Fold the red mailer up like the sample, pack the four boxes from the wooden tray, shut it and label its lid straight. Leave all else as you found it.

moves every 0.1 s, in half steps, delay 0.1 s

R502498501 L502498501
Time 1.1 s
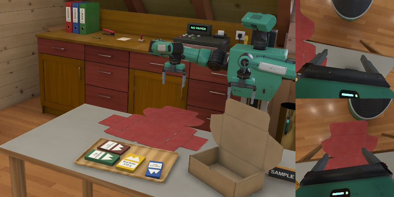C519 R546660778500600499591500458110e523624865 L629659713500600500591500458110e718615686

R502494501 L504494501
R504482501e499484497 L504484501e498486499
R504468501e499468497 L504468501e498470499
R504456501e501452498 L502456501e498458499
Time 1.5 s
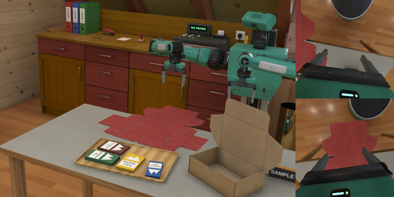C519 R546657778500600500591500458110e523622865 L629656713501600500591500458110e718614686

R504446501e501450498 L502448501e497454501
R502446501e499454496 L502446501e497456501
R502454501e499458497 L504454501e498460499
R502456501e499456497 L504456501e498460499
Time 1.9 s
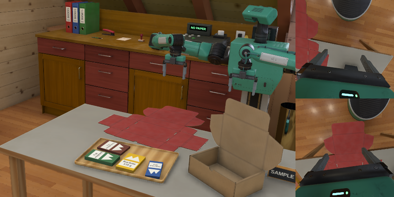C519 R546647778500600499591500458110e523613865 L629645713500600500591500458110e718604686

R504452501e499452497 L502454501e498456499
R504452501e501452498 L502454501e498456499
R504452501e499454497 L504454501e497456501
R502456501e499456497 L504456501e498460499
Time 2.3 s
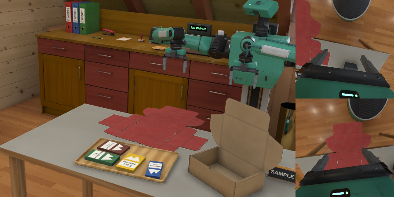C519 R546637778500600499591500458110e523603865 L629636713501600500591500458110e718594686

R502460501e501456498 L504460501e498462499
R502464501e500460500 L502466501e498464499
R504474501e500468500 L502476501e498472499
hold
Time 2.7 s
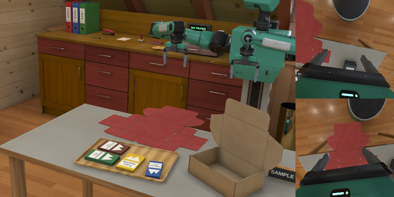C519 R546629778500600499591500458110e523594865 L629628713500600500591500458110e718586686

hold
L504498501
hold
hold
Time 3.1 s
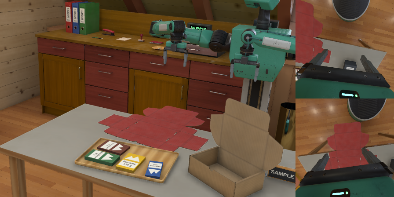C519 R546629778500600499591500458110e523593865 L629628713501600500591500458110e718584686

hold
L499500497497500503500
L494504487493498508500
L487508476488496515500e511490500
L479510465482494521500e516478502
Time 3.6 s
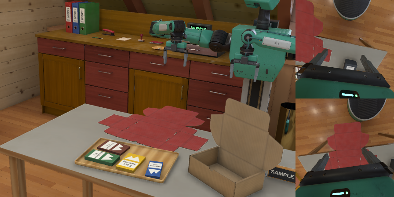C519 R546629778500600499591500458110e523593865 L628628712498600498591501459110e719584686

L474510454475494527500e523476502
L470508447471498534500e531476503
L468500442469502540500e535472504
L468494442468508542500e538470505
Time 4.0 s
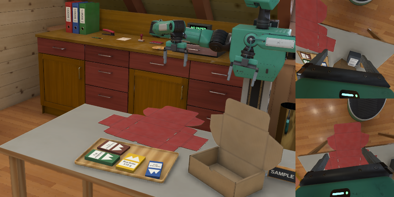C519 R546629778500600499591500458110e523592865 L622631702479596481591512461110e724579686

L468486446465514543500e542468507
L474480461465522545500e545466510
L480476478468530542500e549466511
L491474497473538539500e553468513
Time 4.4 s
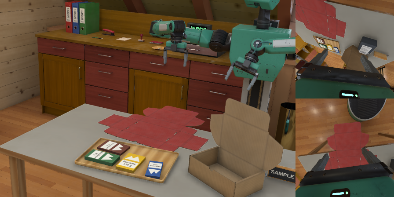C519 R546629778500600499591500458110e523592865 L615629691449578463580528447110e733572688

L500478517477544534500e552470515
L512488538480548527500e552474515
L523496553484550520500e547476517
L535504563489550513500e547478517
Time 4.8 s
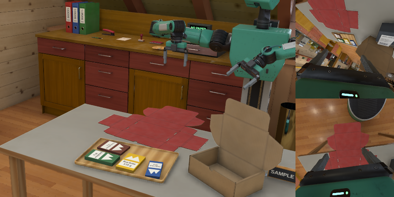C519 R547629778500600499591500458110e523592865 L614625693421555472552533421110e744565691

L543512571493550508500e543480516
L549516571495546502500e537482515
L550516563498540499500e533484514
L546518555499532497500e526488511
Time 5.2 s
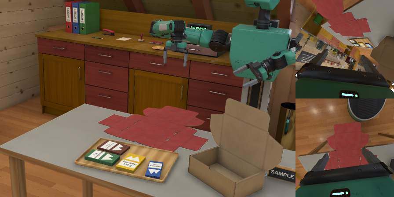C519 R546629778500600499591500458110e523592865 L623628707413548499518530406110e754561694

L539514544501526498500e517490511
L530510530501518498500
L517506517501510498500
hold
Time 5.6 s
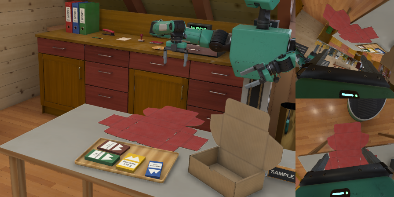C519 R546629778500600499591500458110e523593865 L631631716415549516500530405110e759559697

hold
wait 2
L504498501
hold
L506496502
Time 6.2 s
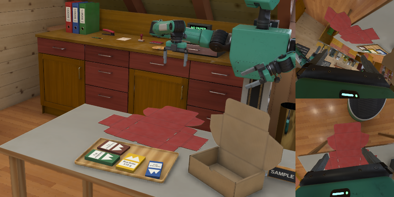C519 R546629778500600499591500458110e523592865 L631631717415550517498530405110e759559697

L506496502
hold
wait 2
L501496503497502501500
L497492509495508502500
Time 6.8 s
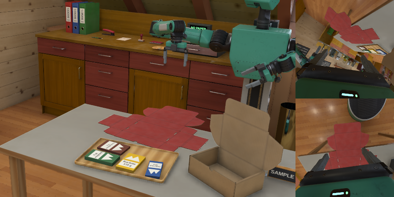C519 R546629778500600499591500458110e523593865 L632631717415550517498530405110e759559697

L490486522492520505500
L485480537484534509500
L482478551477546511500e474506489
L483478560470556513500e469510487
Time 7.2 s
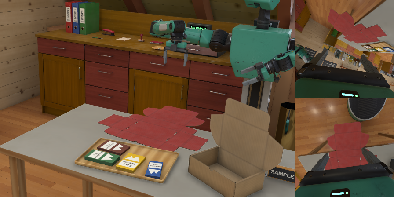C519 R546629778500600499591500458110e523593865 L629629722416548526483523404110e757558697

L491482567464568512500e462510486
L500488566459576513500e456510486
L509498558454582511500e450514484
L516508544449584507500e446516485
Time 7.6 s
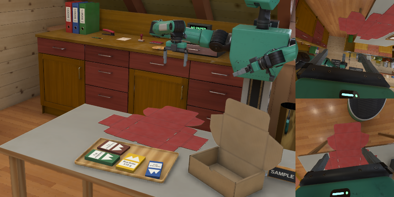C519 R546629778500600499591500458110e523592865 L626625735431551551439496421110e749560694

L522518523444582503500e445518487
L524524498441578500500e447518487
L522524474437574497500e445520489
L515520452439566493500e444520490
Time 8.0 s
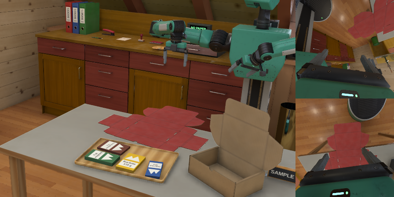C519 R546629778500600499591500458110e523592865 L630628740464573558407472477110e738563691

L508512437439556491500e450518492
L502502429442546490500e451518495
L499492427448538490500e457518495
L497486433457528491500e463516497
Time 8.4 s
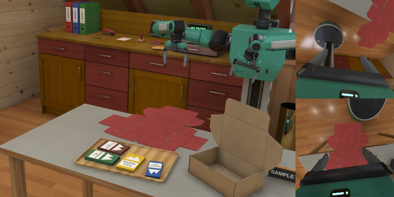C519 R546629778500600499591500458110e523592865 L631631727489595530407480530110e727566690

L496482441463520491500e467512499
L497484454471512492500e473512499
L499488472481508495500e483506500
L501492485490504498500e489504500
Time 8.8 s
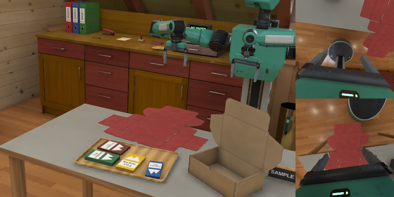C519 R546629778500600499591500458110e523592865 L630628715499600504413497549110e721569689

hold
hold
hold
B500499500
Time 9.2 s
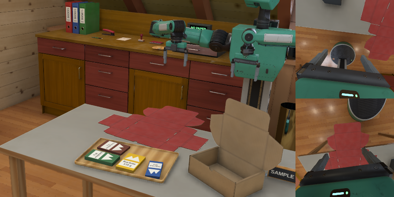C519 R546629778500600499591500458110e523592865 L630627713500600500414500551110e720570689

B502494500
B504485500
B506476501
B509467501
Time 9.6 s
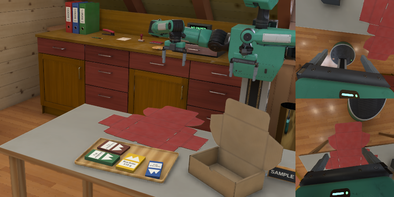C519 R543628778500600500591500458110e520592866 L626627713499600500414499550110e717570690

B511459500
B513453500
B514447501
B515442501
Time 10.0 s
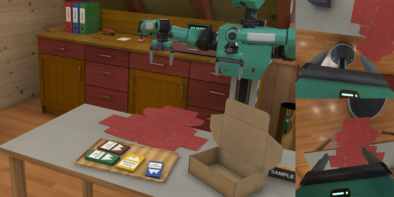C519 R524629781500600499591500459110e503592868 L607627716500600500414500550110e700570693

B516437501
B518433501
B518432501
R502498501 B519431501
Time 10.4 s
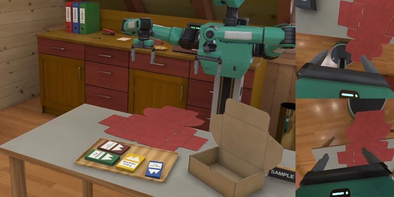C519 R496629786500600499591500459110e476592872 L580627721500600500413500550110e674570697

B518432501
B517434501
B517437501
B516442501
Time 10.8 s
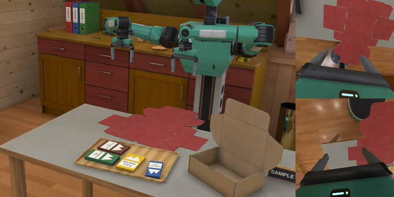C519 R466629790500600499591500459110e446592877 L550627726500600500413500550110e644570702

B515446501
B513451501
B511458501
B509466501
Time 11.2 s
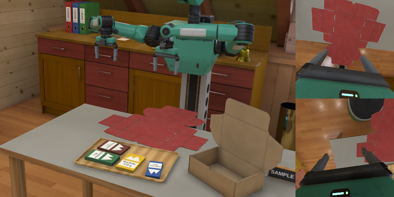C519 R443629793500600499591500459110e422592880 L527628729500600500413500549110e621570706

B507475500
B504484500
B502493500
hold
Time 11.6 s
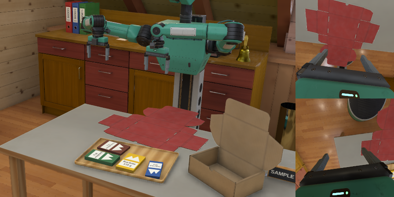C519 R434629794500600499591500459110e410592881 L518627730500600500413500549110e610570708

hold
hold
hold
R504518476500532500460 L513524469500500500460
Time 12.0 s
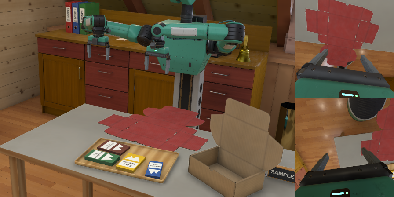C519 R434629794500600499591500460110e410592881 L518627730500600500413500549110e609570708

R514534450500564500460 L532550435500500500460
R519540435502576501460 L541562417500500500460
R519542435499578502460 L540562419500500500460
R515542440497578501460 L535558426500500500460
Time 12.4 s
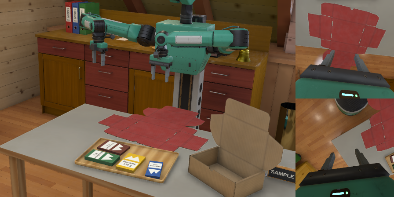C519 R436636784500600501565500424056e408586873 L524638717500600500413500549056e615576706

R514542443498580499460 L535558427498502499460
R515540442500578500473 L535558426498502499474
R515542440500578500500 L537558422
R516542438499578502500 L537560420
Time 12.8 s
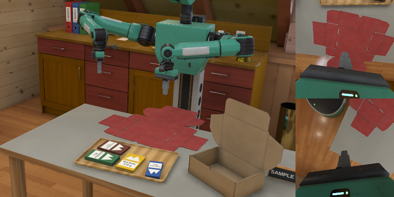C519 R439645771500600501512501401000e408581858 L530651700500600500414500550000e623584704

R515540440497578501500 L537560422
R517540440497578501500e504506425 L536558424
R517542440498578499500e506510424 L536558424
R516544438500578500500e512502419 L536560424
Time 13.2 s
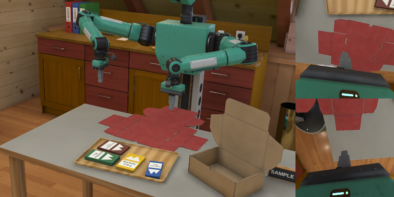C519 R442654757500600500456500410000e408580843 L538664683500600500413500550000e628592703

R515544435499580502500 L536560424
R517544434499580502500 L536560424498502499500
R517544436497576501500 L532562429
R517544436497578501500e524510422 L526568446e482536498
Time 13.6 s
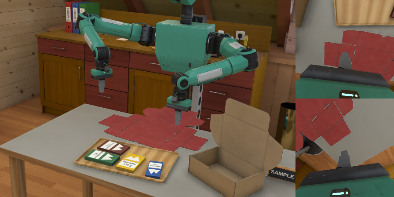C519 R445664743500600501414500449000e411581826 L545677666500600500414500551000e629600702

R515544435498578499500e529510419 L517574466
R514542437498578499500 L507576486
R516544438499578502500 L505574498
R516546438499578502500 L501546503
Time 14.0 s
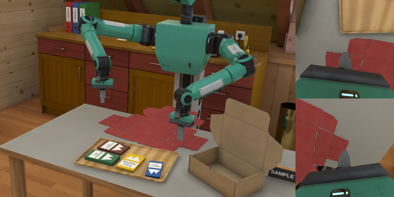C519 R447673730501600500400501497000e417583810 L547691660500600500414500551000e626608702

R514548443497574501500 L501514503
R510556459498554499500
R506566477500528500500
R503572491e518540468
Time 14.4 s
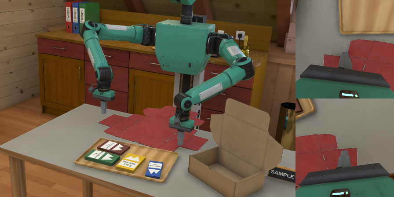C519 R450686718501600501413500549000e423589797 L548698659500600500414500551000e625611703

R503568499497502501500
R501542503
hold
hold
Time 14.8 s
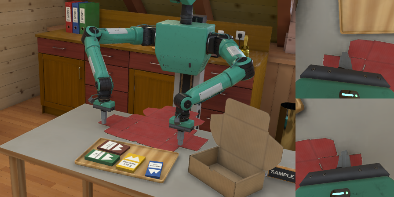C519 R450698717500600500414500551000e425596793 L547698659500600500414500551000e625611703

R501498503500500500500
hold
hold
R501496503 L499498502
L497498501
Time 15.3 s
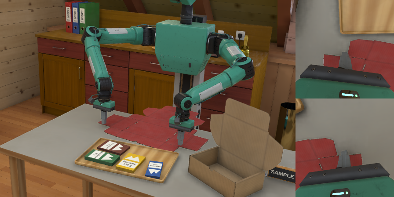C519 R450698717500600500414500551000e425596793 L548697659500600500414500551000e625611703

hold
hold
hold
R513512494 L501516503
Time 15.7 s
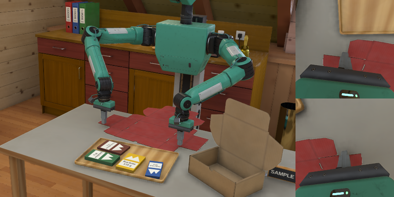C519 R450698717500600500414500551000e425596793 L547697659500600500414500551000e625611703

R522526487 L501532503
R519526488 L499530502
R508514495 L500514500500500500500
R504508501 L501506503
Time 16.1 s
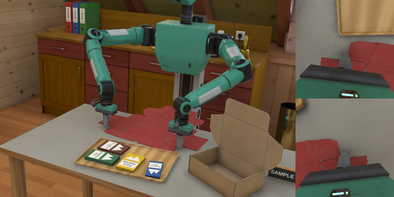C519 R453702714500600500414500551000e428599789 L547703659500600500414500551000e623614703

R501506503 L501506504
R501504503
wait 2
R502502501
R502500501 L499500502
R510498497 L492500505
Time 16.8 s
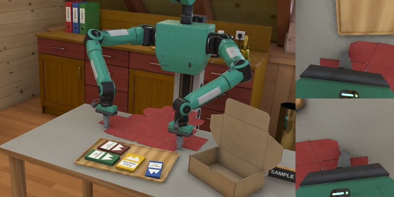C519 R453703715500600500414500551000e428600789 L547704660500600500414500551000e623615703

R515498493 L486500510
L488500509
R510498497 L490498509
R510492497 L490492509
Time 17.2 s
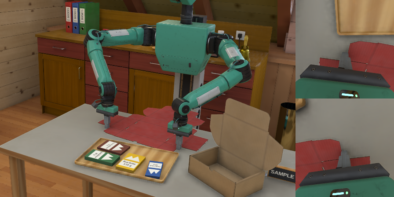C519 R454703714499600501414499551000e429600788 L546704660501600499414501550000e622615703

R510484497 L488484509501502503500
R512474496495500492500 L487474508504502508500
R515468495491500488500 L486470510506502513500
R518468492492500487500 L484468514508502513500
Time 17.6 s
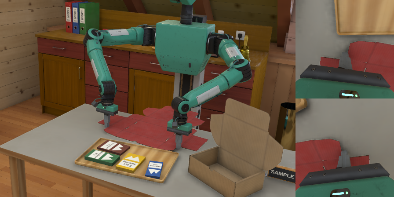C519 R454701714500600500414500551000e428599789 L546702660500600500414500551000e623614703

R520468490492500487500 L482470515508500513500
R522470491492500487500 L477472515508500513500
R520474490492498487500 L477476515508502513500
R517486493 L483486511
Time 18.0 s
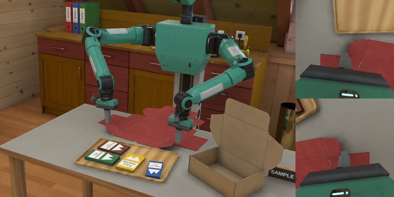C519 R456694713508600495415509551000e425597793 L544695661492600504414491550000e626612703

R510498497496500494500 L491498507504500508500
R493510508495500492500 L507510498507500511500
R477518517490500486500 L523518489510500514500
R474528520490500481500 L528528487511500517500
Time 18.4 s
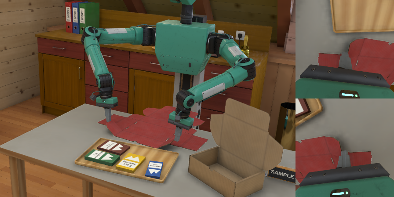C519 R457693712513599492415515551000e423598795 L544694661487599508415485550000e628613703

R482532515490500481500 L522532491508500518500
R494534506491500484500e491536518 L509534499508500518500
R504530499490500486500 L499530504509500516500
R504520499493500491500 L496520505
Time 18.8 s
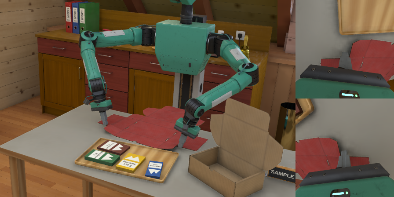C519 R453700715526596485418530549000e418605803 L548701659475596515418471549000e633620705

hold
hold
hold
R513504494 L481504512
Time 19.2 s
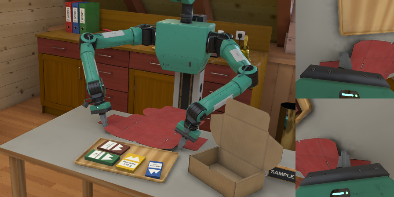C519 R453702715530594482419535548000e418608804 L547703659471594517419466548000e633622705

R523504489 L465506521
R523496489 L467496522
R515484493 L477486515
R520472490 L476472515
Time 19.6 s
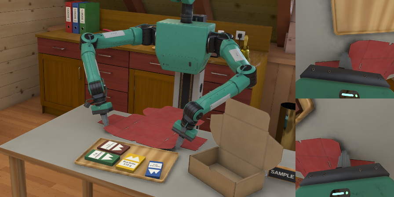C519 R455702714529594483419534548000e419608802 L544703661472595516418467548000e631622705

R527464489 L475466516
R533464486 L469466521
R536468483 L464470523
R535472479 L463470521501500503500
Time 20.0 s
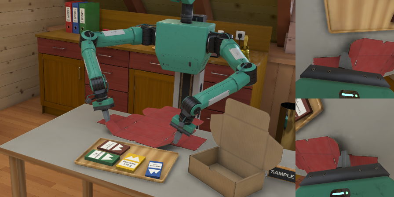C519 R458695712529594482419534548000e419604802 L540696663472594517419467548000e630619704

R540468478 L461468524
R546476478 L458474529
R549486475 L455486531
R548498473502500501500 L454500528498500499500
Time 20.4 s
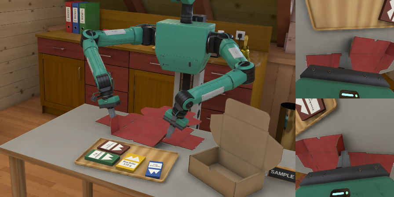C519 R465691708529594482419534548000e422602797 L533692667471594518419466548000e627617704

R546508474503500503500 L456510527497500497500
R542516477504500508500 L459516526495500492500
R541520481504500512500e545496446 L463520525493500489500
R533526484506500513500 L468526523491500488500e446500502
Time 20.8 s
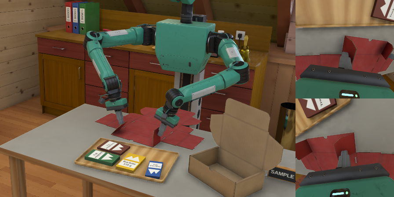C519 R476692701527595485418531549000e429602788 L522693674474595516418470549000e619617703

R528530487508500513500 L477532517491500488500
R520532490507500511500 L481532512493500489500
R515530495505500508500 L488532509495500490500
R507520498502500505500 L496522505
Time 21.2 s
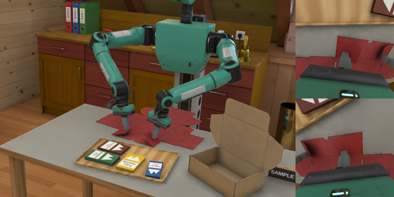C519 R482698698518598490416521550000e438603778 L516699677482598510416479550000e609617704

R504512501 L499512504499500497500
R501512503499500502500
L501506503500500500500
hold
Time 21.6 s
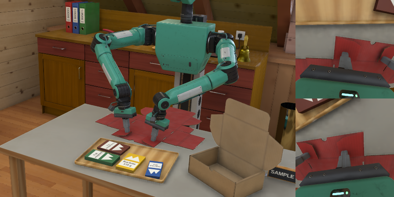C519 R482700697515598490415518550000e440603776 L516702678485599509415483550000e606618704

hold
hold
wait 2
R504510495500494500500 L507506505500494500500
R510508484500482500500 L521506507500482500500
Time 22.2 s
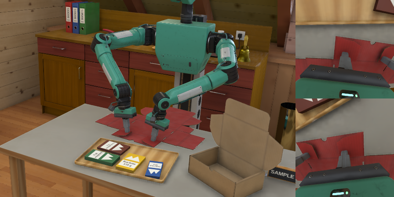C519 R482700697515598491415517550000e441603776 L516702678485599508415483550000e606618704

R511506481500480500500 L525506507502480501500
hold
hold
hold
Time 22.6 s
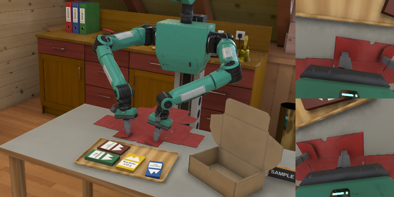C519 R484700694515599493410517541000e443605774 L519702678484598507411482541000e611617704

R491464507499500497500 L513464500
R477426515501500498500 L527424495501500498500
R459412532501500503500 L550408490498500495500
R449430554504500508500 L572424496496500492500
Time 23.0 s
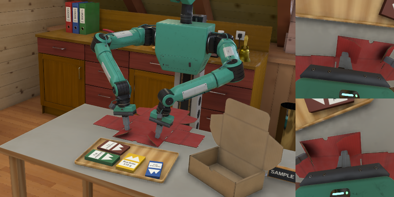C519 R481693695516598493411518541000e440601777 L521695677485599507410483541000e615613703

R443450571504500512500 L588446504495500490500
R450470580506500513500 L595468515496500488500
R471492592505500508500 L589490536495500490500
R492508599504500506500e467478545 L581508559497500490500e566486507
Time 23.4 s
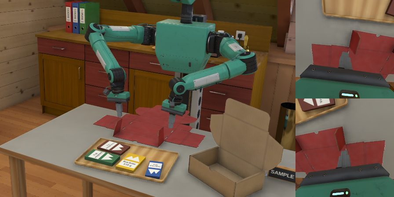C519 R471682709508600496410510542000e430590788 L539683678492600504409491542000e630603703

R502518605504500506500e472480541 L576516572498500493500e562490512
R504520606504500506500e472492541 L575518574498500493500e560496511
R507522605504500506500e466520547 L575522574498500493500e557502512
R508524601504500506500e469524544 L572524573498500493500e554504515
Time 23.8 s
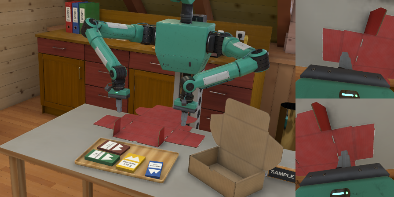C519 R470685731504600498409505542000e423585798 L556686692497600501409497542000e645601705

R512528591e476526538 L560526569e547510517
R514532584e476540538 L553530564e538516514
R515534576502498501500e480542533 L546534561e533516514
R516534567 L541536557
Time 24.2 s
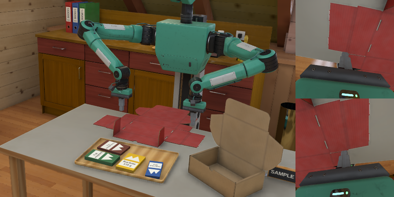C519 R472690748501600499409501542000e416591808 L568691704500600500409500542000e656602709

R513522541 L525522537
R505506515 L510508514
hold
hold
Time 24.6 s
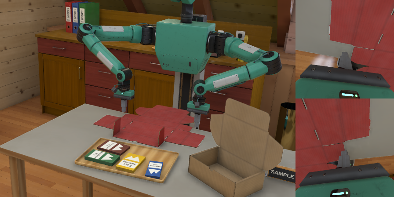C519 R475696759501600500409501541000e414596811 L575697714500600500409500541000e660605711

R490518509e493526512 L491516514
R481534517e487544523 L485532524
R484534515e492534516 L486532521
R491522507e499518504 L491520512e489510494
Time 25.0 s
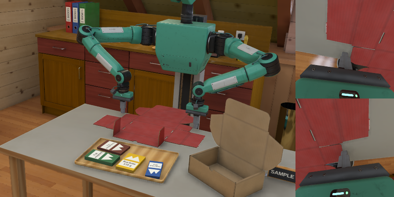C519 R473700760501600500409501541000e413600814 L574701716500600501409500542000e658607710

R499514502 L498514506e489506496
R502508501 L499508502
L499506502
hold
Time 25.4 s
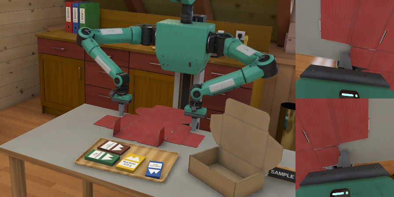C519 R471703761501600500409501541000e412602815 L572704717500600501409500542000e656609709

hold
R504504501 L499500502
R506502500
R511502498 L492498505
R519502494 L484498509
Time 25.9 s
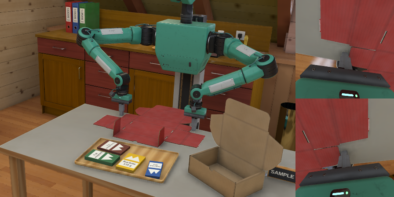C519 R471703761500600500409500542000e413602815 L572704717501600500409500541000e655609709

hold
R511500498 L497498503
R511494498 L497492503
R511486498 L497484503
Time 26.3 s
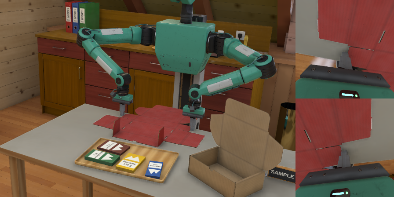C519 R472703761499600500409499542000e413602813 L570704718501600500409501541000e653609708

R511476498496500492500 L494474506502500507500
R512470496494500487500 L489470507504500512500
R515468495493500485500 L487468508505500515500
R517470493493498485500 L484470509505500515500
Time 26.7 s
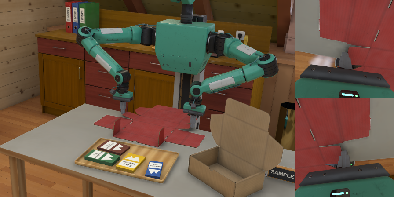C519 R474699760504600498409505542000e412601816 L570699718497600502409497541000e656608709

R517472493494498487500 L483472511505502515500
R517472493494500487500 L484474509506502513500
R515484495 L489486507
R507496498498500495500 L494496504502500505500
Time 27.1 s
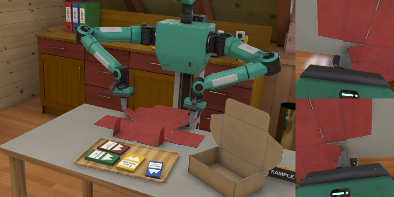C519 R476693759512599495410513541000e410600820 L568694719489599505409488541000e660606711

R489506507495500490500 L512506496505500510500
R474514514493500485500 L529516489507502515500
R471524515492500482500 L533526491508500518500e551512529
R481532512492500482500 L524532494508500518500e537510522
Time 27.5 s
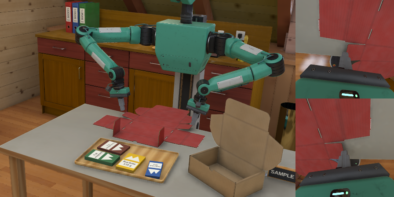C519 R473695760518598492411520540000e408602827 L570695718484598508411482541000e666608714

R494538504491500484500 L509536499507500517500e522516514
R504534499493502485500 L497534501507500517500e517526512
R505518498495500490500 L497518503e504518506
Le498502499
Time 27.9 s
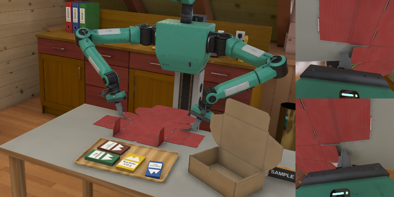C519 R471703761531594486415534539000e407606834 L572703717470594514414467539000e673611718

L499500502
hold
R504502501 L497500501
R515506495 L485504507
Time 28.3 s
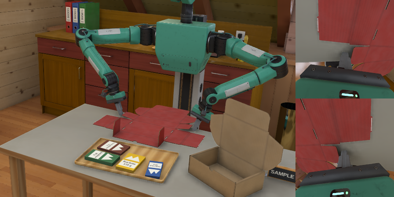C519 R471702761532594486415535538000e407607835 L572703717470594514414467539000e673611718

R527506491 L473504511
R527498489 L475496510
R518486492e505494481 L483484507
R518472492e503486486 L485472507
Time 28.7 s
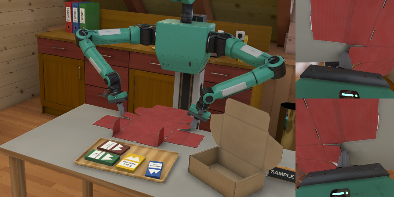C519 R474702760531594486414534539000e408607832 L569703718471595514414468539000e670612716

R522464493 L481466512
R529464491 L476464515
R534466489 L469466516
R542470483 L460472522
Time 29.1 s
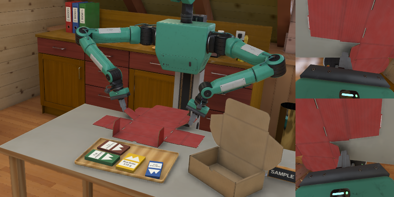C519 R478695758532594486414535538000e408604831 L565696720470594514414467539000e669610716

R543470481 L459470519501500503500
R547476481 L454476522
R549486482e516496449 L451488523e449500477
R551500482502500501500e521500442 L451500525499500497500e441502475
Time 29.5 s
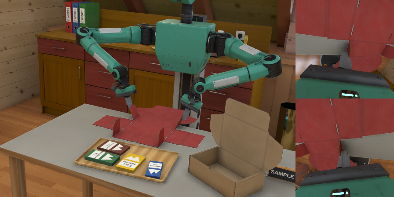C519 R487690754532594486414535538000e410603823 L556691724469594514414466538000e663609712

R549510482501500503500e525504437 L453510524498500495500e439506476
R545518482504500508500 L458518521496500492500e433510478
R542522483504500512500 L461522520493500489500
R536528488505500515500 L466528518494500487500
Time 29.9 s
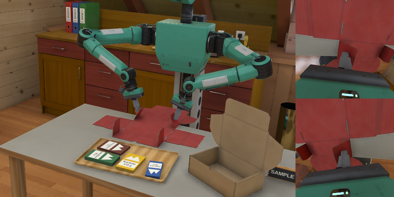C519 R496693749528595488413530539000e415603810 L546693729474596512413471539000e649610707

R529532489506500513500 L472532513494500487500
R522532493504500512500 L481532510493500489500
R514528497503500510500 L488528509495500492500
R508522501502500505500 L495522507498500495500
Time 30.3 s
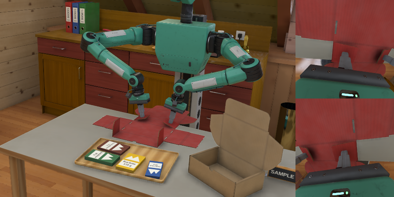C519 R502700747518598492411520540000e422605797 L541700731483598508411481540000e636613704

R504514501501500503500 L499514504499500497500
hold
hold
L499508502
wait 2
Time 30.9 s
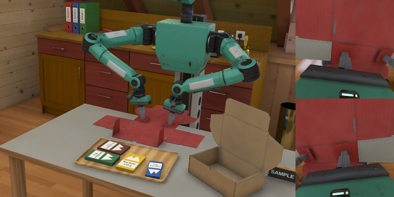C519 R502701747516598492410518541000e424607795 L541702731485599507410483540000e632614704

R501502503 L502502501
R496472505 L507466498e509478499
R489434507502500501500e489458517 L510426489500500500500e518452498
R491410512504500508500e495436509 L500414464498500495500e510446497
R498410516505498515540e507434492 L486432440496500492500e487456495
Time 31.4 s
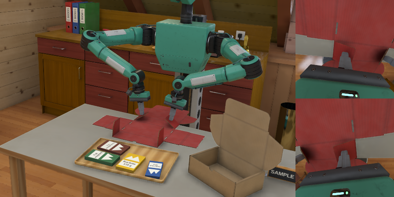C519 R501692747515599493410517541000e422603796 L542692729485599507410484541000e635609704

R502422518503500522500e518440481 L472450420496500488500e465464492
R500436519496500528500e523442477 L464460411494500487500e451470493
R491460520482500526500e514458490 L464464411494500487500e446476496
R480480520467500522500 L466466411494500487540
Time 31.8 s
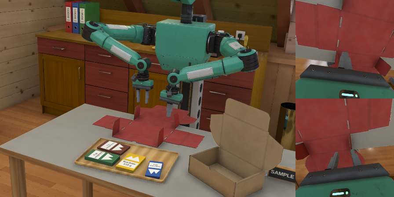C519 R501677751498600492409502541040e425589794 L535682712494600504409493541000e629601703

R476494519459502519500 L467474409498500487540
R477500517457500519500 L470484406507500488540
R481506512457500519500e499524497 L474494401512500490500
R486508510459500519500e502532488 L478502401516500491500
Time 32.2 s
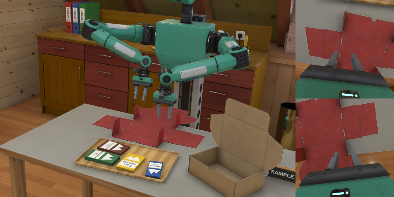C519 R495676755484592463409501541040e424587796 L528677691503600506409500541044e618599702

R494502506474500512500e503524491 L479504399518500492500
R499500504e503512497 L480502408518500492500
L487500447510500495500
L498500482
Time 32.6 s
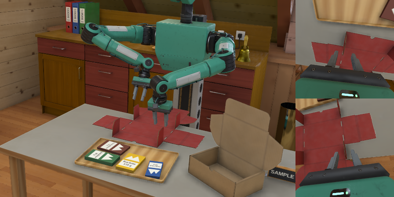C519 R494677756478583450409501541040e424592794 L524678673509598518409500541044e601604704

hold
hold
hold
L499500502
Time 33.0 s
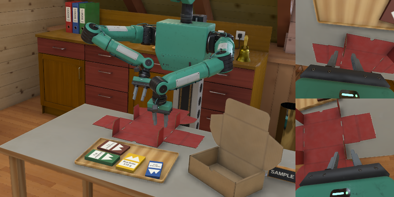C519 R494677756478584450409501541040e424592794 L523678670509598519409500541044e598605704

hold
hold
L501500503
hold
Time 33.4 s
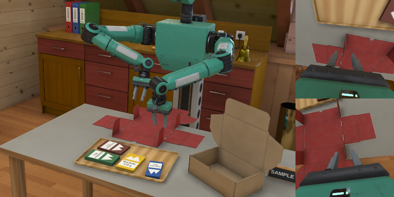C519 R494677756478584450409501541040e424592794 L523678670509598519409500541044e598605704

hold
hold
R500514500492500504500 L499518504
R501532498485500507500 L496538505500502500500
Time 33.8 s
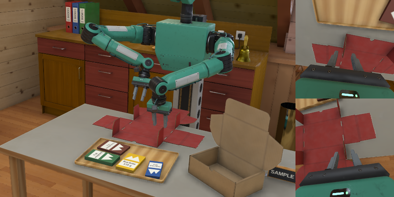C519 R494677755478583449409501541040e424592794 L523679670509598519409500541044e598605704

R503540497482502508500 L496550505
R501538496482502508500 L497546503500502500480
R501538498482502508500e520540473 L501536504
R504536501482500508482e540516455 L502522505
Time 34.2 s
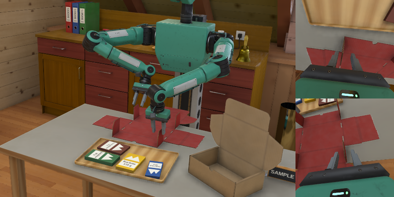C519 R493686754472575440409501542040e427602790 L522689671510598519410500543029e595610706

R508530503485500505500e564472428
R502518501490500505500e584440420
R498510499e561454448 L503500503
R498500499e521478484
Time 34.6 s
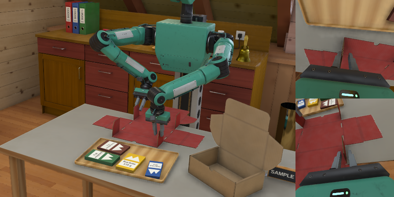C519 R494691754470567432409501542022e440599777 L522691671509598519410500543024e595612706

hold
R499498504500500500478 L499496502500500500476
hold
hold
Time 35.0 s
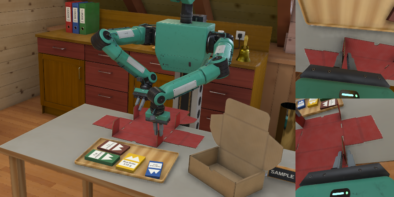C519 R494691754469567432409501542005e442596775 L522691671509598519410500543005e595612706

R502498501500500500500
hold
hold
R504494495508498496500e476492519 L503494510487500508500
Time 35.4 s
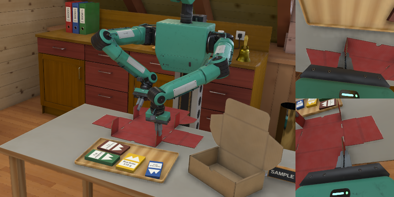C519 R493691754468567433410501543002e442597775 L522691671510598519410501543002e595612706

R503492491518498492500e456488539 L505490515472500513500
R502490490521498488500e446484549 L508490518469500516500
R500490489522498487500e450486550 L508490520470500517500
R497490486522498487500e455490549 L506492519470500517500
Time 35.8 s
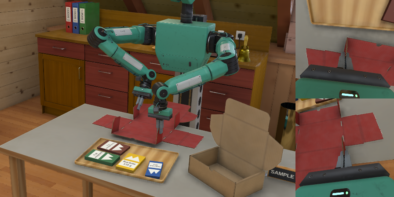C519 R493690753472577443410500544002e436595781 L523689674502600500409502542002e605607703

R497490486522498487500e457494548 L506492519470502517500
R497490486522498487500e462504546 L506494519470502517500
R497492486522498487500e469506540 L507494522470502517500
R497492486522498487500e479496529 L507496522470502517500
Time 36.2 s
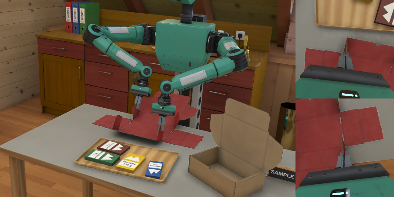C519 R492688750478587456410499543002e427593790 L525688677492597479409502542002e616601702

R497492486522498487500e487482519 L507498522470502517500
R497494484520498486500e493482512 L507498522471502515500
R497494484520500486500e497482508 L509500522471502515500
R497494484520500486500 L506502524470504517500
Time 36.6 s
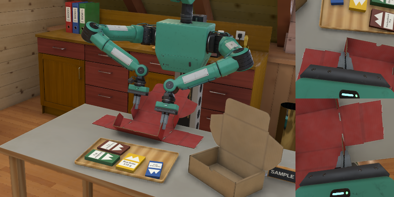C519 R491687747487596474410499543002e425590794 L527688681481587454409502541002e621600702

R496496482520500486500 L507502522471504515500
R496496482519500488500 L506504524471504515500e510530502
R496496482519500488500 L504504523474504514530e506530502
R496498482519500488500 L502502518484504509500e504520501
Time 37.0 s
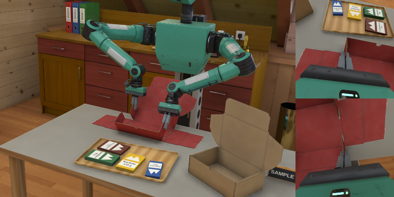C519 R489687745495600492409499542002e425588794 L529689684472571435409501541002e625606702

R496500482520502486500 L501502509499504502500
R493502489524500487500 L501506496519502490500
R493502489526500488500 L499508491537500481500
R495502490526500488500 L500508489546500478500
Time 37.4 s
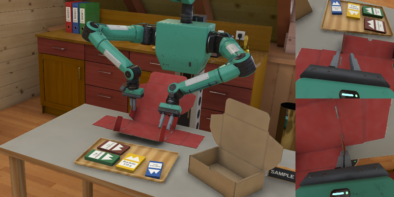C519 R488686741504600507409501542002e426590793 L529690686472575439409501543032e625607702

R495504490526500488500 L501510492549500477500e475466497
R496504488525500490500e510518484 L500508494549500477500e468476499
R496504488525500490500 L500508494549498477500
R496506488525500490500 L499510496549498477500
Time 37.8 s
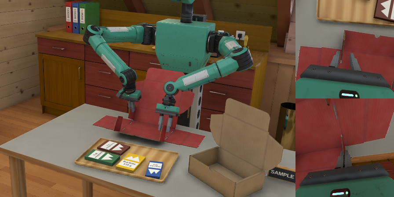C519 R487687738513596525409501542002e428594789 L528692683487594469410501543032e621600702

R495508490525500490500 L501512496551500478500
R495508490523500489500 L501510496551500478500
R495510490523500489500 L499510496549500477500
R497510490523500489500 L499510496547500476500
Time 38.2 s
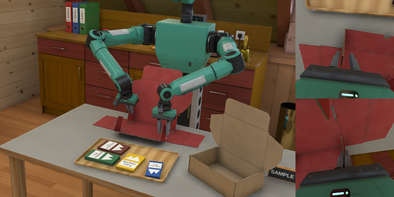C519 R486688735521588542409501542002e432600785 L528694681503600505410500543032e612604702

R496512492523500489500 L501510496547498476500
R496512492520500490500 L501508496544498480500
R498512495518500492500 L499508496541500481500
R499510496511500493500 L501504498529500485500
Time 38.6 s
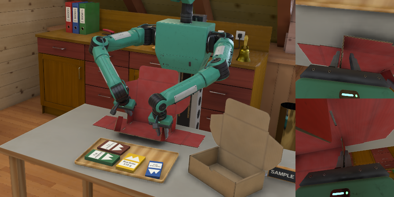C519 R484690733527577557409501543002e437607779 L528697680518591538410500543032e595615706

R500506500 L501500503513500492500
hold
hold
L504500501
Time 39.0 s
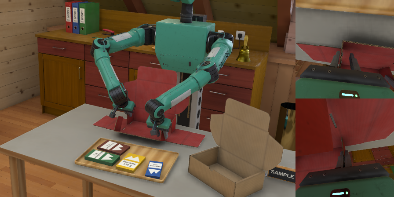C519 R484690732529574560409501542002e440610777 L527697680523585547410500543032e583620711

hold
hold
L504496501
L506496502
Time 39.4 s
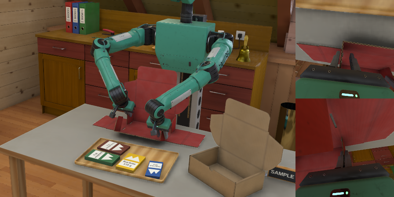C519 R484690732529574561409501542002e440610777 L527697680523585547410501543032e583620711

hold
hold
hold
R501504503 L511510510500496500494
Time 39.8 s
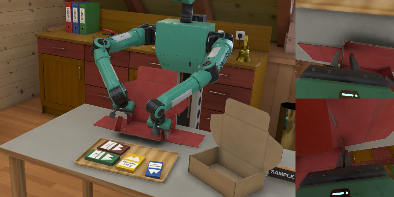C519 R484690732529574561409501542002e440610777 L528697680523585547410501543032e584620711

R501506503 L518522515499494502500
L517518512
R501506503497500501500 L507504505500498500500
hold
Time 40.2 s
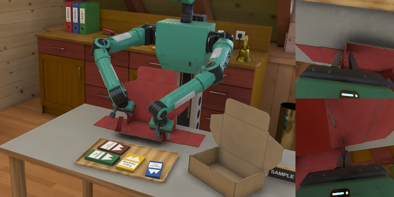C519 R484691732529574561409501542002e440610777 L530700681521586547409500540026e589621709

hold
hold
L502502505500500500474
hold
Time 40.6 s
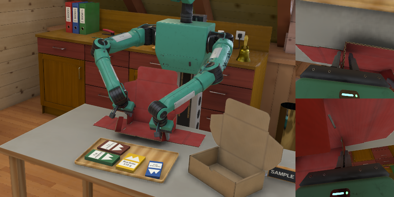C519 R484691732529574561410500543002e440611777 L530700681521586547408501540026e588621709

hold
hold
L501506504492504504500
L498508506478504509500
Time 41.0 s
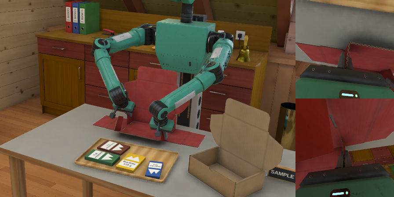C519 R484691733529573562409500542002e440611777 L531700681520586547408501539002e589621709

L498508506467506514500
L498510506465506515500
R501504498 L499510504465506515500
L497510503465506515500
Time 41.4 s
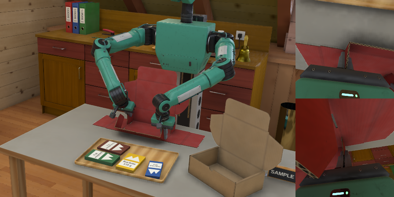C519 R484691733529573561409500542002e440611777 L530700681511596526408500540002e601614705

L499512504465506515500
L497512503464506517500
L498510506472506513518e518480496
Le503492499
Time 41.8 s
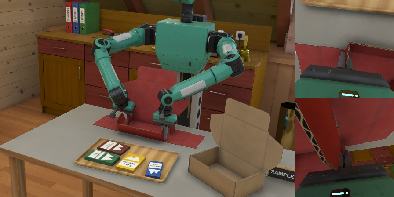C519 R484691733529574561409500542002e440611777 L530700681500600500409500541002e611608703

hold
L500506500
L504508508506500496508
L511510523520500490500
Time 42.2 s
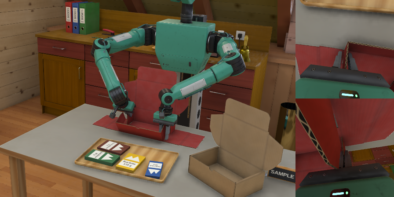C519 R484691732529573561410500543002e440611777 L529701682499600498410500543020e612606702

L518510534531500484500
L519506537534500482500
L519502541534500482500
L520500544533500484500
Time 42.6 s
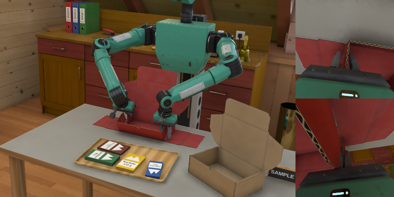C519 R484691732529573561409500543002e440611777 L532701688510598520409500542028e610610703

L522502546530502487500
L525504549526500488500
L524508551521500488500
L524514551520500490500
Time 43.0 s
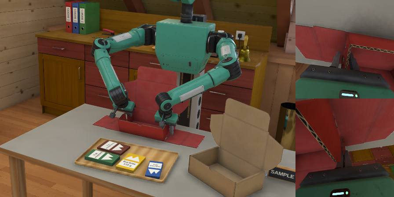C519 R484691732529574561409500542002e440611777 L537700697518591537409500542028e608613703

L519516541518500492500
L512514521
hold
hold
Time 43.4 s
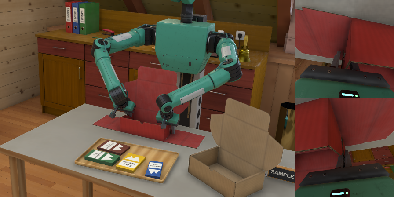C519 R484691732529574561410500543002e440611777 L539701703521587544409500542028e610615704

L503510503
L503512503
L503514503
L505516504
hold
L505514504
hold
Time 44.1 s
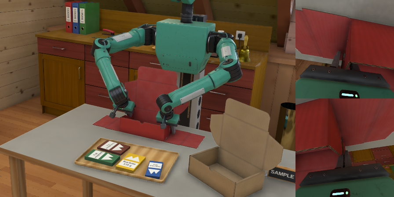C519 R484691732529574561410500543002e440611777 L539701703520588543409500542028e610615704

hold
L504506501
L503500499
L501500498
L502500501505500498472
hold
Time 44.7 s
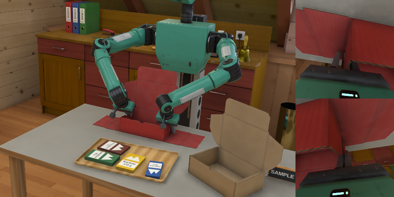C519 R484691732529574561410500543002e440611777 L539701703521587544409500542028e609615704

hold
hold
L501504503
hold
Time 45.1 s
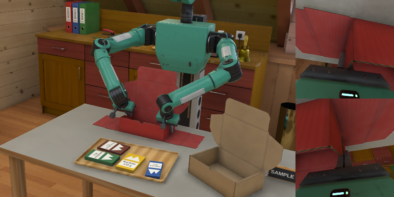C519 R484691732529574561410500543002e440611777 L539700703521587545409500542003e610615704

hold
L501500503501502496510
L500498500501502496509
L500498500
hold
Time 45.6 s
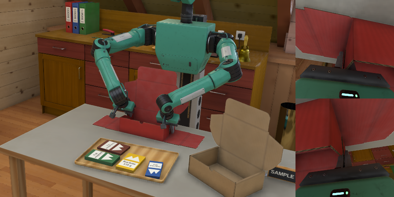C519 R484691732529574561410500543002e440611777 L539700703521587545410500543013e609615704

hold
L501500503
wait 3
L500498500500500500489
hold
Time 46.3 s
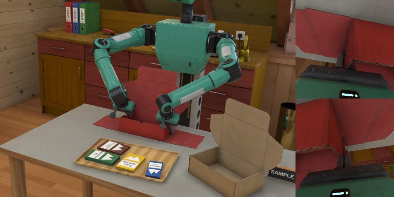C519 R484691732529574561410500543002e440611777 L539700702522587545410501543012e609615704

hold
hold
hold
hold
R499504502497500501524
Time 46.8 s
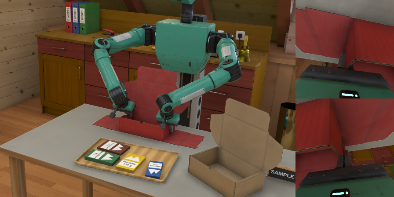C519 R484691732529574561410500543002e440611777 L539700702521587545409500542002e610615704

R499502502
R499496502
hold
R500492500496500501500
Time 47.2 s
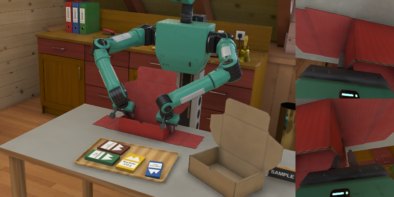C519 R484691732529574560410500543026e440611777 L539700702521587545410500543002e610615704

R495472490485500505500
R489450477474500512500
R485436471467500516500
R480438474465500515474 L503498503501500498500
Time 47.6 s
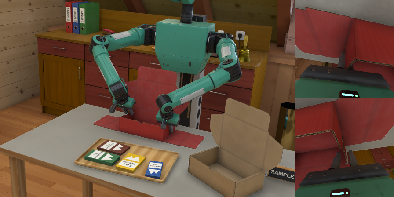C519 R483686730525581553410501543026e437605779 L539700702521587545410500543002e609615704

R453458494467500516500e464444540
R427476514467500516500
R413490528469500514500
R409498533471502511500
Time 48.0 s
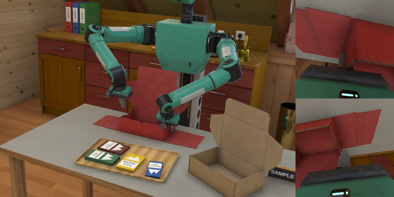C519 R474676728515594530409501542000e428592789 L539700702521587545410500543002e610615704

R414512537473502503500
R418526538477502498500 L502500501
R417532540479502494500
R420532539479500494500e462518588
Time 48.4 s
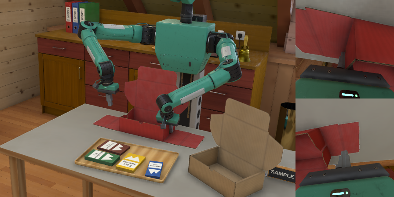C519 R455679735512599510410506543000e416591809 L539700702521587545410500543002e610615704

R420530539479500494500
R425528537478502496500
R453518525486502497500
hold
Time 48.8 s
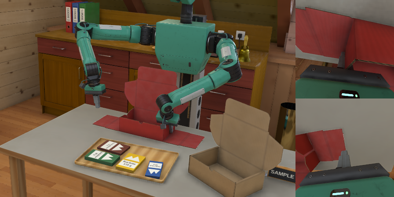C519 R438686743516599494411517542000e408596829 L539700702521587545410500543002e610615703

hold
hold
hold
hold
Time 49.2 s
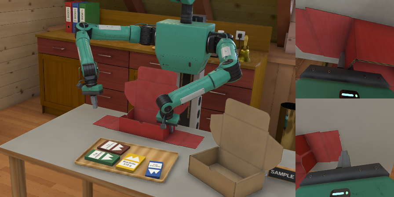C519 R436687744517598492411518542000e408596831 L539700702521587545410500543002e610615704

R504500501495500490500 L504498501501500503500
R506502502490502480500 L504498501504500508500
R507504505488502474500 L504498501508500513500
R509504503486500474500 L504498501510500519500
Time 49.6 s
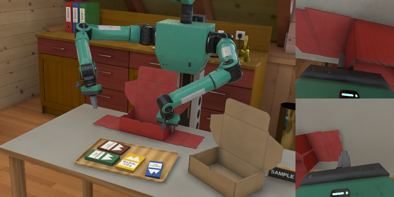C519 R436687744524597489413526542000e407598834 L539700702519587546410497543002e611615703

R508504503486502474500 L504500499510500520500
R508504503488502474500 L506500500510500519500
R508504503488502474500 L506500502509500516500
R511506500487502476500 L504500501508500513500
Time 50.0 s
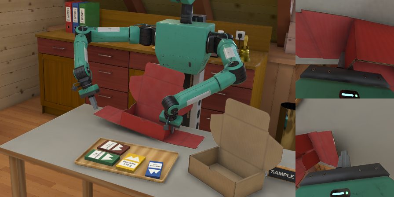C519 R437688745542589480420546539000e406604840 L540700702508585551411483542002e617618703

R536516488493500485500e504520484
R563520474498500495500e506508453
R561506471e506498453
R541486481499500502510e504496472
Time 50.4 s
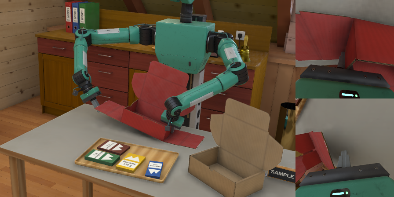C519 R444692742552582475427557536000e406607838 L540700702503584554412477542002e620619704

R520480492499500502509e502498488 L503500503501500498500
R506488500500500500510e501502496 L501500504499500496500
R501492503502500501500e501500496 L501500504497500490500
R502494501501500503516e501494492 L501500503495500490500
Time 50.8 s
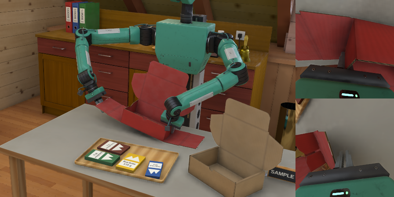C519 R449690739551582475426557536014e407607836 L540700702505585553412478542002e619618704

R504494499e501496492 L501500503496500488500
R508494496501500503512 L501500503496500488500
R512494496501500503500 L499500502496500488500
R514498497501500503511 L499500502496500488500
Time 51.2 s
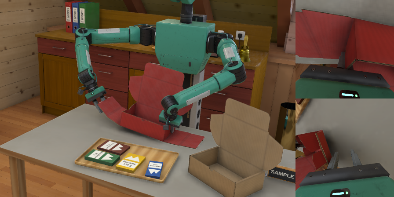C519 R449689739550583476425556537042e407606835 L540700702511586550410487542002e615617703

R515500495501500504500 L501500503496500488500
R517502493501500503508 L501498503496500488500
R517502493501500503500 L501498503495500490500
R515502495 L501500503496500492500
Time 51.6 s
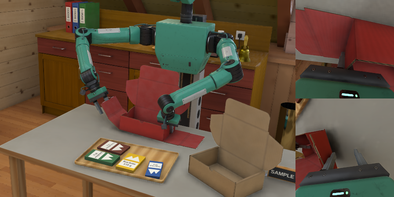C519 R452689738548584476424554537060e407605833 L539700702519587547410496542002e611615704

R510500497
R506498500
hold
L502498501
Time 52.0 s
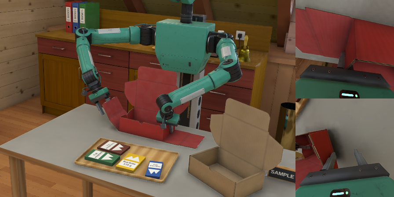C519 R454690737548585477424553537060e408605831 L539700702521587545409500542002e610615704

hold
hold
hold
R504496501
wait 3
R513482494502500505520
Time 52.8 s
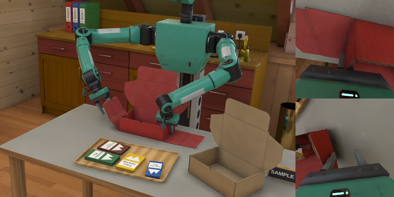C519 R454690737548585477424553537060e408605831 L539700702521587545410500543002e610615704

R526468488504500508500
R540464483
R547470481
R553478477
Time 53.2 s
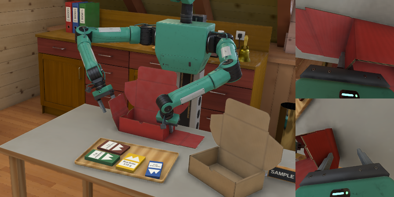C519 R460684734545587478422550538080e408602828 L539700702521587545410499543002e610615704

R556484475
R556490475e514494454
R556492475500500500497e518492451
R556496475e521494448
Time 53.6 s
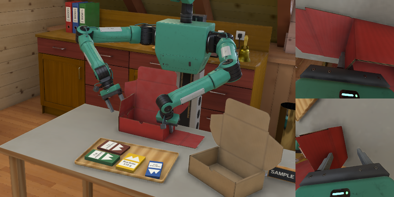C519 R471681728545587478422550538080e411600820 L539700702521587545410500543002e610615704

R552498479501500503492 Le487502500
R552496479502500505500
R548496479502498507497
R542506483506498513500
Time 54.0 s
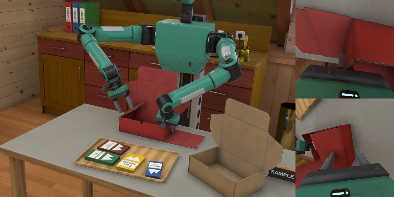C519 R481681724542588480421547539065e415596809 L540700702521587545410500543002e609614703

R534510487508500518500
R522520491512500526500
R512526496516500533496
R504526501517500536500
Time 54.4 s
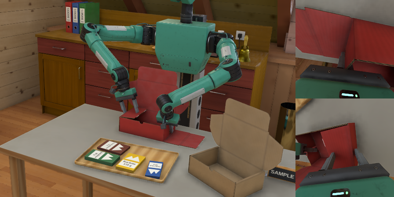C519 R487684721528595486415531542062e422592797 L540700702521587545409500542002e610614703

R501526503516500533491
R496528505514500531500
R495528507513500528490
R488526509514500526500
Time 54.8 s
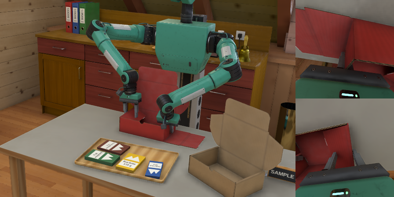C519 R486688721506600497410507544053e433586784 L540700702521587545409500542002e610614704

R488528510513500524488e528522470
R483524511510498520500e516538478
R485524512508500518490e510542484
R486522510507500511490e506534489
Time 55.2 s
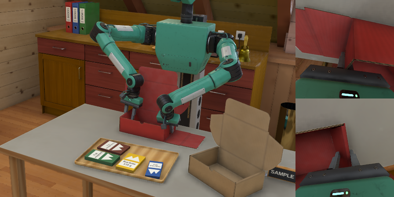C519 R482692723486599506411485543027e439588778 L540700702521587545409500542002e610614704

R490524509504500506490
R490524509503500503490
R492524510503502503490
R495524509499502496490
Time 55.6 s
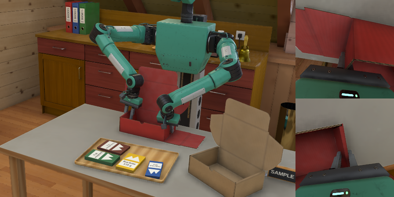C519 R482692723486599506411485543023e438590779 L540700702521587546409500542002e609615704

R495526507496502488490
R497526508493500483491
R498524506493500483492
R498524506497502490494
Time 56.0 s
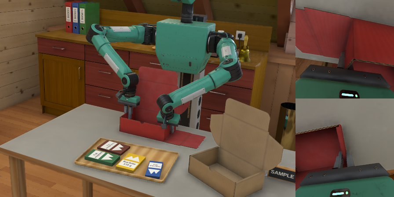C519 R481692723499600500410499543009e433592784 L540700702521587545409500542003e609615704

R500522506499502497495
hold
hold
R496510505501500498510
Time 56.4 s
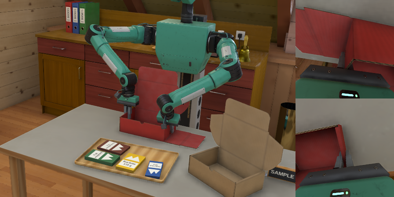C519 R481692723500600499410501543009e431593786 L540700702521587545409500542002e609614704

R494502506503500497505
R495500502513502492500
R501508504526502488500
R502518505531500486500
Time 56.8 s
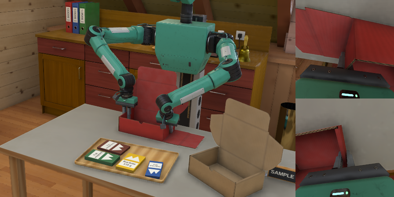C519 R480693724504600507410501544014e431594786 L539700702521587545409500543002e609614703

R502522505533500486500
R502522505533500486500
R502520505528500487500
R501516503518500492500
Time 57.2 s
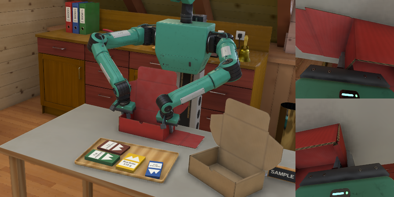C519 R481698724515594531410500544014e435603781 L539700702521587545409500543002e609614703

R501514503
R501516504
R500520506
hold
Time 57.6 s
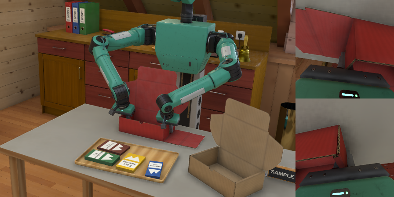C519 R481700724517592535410500544014e437607779 L539700702521587545409500542002e609614704

hold
hold
R502510507504500499486
R501506504
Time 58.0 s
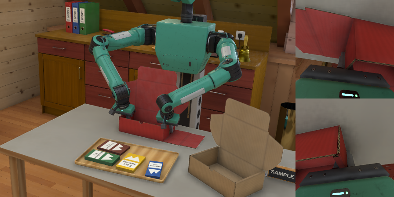C519 R481700724516593533410500544014e437607780 L539700702521587546409499542002e609614704

R502504505
L499498502499500497524
L501498504
hold
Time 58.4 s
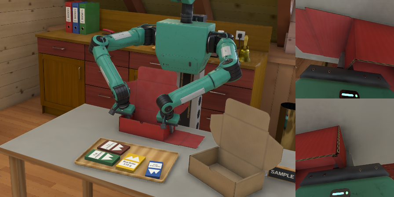C519 R481700724516593533410500544009e437607779 L539700702521587545409500542013e609614704

L501498503
L500492500
L499466497497502501500
L496436492494502504500
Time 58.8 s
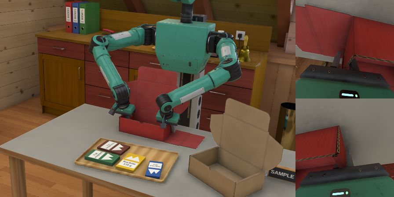C519 R481700724516593534410500544009e437607779 L539699703522587545409501543026e609614703

L495420490492500504500
L498420489490500503474
L511430483487502506500
L529440472482502508500
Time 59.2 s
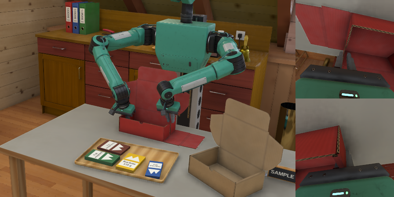C519 R481700724516593533410500544009e437607779 L539683700520590539410501543003e613605702

L557464459476500513500
L580486450471500515500
L592506450474500518500
L594520453482498521500
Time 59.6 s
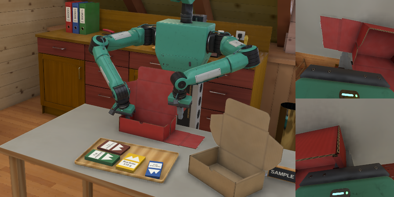C519 R481700724516593533410500544009e437607779 L550676692512596524410500544000e630596703

L593530455488498521500
L594534457490498522500e604520531
L591536459489498524500e600520536
L586532461488500521500
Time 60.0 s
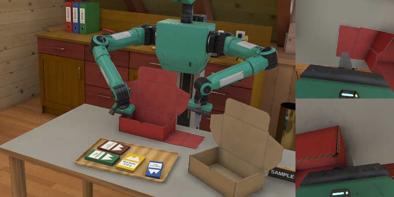C519 R481700724516593533410500544009e437607779 L572683681493599512410489543000e654599708

L552518479493500512500
L517506493
hold
hold
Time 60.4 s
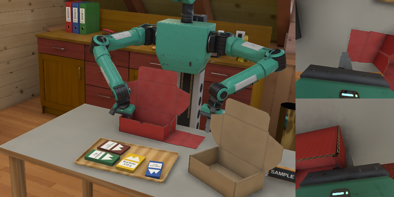C519 R481700724516593534410500544009e437607779 L582687676485599508411483543000e667602714

hold
hold
L497496503
L495496502
hold
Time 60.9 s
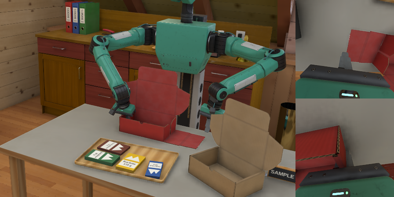C519 R481700724516593534410500544009e437607779 L581687676485599508411483543000e667602714

hold
hold
R498506506502500494500 L499502502504500512500
R498504506500500489500 L499504504509500522500
R498506506497500484500 L501506503512498526500
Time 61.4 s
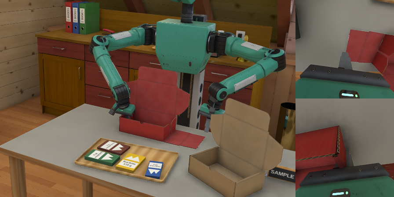C519 R481700724517593533410501544009e437607780 L581687676482598509412480543000e668602714

R498506506497500480500 L497504503514498526500
R497506508495500479500 L497506503513498528500
R497506508495500479500 L497506503511500527500
R500506506496500482500 L499506504512500526500
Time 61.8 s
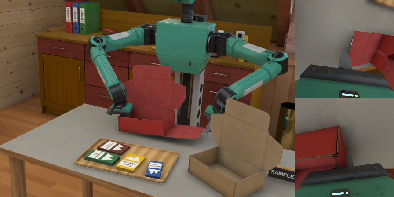C519 R481700724528592528411514543009e432609785 L581688677463591518417459539000e673607718

R500506506498500487500 L494508506513500524500
R500506506501502492500 L466516518507500515500
L440522530
L438506531
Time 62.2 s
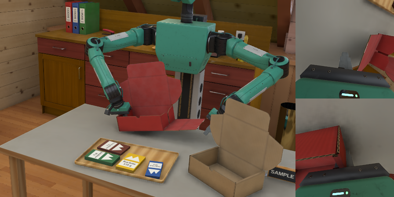C519 R480700724536590524412523542009e429612788 L580690677450583525425444535000e674613719

L458488521500500500510e479492486
R500506506506500502500e512500485 L481482510500500500509
R500506506507500505500 L497488503498500499508
R501506504508500507500 L502494501499500497500
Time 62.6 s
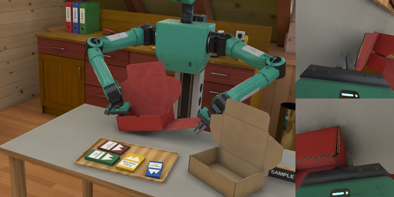C519 R480700724536590524412524542009e429611788 L569690682449582525426443535008e670612716

R501506504509500510500 L500494500499500497514
R500506506511500510500 L495492502499500497500
R500506506511500510500 L492494504499500497512
R500506506510500512500 L489496507499500497500
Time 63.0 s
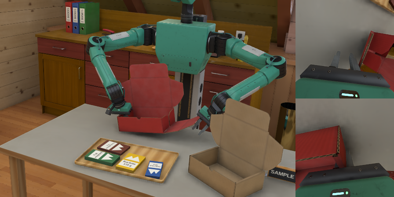C519 R481700724530592527411516543009e432609785 L569689682450583524425445536030e670611716

R500506506510500512500 L487498508499500497511
R500506506510500512500 L484500509499500497500
R502506507509500510500 L484502509499500497507
R500506506510500508500 L484502509499500497500
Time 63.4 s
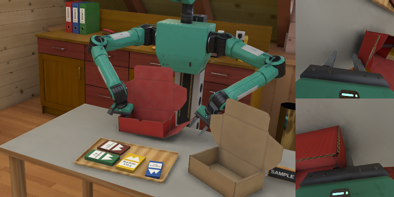C519 R481700724522593531410506544009e435607782 L566689683452584524424446536053e669611715

R500504506509500505500 L487502508
R500504506508500503500
L497500503
hold
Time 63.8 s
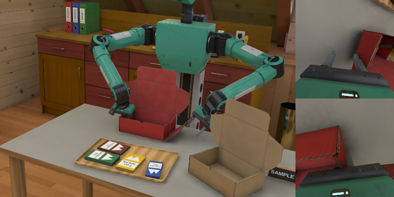C519 R481700724517593534410500544009e437606779 L564690685453585523423447536060e667611714

R500506506
L497496503498500499520
L487482508498500495500
L474468512496500492500
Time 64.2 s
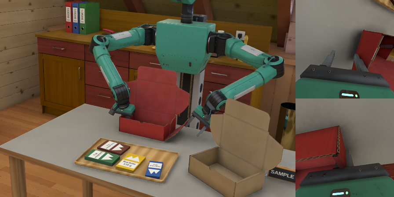C519 R481700724516593534410500544009e437606779 L564690685453585523423448536074e667611714

L462466518
L453472524
L448478526
L446484527
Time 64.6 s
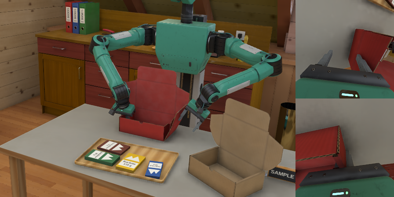C519 R481700724517593534410500544009e437606779 L556684689456587522421451537079e663608712

R500506506504500499500 L446490527e457496483
L446494527500500500497e457492483
L446498527
L446498525499500497493
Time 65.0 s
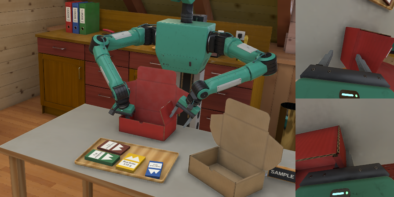C519 R481700724517593533410501544009e437606779 L545682694456587522421451537076e655606709

L446496525497500497500
L453500524496500492497
L460506522494500487500
L467512516490500481500
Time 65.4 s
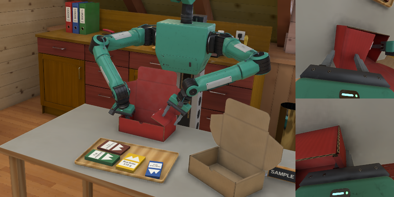C519 R480700724516593534410499544009e437606779 L535682698460589520419455538065e645605705

L479520512486500474500
L489524507484500467496
L499526504484502467500
L501528503486502467490
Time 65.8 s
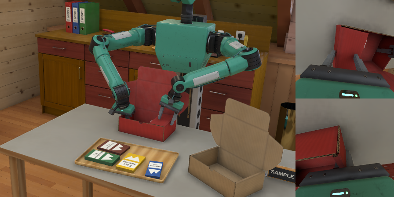C519 R480700724515593534410499544009e437606779 L531686700479597510412477541062e631599703

L504528499486500469500
L504530499487500472491e430492500
L511528498488500474500e442490502
L514528497489500477488e450498503
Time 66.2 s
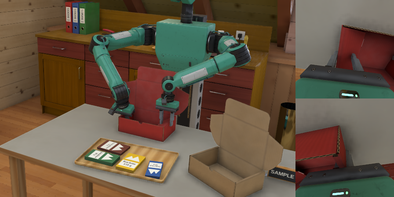C519 R480700724516593534410499544009e437606779 L533689699500600500410500543044e617595702

L519528494491500478500
L517526495492500480490
L517522495493500489490
L511524498498500495490
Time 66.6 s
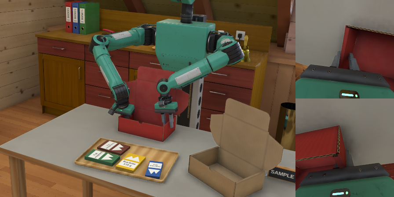C519 R480700724516593534410499544009e437606779 L536692698517598492411518542027e608593703

L511526498499500497490
L511526500499500497490
L508526501503500503490
L506526500506498513490
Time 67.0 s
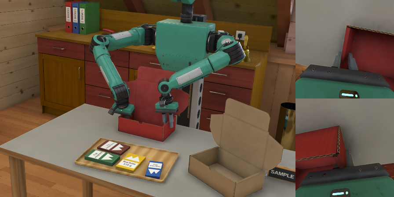C519 R480700724516593533410499544009e437606779 L536692697514599494411515543021e610593703

L506528502508498518491
L506528502510500519492
L506526502507500511494
L504524501502500501495
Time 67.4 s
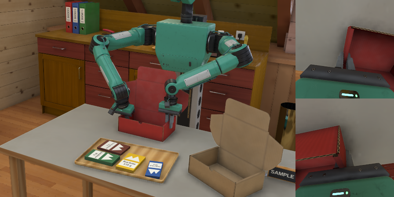C519 R480700724516593534410499544009e437606779 L537692697499600501410499543009e620596702

L503524503501500498495
hold
hold
L506510500502500501510
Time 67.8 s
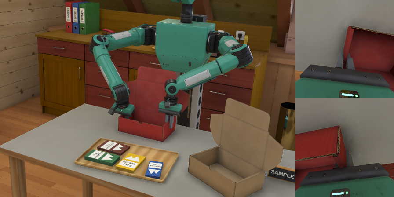C519 R480700724516593534410499544009e437606779 L537693697500600500410500543009e620596702

L509502499504500499505
L507500498515498495500
L506510502526498486500
L503520503531500484500
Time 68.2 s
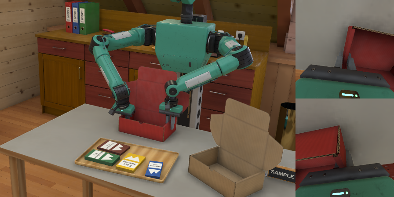C519 R481700723516593533410500544009e437606779 L538694697503600508409499542014e620597702

L501522504531500484500
L502522505531500484500
L502520505529500485500
L503518503518500492500
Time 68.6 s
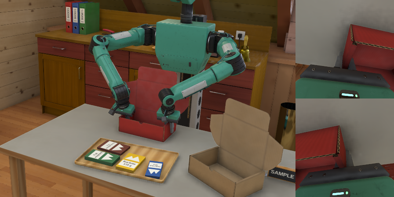C519 R481700723516593533410500544009e437606779 L538699697515594531410500543014e612606702

L503516503
L503514503
L503518503
L505518504501500498500
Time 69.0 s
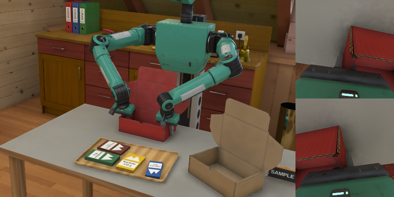C519 R481700724516593533410500544009e437606779 L538701698516592535410500543014e609609703

L505516504
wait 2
R502502505 L503508503
R501500503505498498512 L501500503503500497507
L501500504
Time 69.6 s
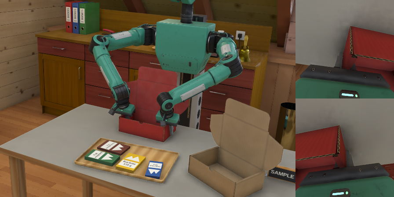C519 R481700724516593533410500544009e437606779 L538701697516593534410500543014e609609703

hold
hold
R501498504500500500500 L501496503
R501472503489500507500 L501460503490500503500
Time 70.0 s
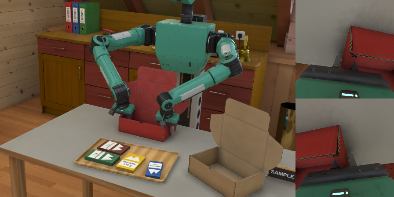C519 R481700724517592534410500544021e437607779 L537700697517592535410500543021e609609703

R501440503476498513500 L499418502478500509500e534430493
R501418503469498514500 L501392503472502513500e546410497
R501418504469500514500 L501396503474504514500
R495426502469500516500 L501428496481518512500
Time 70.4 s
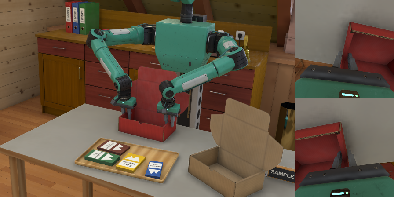C519 R481689724510597521410500543021e433596783 L537686697511597522410501543021e616597702

R485432501471500515519 L502462490488534509500
R460438505482500508500 L503484491495546507500
R435440509492500504500 L503490492498552506500
R421446512 L502494494499554504500
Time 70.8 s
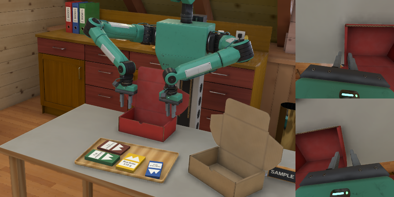C519 R477675724500600501410499543040e427583792 L538676696507599510421499561021e621589703

R423456513e476482544 L502496494499554504500
R450474508e486490527 L503496492501554504500
R484490503 L505496491500554506500
L506498489498554506500
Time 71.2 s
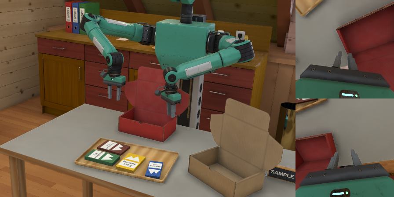C519 R462666726500600500410500543040e422579802 L538675694507599507452498588021e622590703

L505498491498554506500
R501498503 L503496492499552504500e500500500
L503496492499554504500e506502500
L503496492500554506500e504504499
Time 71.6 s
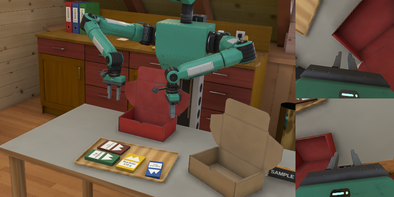C519 R462666726500600500410500543040e422579802 L539675692505600503490498599021e624590703

L505496491500554506500
L505496491499552504500
L505496491499550504500
L503498497499532502500
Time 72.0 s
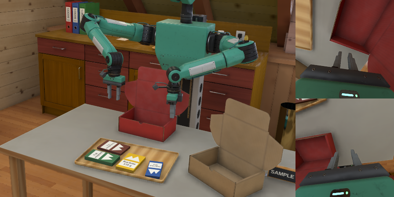C519 R462666726500600500410500543040e421579802 L539674690502600501530499595021e626591703

L502498501499512502500
hold
hold
hold
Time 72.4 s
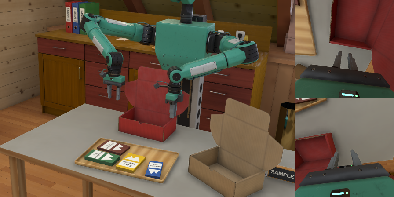C519 R462666726500600500410500543040e422579802 L540674689501600500543500590021e627591703

hold
hold
R499500502 L504500501
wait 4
Re502500494 Le492498499
Re503494492 Le492494499
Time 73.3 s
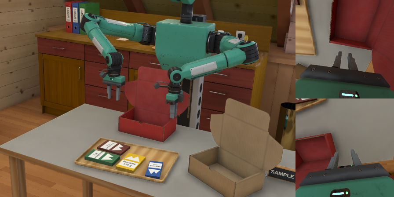C519 R462666726500600500410500543040e421579802 L540674689501600500543500590021e628591703

R501500503e502490490 Le490492498
Re502488488 L501500503e491490497
Re503486486 Le488488498
Re503484486 Le488486498
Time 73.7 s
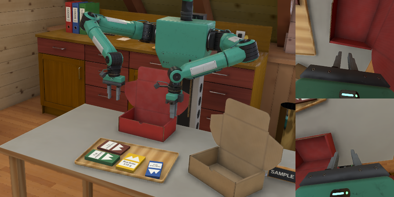C519 R462666726500600500410500543040e422576801 L540674689501600500543500590021e627589703

Re503484486 Le488484498
Re505484487 Le488484498
R503498503e505486487 Le490486498
Re504486489 Le490488498
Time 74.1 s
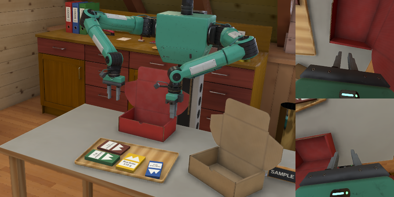C519 R462666726500600500410500543040e422572799 L540674689501600500543500590021e625585702

Re504488489 Le490490498
hold
Re502496494 L501496503e494496500
hold
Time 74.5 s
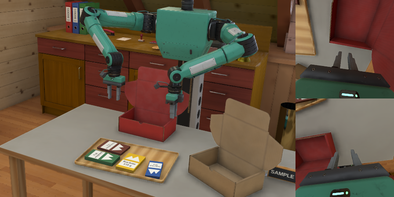C519 R462666726500600500410500543040e422569798 L540674689501600500543500590021e624582702

hold
hold
hold
hold
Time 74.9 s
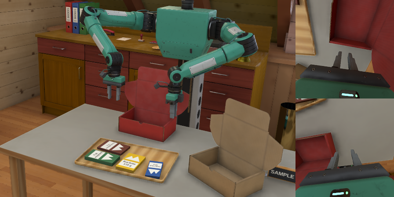C519 R462666726500600500410500543040e422569798 L540674689501600500543500590021e624581702

hold
B504503495
B513509486
B523516475
B532522465
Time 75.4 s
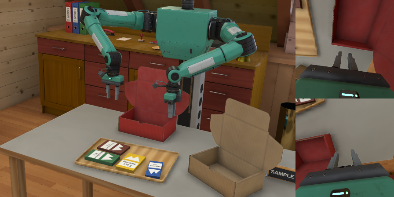C519 R460665726500600500411500546040e422569798 L536673687501600500545500589021e622581699

B540527456
R503498499 B546530450
B550532446
B552533444
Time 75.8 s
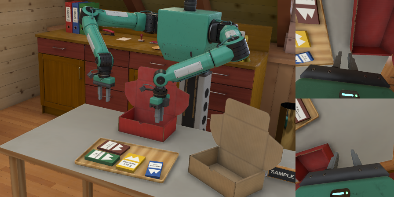C519 R448666720500600500418500557040e421569797 L519674671501600500557500582021e606582674

B551533444
B549532446
B546530449
B539525457
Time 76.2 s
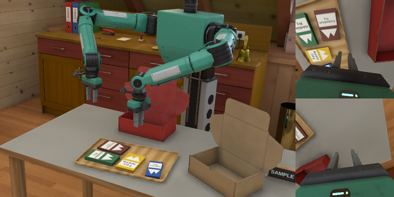C519 R432666716500600501429500570040e418569796 L494674656501600500570500572021e581581644

B531520466
B523515475
B513509486
hold
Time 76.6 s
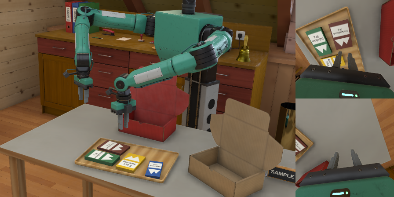C519 R423666715500600501436500577040e416569797 L479674649501600500576499565021e562581627

hold
hold
hold
hold
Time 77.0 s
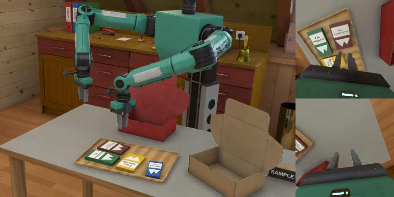C519 R423665715500600500436500577040e416569796 L479674649501600500576500565021e561581626

hold
hold
hold
hold
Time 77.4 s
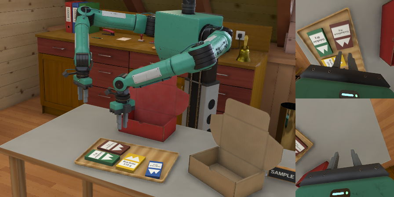C519 R423666715500600500436500577040e416569796 L479674649501600500576500565021e561581626

hold
L492520504500486500540
L482540508500470500540
L480548510499464502540
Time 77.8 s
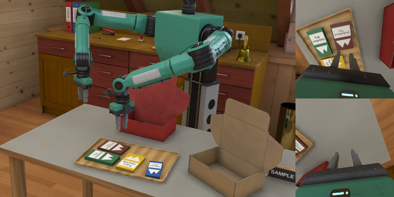C519 R423666715500600500436500577040e416569796 L477677650501600500572499570040e560582626

L478546509499464502540
L480546508499464502540
L482542508499466502523
L490526505499478502500
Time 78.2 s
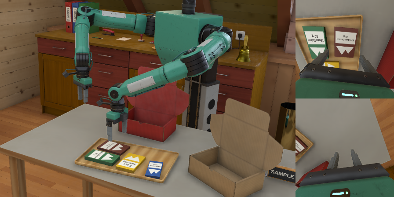C519 R423666715500600500436500577040e416569796 L472687651500600500550500586107e554589630

L497508503
hold
hold
hold
hold
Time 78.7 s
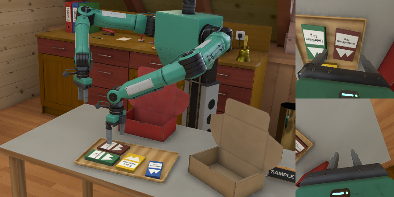C519 R423666715500600500436500577040e416569796 L471690652500600500545500589107e552592631

L508520496
L513542492
L511548493
L505540498500500500487
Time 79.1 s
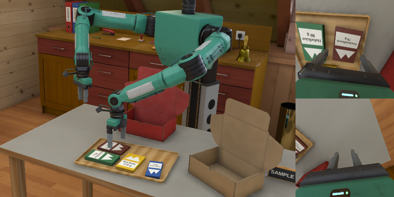C519 R423666715500600500436500577040e416569796 L472695650500600500545500589107e552595631

L502526501
L502514501
L502508501
L502514501
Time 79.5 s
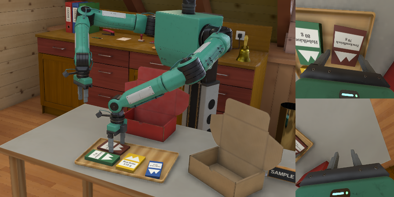C519 R423666715500600500436500577040e416569796 L473700650500600500545500589094e552598632

hold
hold
L502506501
L500498500
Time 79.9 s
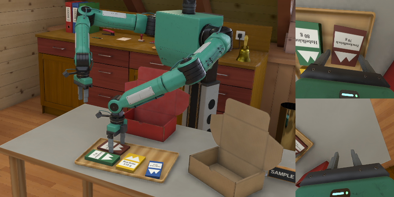C519 R423666715500600500436500577040e416569796 L473700650501600502545498589094e551599632

L498498495
L495498490
L495498485
L495498485
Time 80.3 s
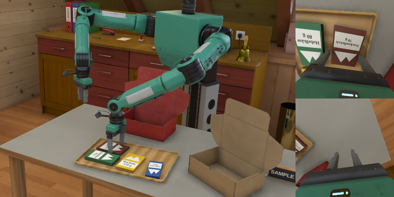C519 R423666715500600500436500577040e416569796 L472700649500600501545499589094e551599632

L497498490
L501500498
L502506501
L503512503
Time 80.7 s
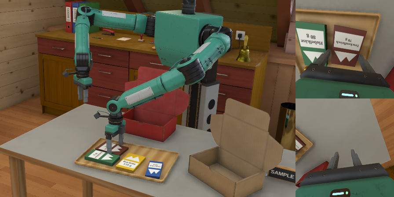C519 R423666715500600500436500577040e416569796 L471700647500600500545500589094e551599633

L503514503
hold
hold
L504506501e492498504
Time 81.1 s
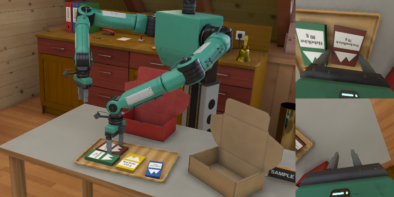C519 R423666715500600500436500577040e416569796 L471700647500600501545499589094e551599633

L502500501
L502498501
hold
hold
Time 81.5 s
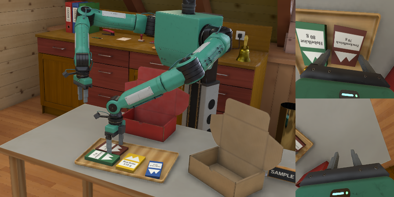C519 R423666715500600500436500577040e416569796 L471700647500600501545499589094e551598633

L503496503497500501505
L502496505
L503498503
L503504503500500500500
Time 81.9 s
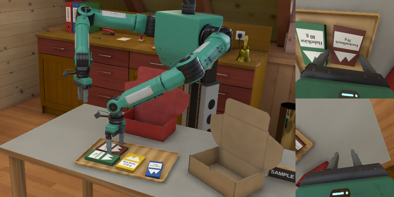C519 R423666715500600500436500577040e416569796 L471700648500600500545500589099e551598633

L503510503
L501512503
L502506501
L502502501
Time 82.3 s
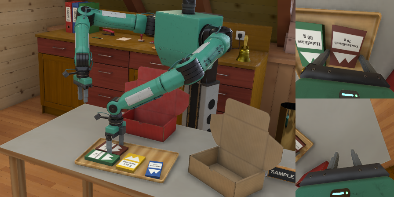C519 R423666715500600500436500577040e416569796 L471702648500600500545500589099e550599633

hold
hold
L502498501500500500497
hold
hold
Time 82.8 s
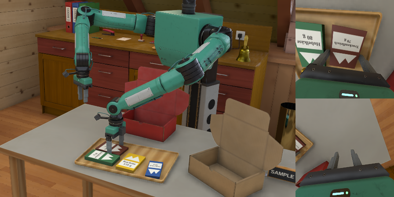C519 R423666715500600500436500577040e416569796 L471702648500600500545500589096e550599633

L502498501500500500497
hold
L504498501500500500497
hold
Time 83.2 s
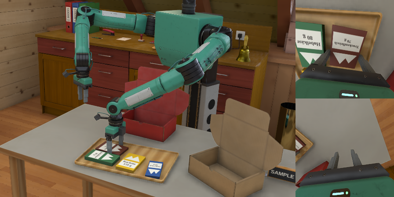C519 R423666715500600500436500577040e416569796 L471702648500600500545500589090e550599633

L502498501500500500497
hold
hold
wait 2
L502474501
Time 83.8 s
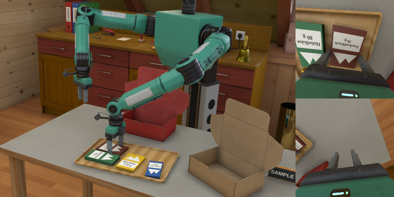C519 R423666715500600500436500577040e416569796 L471702648500600500545500589089e550599633

L502446501
L500418500
L503404503
L509402516
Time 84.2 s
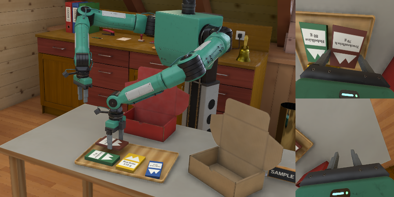C519 R423666715500600500436500577040e416569796 L471693648500600500545500589089e552594631

L519418535
L536452560e516466491
L547482581e508478495
Re500508494 L552498591
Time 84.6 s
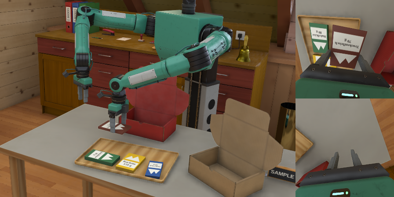C519 R423666715500600500436500577040e416569796 L475676655500600500545500589089e556583628

L552498591
L550496590
L554502592502500501500
L553498594
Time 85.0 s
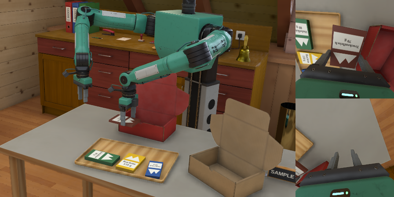C519 R423666715500600500436500577040e416569796 L486676674500600500545500589089e556581628

L554498592
L560500588500498500500
L566500581
L573504573
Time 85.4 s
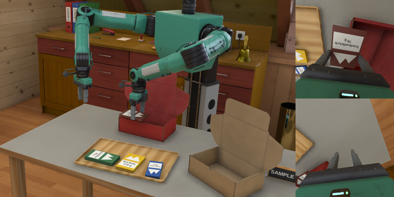C519 R423666715500600500436500577040e416569796 L498676693500600500544500590089e553582629

L572510564e489522507
L554534545e486530510
L528556523
L512568509
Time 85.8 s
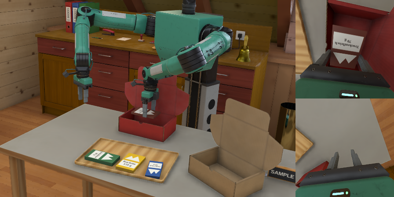C519 R423666715500600500436500577040e416569796 L512680706500600500544500590089e550587631

L506570502
L503568499
L504564499e498542510
L504548501e497530509
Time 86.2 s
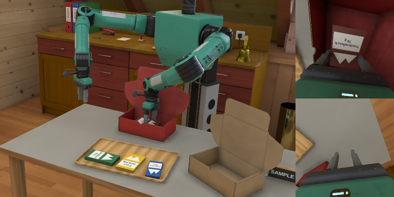C519 R423666715500600500436500577040e416569796 L513695707500600500544500590089e550598633

L502530501e498518506
L502514501
hold
hold
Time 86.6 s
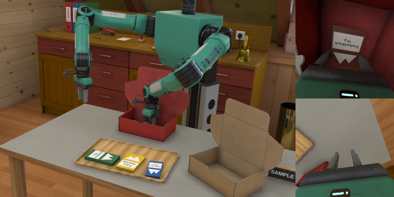C519 R423666715500600500436500577040e416569796 L513703707500600500544500590089e549603635

L502498501500502500514
hold
hold
hold
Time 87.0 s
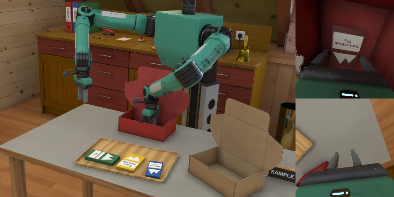C519 R423666715500600500436500577040e416569796 L513703707500600500545500590103e549603635

L502490501
L500454500
L500416500
L499396497e506426483
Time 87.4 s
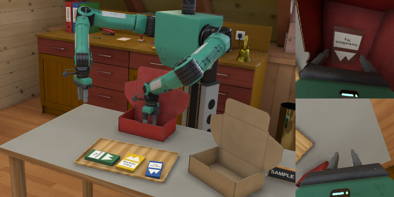C519 R423666715500600500436500577040e416569796 L513699707500600500545500589103e549601634

L493398491500498500491e507424486
L472420471
L453446447500500500500
L440472430
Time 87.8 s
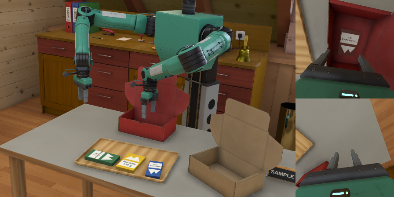C519 R423666715500600500436500577040e416569796 L509677703500600500544500590094e551586631

L436492424
L438500418e510490491
L441502415e508490496
L444500414500498500500
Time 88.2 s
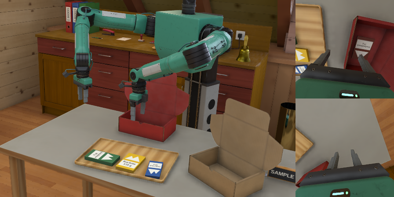C519 R423666715500600500436500577040e416569796 L495676686500600500544500590094e556581628

L447500411498496499500
L452502410
L451504412499498502500
L449502411499498502500
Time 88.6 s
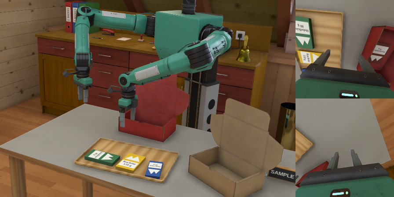C519 R423666715500600500436500577040e416569796 L483676667501600500543500590094e557581628

L449502411
L449502411500498500500
L449502411500496500500
L449502411497496501500
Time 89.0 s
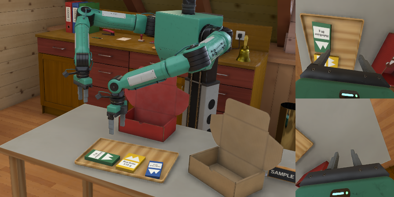C519 R423666715500600500436500577040e416569796 L471677647501600501541499591094e555584628

L450504414
L455514420497498501500
L462530435500498500500
L478550462
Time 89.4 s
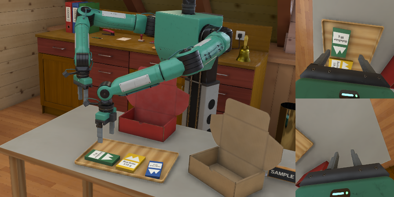C519 R423666715500600500436500577040e416569796 L460680629500600500539500592094e549589632

L494562487e472542526
L502544501
hold
L504500501
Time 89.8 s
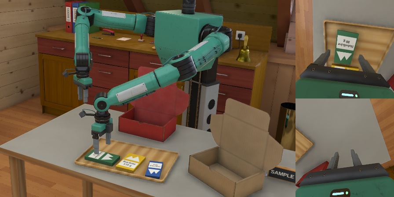C519 R423666715500600500436500577040e416569796 L458690626500600500539499592094e543597637

hold
L502502501
L501522503
L501540504
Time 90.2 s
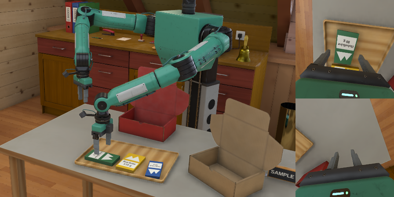C519 R423666715500600500436500577040e416569796 L458690626500600500539500592094e543597637

L501546504
L503542503
L504530499
L504520501
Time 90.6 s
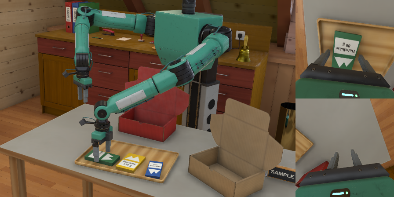C519 R423666715500600500436500577040e416569796 L458700626500600500539500592094e541603640

L502508501
hold
L502498501
hold
L504498501500500500497
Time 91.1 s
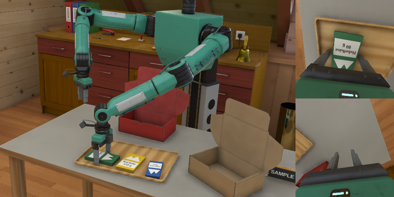C519 R423666715500600500436500577040e416569796 L458702626500600500539500592094e541605641

L504498501
L504498501500500500497
hold
L502498501500500500497
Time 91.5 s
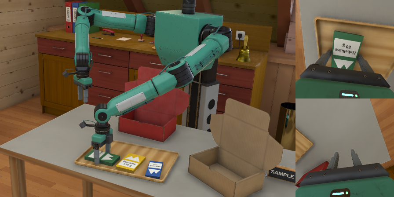C519 R423666715500600500436500577040e416569796 L458702626500600500539500592088e541605641

hold
L501496503500500500497
hold
L504498501499500502497
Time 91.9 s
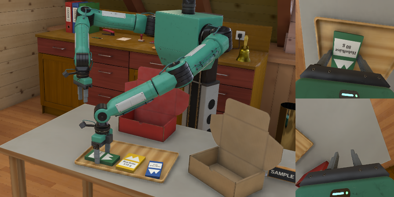C519 R423666715500600500436500577040e416569796 L458702626500600500539500592082e540605641

hold
L502498501500500500497
hold
L502496501500500500497
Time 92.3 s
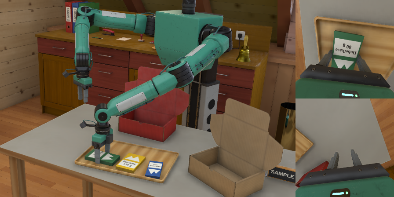C519 R423666715500600500436500577040e416569796 L458702626500600500539500592077e541605641

hold
hold
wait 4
L503496503
hold
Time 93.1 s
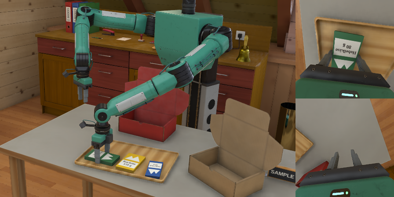C519 R423666715500600500436500577040e416569796 L458702626500600500539500592076e541605641

hold
hold
L502472501
L502446501
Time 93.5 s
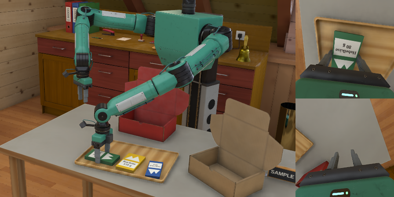C519 R423666715500600500436500577040e416569796 L458702626500600500539500592076e541605641

L502418501
L503406503
L508402513
L519418530
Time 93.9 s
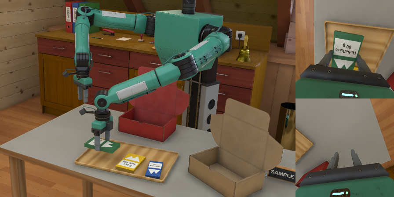C519 R423666715500600500436500577040e416569796 L458685626500600500539500592076e544595636

L535448555
L549478577500502500500e528468480
L554496587
L553500589500502500500
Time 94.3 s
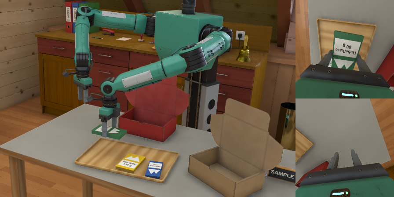C519 R423666715500600500436500577040e416569796 L466676639500600500540501592076e552585630

L555500590
L555498588500504500500
L553498589
L555500590503502499500
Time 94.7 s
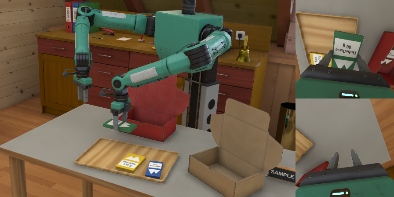C519 R423666715500600500436500577040e416569796 L477676658500600499542501591076e557582628

L553498589503502499500e496492501
L554498587
L555498590500502500500
L555498590500504500500
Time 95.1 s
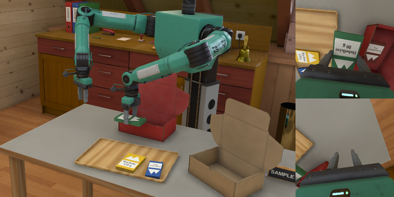C519 R423666715500600500436500577040e416569796 L489676677500600500543500590076e557580628

L553498589
L554500587
L555500590e469510516
L552504585e465516519
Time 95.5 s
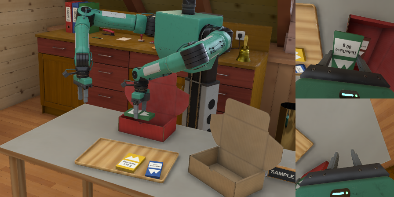C519 R423666715500600500436500577040e416569796 L500676696500600499544501590076e553582629

L543522571e468528518
L531544549e475542516
L518560526e485546512
L508566507e492546510
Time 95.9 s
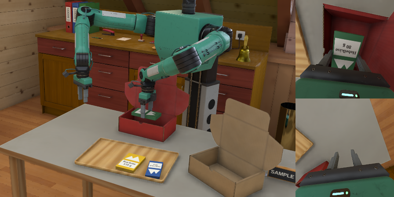C519 R423666715500600500436500577040e416569796 L508683709500600499544500590076e546588634

L503566499
L502560501
L504546501
L504530501
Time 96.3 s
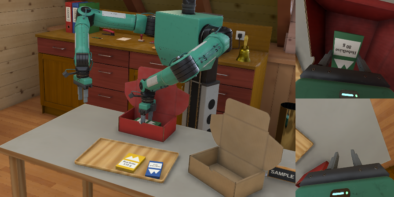C519 R423666715500600500436500577040e416569796 L508697709500600500544500590076e545598636

L502514501
hold
hold
hold
L503498499500500500514
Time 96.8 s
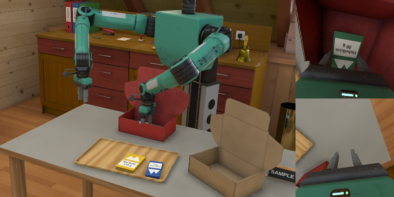C519 R423666715500600500436500577040e416569796 L508700709500600500544500590076e545601637

hold
hold
hold
L502476501
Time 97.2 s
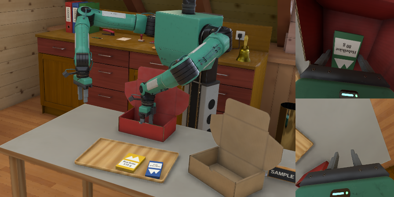C519 R423666715500600500436500577040e416569796 L508700709500600500544500590090e545601636

L502434501e502452488
L499404496499500502511e506428483
L498396487
L494414464
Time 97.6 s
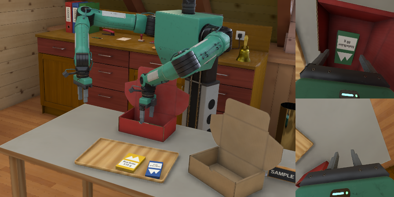C519 R423666715500600500436500577040e416569796 L508685708500600499544501590101e546592634

L489446430501500498500
L485476407501498498500
L483492400500494500500
L485500405500480500500
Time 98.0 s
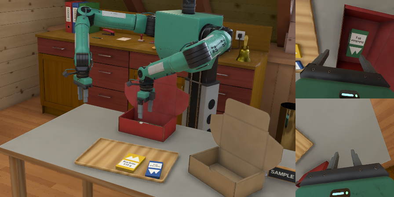C519 R423666715500600500436500577040e416569796 L505675693500600500543500590101e556581628

L485502412500462500500e548496479
L487502419500450500500e541496487
L487500419498444499500
L486502421497444501500
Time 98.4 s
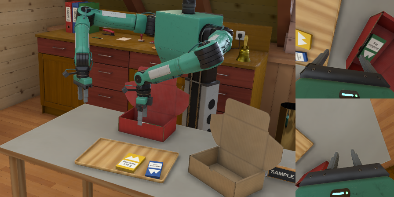C519 R423666715500600500436500577040e416569796 L502676674500600500515499599101e567580624

L486502421499446502500
L485502418500444500500
L485500418500444500500
L486502421497446501500e510500497
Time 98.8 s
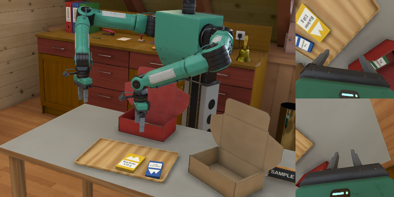C519 R423666715500600500436500577040e416569796 L498676656500600501474499597101e574581622

L486502421497446501500
L484500420498446499500
L486500421500446500500
L486502421499444502500
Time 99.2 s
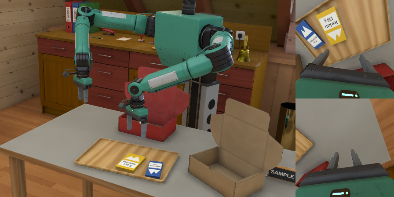C519 R423666715500600500436500577040e416569796 L494677639500600500438500579101e577582621

L486502421497444501500
L488508428498450499500
L488520438500456500500
L490538456499468502500
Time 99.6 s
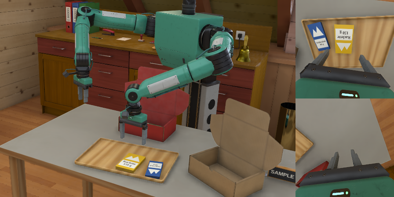C519 R423666715500600500436500577040e416569796 L491679623500600500413500549101e576584621

L497560480
L501554496e476526508
L502526501498500499500e483510507
L501502503
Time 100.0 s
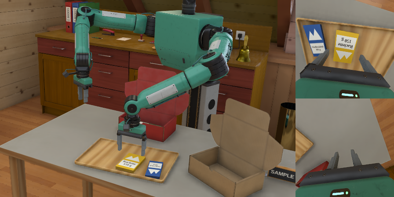C519 R423666715500600500436500577040e416569796 L490689618500600500408500539101e573590623

hold
hold
L502520501
L502542501
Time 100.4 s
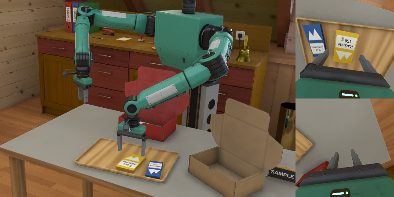C519 R423666715500600500436500577040e416569796 L490690618500600500408500539101e572590623

L501550503
L499542502
L501530503
L503520503
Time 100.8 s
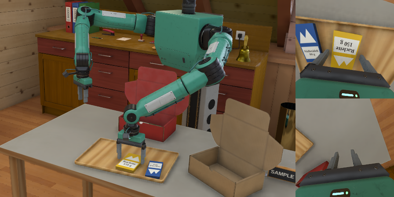C519 R423666715500600500436500577040e416569796 L490700618500600500408500539101e570596624

L502508501
L502502501
hold
hold
L502498501500500500497
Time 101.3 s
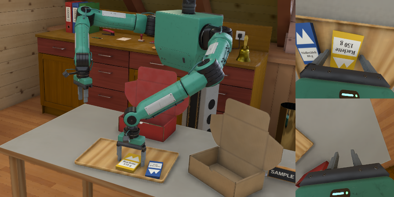C519 R423666715500600500436500577040e416569796 L490702618500600500408500539101e569598625

hold
L501498503
L501498503500500500497
hold
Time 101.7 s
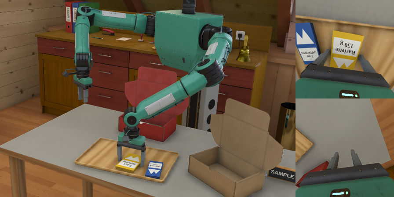C519 R423666715500600500436500577040e416569796 L490702618500600500408500539095e569598625

L502498501500500500497
hold
L501498503500500500497
hold
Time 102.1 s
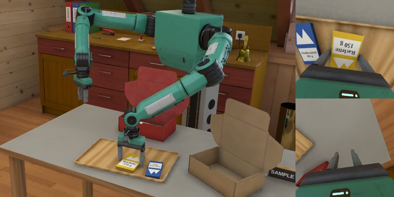C519 R423666715500600500436500577040e416569796 L490702618500600500408500539089e569598625

L501498503499500502497
hold
L502498501500500500497
hold
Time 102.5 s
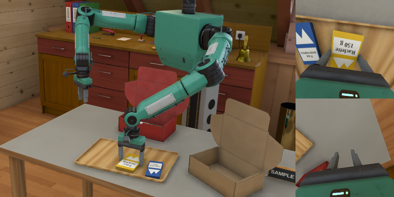C519 R423666715500600500436500577040e416569796 L490702618500600500408500539083e570598625

L502498501500500500497
hold
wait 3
L502474501
L501446503
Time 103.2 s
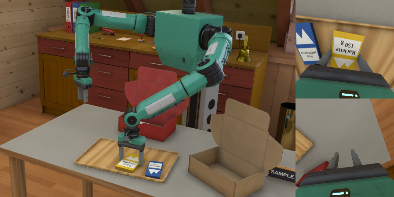C519 R423666715500600500436500577040e416569796 L490702618500600500408500539082e570598625

L499418502
L501404504500502500500
L502402511500506500500
L504416525500514500500e513452494
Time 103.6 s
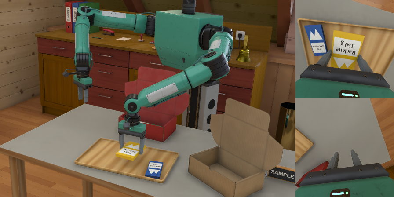C519 R423666715500600500436500577040e416569796 L490685618500600500408500540082e574590622

L509450546500530500500
L512478566501546498500
L516496578501552498500
L516496578500552500500
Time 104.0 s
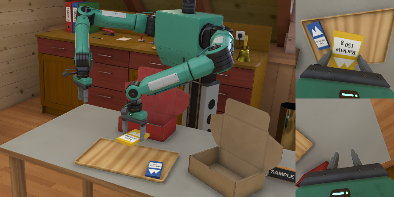C519 R423666715500600501436500577040e416569796 L492676629500600500422500562082e577582621

L518498581500552500500
L518498581502554501500
L518498581502554501500
L516498578501552498500e480492503
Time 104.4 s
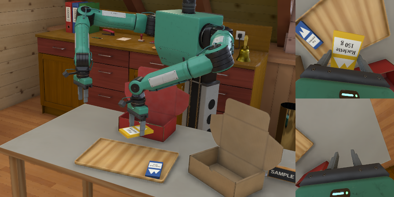C519 R423666715500600500436500577040e416569796 L496676646500600500452500588082e577581621

L516496580501552498500
L515496582500552500500
L518496581500552500500
L518498581500554500500
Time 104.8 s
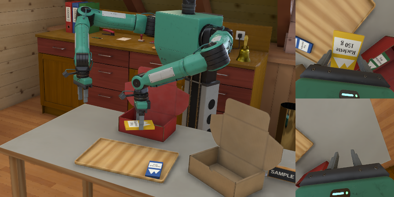C519 R423666715500600500436500577040e416569796 L499676663500600499489501599082e573580622

L518498581502554501500
L518498581503552499500e460500511
L518498581501550498500e454498515
L516498585500544500500e448500520
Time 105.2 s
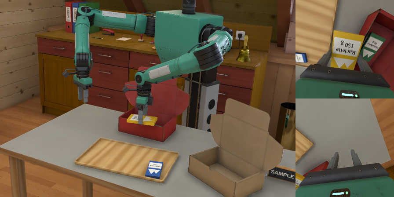C519 R423666715500600500436500577040e416569796 L503676680500600500529500596082e566580624

L518500592500526500500
L519500596
L519508594
L516522585502500501500
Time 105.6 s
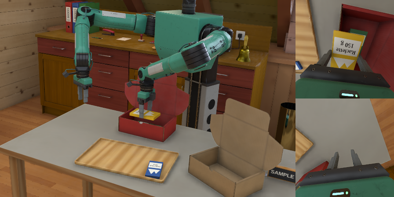C519 R423666715500600500436500577040e416569796 L507676700500600500544500590082e554582629

L513542553e461538524
L507558522
L503564503
L504562499
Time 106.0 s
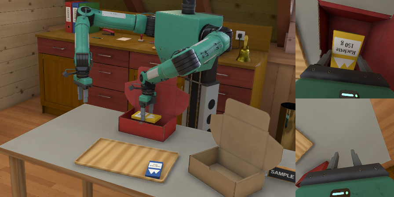C519 R423666715500600500436500577040e416569796 L508687709500600500544500590082e546590634

L504546499
L504532501
L502514501
hold
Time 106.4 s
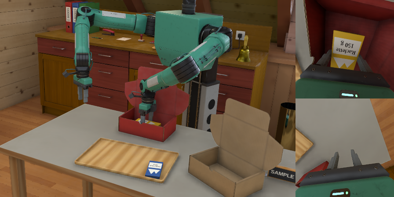C519 R423666715500600500436500577040e416569796 L508696709500600500544500590083e546598636

hold
L502498501
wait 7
L502498501500500500514
hold
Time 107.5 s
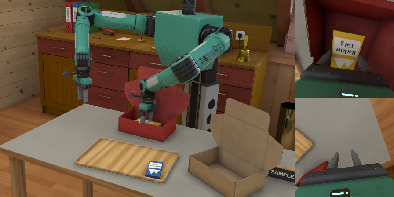C519 R423666715500600500436500577040e416569796 L508696709500600500544500590082e546598636

hold
hold
L502490501
L502454501
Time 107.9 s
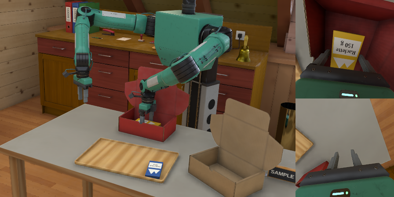C519 R423666715500600500436500577040e416569796 L508696709500600500544500590096e545598636

L501418496500500500480
L504404478
L506418455e543430469
L508448426e562442465
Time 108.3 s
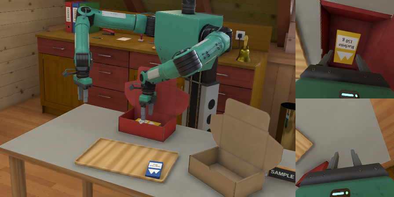C519 R423666715500600500436500577040e416569796 L508682707500600500544500590076e548589632

L509480403
L512498396500504500500
L511500393498512499500
L511500393498528499500
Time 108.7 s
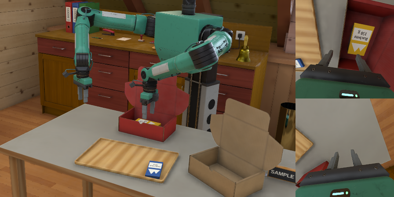C519 R423666715500600500436500577040e416570797 L510675692500600500545500589076e564580625

L510500395500544500500e566474483
L508502396500550500500e555476488
L508504395498550499500e550484490
L508504395498550499500e550496492
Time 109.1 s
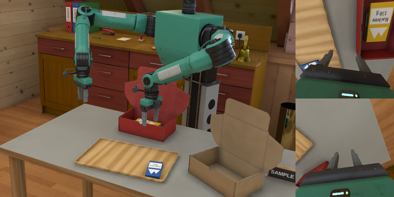C519 R423665715500600500436500577040e416569796 L511676666500600501568500573076e579575621

L508502395500550500500e544498495
L508500396500550500500
L507500398498550499500
L509502397498550499500
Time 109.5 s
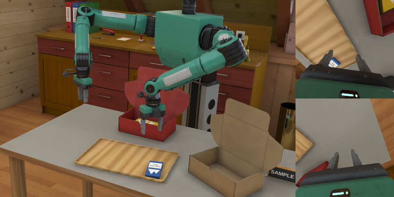C519 R423666715500600500436500577040e416569796 L512676643500600501590500544076e590574619

L509502397498550499500
L508502396500550500500
L506504400501548498500
L507514409498546499500
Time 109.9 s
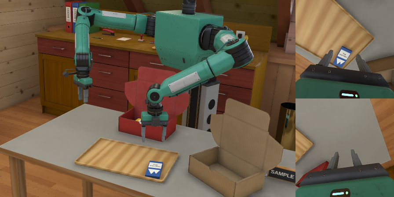C519 R423666715500600500436500577040e416569796 L514677624500600500599500514076e595576619

L507530428498538499500
L504552459500522500500e472530501
L500562487
L500540500
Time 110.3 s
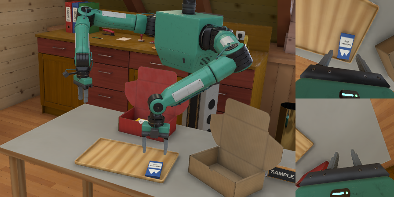C519 R423666715500600500436499577040e416569796 L515684605500600501599500483076e593580619

L501510503
hold
hold
hold
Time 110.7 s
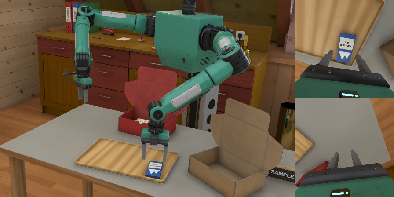C519 R423666715500600500436500577040e416569796 L515689605500600500599500483076e592583619

hold
L499500502
L499500504
hold
hold
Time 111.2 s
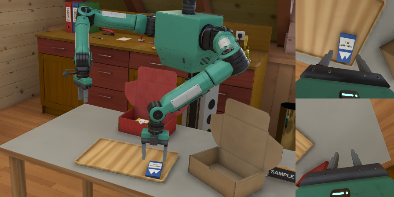C519 R423666715500600500436500577040e416569796 L514690605500600500599500483076e591583619

L501500503
L504520506
L506540506
L504546506
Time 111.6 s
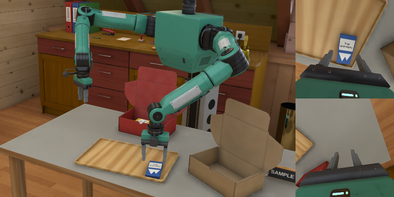C519 R423666715500600500436500577040e416569796 L515693606500600500599500483076e591584619

L503542503
L501532503
L501520503
L501508503
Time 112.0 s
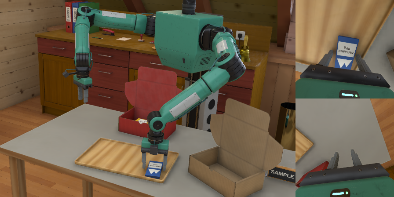C519 R423666715500600500436500577040e416569796 L515701606500600500599500483076e589589620

hold
L502498501
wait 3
L501498503498500499497
hold
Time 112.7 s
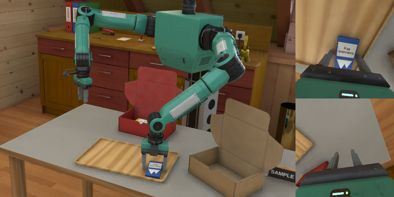C519 R423666715500600500436500577040e416569796 L515702606500600500599500483076e588590620

L499496502500500500497
hold
L501498503500500500497
hold
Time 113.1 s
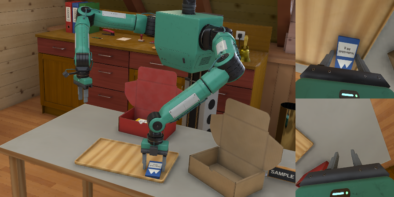C519 R423666715500600500436500577040e416569796 L515702606500600500599500483070e588590620

L501498503500500500497
hold
L502498501500500500497
hold
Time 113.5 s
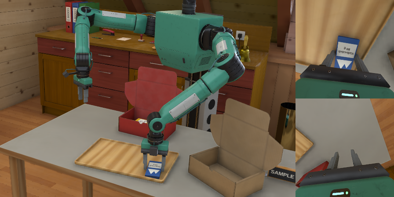C519 R423666715500600500436500577040e416569796 L515702606500600500599500483064e588590620

L501498503500500500497
hold
L501498503500500500497
hold
hold
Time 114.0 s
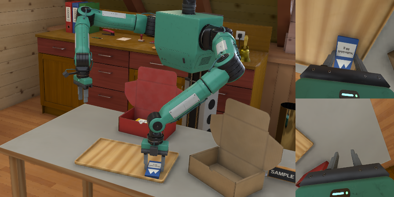C519 R423666715500600500436500577040e416569796 L515702606500600500599500483059e588590620

hold
L501474503
L499446502
L500420500e518458496
L501406504499498502500e521448495
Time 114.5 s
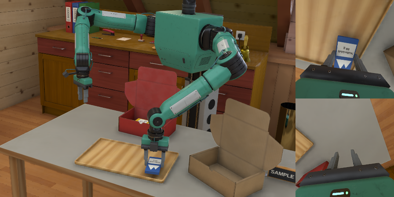C519 R423666715500600501436499577040e416569796 L515695606500600500599500483059e590587619

L499404515499494502500
L497416531500486500500
L495448560501472498500
L493478589500460500500
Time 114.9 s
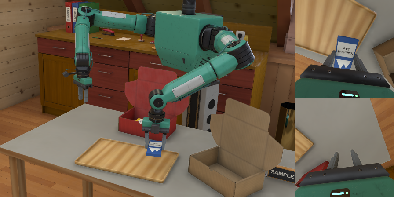C519 R423666715500600500436500577040e416569797 L515677610500600500600500491059e596577619

L493496602500454500500e494508500
L493498602500452500500e492518499
L494498604500450500500e481512500
L492496604499452502500e472504501
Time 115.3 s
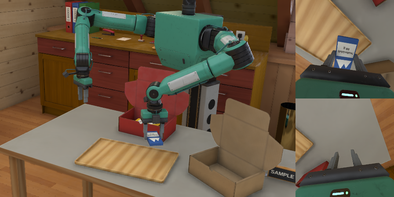C519 R423666715500600501436500577040e416570797 L513676631500600500597500524059e596577619

L494500604499452502500e461506503
L494500604500452500500e456510503
L493498602502452501500e454508505
L492498604502450501500
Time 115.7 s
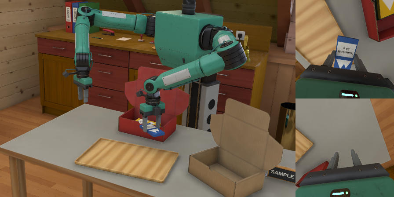C519 R423666715500600500436500577040e416569796 L512676653500600500583500556059e589578619

L495498602500452500500
L495496602499452502500
L494498604499454502500
L492498604502458501500e429522519
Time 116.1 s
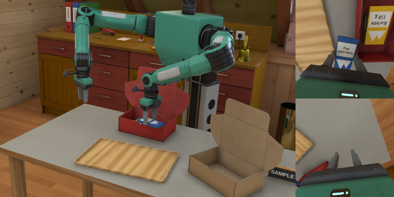C519 R423666715500600500436500577040e416569796 L511676675500600499558501582059e577581621

L491500603502474501500e424520523
L489500602e420520528
L489502600
L491506597500500500500
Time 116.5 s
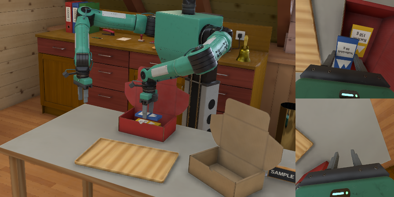C519 R423666715500600500436500577040e416569796 L509676696500600500545500590059e561585626

L493528572
L497550544
L500560517
L503558503e494536511
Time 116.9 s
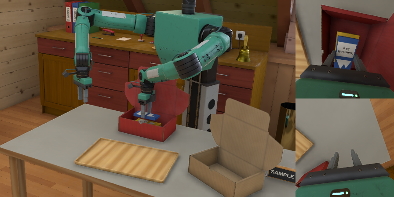C519 R423666715500600500436500577040e416569796 L507684710500600500544500590059e548594633

L504546499e497526508
L502532501e499516504
L502514501e502510501
Le499504502
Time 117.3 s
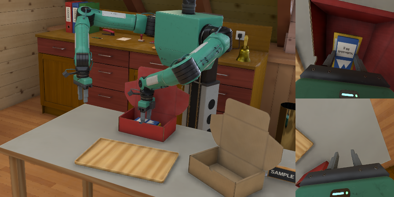C519 R423666715500600500436500577040e416569796 L507693710500600500544500590059e547600635

hold
hold
L503506499
R502500501
Re501498492 Le501502503
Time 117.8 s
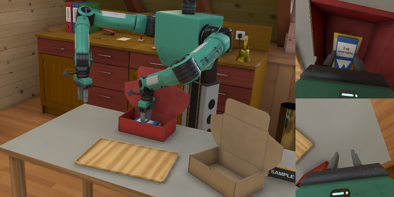C519 R423666715500600500436500577040e416569796 L507693710500600500544500590059e547600635

Re500492489 L503508499e501498504
Re500488489 Le500494506
Re500488487 Le499492508
Re500486487 Le499492508
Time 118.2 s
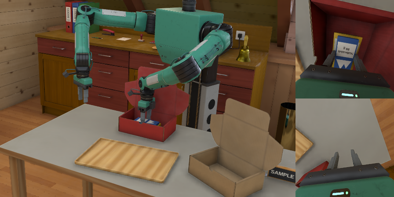C519 R423666715500600500436500577040e416567795 L507693710500600500544500590059e547598636

Re500488487 Le501492509
R504498501e500486487 Le501490509
Re502486488 L504506499e499490508
R502498501e502492490 Le500494506
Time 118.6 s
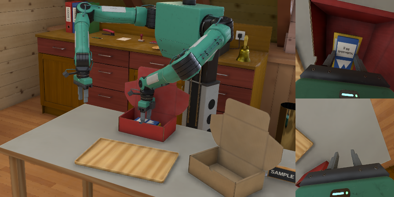C519 R423666715500600501436500577040e416564793 L507693710500600500544500590059e547595637

Re501496492 Le501498504
hold
hold
hold
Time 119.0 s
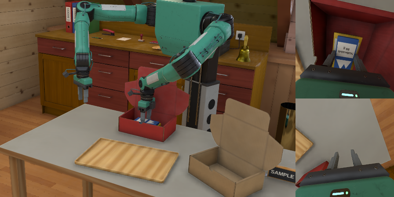C519 R423666715500600500436500577040e416562792 L507693710500600500544500590059e546594638

hold
L505504498501500498514
L507496498
L505458498
L504420499497498501467
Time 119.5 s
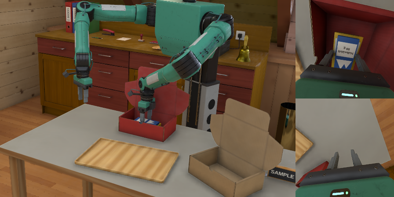C519 R423666715500600500436500577040e416562792 L507693710501600501544499590073e547594638

L510404495498492499500e510442478
L521412488500484500500e525446473
L536428477500470500500e545456465
L549446469500456500500e560472464
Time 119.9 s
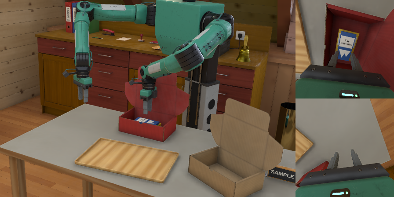C519 R423666715500600500436500577040e416562792 L509675708500600500539500592040e550583633

L556454463500448500500
L559456462500446500500
L560458464500446500500
L560458464500446500500
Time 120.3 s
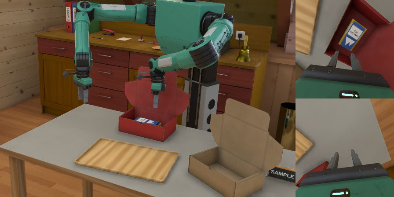C519 R423666715500600500436500577040e416562792 L520664701500600500504500600040e565578626

L558456463500448500500e587474476
L559456462498448499500
L558458463498448499500
L555460467500452500500
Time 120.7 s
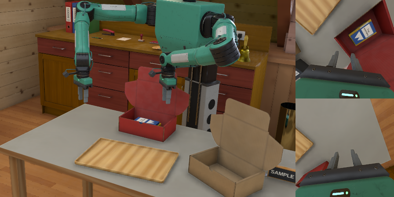C519 R423666715500600500436500577040e416562792 L533655693500600500465500594040e584574620

L535474481500470500500
L513490494
hold
L499500502501500498500
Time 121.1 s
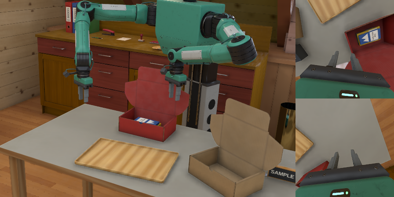C519 R423666715500600501436499577040e416562792 L540650688500600500445500583040e598572619

hold
hold
hold
hold
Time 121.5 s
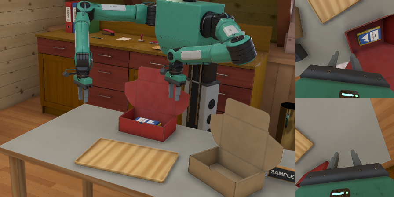C519 R423666715500600501436500577040e416562792 L540650688501600500444500583040e598572619

hold
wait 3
L500500500
L499500497 B499499502
L497498497498502499500 B497498504
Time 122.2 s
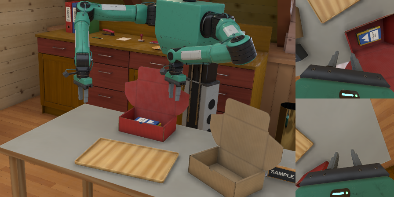C519 R423666715500600501436499577040e416562792 L540650688501600500445500583040e598572619

L495498496 B496497505
L491498495499502502500 B496496506
L490498492499502502500 B495495507
L487498489500504500500 B494495508
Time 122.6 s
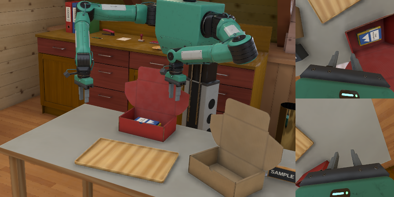C519 R424666715500600501435499576040e416562792 L540650688500600500444500583040e600571621

L485498488500504500500 B493494510
L484498486500504500500e494488498 B493493511
L484500486500506500500 B492492512
L482498485500506500500 B491492513
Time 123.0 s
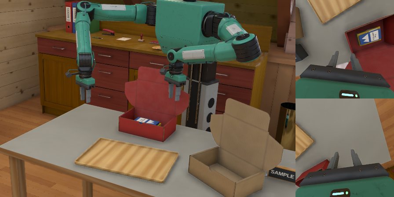C519 R426666714500600501433499574040e416562791 L540650687500600500444500583040e604570626

L479498482500506500500 B490492514
L480498480500506500500 B489491515
L478500477500506500500 B489490516
L478498479500506500500 B489490517
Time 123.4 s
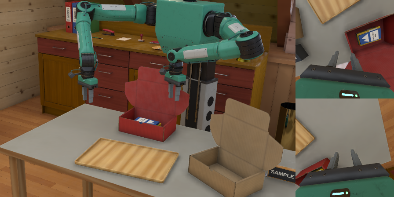C519 R430666714500600501430499571040e417562790 L540650687501600500445500583040e610569633

L473498480500506500500 B489490517
L472500477497508501500 B488489517
L474500478497508501500e479492499 B487489518
L474498478500508500500 B487489519
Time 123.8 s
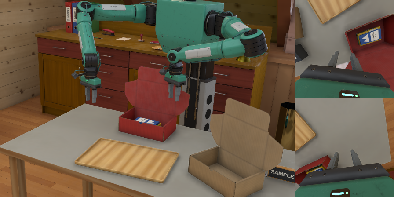C519 R434666713500600501426499567040e417562789 L540650687501600500445500583040e615568642

L475498476500508500500 B487488519
L475498476500508500500 B487488518
L471498475500506500500 B487489518
L471498475500506500500 B488489518
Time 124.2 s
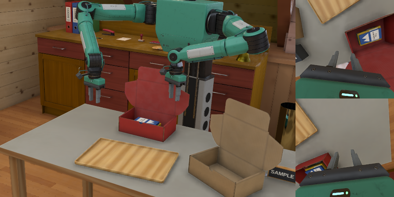C519 R438666713500600501422499563040e417562788 L540650688501600500445500584040e620567651

L475498476500508500500 B488488519
L474498478500508500500 B487489518
L474498478499506502500 B487489518
L476498479499506502500 B488489517
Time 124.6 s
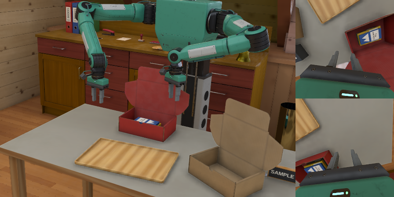C519 R443666713500600501419499559040e417562787 L539650688501600500445500583040e624567661

L478498479498506499500e474494497 B489490517
L475500480498508499500 B489491515
L478500479500506500500 B490491515
L481500482500506500500 B490491514
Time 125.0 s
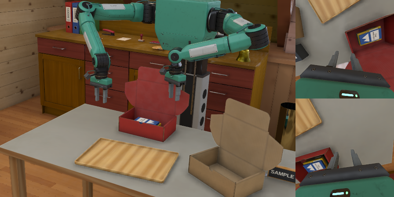C519 R447666714500600500416500555040e418561786 L539650688501600500445501583040e626566670

L483498483500506500500 B491492514
L484498486 B492492512
L484496486499504502500 B493493511
L485498488 B493494510
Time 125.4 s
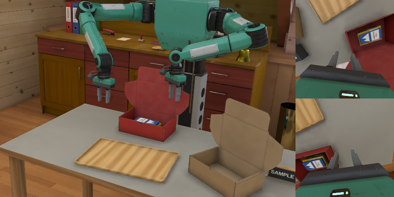C519 R450666714500600500414499551040e418561785 L540650688501600500445500583040e627566677

L489500490500504500500 B494495509
L492500493 B494495507
L492498493500502500500 B495496506
L493498495500502500500 B497497505
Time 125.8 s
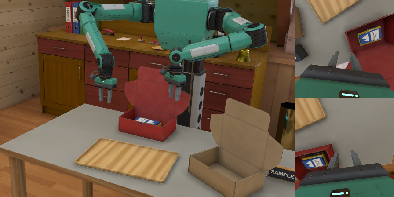C519 R452666715500600500413499549040e418561785 L539650688501600500445500583040e628567682

L496498499 B498498504
L499500497
hold
hold
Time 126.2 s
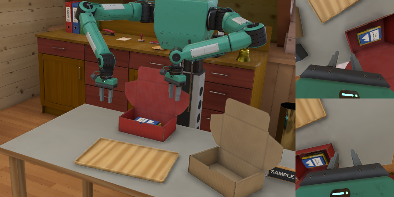C519 R453666715500600500412500548040e419561784 L539650688501600500444500583040e628567684

R501494503500504500500 L501498503500496500500
R502480501502522494500 L504492501504478501500
R504464499502542488500 L506488500510458502500
R504456499503552486500 L507486498512446502500
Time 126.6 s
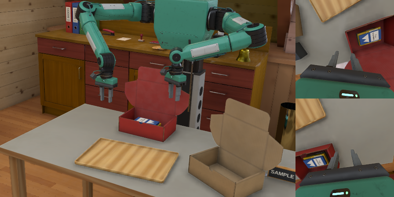C519 R453664715501600501416501554040e418561785 L540650688500600502439499579040e629567684

R504454499503554486500 L506486500512444502500
R504456499504554484500 L506484500512446502500
R504454499504554484500 L507484498513446500500e512496502
R504456499505554487500 L507486498511446500500
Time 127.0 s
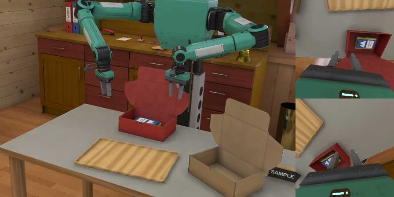C519 R454655714513599500443507582040e415559790 L541647687496599510413492549040e633568684

R504456499505554487500e491484518 L507486498510446502500
R506456500504554484500e490486522 L506486500512446502500
R506458502504554484500e493482521 L506484500512446502500
R508464507503554486500e492486523 L506486500512446502500
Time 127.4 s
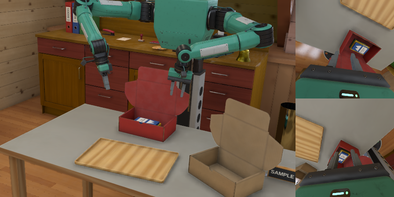C519 R455646714523597496481509598040e413555795 L542644686490598517401489509040e638567685

R512466515503552486500e486492533 L508486501512444502500
R527472544502542488500e482490544 L508488503510446502500
R543480575503534491500e483482553 L507490505510446502500
R551488593503528492500 L506490506513446500500
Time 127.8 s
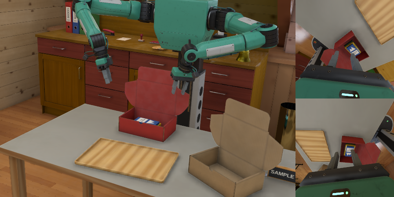C519 R458639718530595488519506598040e409552803 L543641686482596520406489468040e644567687

R552496597503526492500 L511490510513446500500
R551500595503526492500 L526488533512446502500
R551502593503524492500e485524560 L543490558512444502500
R547506583502516494500 L555494577512444502500
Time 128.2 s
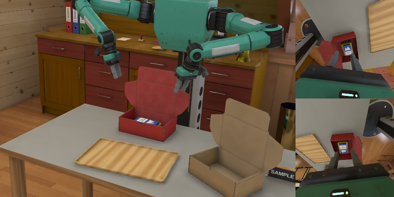C519 R469638737532593483539504592040e406549817 L546640689473594519426493433040e652568690

R536512566 L557498584510448502500e574498537
R519510537 L547508576508466501500e551498529
R507502511 L533514561
R500500500 L518512534
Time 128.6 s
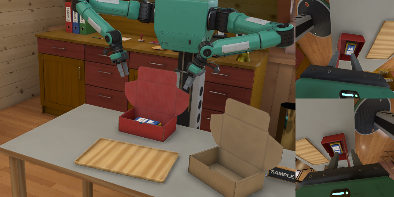C519 R476640751532593481545502589040e404553826 L557639706466593515454497411040e667567697

L506504513500500500500
hold
hold
hold
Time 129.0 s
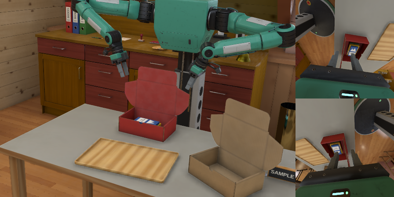C519 R476640751533593482545502589040e404553826 L559641710466593515455498411040e669568699

hold
R508518495 L496518501
R516536486503500499500e502528465 L489536502503500499500
R519546483e503546463 L484546503
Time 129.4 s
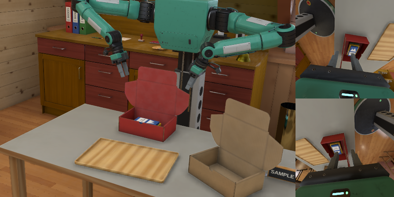C519 R477642750532593482545502589040e404553824 L559642710466593515455498411040e668569699

R516544485 L484544503
R515536493500498500500 L487536506
R514530497500498500478 L490530509500498500478
R511524500 L493522508
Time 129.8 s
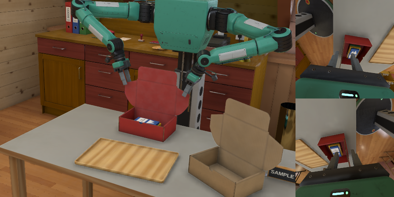C519 R480651747533593483545500589040e405561817 L556652710466593517455500411040e663573696

R507518498 L496516505500500500500
R504510499 L497508503
hold
hold
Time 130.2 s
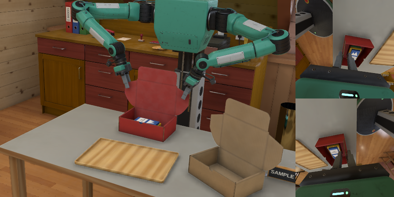C519 R481655746533593484544500590018e405563814 L554656711466593517455500410018e661575695

hold
hold
R501498503500500500497 L502500501500500500497
R501498503500500500496 L502500501500500500496
R501498503500500500497
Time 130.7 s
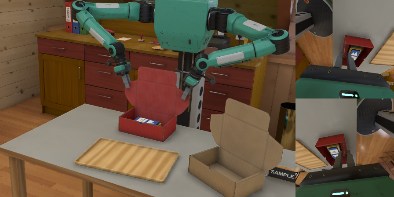C519 R481655746533593484544500590014e405563814 L554656711466593517455500410014e661575695

L501498503500500500497
R499498502500500500497
L499498502500500500497
R502498501500500500497
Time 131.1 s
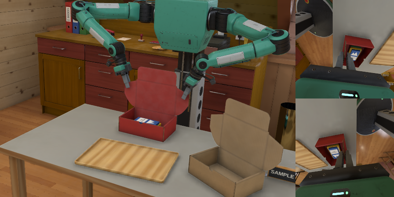C519 R481655746533593484544500590008e405563814 L554656711466593517455500410006e661575695

L499498502500500500497
hold
hold
hold
R501498503498500499496
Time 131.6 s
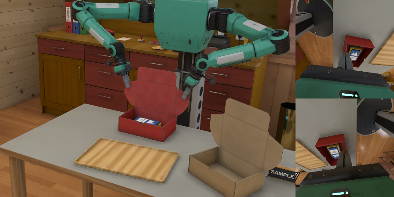C519 R481655746533593484544500590003e405563814 L554656711467593517455501411002e661575695

L501498503497500501508
hold
R502498501500500500508 L501498503500500500500
hold
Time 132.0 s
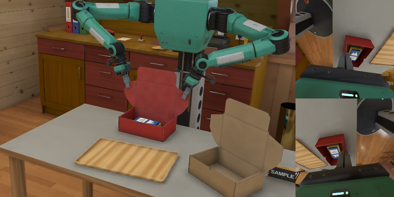C519 R481655746533593483544500590002e405563814 L554656711466593517455500410003e661575695

hold
hold
R498500495501486498500 L496498494500516500500
R494500487503470497500 L491498488503532499500
R493500483503462497500 L489500483503538499500e464494483
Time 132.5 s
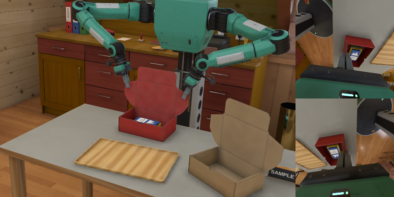C519 R481655746534593485541500591003e406563813 L554656711467593519451501413003e660575694

R494500481503462499500 L489500483503538499500
R498500482501462498500 L488500487503538499500
R500502483501462498500 L489500490503538499500
R500502483501460498500 L486500491503540499500
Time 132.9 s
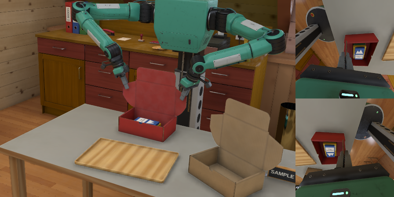C519 R480655742539592498514496599003e407564808 L551656707475592530429504429003e654575691

R500502483503460497500e516504457 L486500491503540499500
R502502482503462497500 L484502490504538499500
R504502482501462498500 L484502492504538499500
R506502483501462498500 L485502495504538501500
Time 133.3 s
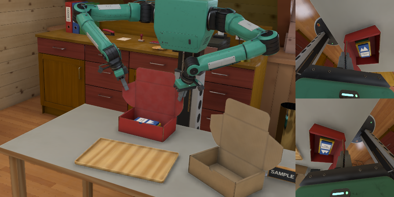C519 R479655738540591510488495599003e410566800 L549656704483591538414505450003e645576688

R506504483501462498500 L484502496504538501500
R508504484501462496500 L482502496504538501500
R508504484501462496500 L482502498504538501500
R510504484499462496500 L482502498504538501500
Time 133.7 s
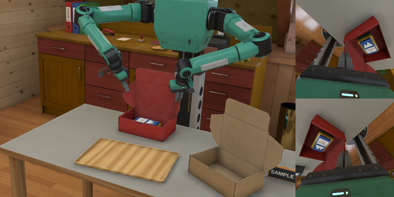C519 R480656734538589524457494590003e415568791 L545657702496589545402506480003e636578686

R510504484499464496500 L481502500504538501500
R511504487499464496500 L480502501504536501500
R513504488499464496500 L482502502503536503500
R515504488499464496500 L482502504503536503500
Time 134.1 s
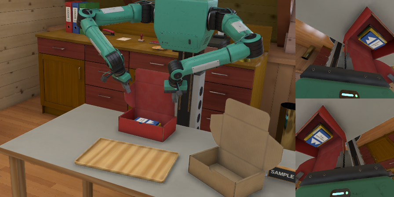C519 R481656730533587536433495574003e420571783 L542657701508587548401505509003e625579684

R515504488500464494500 L482502504505536504500
R515504488500462494500 L481502506505536504500
R514504490500464494500 L481502506506536502500
R513508488501466492500 L480506503508534503500
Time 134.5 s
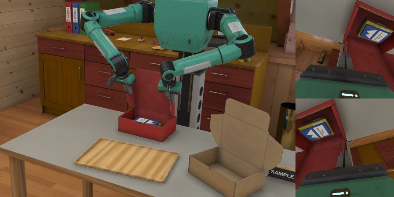C519 R483657727526585545415498552003e426573775 L538658701520586548407501536003e616581684

R509514482505472491500 L481512495511528500500
R495536466515484488500 L477534477519516494500
R483558453524496487500 L473556458526504488500
R482572455528502487508 L477570458529498485508
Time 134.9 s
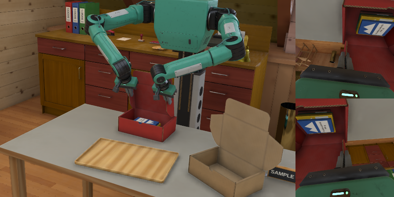C519 R484659723522580556406503533003e434578767 L534660699531580551417497555003e604585685

R486574467527502491500 L484574469525500484500
R495556483518500496500 L490556486515500488500
L497526501505500493500
R505504504499500504500
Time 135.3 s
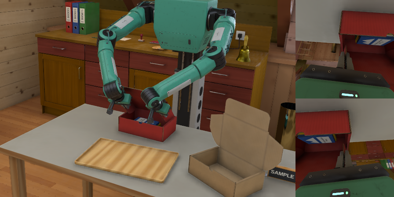C519 R480673714531564570407507535004e452595758 L530674691537564567416493554004e585598693

hold
L501502503
R502502501
hold
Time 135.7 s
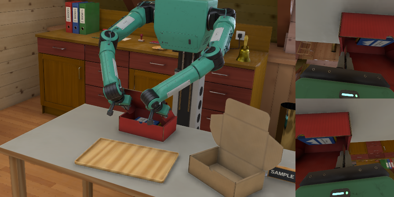C519 R480674715531564570407507535004e453595758 L530674691538564567416493554004e584599694

hold
hold
L506500500496500499531
L511500498
L511500498
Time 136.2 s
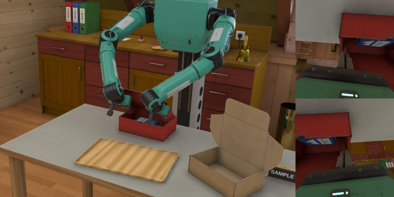C519 R480674715531564570407507535004e453595758 L530674691538564567416493554005e584599694

L506496496
L493480483
L482462468
L484454462499506504500
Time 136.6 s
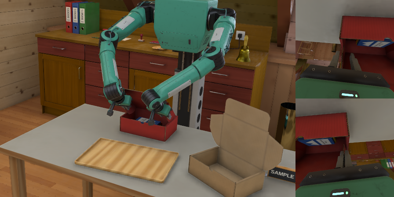C519 R480674714531564570407506535003e453595758 L531673689538564566416494554035e584598694

L493452466497514509500
L508452471493526519500
L518456479490538526500
L525456484489544530500
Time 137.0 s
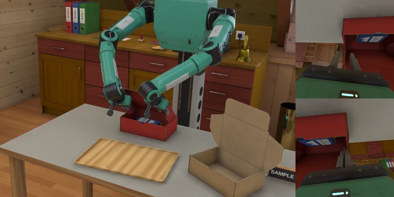C519 R480674714531564570407506535003e453595758 L529664681540569561423490563035e582591692

L526456486489546530500
L526456488489546530500
L522454493489546530540
L516450504492544529540e552452485
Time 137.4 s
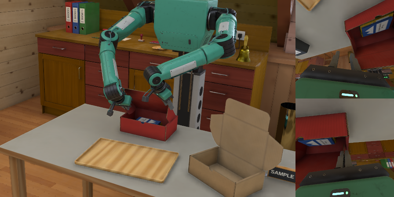C519 R480674714530564570407506535003e453595758 L534655677540582540452482586035e596580686

L508448513492544529540
L499444525491546531526
L493442536491546531500
L488446540491544531500
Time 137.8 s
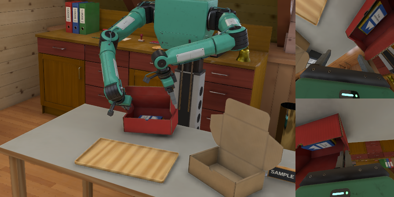C519 R480674715529564571406506534004e453595757 L536644679531593521487482597090e609570683

L481456540490544528500
L457474548491538524500
L430492560494532521500
L413508564495528519500
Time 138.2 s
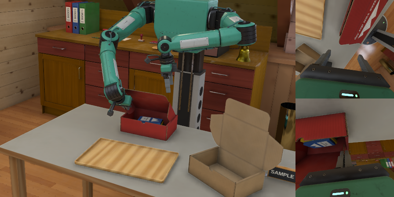C519 R480674715530564570406505535003e453595758 L532635688515599507522490597090e615565683

L412516560494526517500
L428522553495522515500
L444528544496518511500
L470534523497510508500
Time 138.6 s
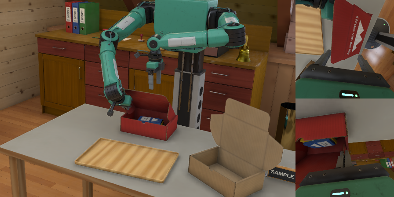C519 R480674715530564571406505535003e453595757 L514638700503600501541498591090e603568683

L491538507e486518503
L499534497
L498524495
L499516497
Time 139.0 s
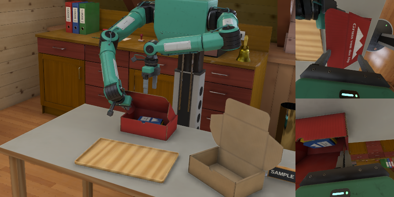C519 R480674715530564571406505535003e453595757 L510646702500600499545501589090e599572684

hold
hold
hold
R494494504497498501531
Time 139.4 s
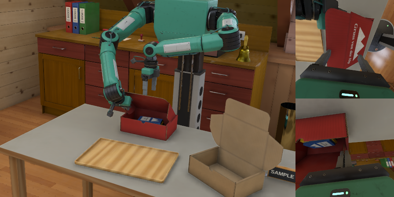C519 R480674715531564571407505535003e454596757 L509647702499600498545502589090e599573684

R487494506
R490496505
R494494500
R491480484
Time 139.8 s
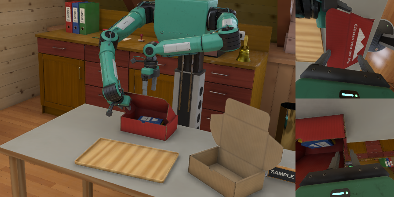C519 R479674715529563571406505534034e453596758 L509647702499600499545502589090e599573684

R485462465496502499500
R479458458491504497500
R478468467485508495500
R479486482475516487500
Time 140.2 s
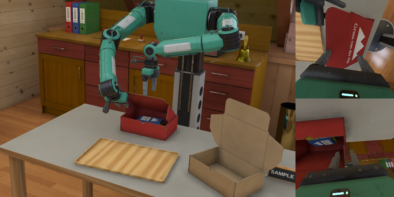C519 R475668708532566568407508536034e455593755 L509648702499600499545501589090e599573684

R482500498464524481500
R482506504459528477500
R483506507458530476500e407500581
R485508505459530477500
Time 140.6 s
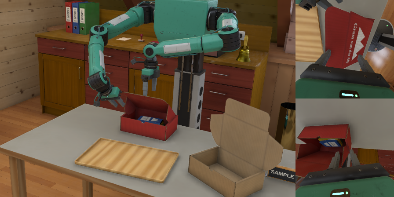C519 R471668707551574543417531546034e439590766 L509648702500600499545501589090e599573684

R485508505459530477500
R485510505459528477500
R483510505459528479500
R486510503458530476500
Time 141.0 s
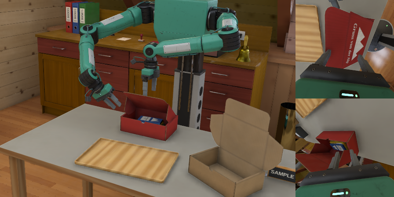C519 R467670707569572508434558548034e423593785 L509648702500600500545500589090e599573684

R490510505459528477466
R500514506468524482500
R512520507477518487500
R530526506486510493500
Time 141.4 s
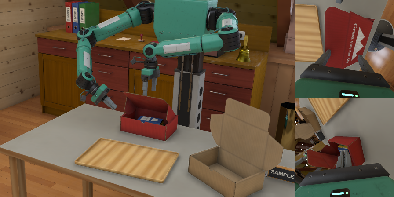C519 R466672708577559477452578541000e416602804 L509648702500600499545501589090e599573684

R540528506
R542522502
R538518501
R532514499
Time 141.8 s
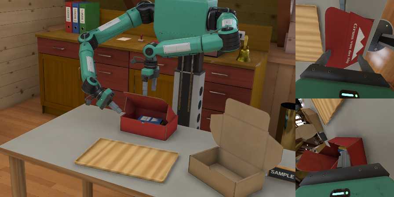C519 R473678709578556472455581538000e418607807 L509648702500600500545500589090e599573684

R529512496
R520506499
hold
hold
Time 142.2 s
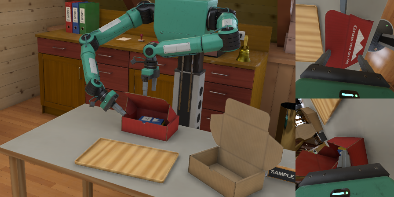C519 R477680708578556471455581538000e420609805 L509648702500600499545500589090e599573684

hold
hold
R504506501
hold
R506508502
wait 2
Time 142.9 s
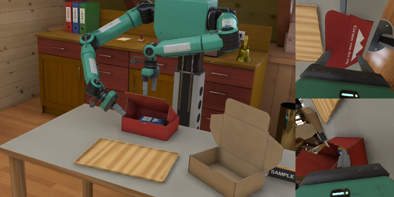C519 R477680708578556471456581538000e420609805 L509648702500600499545501589090e599573684

hold
L498514493
L495528485
R506508502 L495534483
L497536486
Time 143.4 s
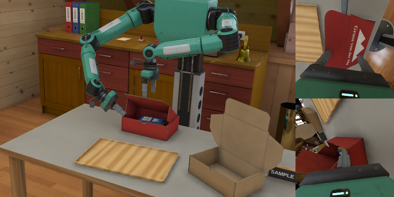C519 R477680708578556471456581538000e420609805 L508651701500600499545501589090e598575684

R505508504 L499538491
L499540496
L504540501
L506538506
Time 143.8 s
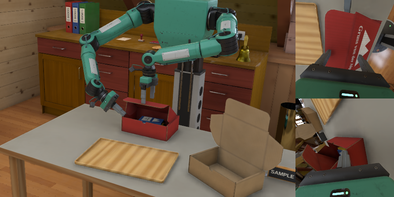C519 R477680708578556471455581538000e420610805 L507658698500600499545501589090e597579685

L506526506503500499500
hold
hold
hold
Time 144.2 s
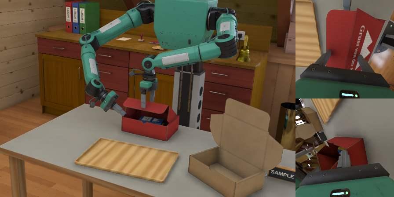C519 R477680708578556471456581538000e420610805 L508663699499600499545501589090e597582686

L509508505501500498494
L514514507500498500500
L518516509
L519516507500498500500
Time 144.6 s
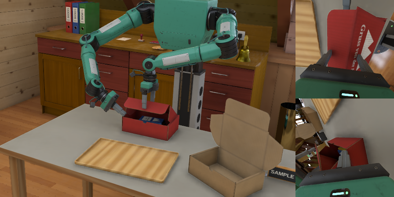C519 R478680708578556472456581537000e420610805 L509664700499600499544502590084e597582686

L521522507501498498500
R496508501 L521526507499498497500
R496508501 L518524504
R496508501 L514522503501500498493
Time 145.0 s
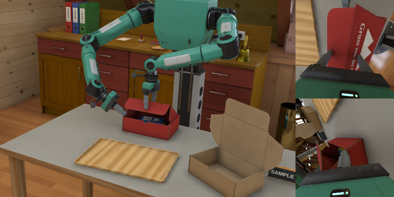C519 R478680708578555472456582537000e420610805 L511665701499600499542502591084e599583686

L514520503508500496500
L513520505513500492488
L513518505517500489500
L512514507517500489491
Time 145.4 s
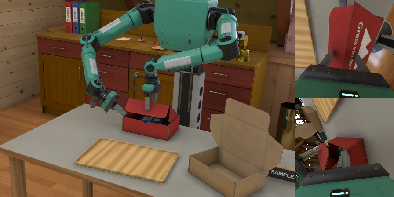C519 R478680708578555472456582537000e420610805 L512667702502600506542493590071e599584686

L512512509519500490500
L512510509518500492490
L510508512518502492500
L509506510516500491500
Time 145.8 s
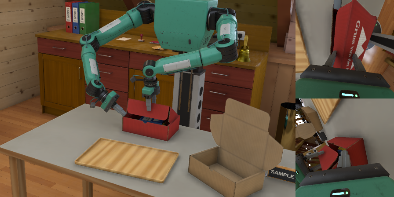C519 R478680708578555472456582538000e420610805 L513668703508598520541479589053e598587687

L509504510511500493500
hold
hold
hold
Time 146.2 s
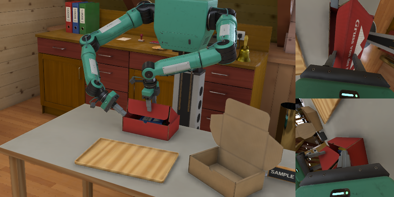C519 R478680708578555472456582538000e420610805 L513668704511596525541472587053e597588687

R499508504 L504502501
R499506504 L504500501
R497504501 L504496506
R497502501 L505492508
R496502499
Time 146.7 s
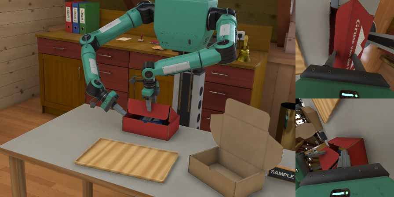C519 R478680708578555472456582538000e420610805 L513668704511596525541472587053e597588687

R492500497
R479494499
R467488503
R462480505
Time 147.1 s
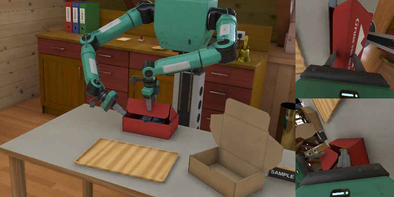C519 R477679707578556472456581538000e420609805 L513667705511596526540472587053e597588687

R463478508 L502502501503500499500
R449474518 L501514496513500494500
R431470526 L499526491523500489500
R423470530 L497534490531500486500
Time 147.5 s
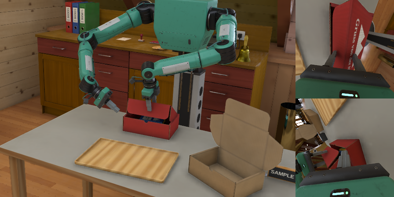C519 R467675709578556472455581538000e417606809 L513668704513595529540468586053e596589688

R423470530 L497536490531500486500
R425470530 L498538493530500487500
R432472531 L502544494527500489500
R458484517 L503544497515500493500
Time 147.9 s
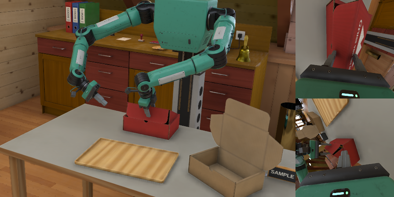C519 R451668716578556472455581538000e412601816 L512673702523583550535445576057e586596692

hold
R500502494
hold
hold
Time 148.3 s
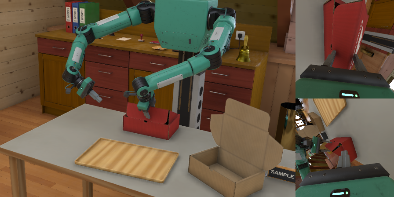C519 R445666719578556472455581538000e412600818 L512673701525579556534439571059e582599695

hold
R499500496
R498502493
hold
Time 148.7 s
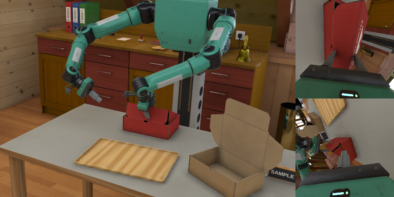C519 R445666719578556472455581538000e412600818 L512673701525579557534438571059e581599695

hold
hold
L506518502498498499500
L504500501501494498490
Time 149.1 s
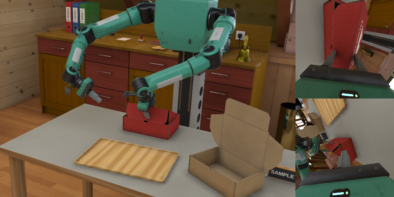C519 R445667718578556472455581538000e412600817 L512673701525578557533438571059e581599695

L505496504512494491500
L507494511520496490500
L506494513515500495500
L506496506505500498500
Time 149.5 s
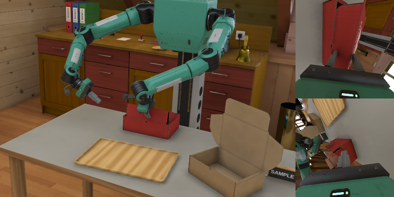C519 R444667717578556472455581538000e411600818 L512673702527571565528430566049e580600696

hold
R503500499
hold
R502498501
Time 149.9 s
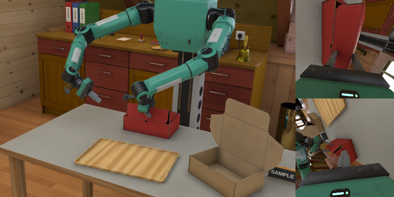C519 R445667718578556472455581538000e411600818 L512673702527571565527429565049e580601696

L502502501503500499500
L503508499507500498500
L503512499510500497500
L501514496508500496503
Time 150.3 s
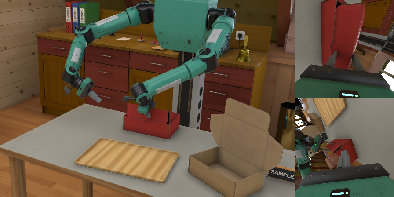C519 R445667718578556472455581538000e411600818 L512674702528568568527427562049e578602697

R504498501 L499510496490500503500
L500506494473500511507
L500504489465500515500
L498506487464500517507
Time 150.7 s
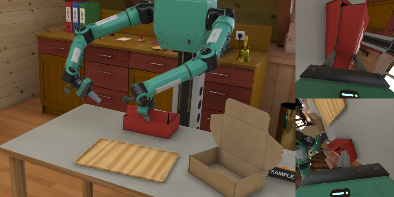C519 R445667718578556472455581538000e411600818 L511676700525576560529435570060e579601697

L495508483462500516500
L495508483463500514503
L497510486465500515500
L498510489464500517500
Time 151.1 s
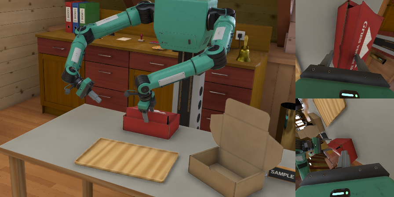C519 R445667718578556472455581538000e411600818 L510678697516591538535459584070e587596692

L499510491465500515500
L500510494466500513500
L499510496465500515500
L501510498467502516500
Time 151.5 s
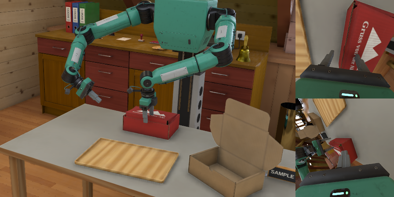C519 R445667718578556472455581538000e411600818 L509680695506599513538486591070e593592689

L502510501469502514500
L502510501473500511500
L502510501483500507500
L502510501
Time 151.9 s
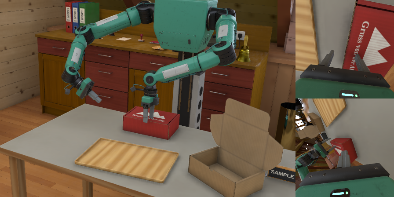C519 R445667718578556472455581538000e411600818 L509682695496600492539509592070e596590688

hold
L502506501
hold
hold
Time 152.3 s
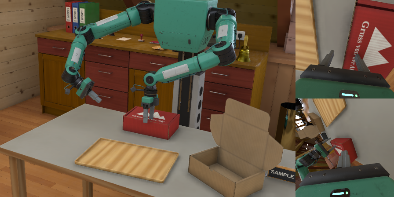C519 R445667718578556472455581538000e411600818 L509683695496600491539510592070e596590688

R484492522 L506480502
R463484544 L511456504499500502506
R454480556 L529448513508498507500
R456480556 L551456525521496514500e579482486
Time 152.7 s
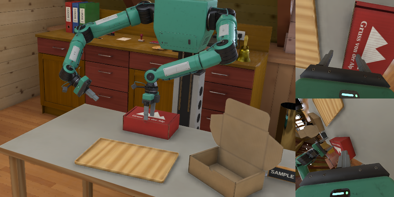C519 R439665723578556472455581538000e410598822 L510677696495600492539510592076e597588687

R459480555 L568468529529496519500
R458480551 L576474532535496521500
R456482550 L580480537539496522500
R454482551 L579480539539496522500
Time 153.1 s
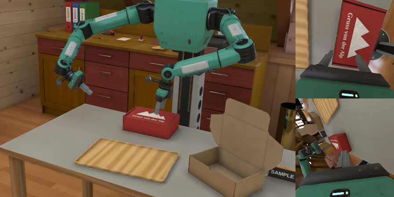C519 R430661735578556472455581538000e407594832 L525671702482597513536494593076e619586685

R455482554 L579480539539496522500
R457482555 L580478537539498522500
R458482553 L578478537537498522500
R459482549 L574480535535496521500
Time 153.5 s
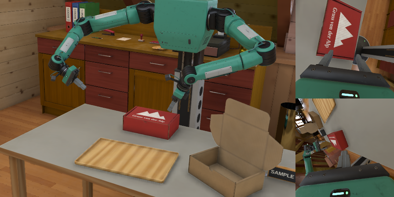C519 R420658746578556472455581538000e406590841 L541666710466586538536474590076e645589691

R476488532 L545488523522498514500
L517496506
hold
L500500500
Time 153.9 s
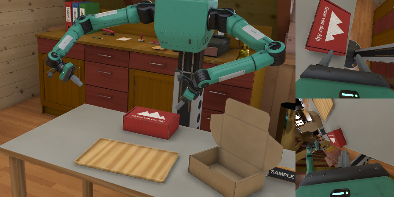C519 R415656752578556472455581538000e406588845 L549664713458577548537466586076e659590697

hold
R503496503
R503496503
R504494506 L503500503
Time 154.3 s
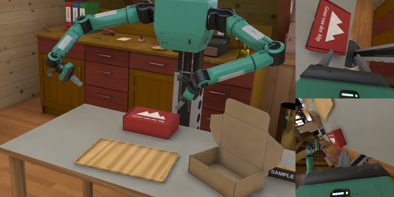C519 R415656752578556472455581538000e406588845 L549664713458577549538466586076e659590697

R504494506 L504500501
hold
L504498501
R504498501
hold
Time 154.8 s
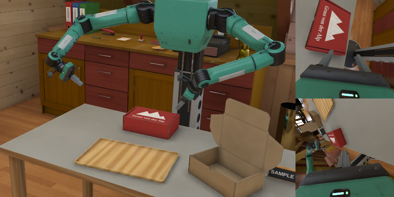C519 R415655752578556472455581538000e406588846 L549664713458577549537466586076e659590697

B501502500
B504511500
B509524500
B513537500
B517547500
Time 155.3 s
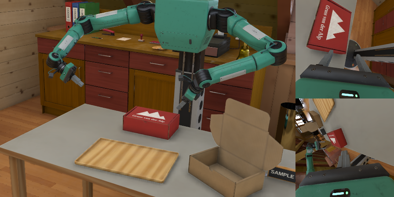C519 R418656750578556472456581538000e409588842 L552664711459577548537466586076e663590694

B520554500
B521557500
B521557500
B520554500
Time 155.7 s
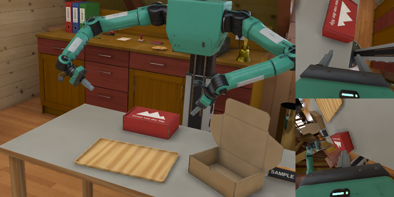C519 R435655731578557472455581538000e425588825 L569664692458577549537466586076e679590677

B518548500
B514539500
B510528500
B505514500
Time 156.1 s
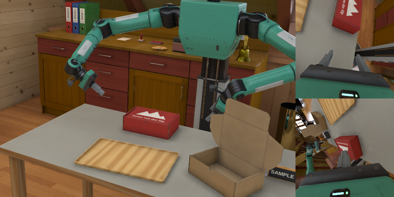C519 R451655715578557472455581538000e440588809 L584664676458577549538466586076e694590661

hold
hold
hold
hold
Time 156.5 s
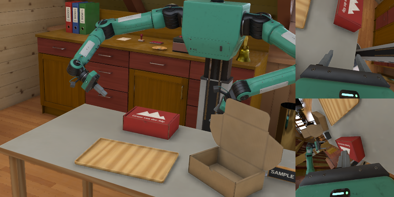C519 R453655713578556472455581538000e443588807 L586664674458577549538466586076e697590658

hold
hold
hold
hold
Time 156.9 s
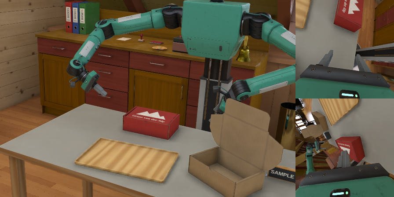C519 R453655712578556472455581538000e443588806 L587664674458577549538466586076e697590658

hold
L508498496
L535500472505498504500
L567502445511496510500
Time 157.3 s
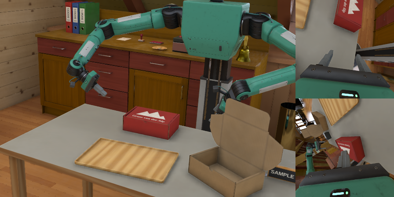C519 R453655713578556472455581538000e443588807 L587664674458577549538466586076e697590658

L582502432514496514500
L584502432515496512500
L581502434513496511500
L579502433513496511500
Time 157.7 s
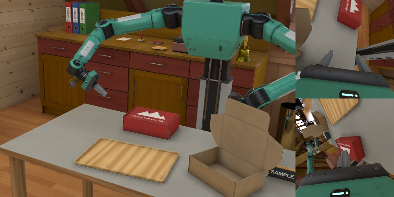C519 R453655713578556472455581538000e443588807 L602665660451568554538461584076e708590664

L580502431513494511500
L579504433513494511500e508502507
L578506430513496511500e494508498
L569510427513496511500e480518491
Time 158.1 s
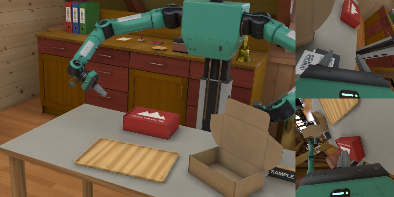C519 R453655713578556472455581538000e443588807 L619665645443559558538456581076e712590668

L546518432510498508500
L521524435505498504500
L502528441
L493532444
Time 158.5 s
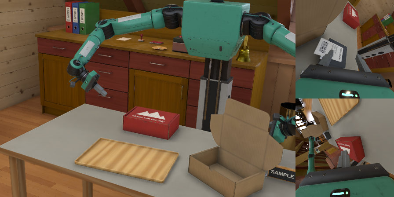C519 R453655713578557472455581538000e443588807 L629669630438550561540453579076e706595665

L488534445
L487532448
L492518469
L497506490
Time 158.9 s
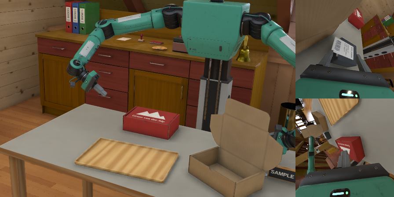C519 R453655713578556472455581538000e443588807 L627676617438550561539453579076e691602660

hold
hold
hold
hold
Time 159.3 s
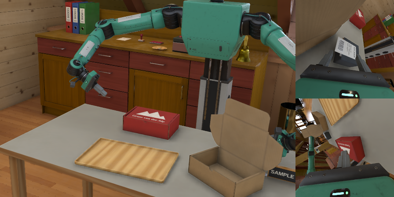C519 R453655713578556472455581538000e443588807 L627677616438550561539453579076e689603659

L497498501
L497498501
L497498501
hold
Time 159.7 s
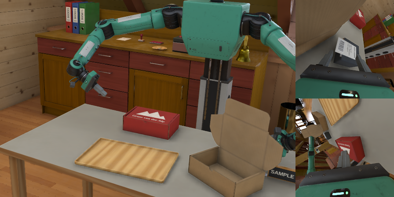C519 R453655713578556472455581538000e443588807 L626677616439551561539453579076e689603659

hold
hold
L491510514
L478520526
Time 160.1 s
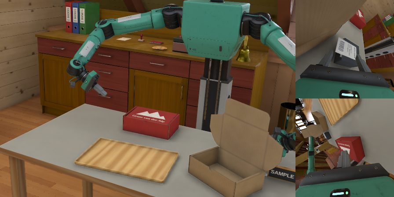C519 R453655713578556472455581538000e443588807 L626677616438551560539453579076e688603659

L471524532
L472524530500498500500
L475522527
L482512521
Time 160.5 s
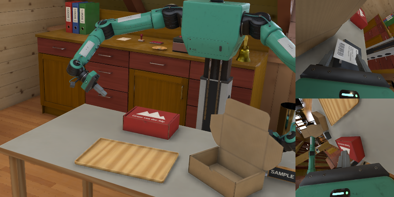C519 R453655713578556472455581538000e443588807 L620683622438550560539453579076e689605660

L491500514
L499488508
L504482506495500502500
L504480506492500504500
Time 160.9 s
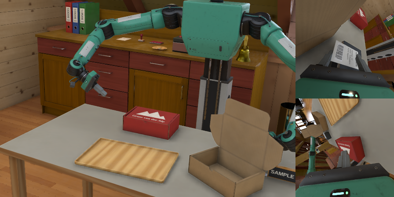C519 R453655713578556472455581538000e443588807 L618683624438551560539453580076e690606661

L504484508490500505500
L504486508489500507500
L505486508489500507500e521484506
L505488510489500507500
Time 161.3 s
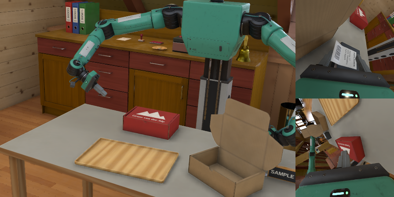C519 R453655713578556472455581538000e443588807 L619680626436553556540461583076e696603663

L504492508492500504500
hold
hold
L502498501
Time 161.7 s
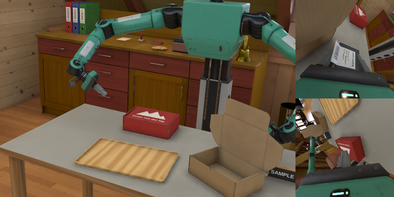C519 R453655713578556472455581538000e443588807 L619678627435554554541466584076e700600664

hold
hold
L504498501
L504496501
hold
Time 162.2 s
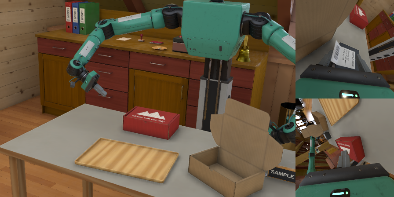C519 R453655713578556472455581538000e443588807 L619678627435554554541466584076e700600664

hold
hold
L498500493497500501460
L493500485496500501460
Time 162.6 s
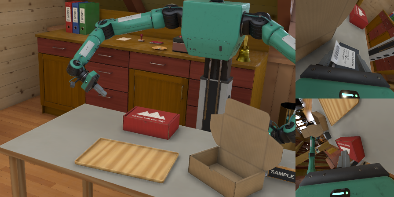C519 R453655713578556472455581538000e443588807 L619678627435554554541466584076e700600664

L490500481495500502460
L491500484497500503460
L495500490497500501468
L499498497
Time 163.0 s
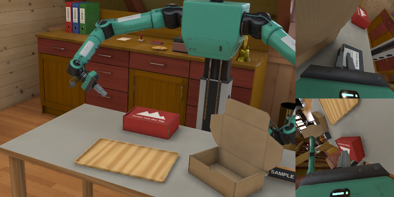C519 R453655713578556472455581538000e443588807 L618679623434554552542469585010e697601663

hold
hold
hold
hold
L504486508505500498500
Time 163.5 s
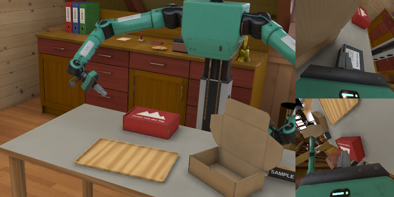C519 R453655713578556472455581538000e443588807 L617679622434555552542469586000e697601662

L506474513510500495500
L508470518513500494500
L508468518510500495500
L507468515510500495500
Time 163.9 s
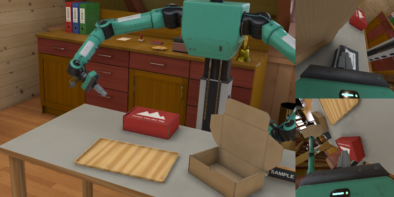C519 R453655713578556472455581538000e443588807 L618674624436553555540462583000e699599662

L508470513512500496500
L508470513513500494500
L507468515513500494500
L507468515510500495500
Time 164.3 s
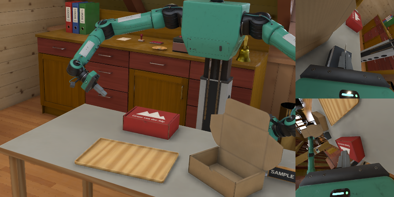C519 R453655713578556472455581538000e443588807 L620667627438551560538453580000e701596663

L509470516510500495500
L509464516510500495500
L508460518510502495500
L510456520510500495500
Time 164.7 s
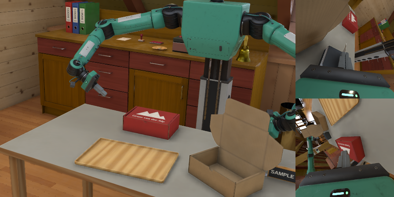C519 R453655713578556472455581538000e443588807 L621660630440548564537446576000e704593663

L510460520510500497500
L508474513
L502488505
hold
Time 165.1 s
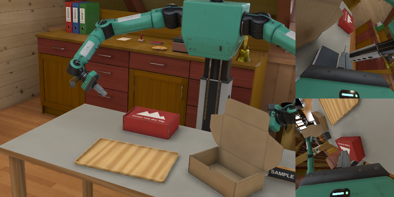C519 R453655713578556472455581538000e443588807 L623654634441546566536441573000e708590665

L500498500500500500500
L497500508e497494497
L479498541
L458496574
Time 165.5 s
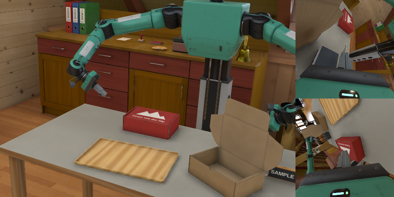C519 R453655713578556472455581538000e443588807 L622654635441546566536441573000e708589664

L447496594
L447496594
L447496594
L448498592
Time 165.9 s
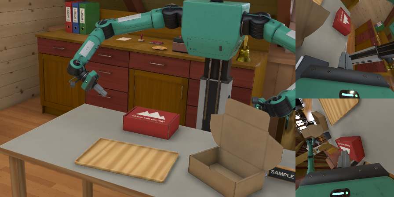C519 R453655713578556472455581538000e443588807 L611653654441546566536441573000e712589667

L445496593e496504499
L446496591e491506495
L441496587e481512489
L434500583e470518483
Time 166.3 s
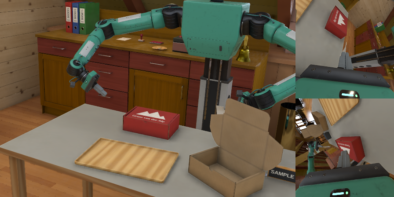C519 R453655713578556472455581538000e443588807 L599653673441546566535441573000e712590668

L426500575
L420500569503500499500
L414500561505498498500
L408502554505498498500
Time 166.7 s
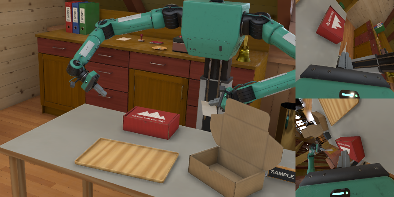C519 R453655713578556472455581538000e443588807 L582653689442546567535440572000e703595663

L405504551504498499500e412530468
L406504549504498499500
L407504545505498498500
L406504543505500498500
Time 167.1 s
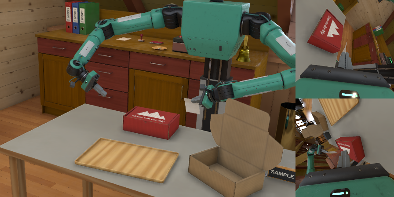C519 R453655713578556472455581538000e443588807 L562654700442544568533436569000e685601657

L408506537505498498500
L414508531507498498500
L424508522510498497500
L431506515510498495500
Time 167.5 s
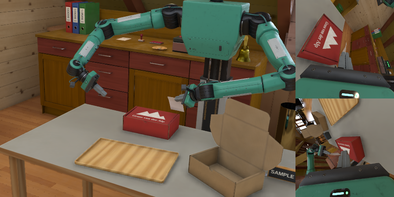C519 R453655713578556472455581538000e443588807 L542656707442542570532432566000e665607654

L435506510511496493500e428516504
L436508507510496495500e429518508
L435510504512498496500e431522513
L434510506512498496500e431524520
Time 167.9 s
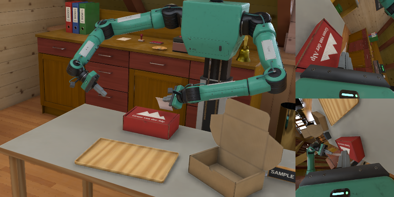C519 R453655713578556472455581538000e443588807 L527658709443538573527425560000e650612655

L434508506513496494500
L438508505510496495500
L464506504505498498500
L489500500
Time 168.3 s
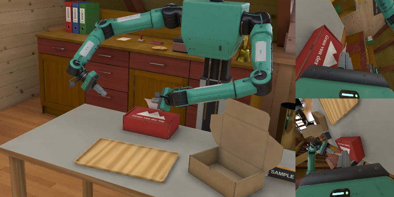C519 R453655713578556472455581538000e443587807 L513660710443534575524419554000e636616660

L503498499500500500500
L504496499
hold
L504500501
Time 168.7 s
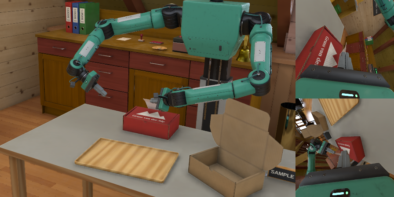C519 R453655713578556472455581538000e443587807 L513660710443534575523419554000e634617660

L510512508
L514524514
L510526508
L503524497497500501500
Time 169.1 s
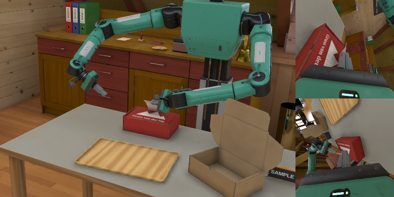C519 R453655713578556472455581538000e443587807 L514664711443534575523419554000e635618661

L500522489
L497522490496500501500
L498522493492500504500
L499522496490500505500
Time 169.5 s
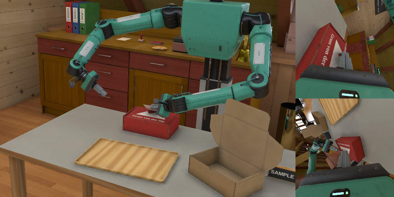C519 R453655713578556472455581538000e443587807 L513669709443535574524421556000e634621663

L500524494490500505500
L500522494490500503500
L500522494492500504500
L500520494492500504512
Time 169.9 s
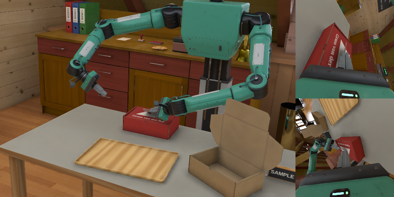C519 R453655713578556472455581538000e443587807 L513674708442539572526426562000e633622664

L501508496
L501496498
L502492501
L503494499
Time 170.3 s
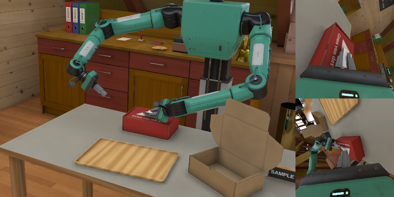C519 R453655713578556472455581538000e443587807 L512676707441540571527428563012e633623665

L498496489
L493496478
L491496473
L491494473
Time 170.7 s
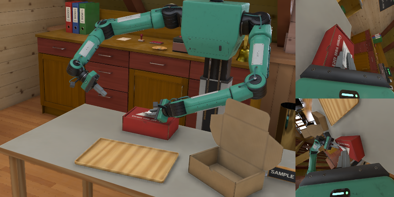C519 R453655713578556472455581538000e443587807 L511675704441540571527428563012e632622664

L490484475
L492476480496500501536
L496476492485504495500
L503480510473510486500
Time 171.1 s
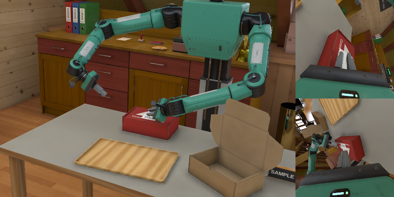C519 R453655713578556472455581538000e443587807 L509673699442542570527429565025e630620663

L505484521464514481500
L506490525461514479500
L508494526459516479500
L508492526459516479500e421388489
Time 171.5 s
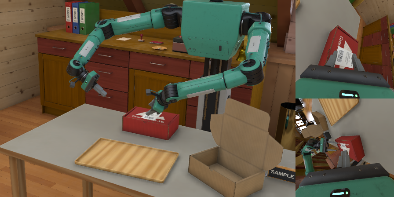C519 R453655713578556472455581538000e443587807 L509670703456566561525444579048e622603656

L508492526459516479500
L508492526459516479500
L507494528459516479500
L509498529459516479500
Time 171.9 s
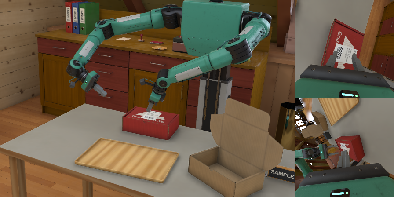C519 R453655713578556472455581538000e443588807 L511670709474587541528466590048e605580656

L513510534459514479500
L518522538459514479500e421476561
L521530542459516479500e437516556
L518528538463514480500e444532556
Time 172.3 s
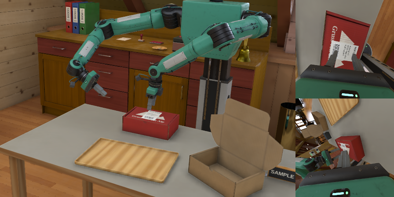C519 R453655713578556472455581538000e443587807 L513672715490598518534487593048e586566667

L512516526476508489500e466524536
L505504510491504497500
hold
hold
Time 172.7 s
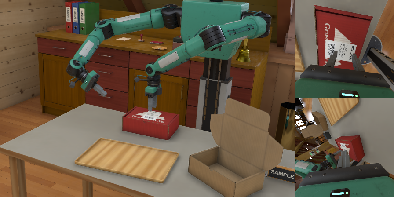C519 R453655713578556472455581538000e443587807 L515677720500600500540500592048e579571675

L491518507e503544503
L480538514e502580511
L485542512e507584511
L497532503e513564505
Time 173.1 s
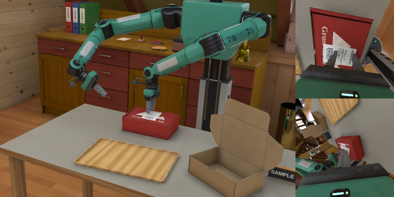C519 R453655713578556472455581538000e443588807 L513681722500600500540500592048e579579676

L504516499e508536503
Le503518503
hold
hold
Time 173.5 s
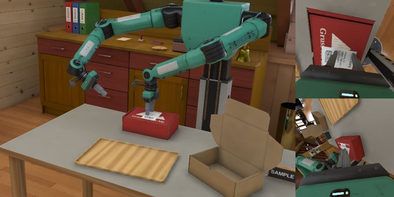C519 R453655713578556472455581538000e443587807 L512683722500600501540499592048e581586676

L504496499e505512498
L512482496e515514488
L540482485e532502469
L565492472
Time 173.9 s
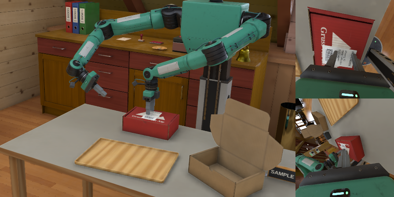C519 R452656713578556472455581538000e443588807 L513682722500600501540499592048e583588674

L552510480
L522518493
L504514501
L499504502
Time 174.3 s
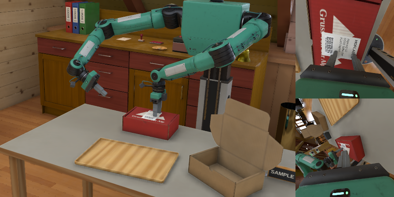C519 R453655713578556472455581538000e443587807 L522683718500600500540500592048e589588668

L500492500
L499482496
L489484471
L480496448
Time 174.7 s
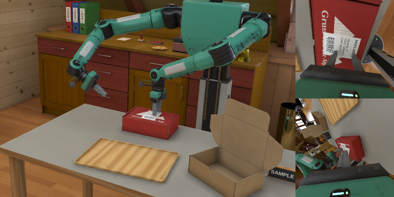C519 R453655713578556472455581538000e443588807 L521681717500600500540500592048e589587668

L485510459
L497518486
L502514501
L501502503
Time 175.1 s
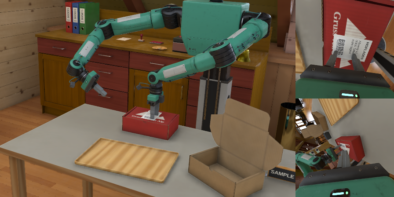C519 R453655713578556472455581538000e443587807 L518684710500600500540500592048e590588667

L502490501
L497480503
L467482516
L440496530
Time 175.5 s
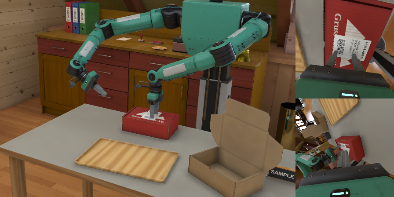C519 R453655713578556472455581538000e443588807 L517681710500600500540500592048e590587667

L455512524
L484520509
L502514501
L504502499
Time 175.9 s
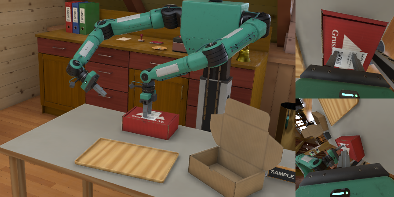C519 R452655713578556472455581538000e443587807 L508684714500600500540500592048e584590674

L504490499
L505474498498498499532
L507446492
L516426485
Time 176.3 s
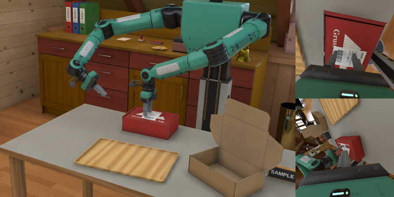C519 R453655713578556472455581538000e443588807 L509680714500600500539500592059e584588673

L532418477
L547422470
L552426468
L551432470
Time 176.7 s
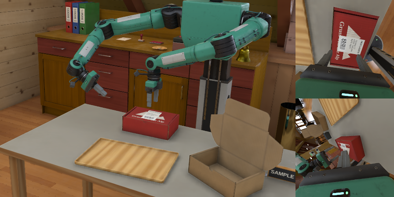C519 R453655713578556472455581538000e443587807 L516664708500600500539500592080e590578665

L532456482
hold
hold
L501500503
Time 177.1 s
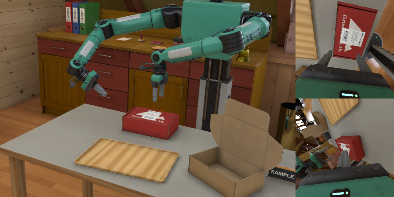C519 R453655713578556472455581538000e443588807 L521656705500600500539500592080e597571660

hold
hold
L506498500
L506498500
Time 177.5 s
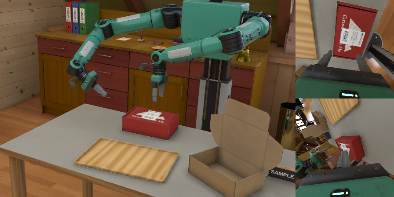C519 R453655713578556472455581538000e443587807 L521656705500600500539500592080e597571660

hold
hold
R502498501500500500540
R504498501500500500540
R504496501500500500540
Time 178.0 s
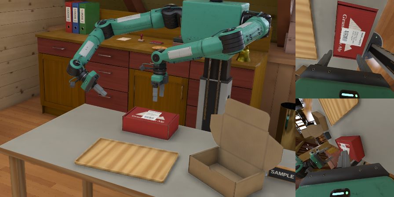C519 R452655713578556472455581538004e443588807 L521656705500600500539500592080e597571659

R504496501500500500540
R502498501500500500536
hold
hold
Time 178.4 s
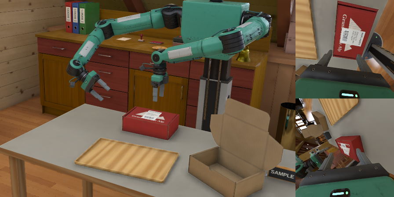C519 R453655713578556472455581538080e443588807 L521656705500600500539500592080e597571659

hold
hold
hold
R504498499
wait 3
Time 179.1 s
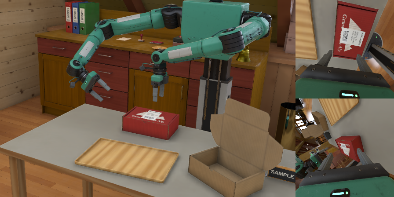C519 R453655712578556472455581538080e443588806 L521656705500600500539500592080e597571659

hold
hold
hold
hold
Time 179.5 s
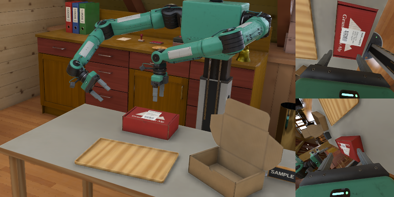C519 R453655713578556472455581538080e443588806 L521656705500600500539500592080e597571659

hold
hold
hold
hold
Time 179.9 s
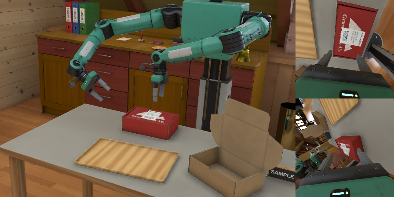C519 R453655713578556472455581538080e443588806 L521656705500600500539500592080e597571659

done
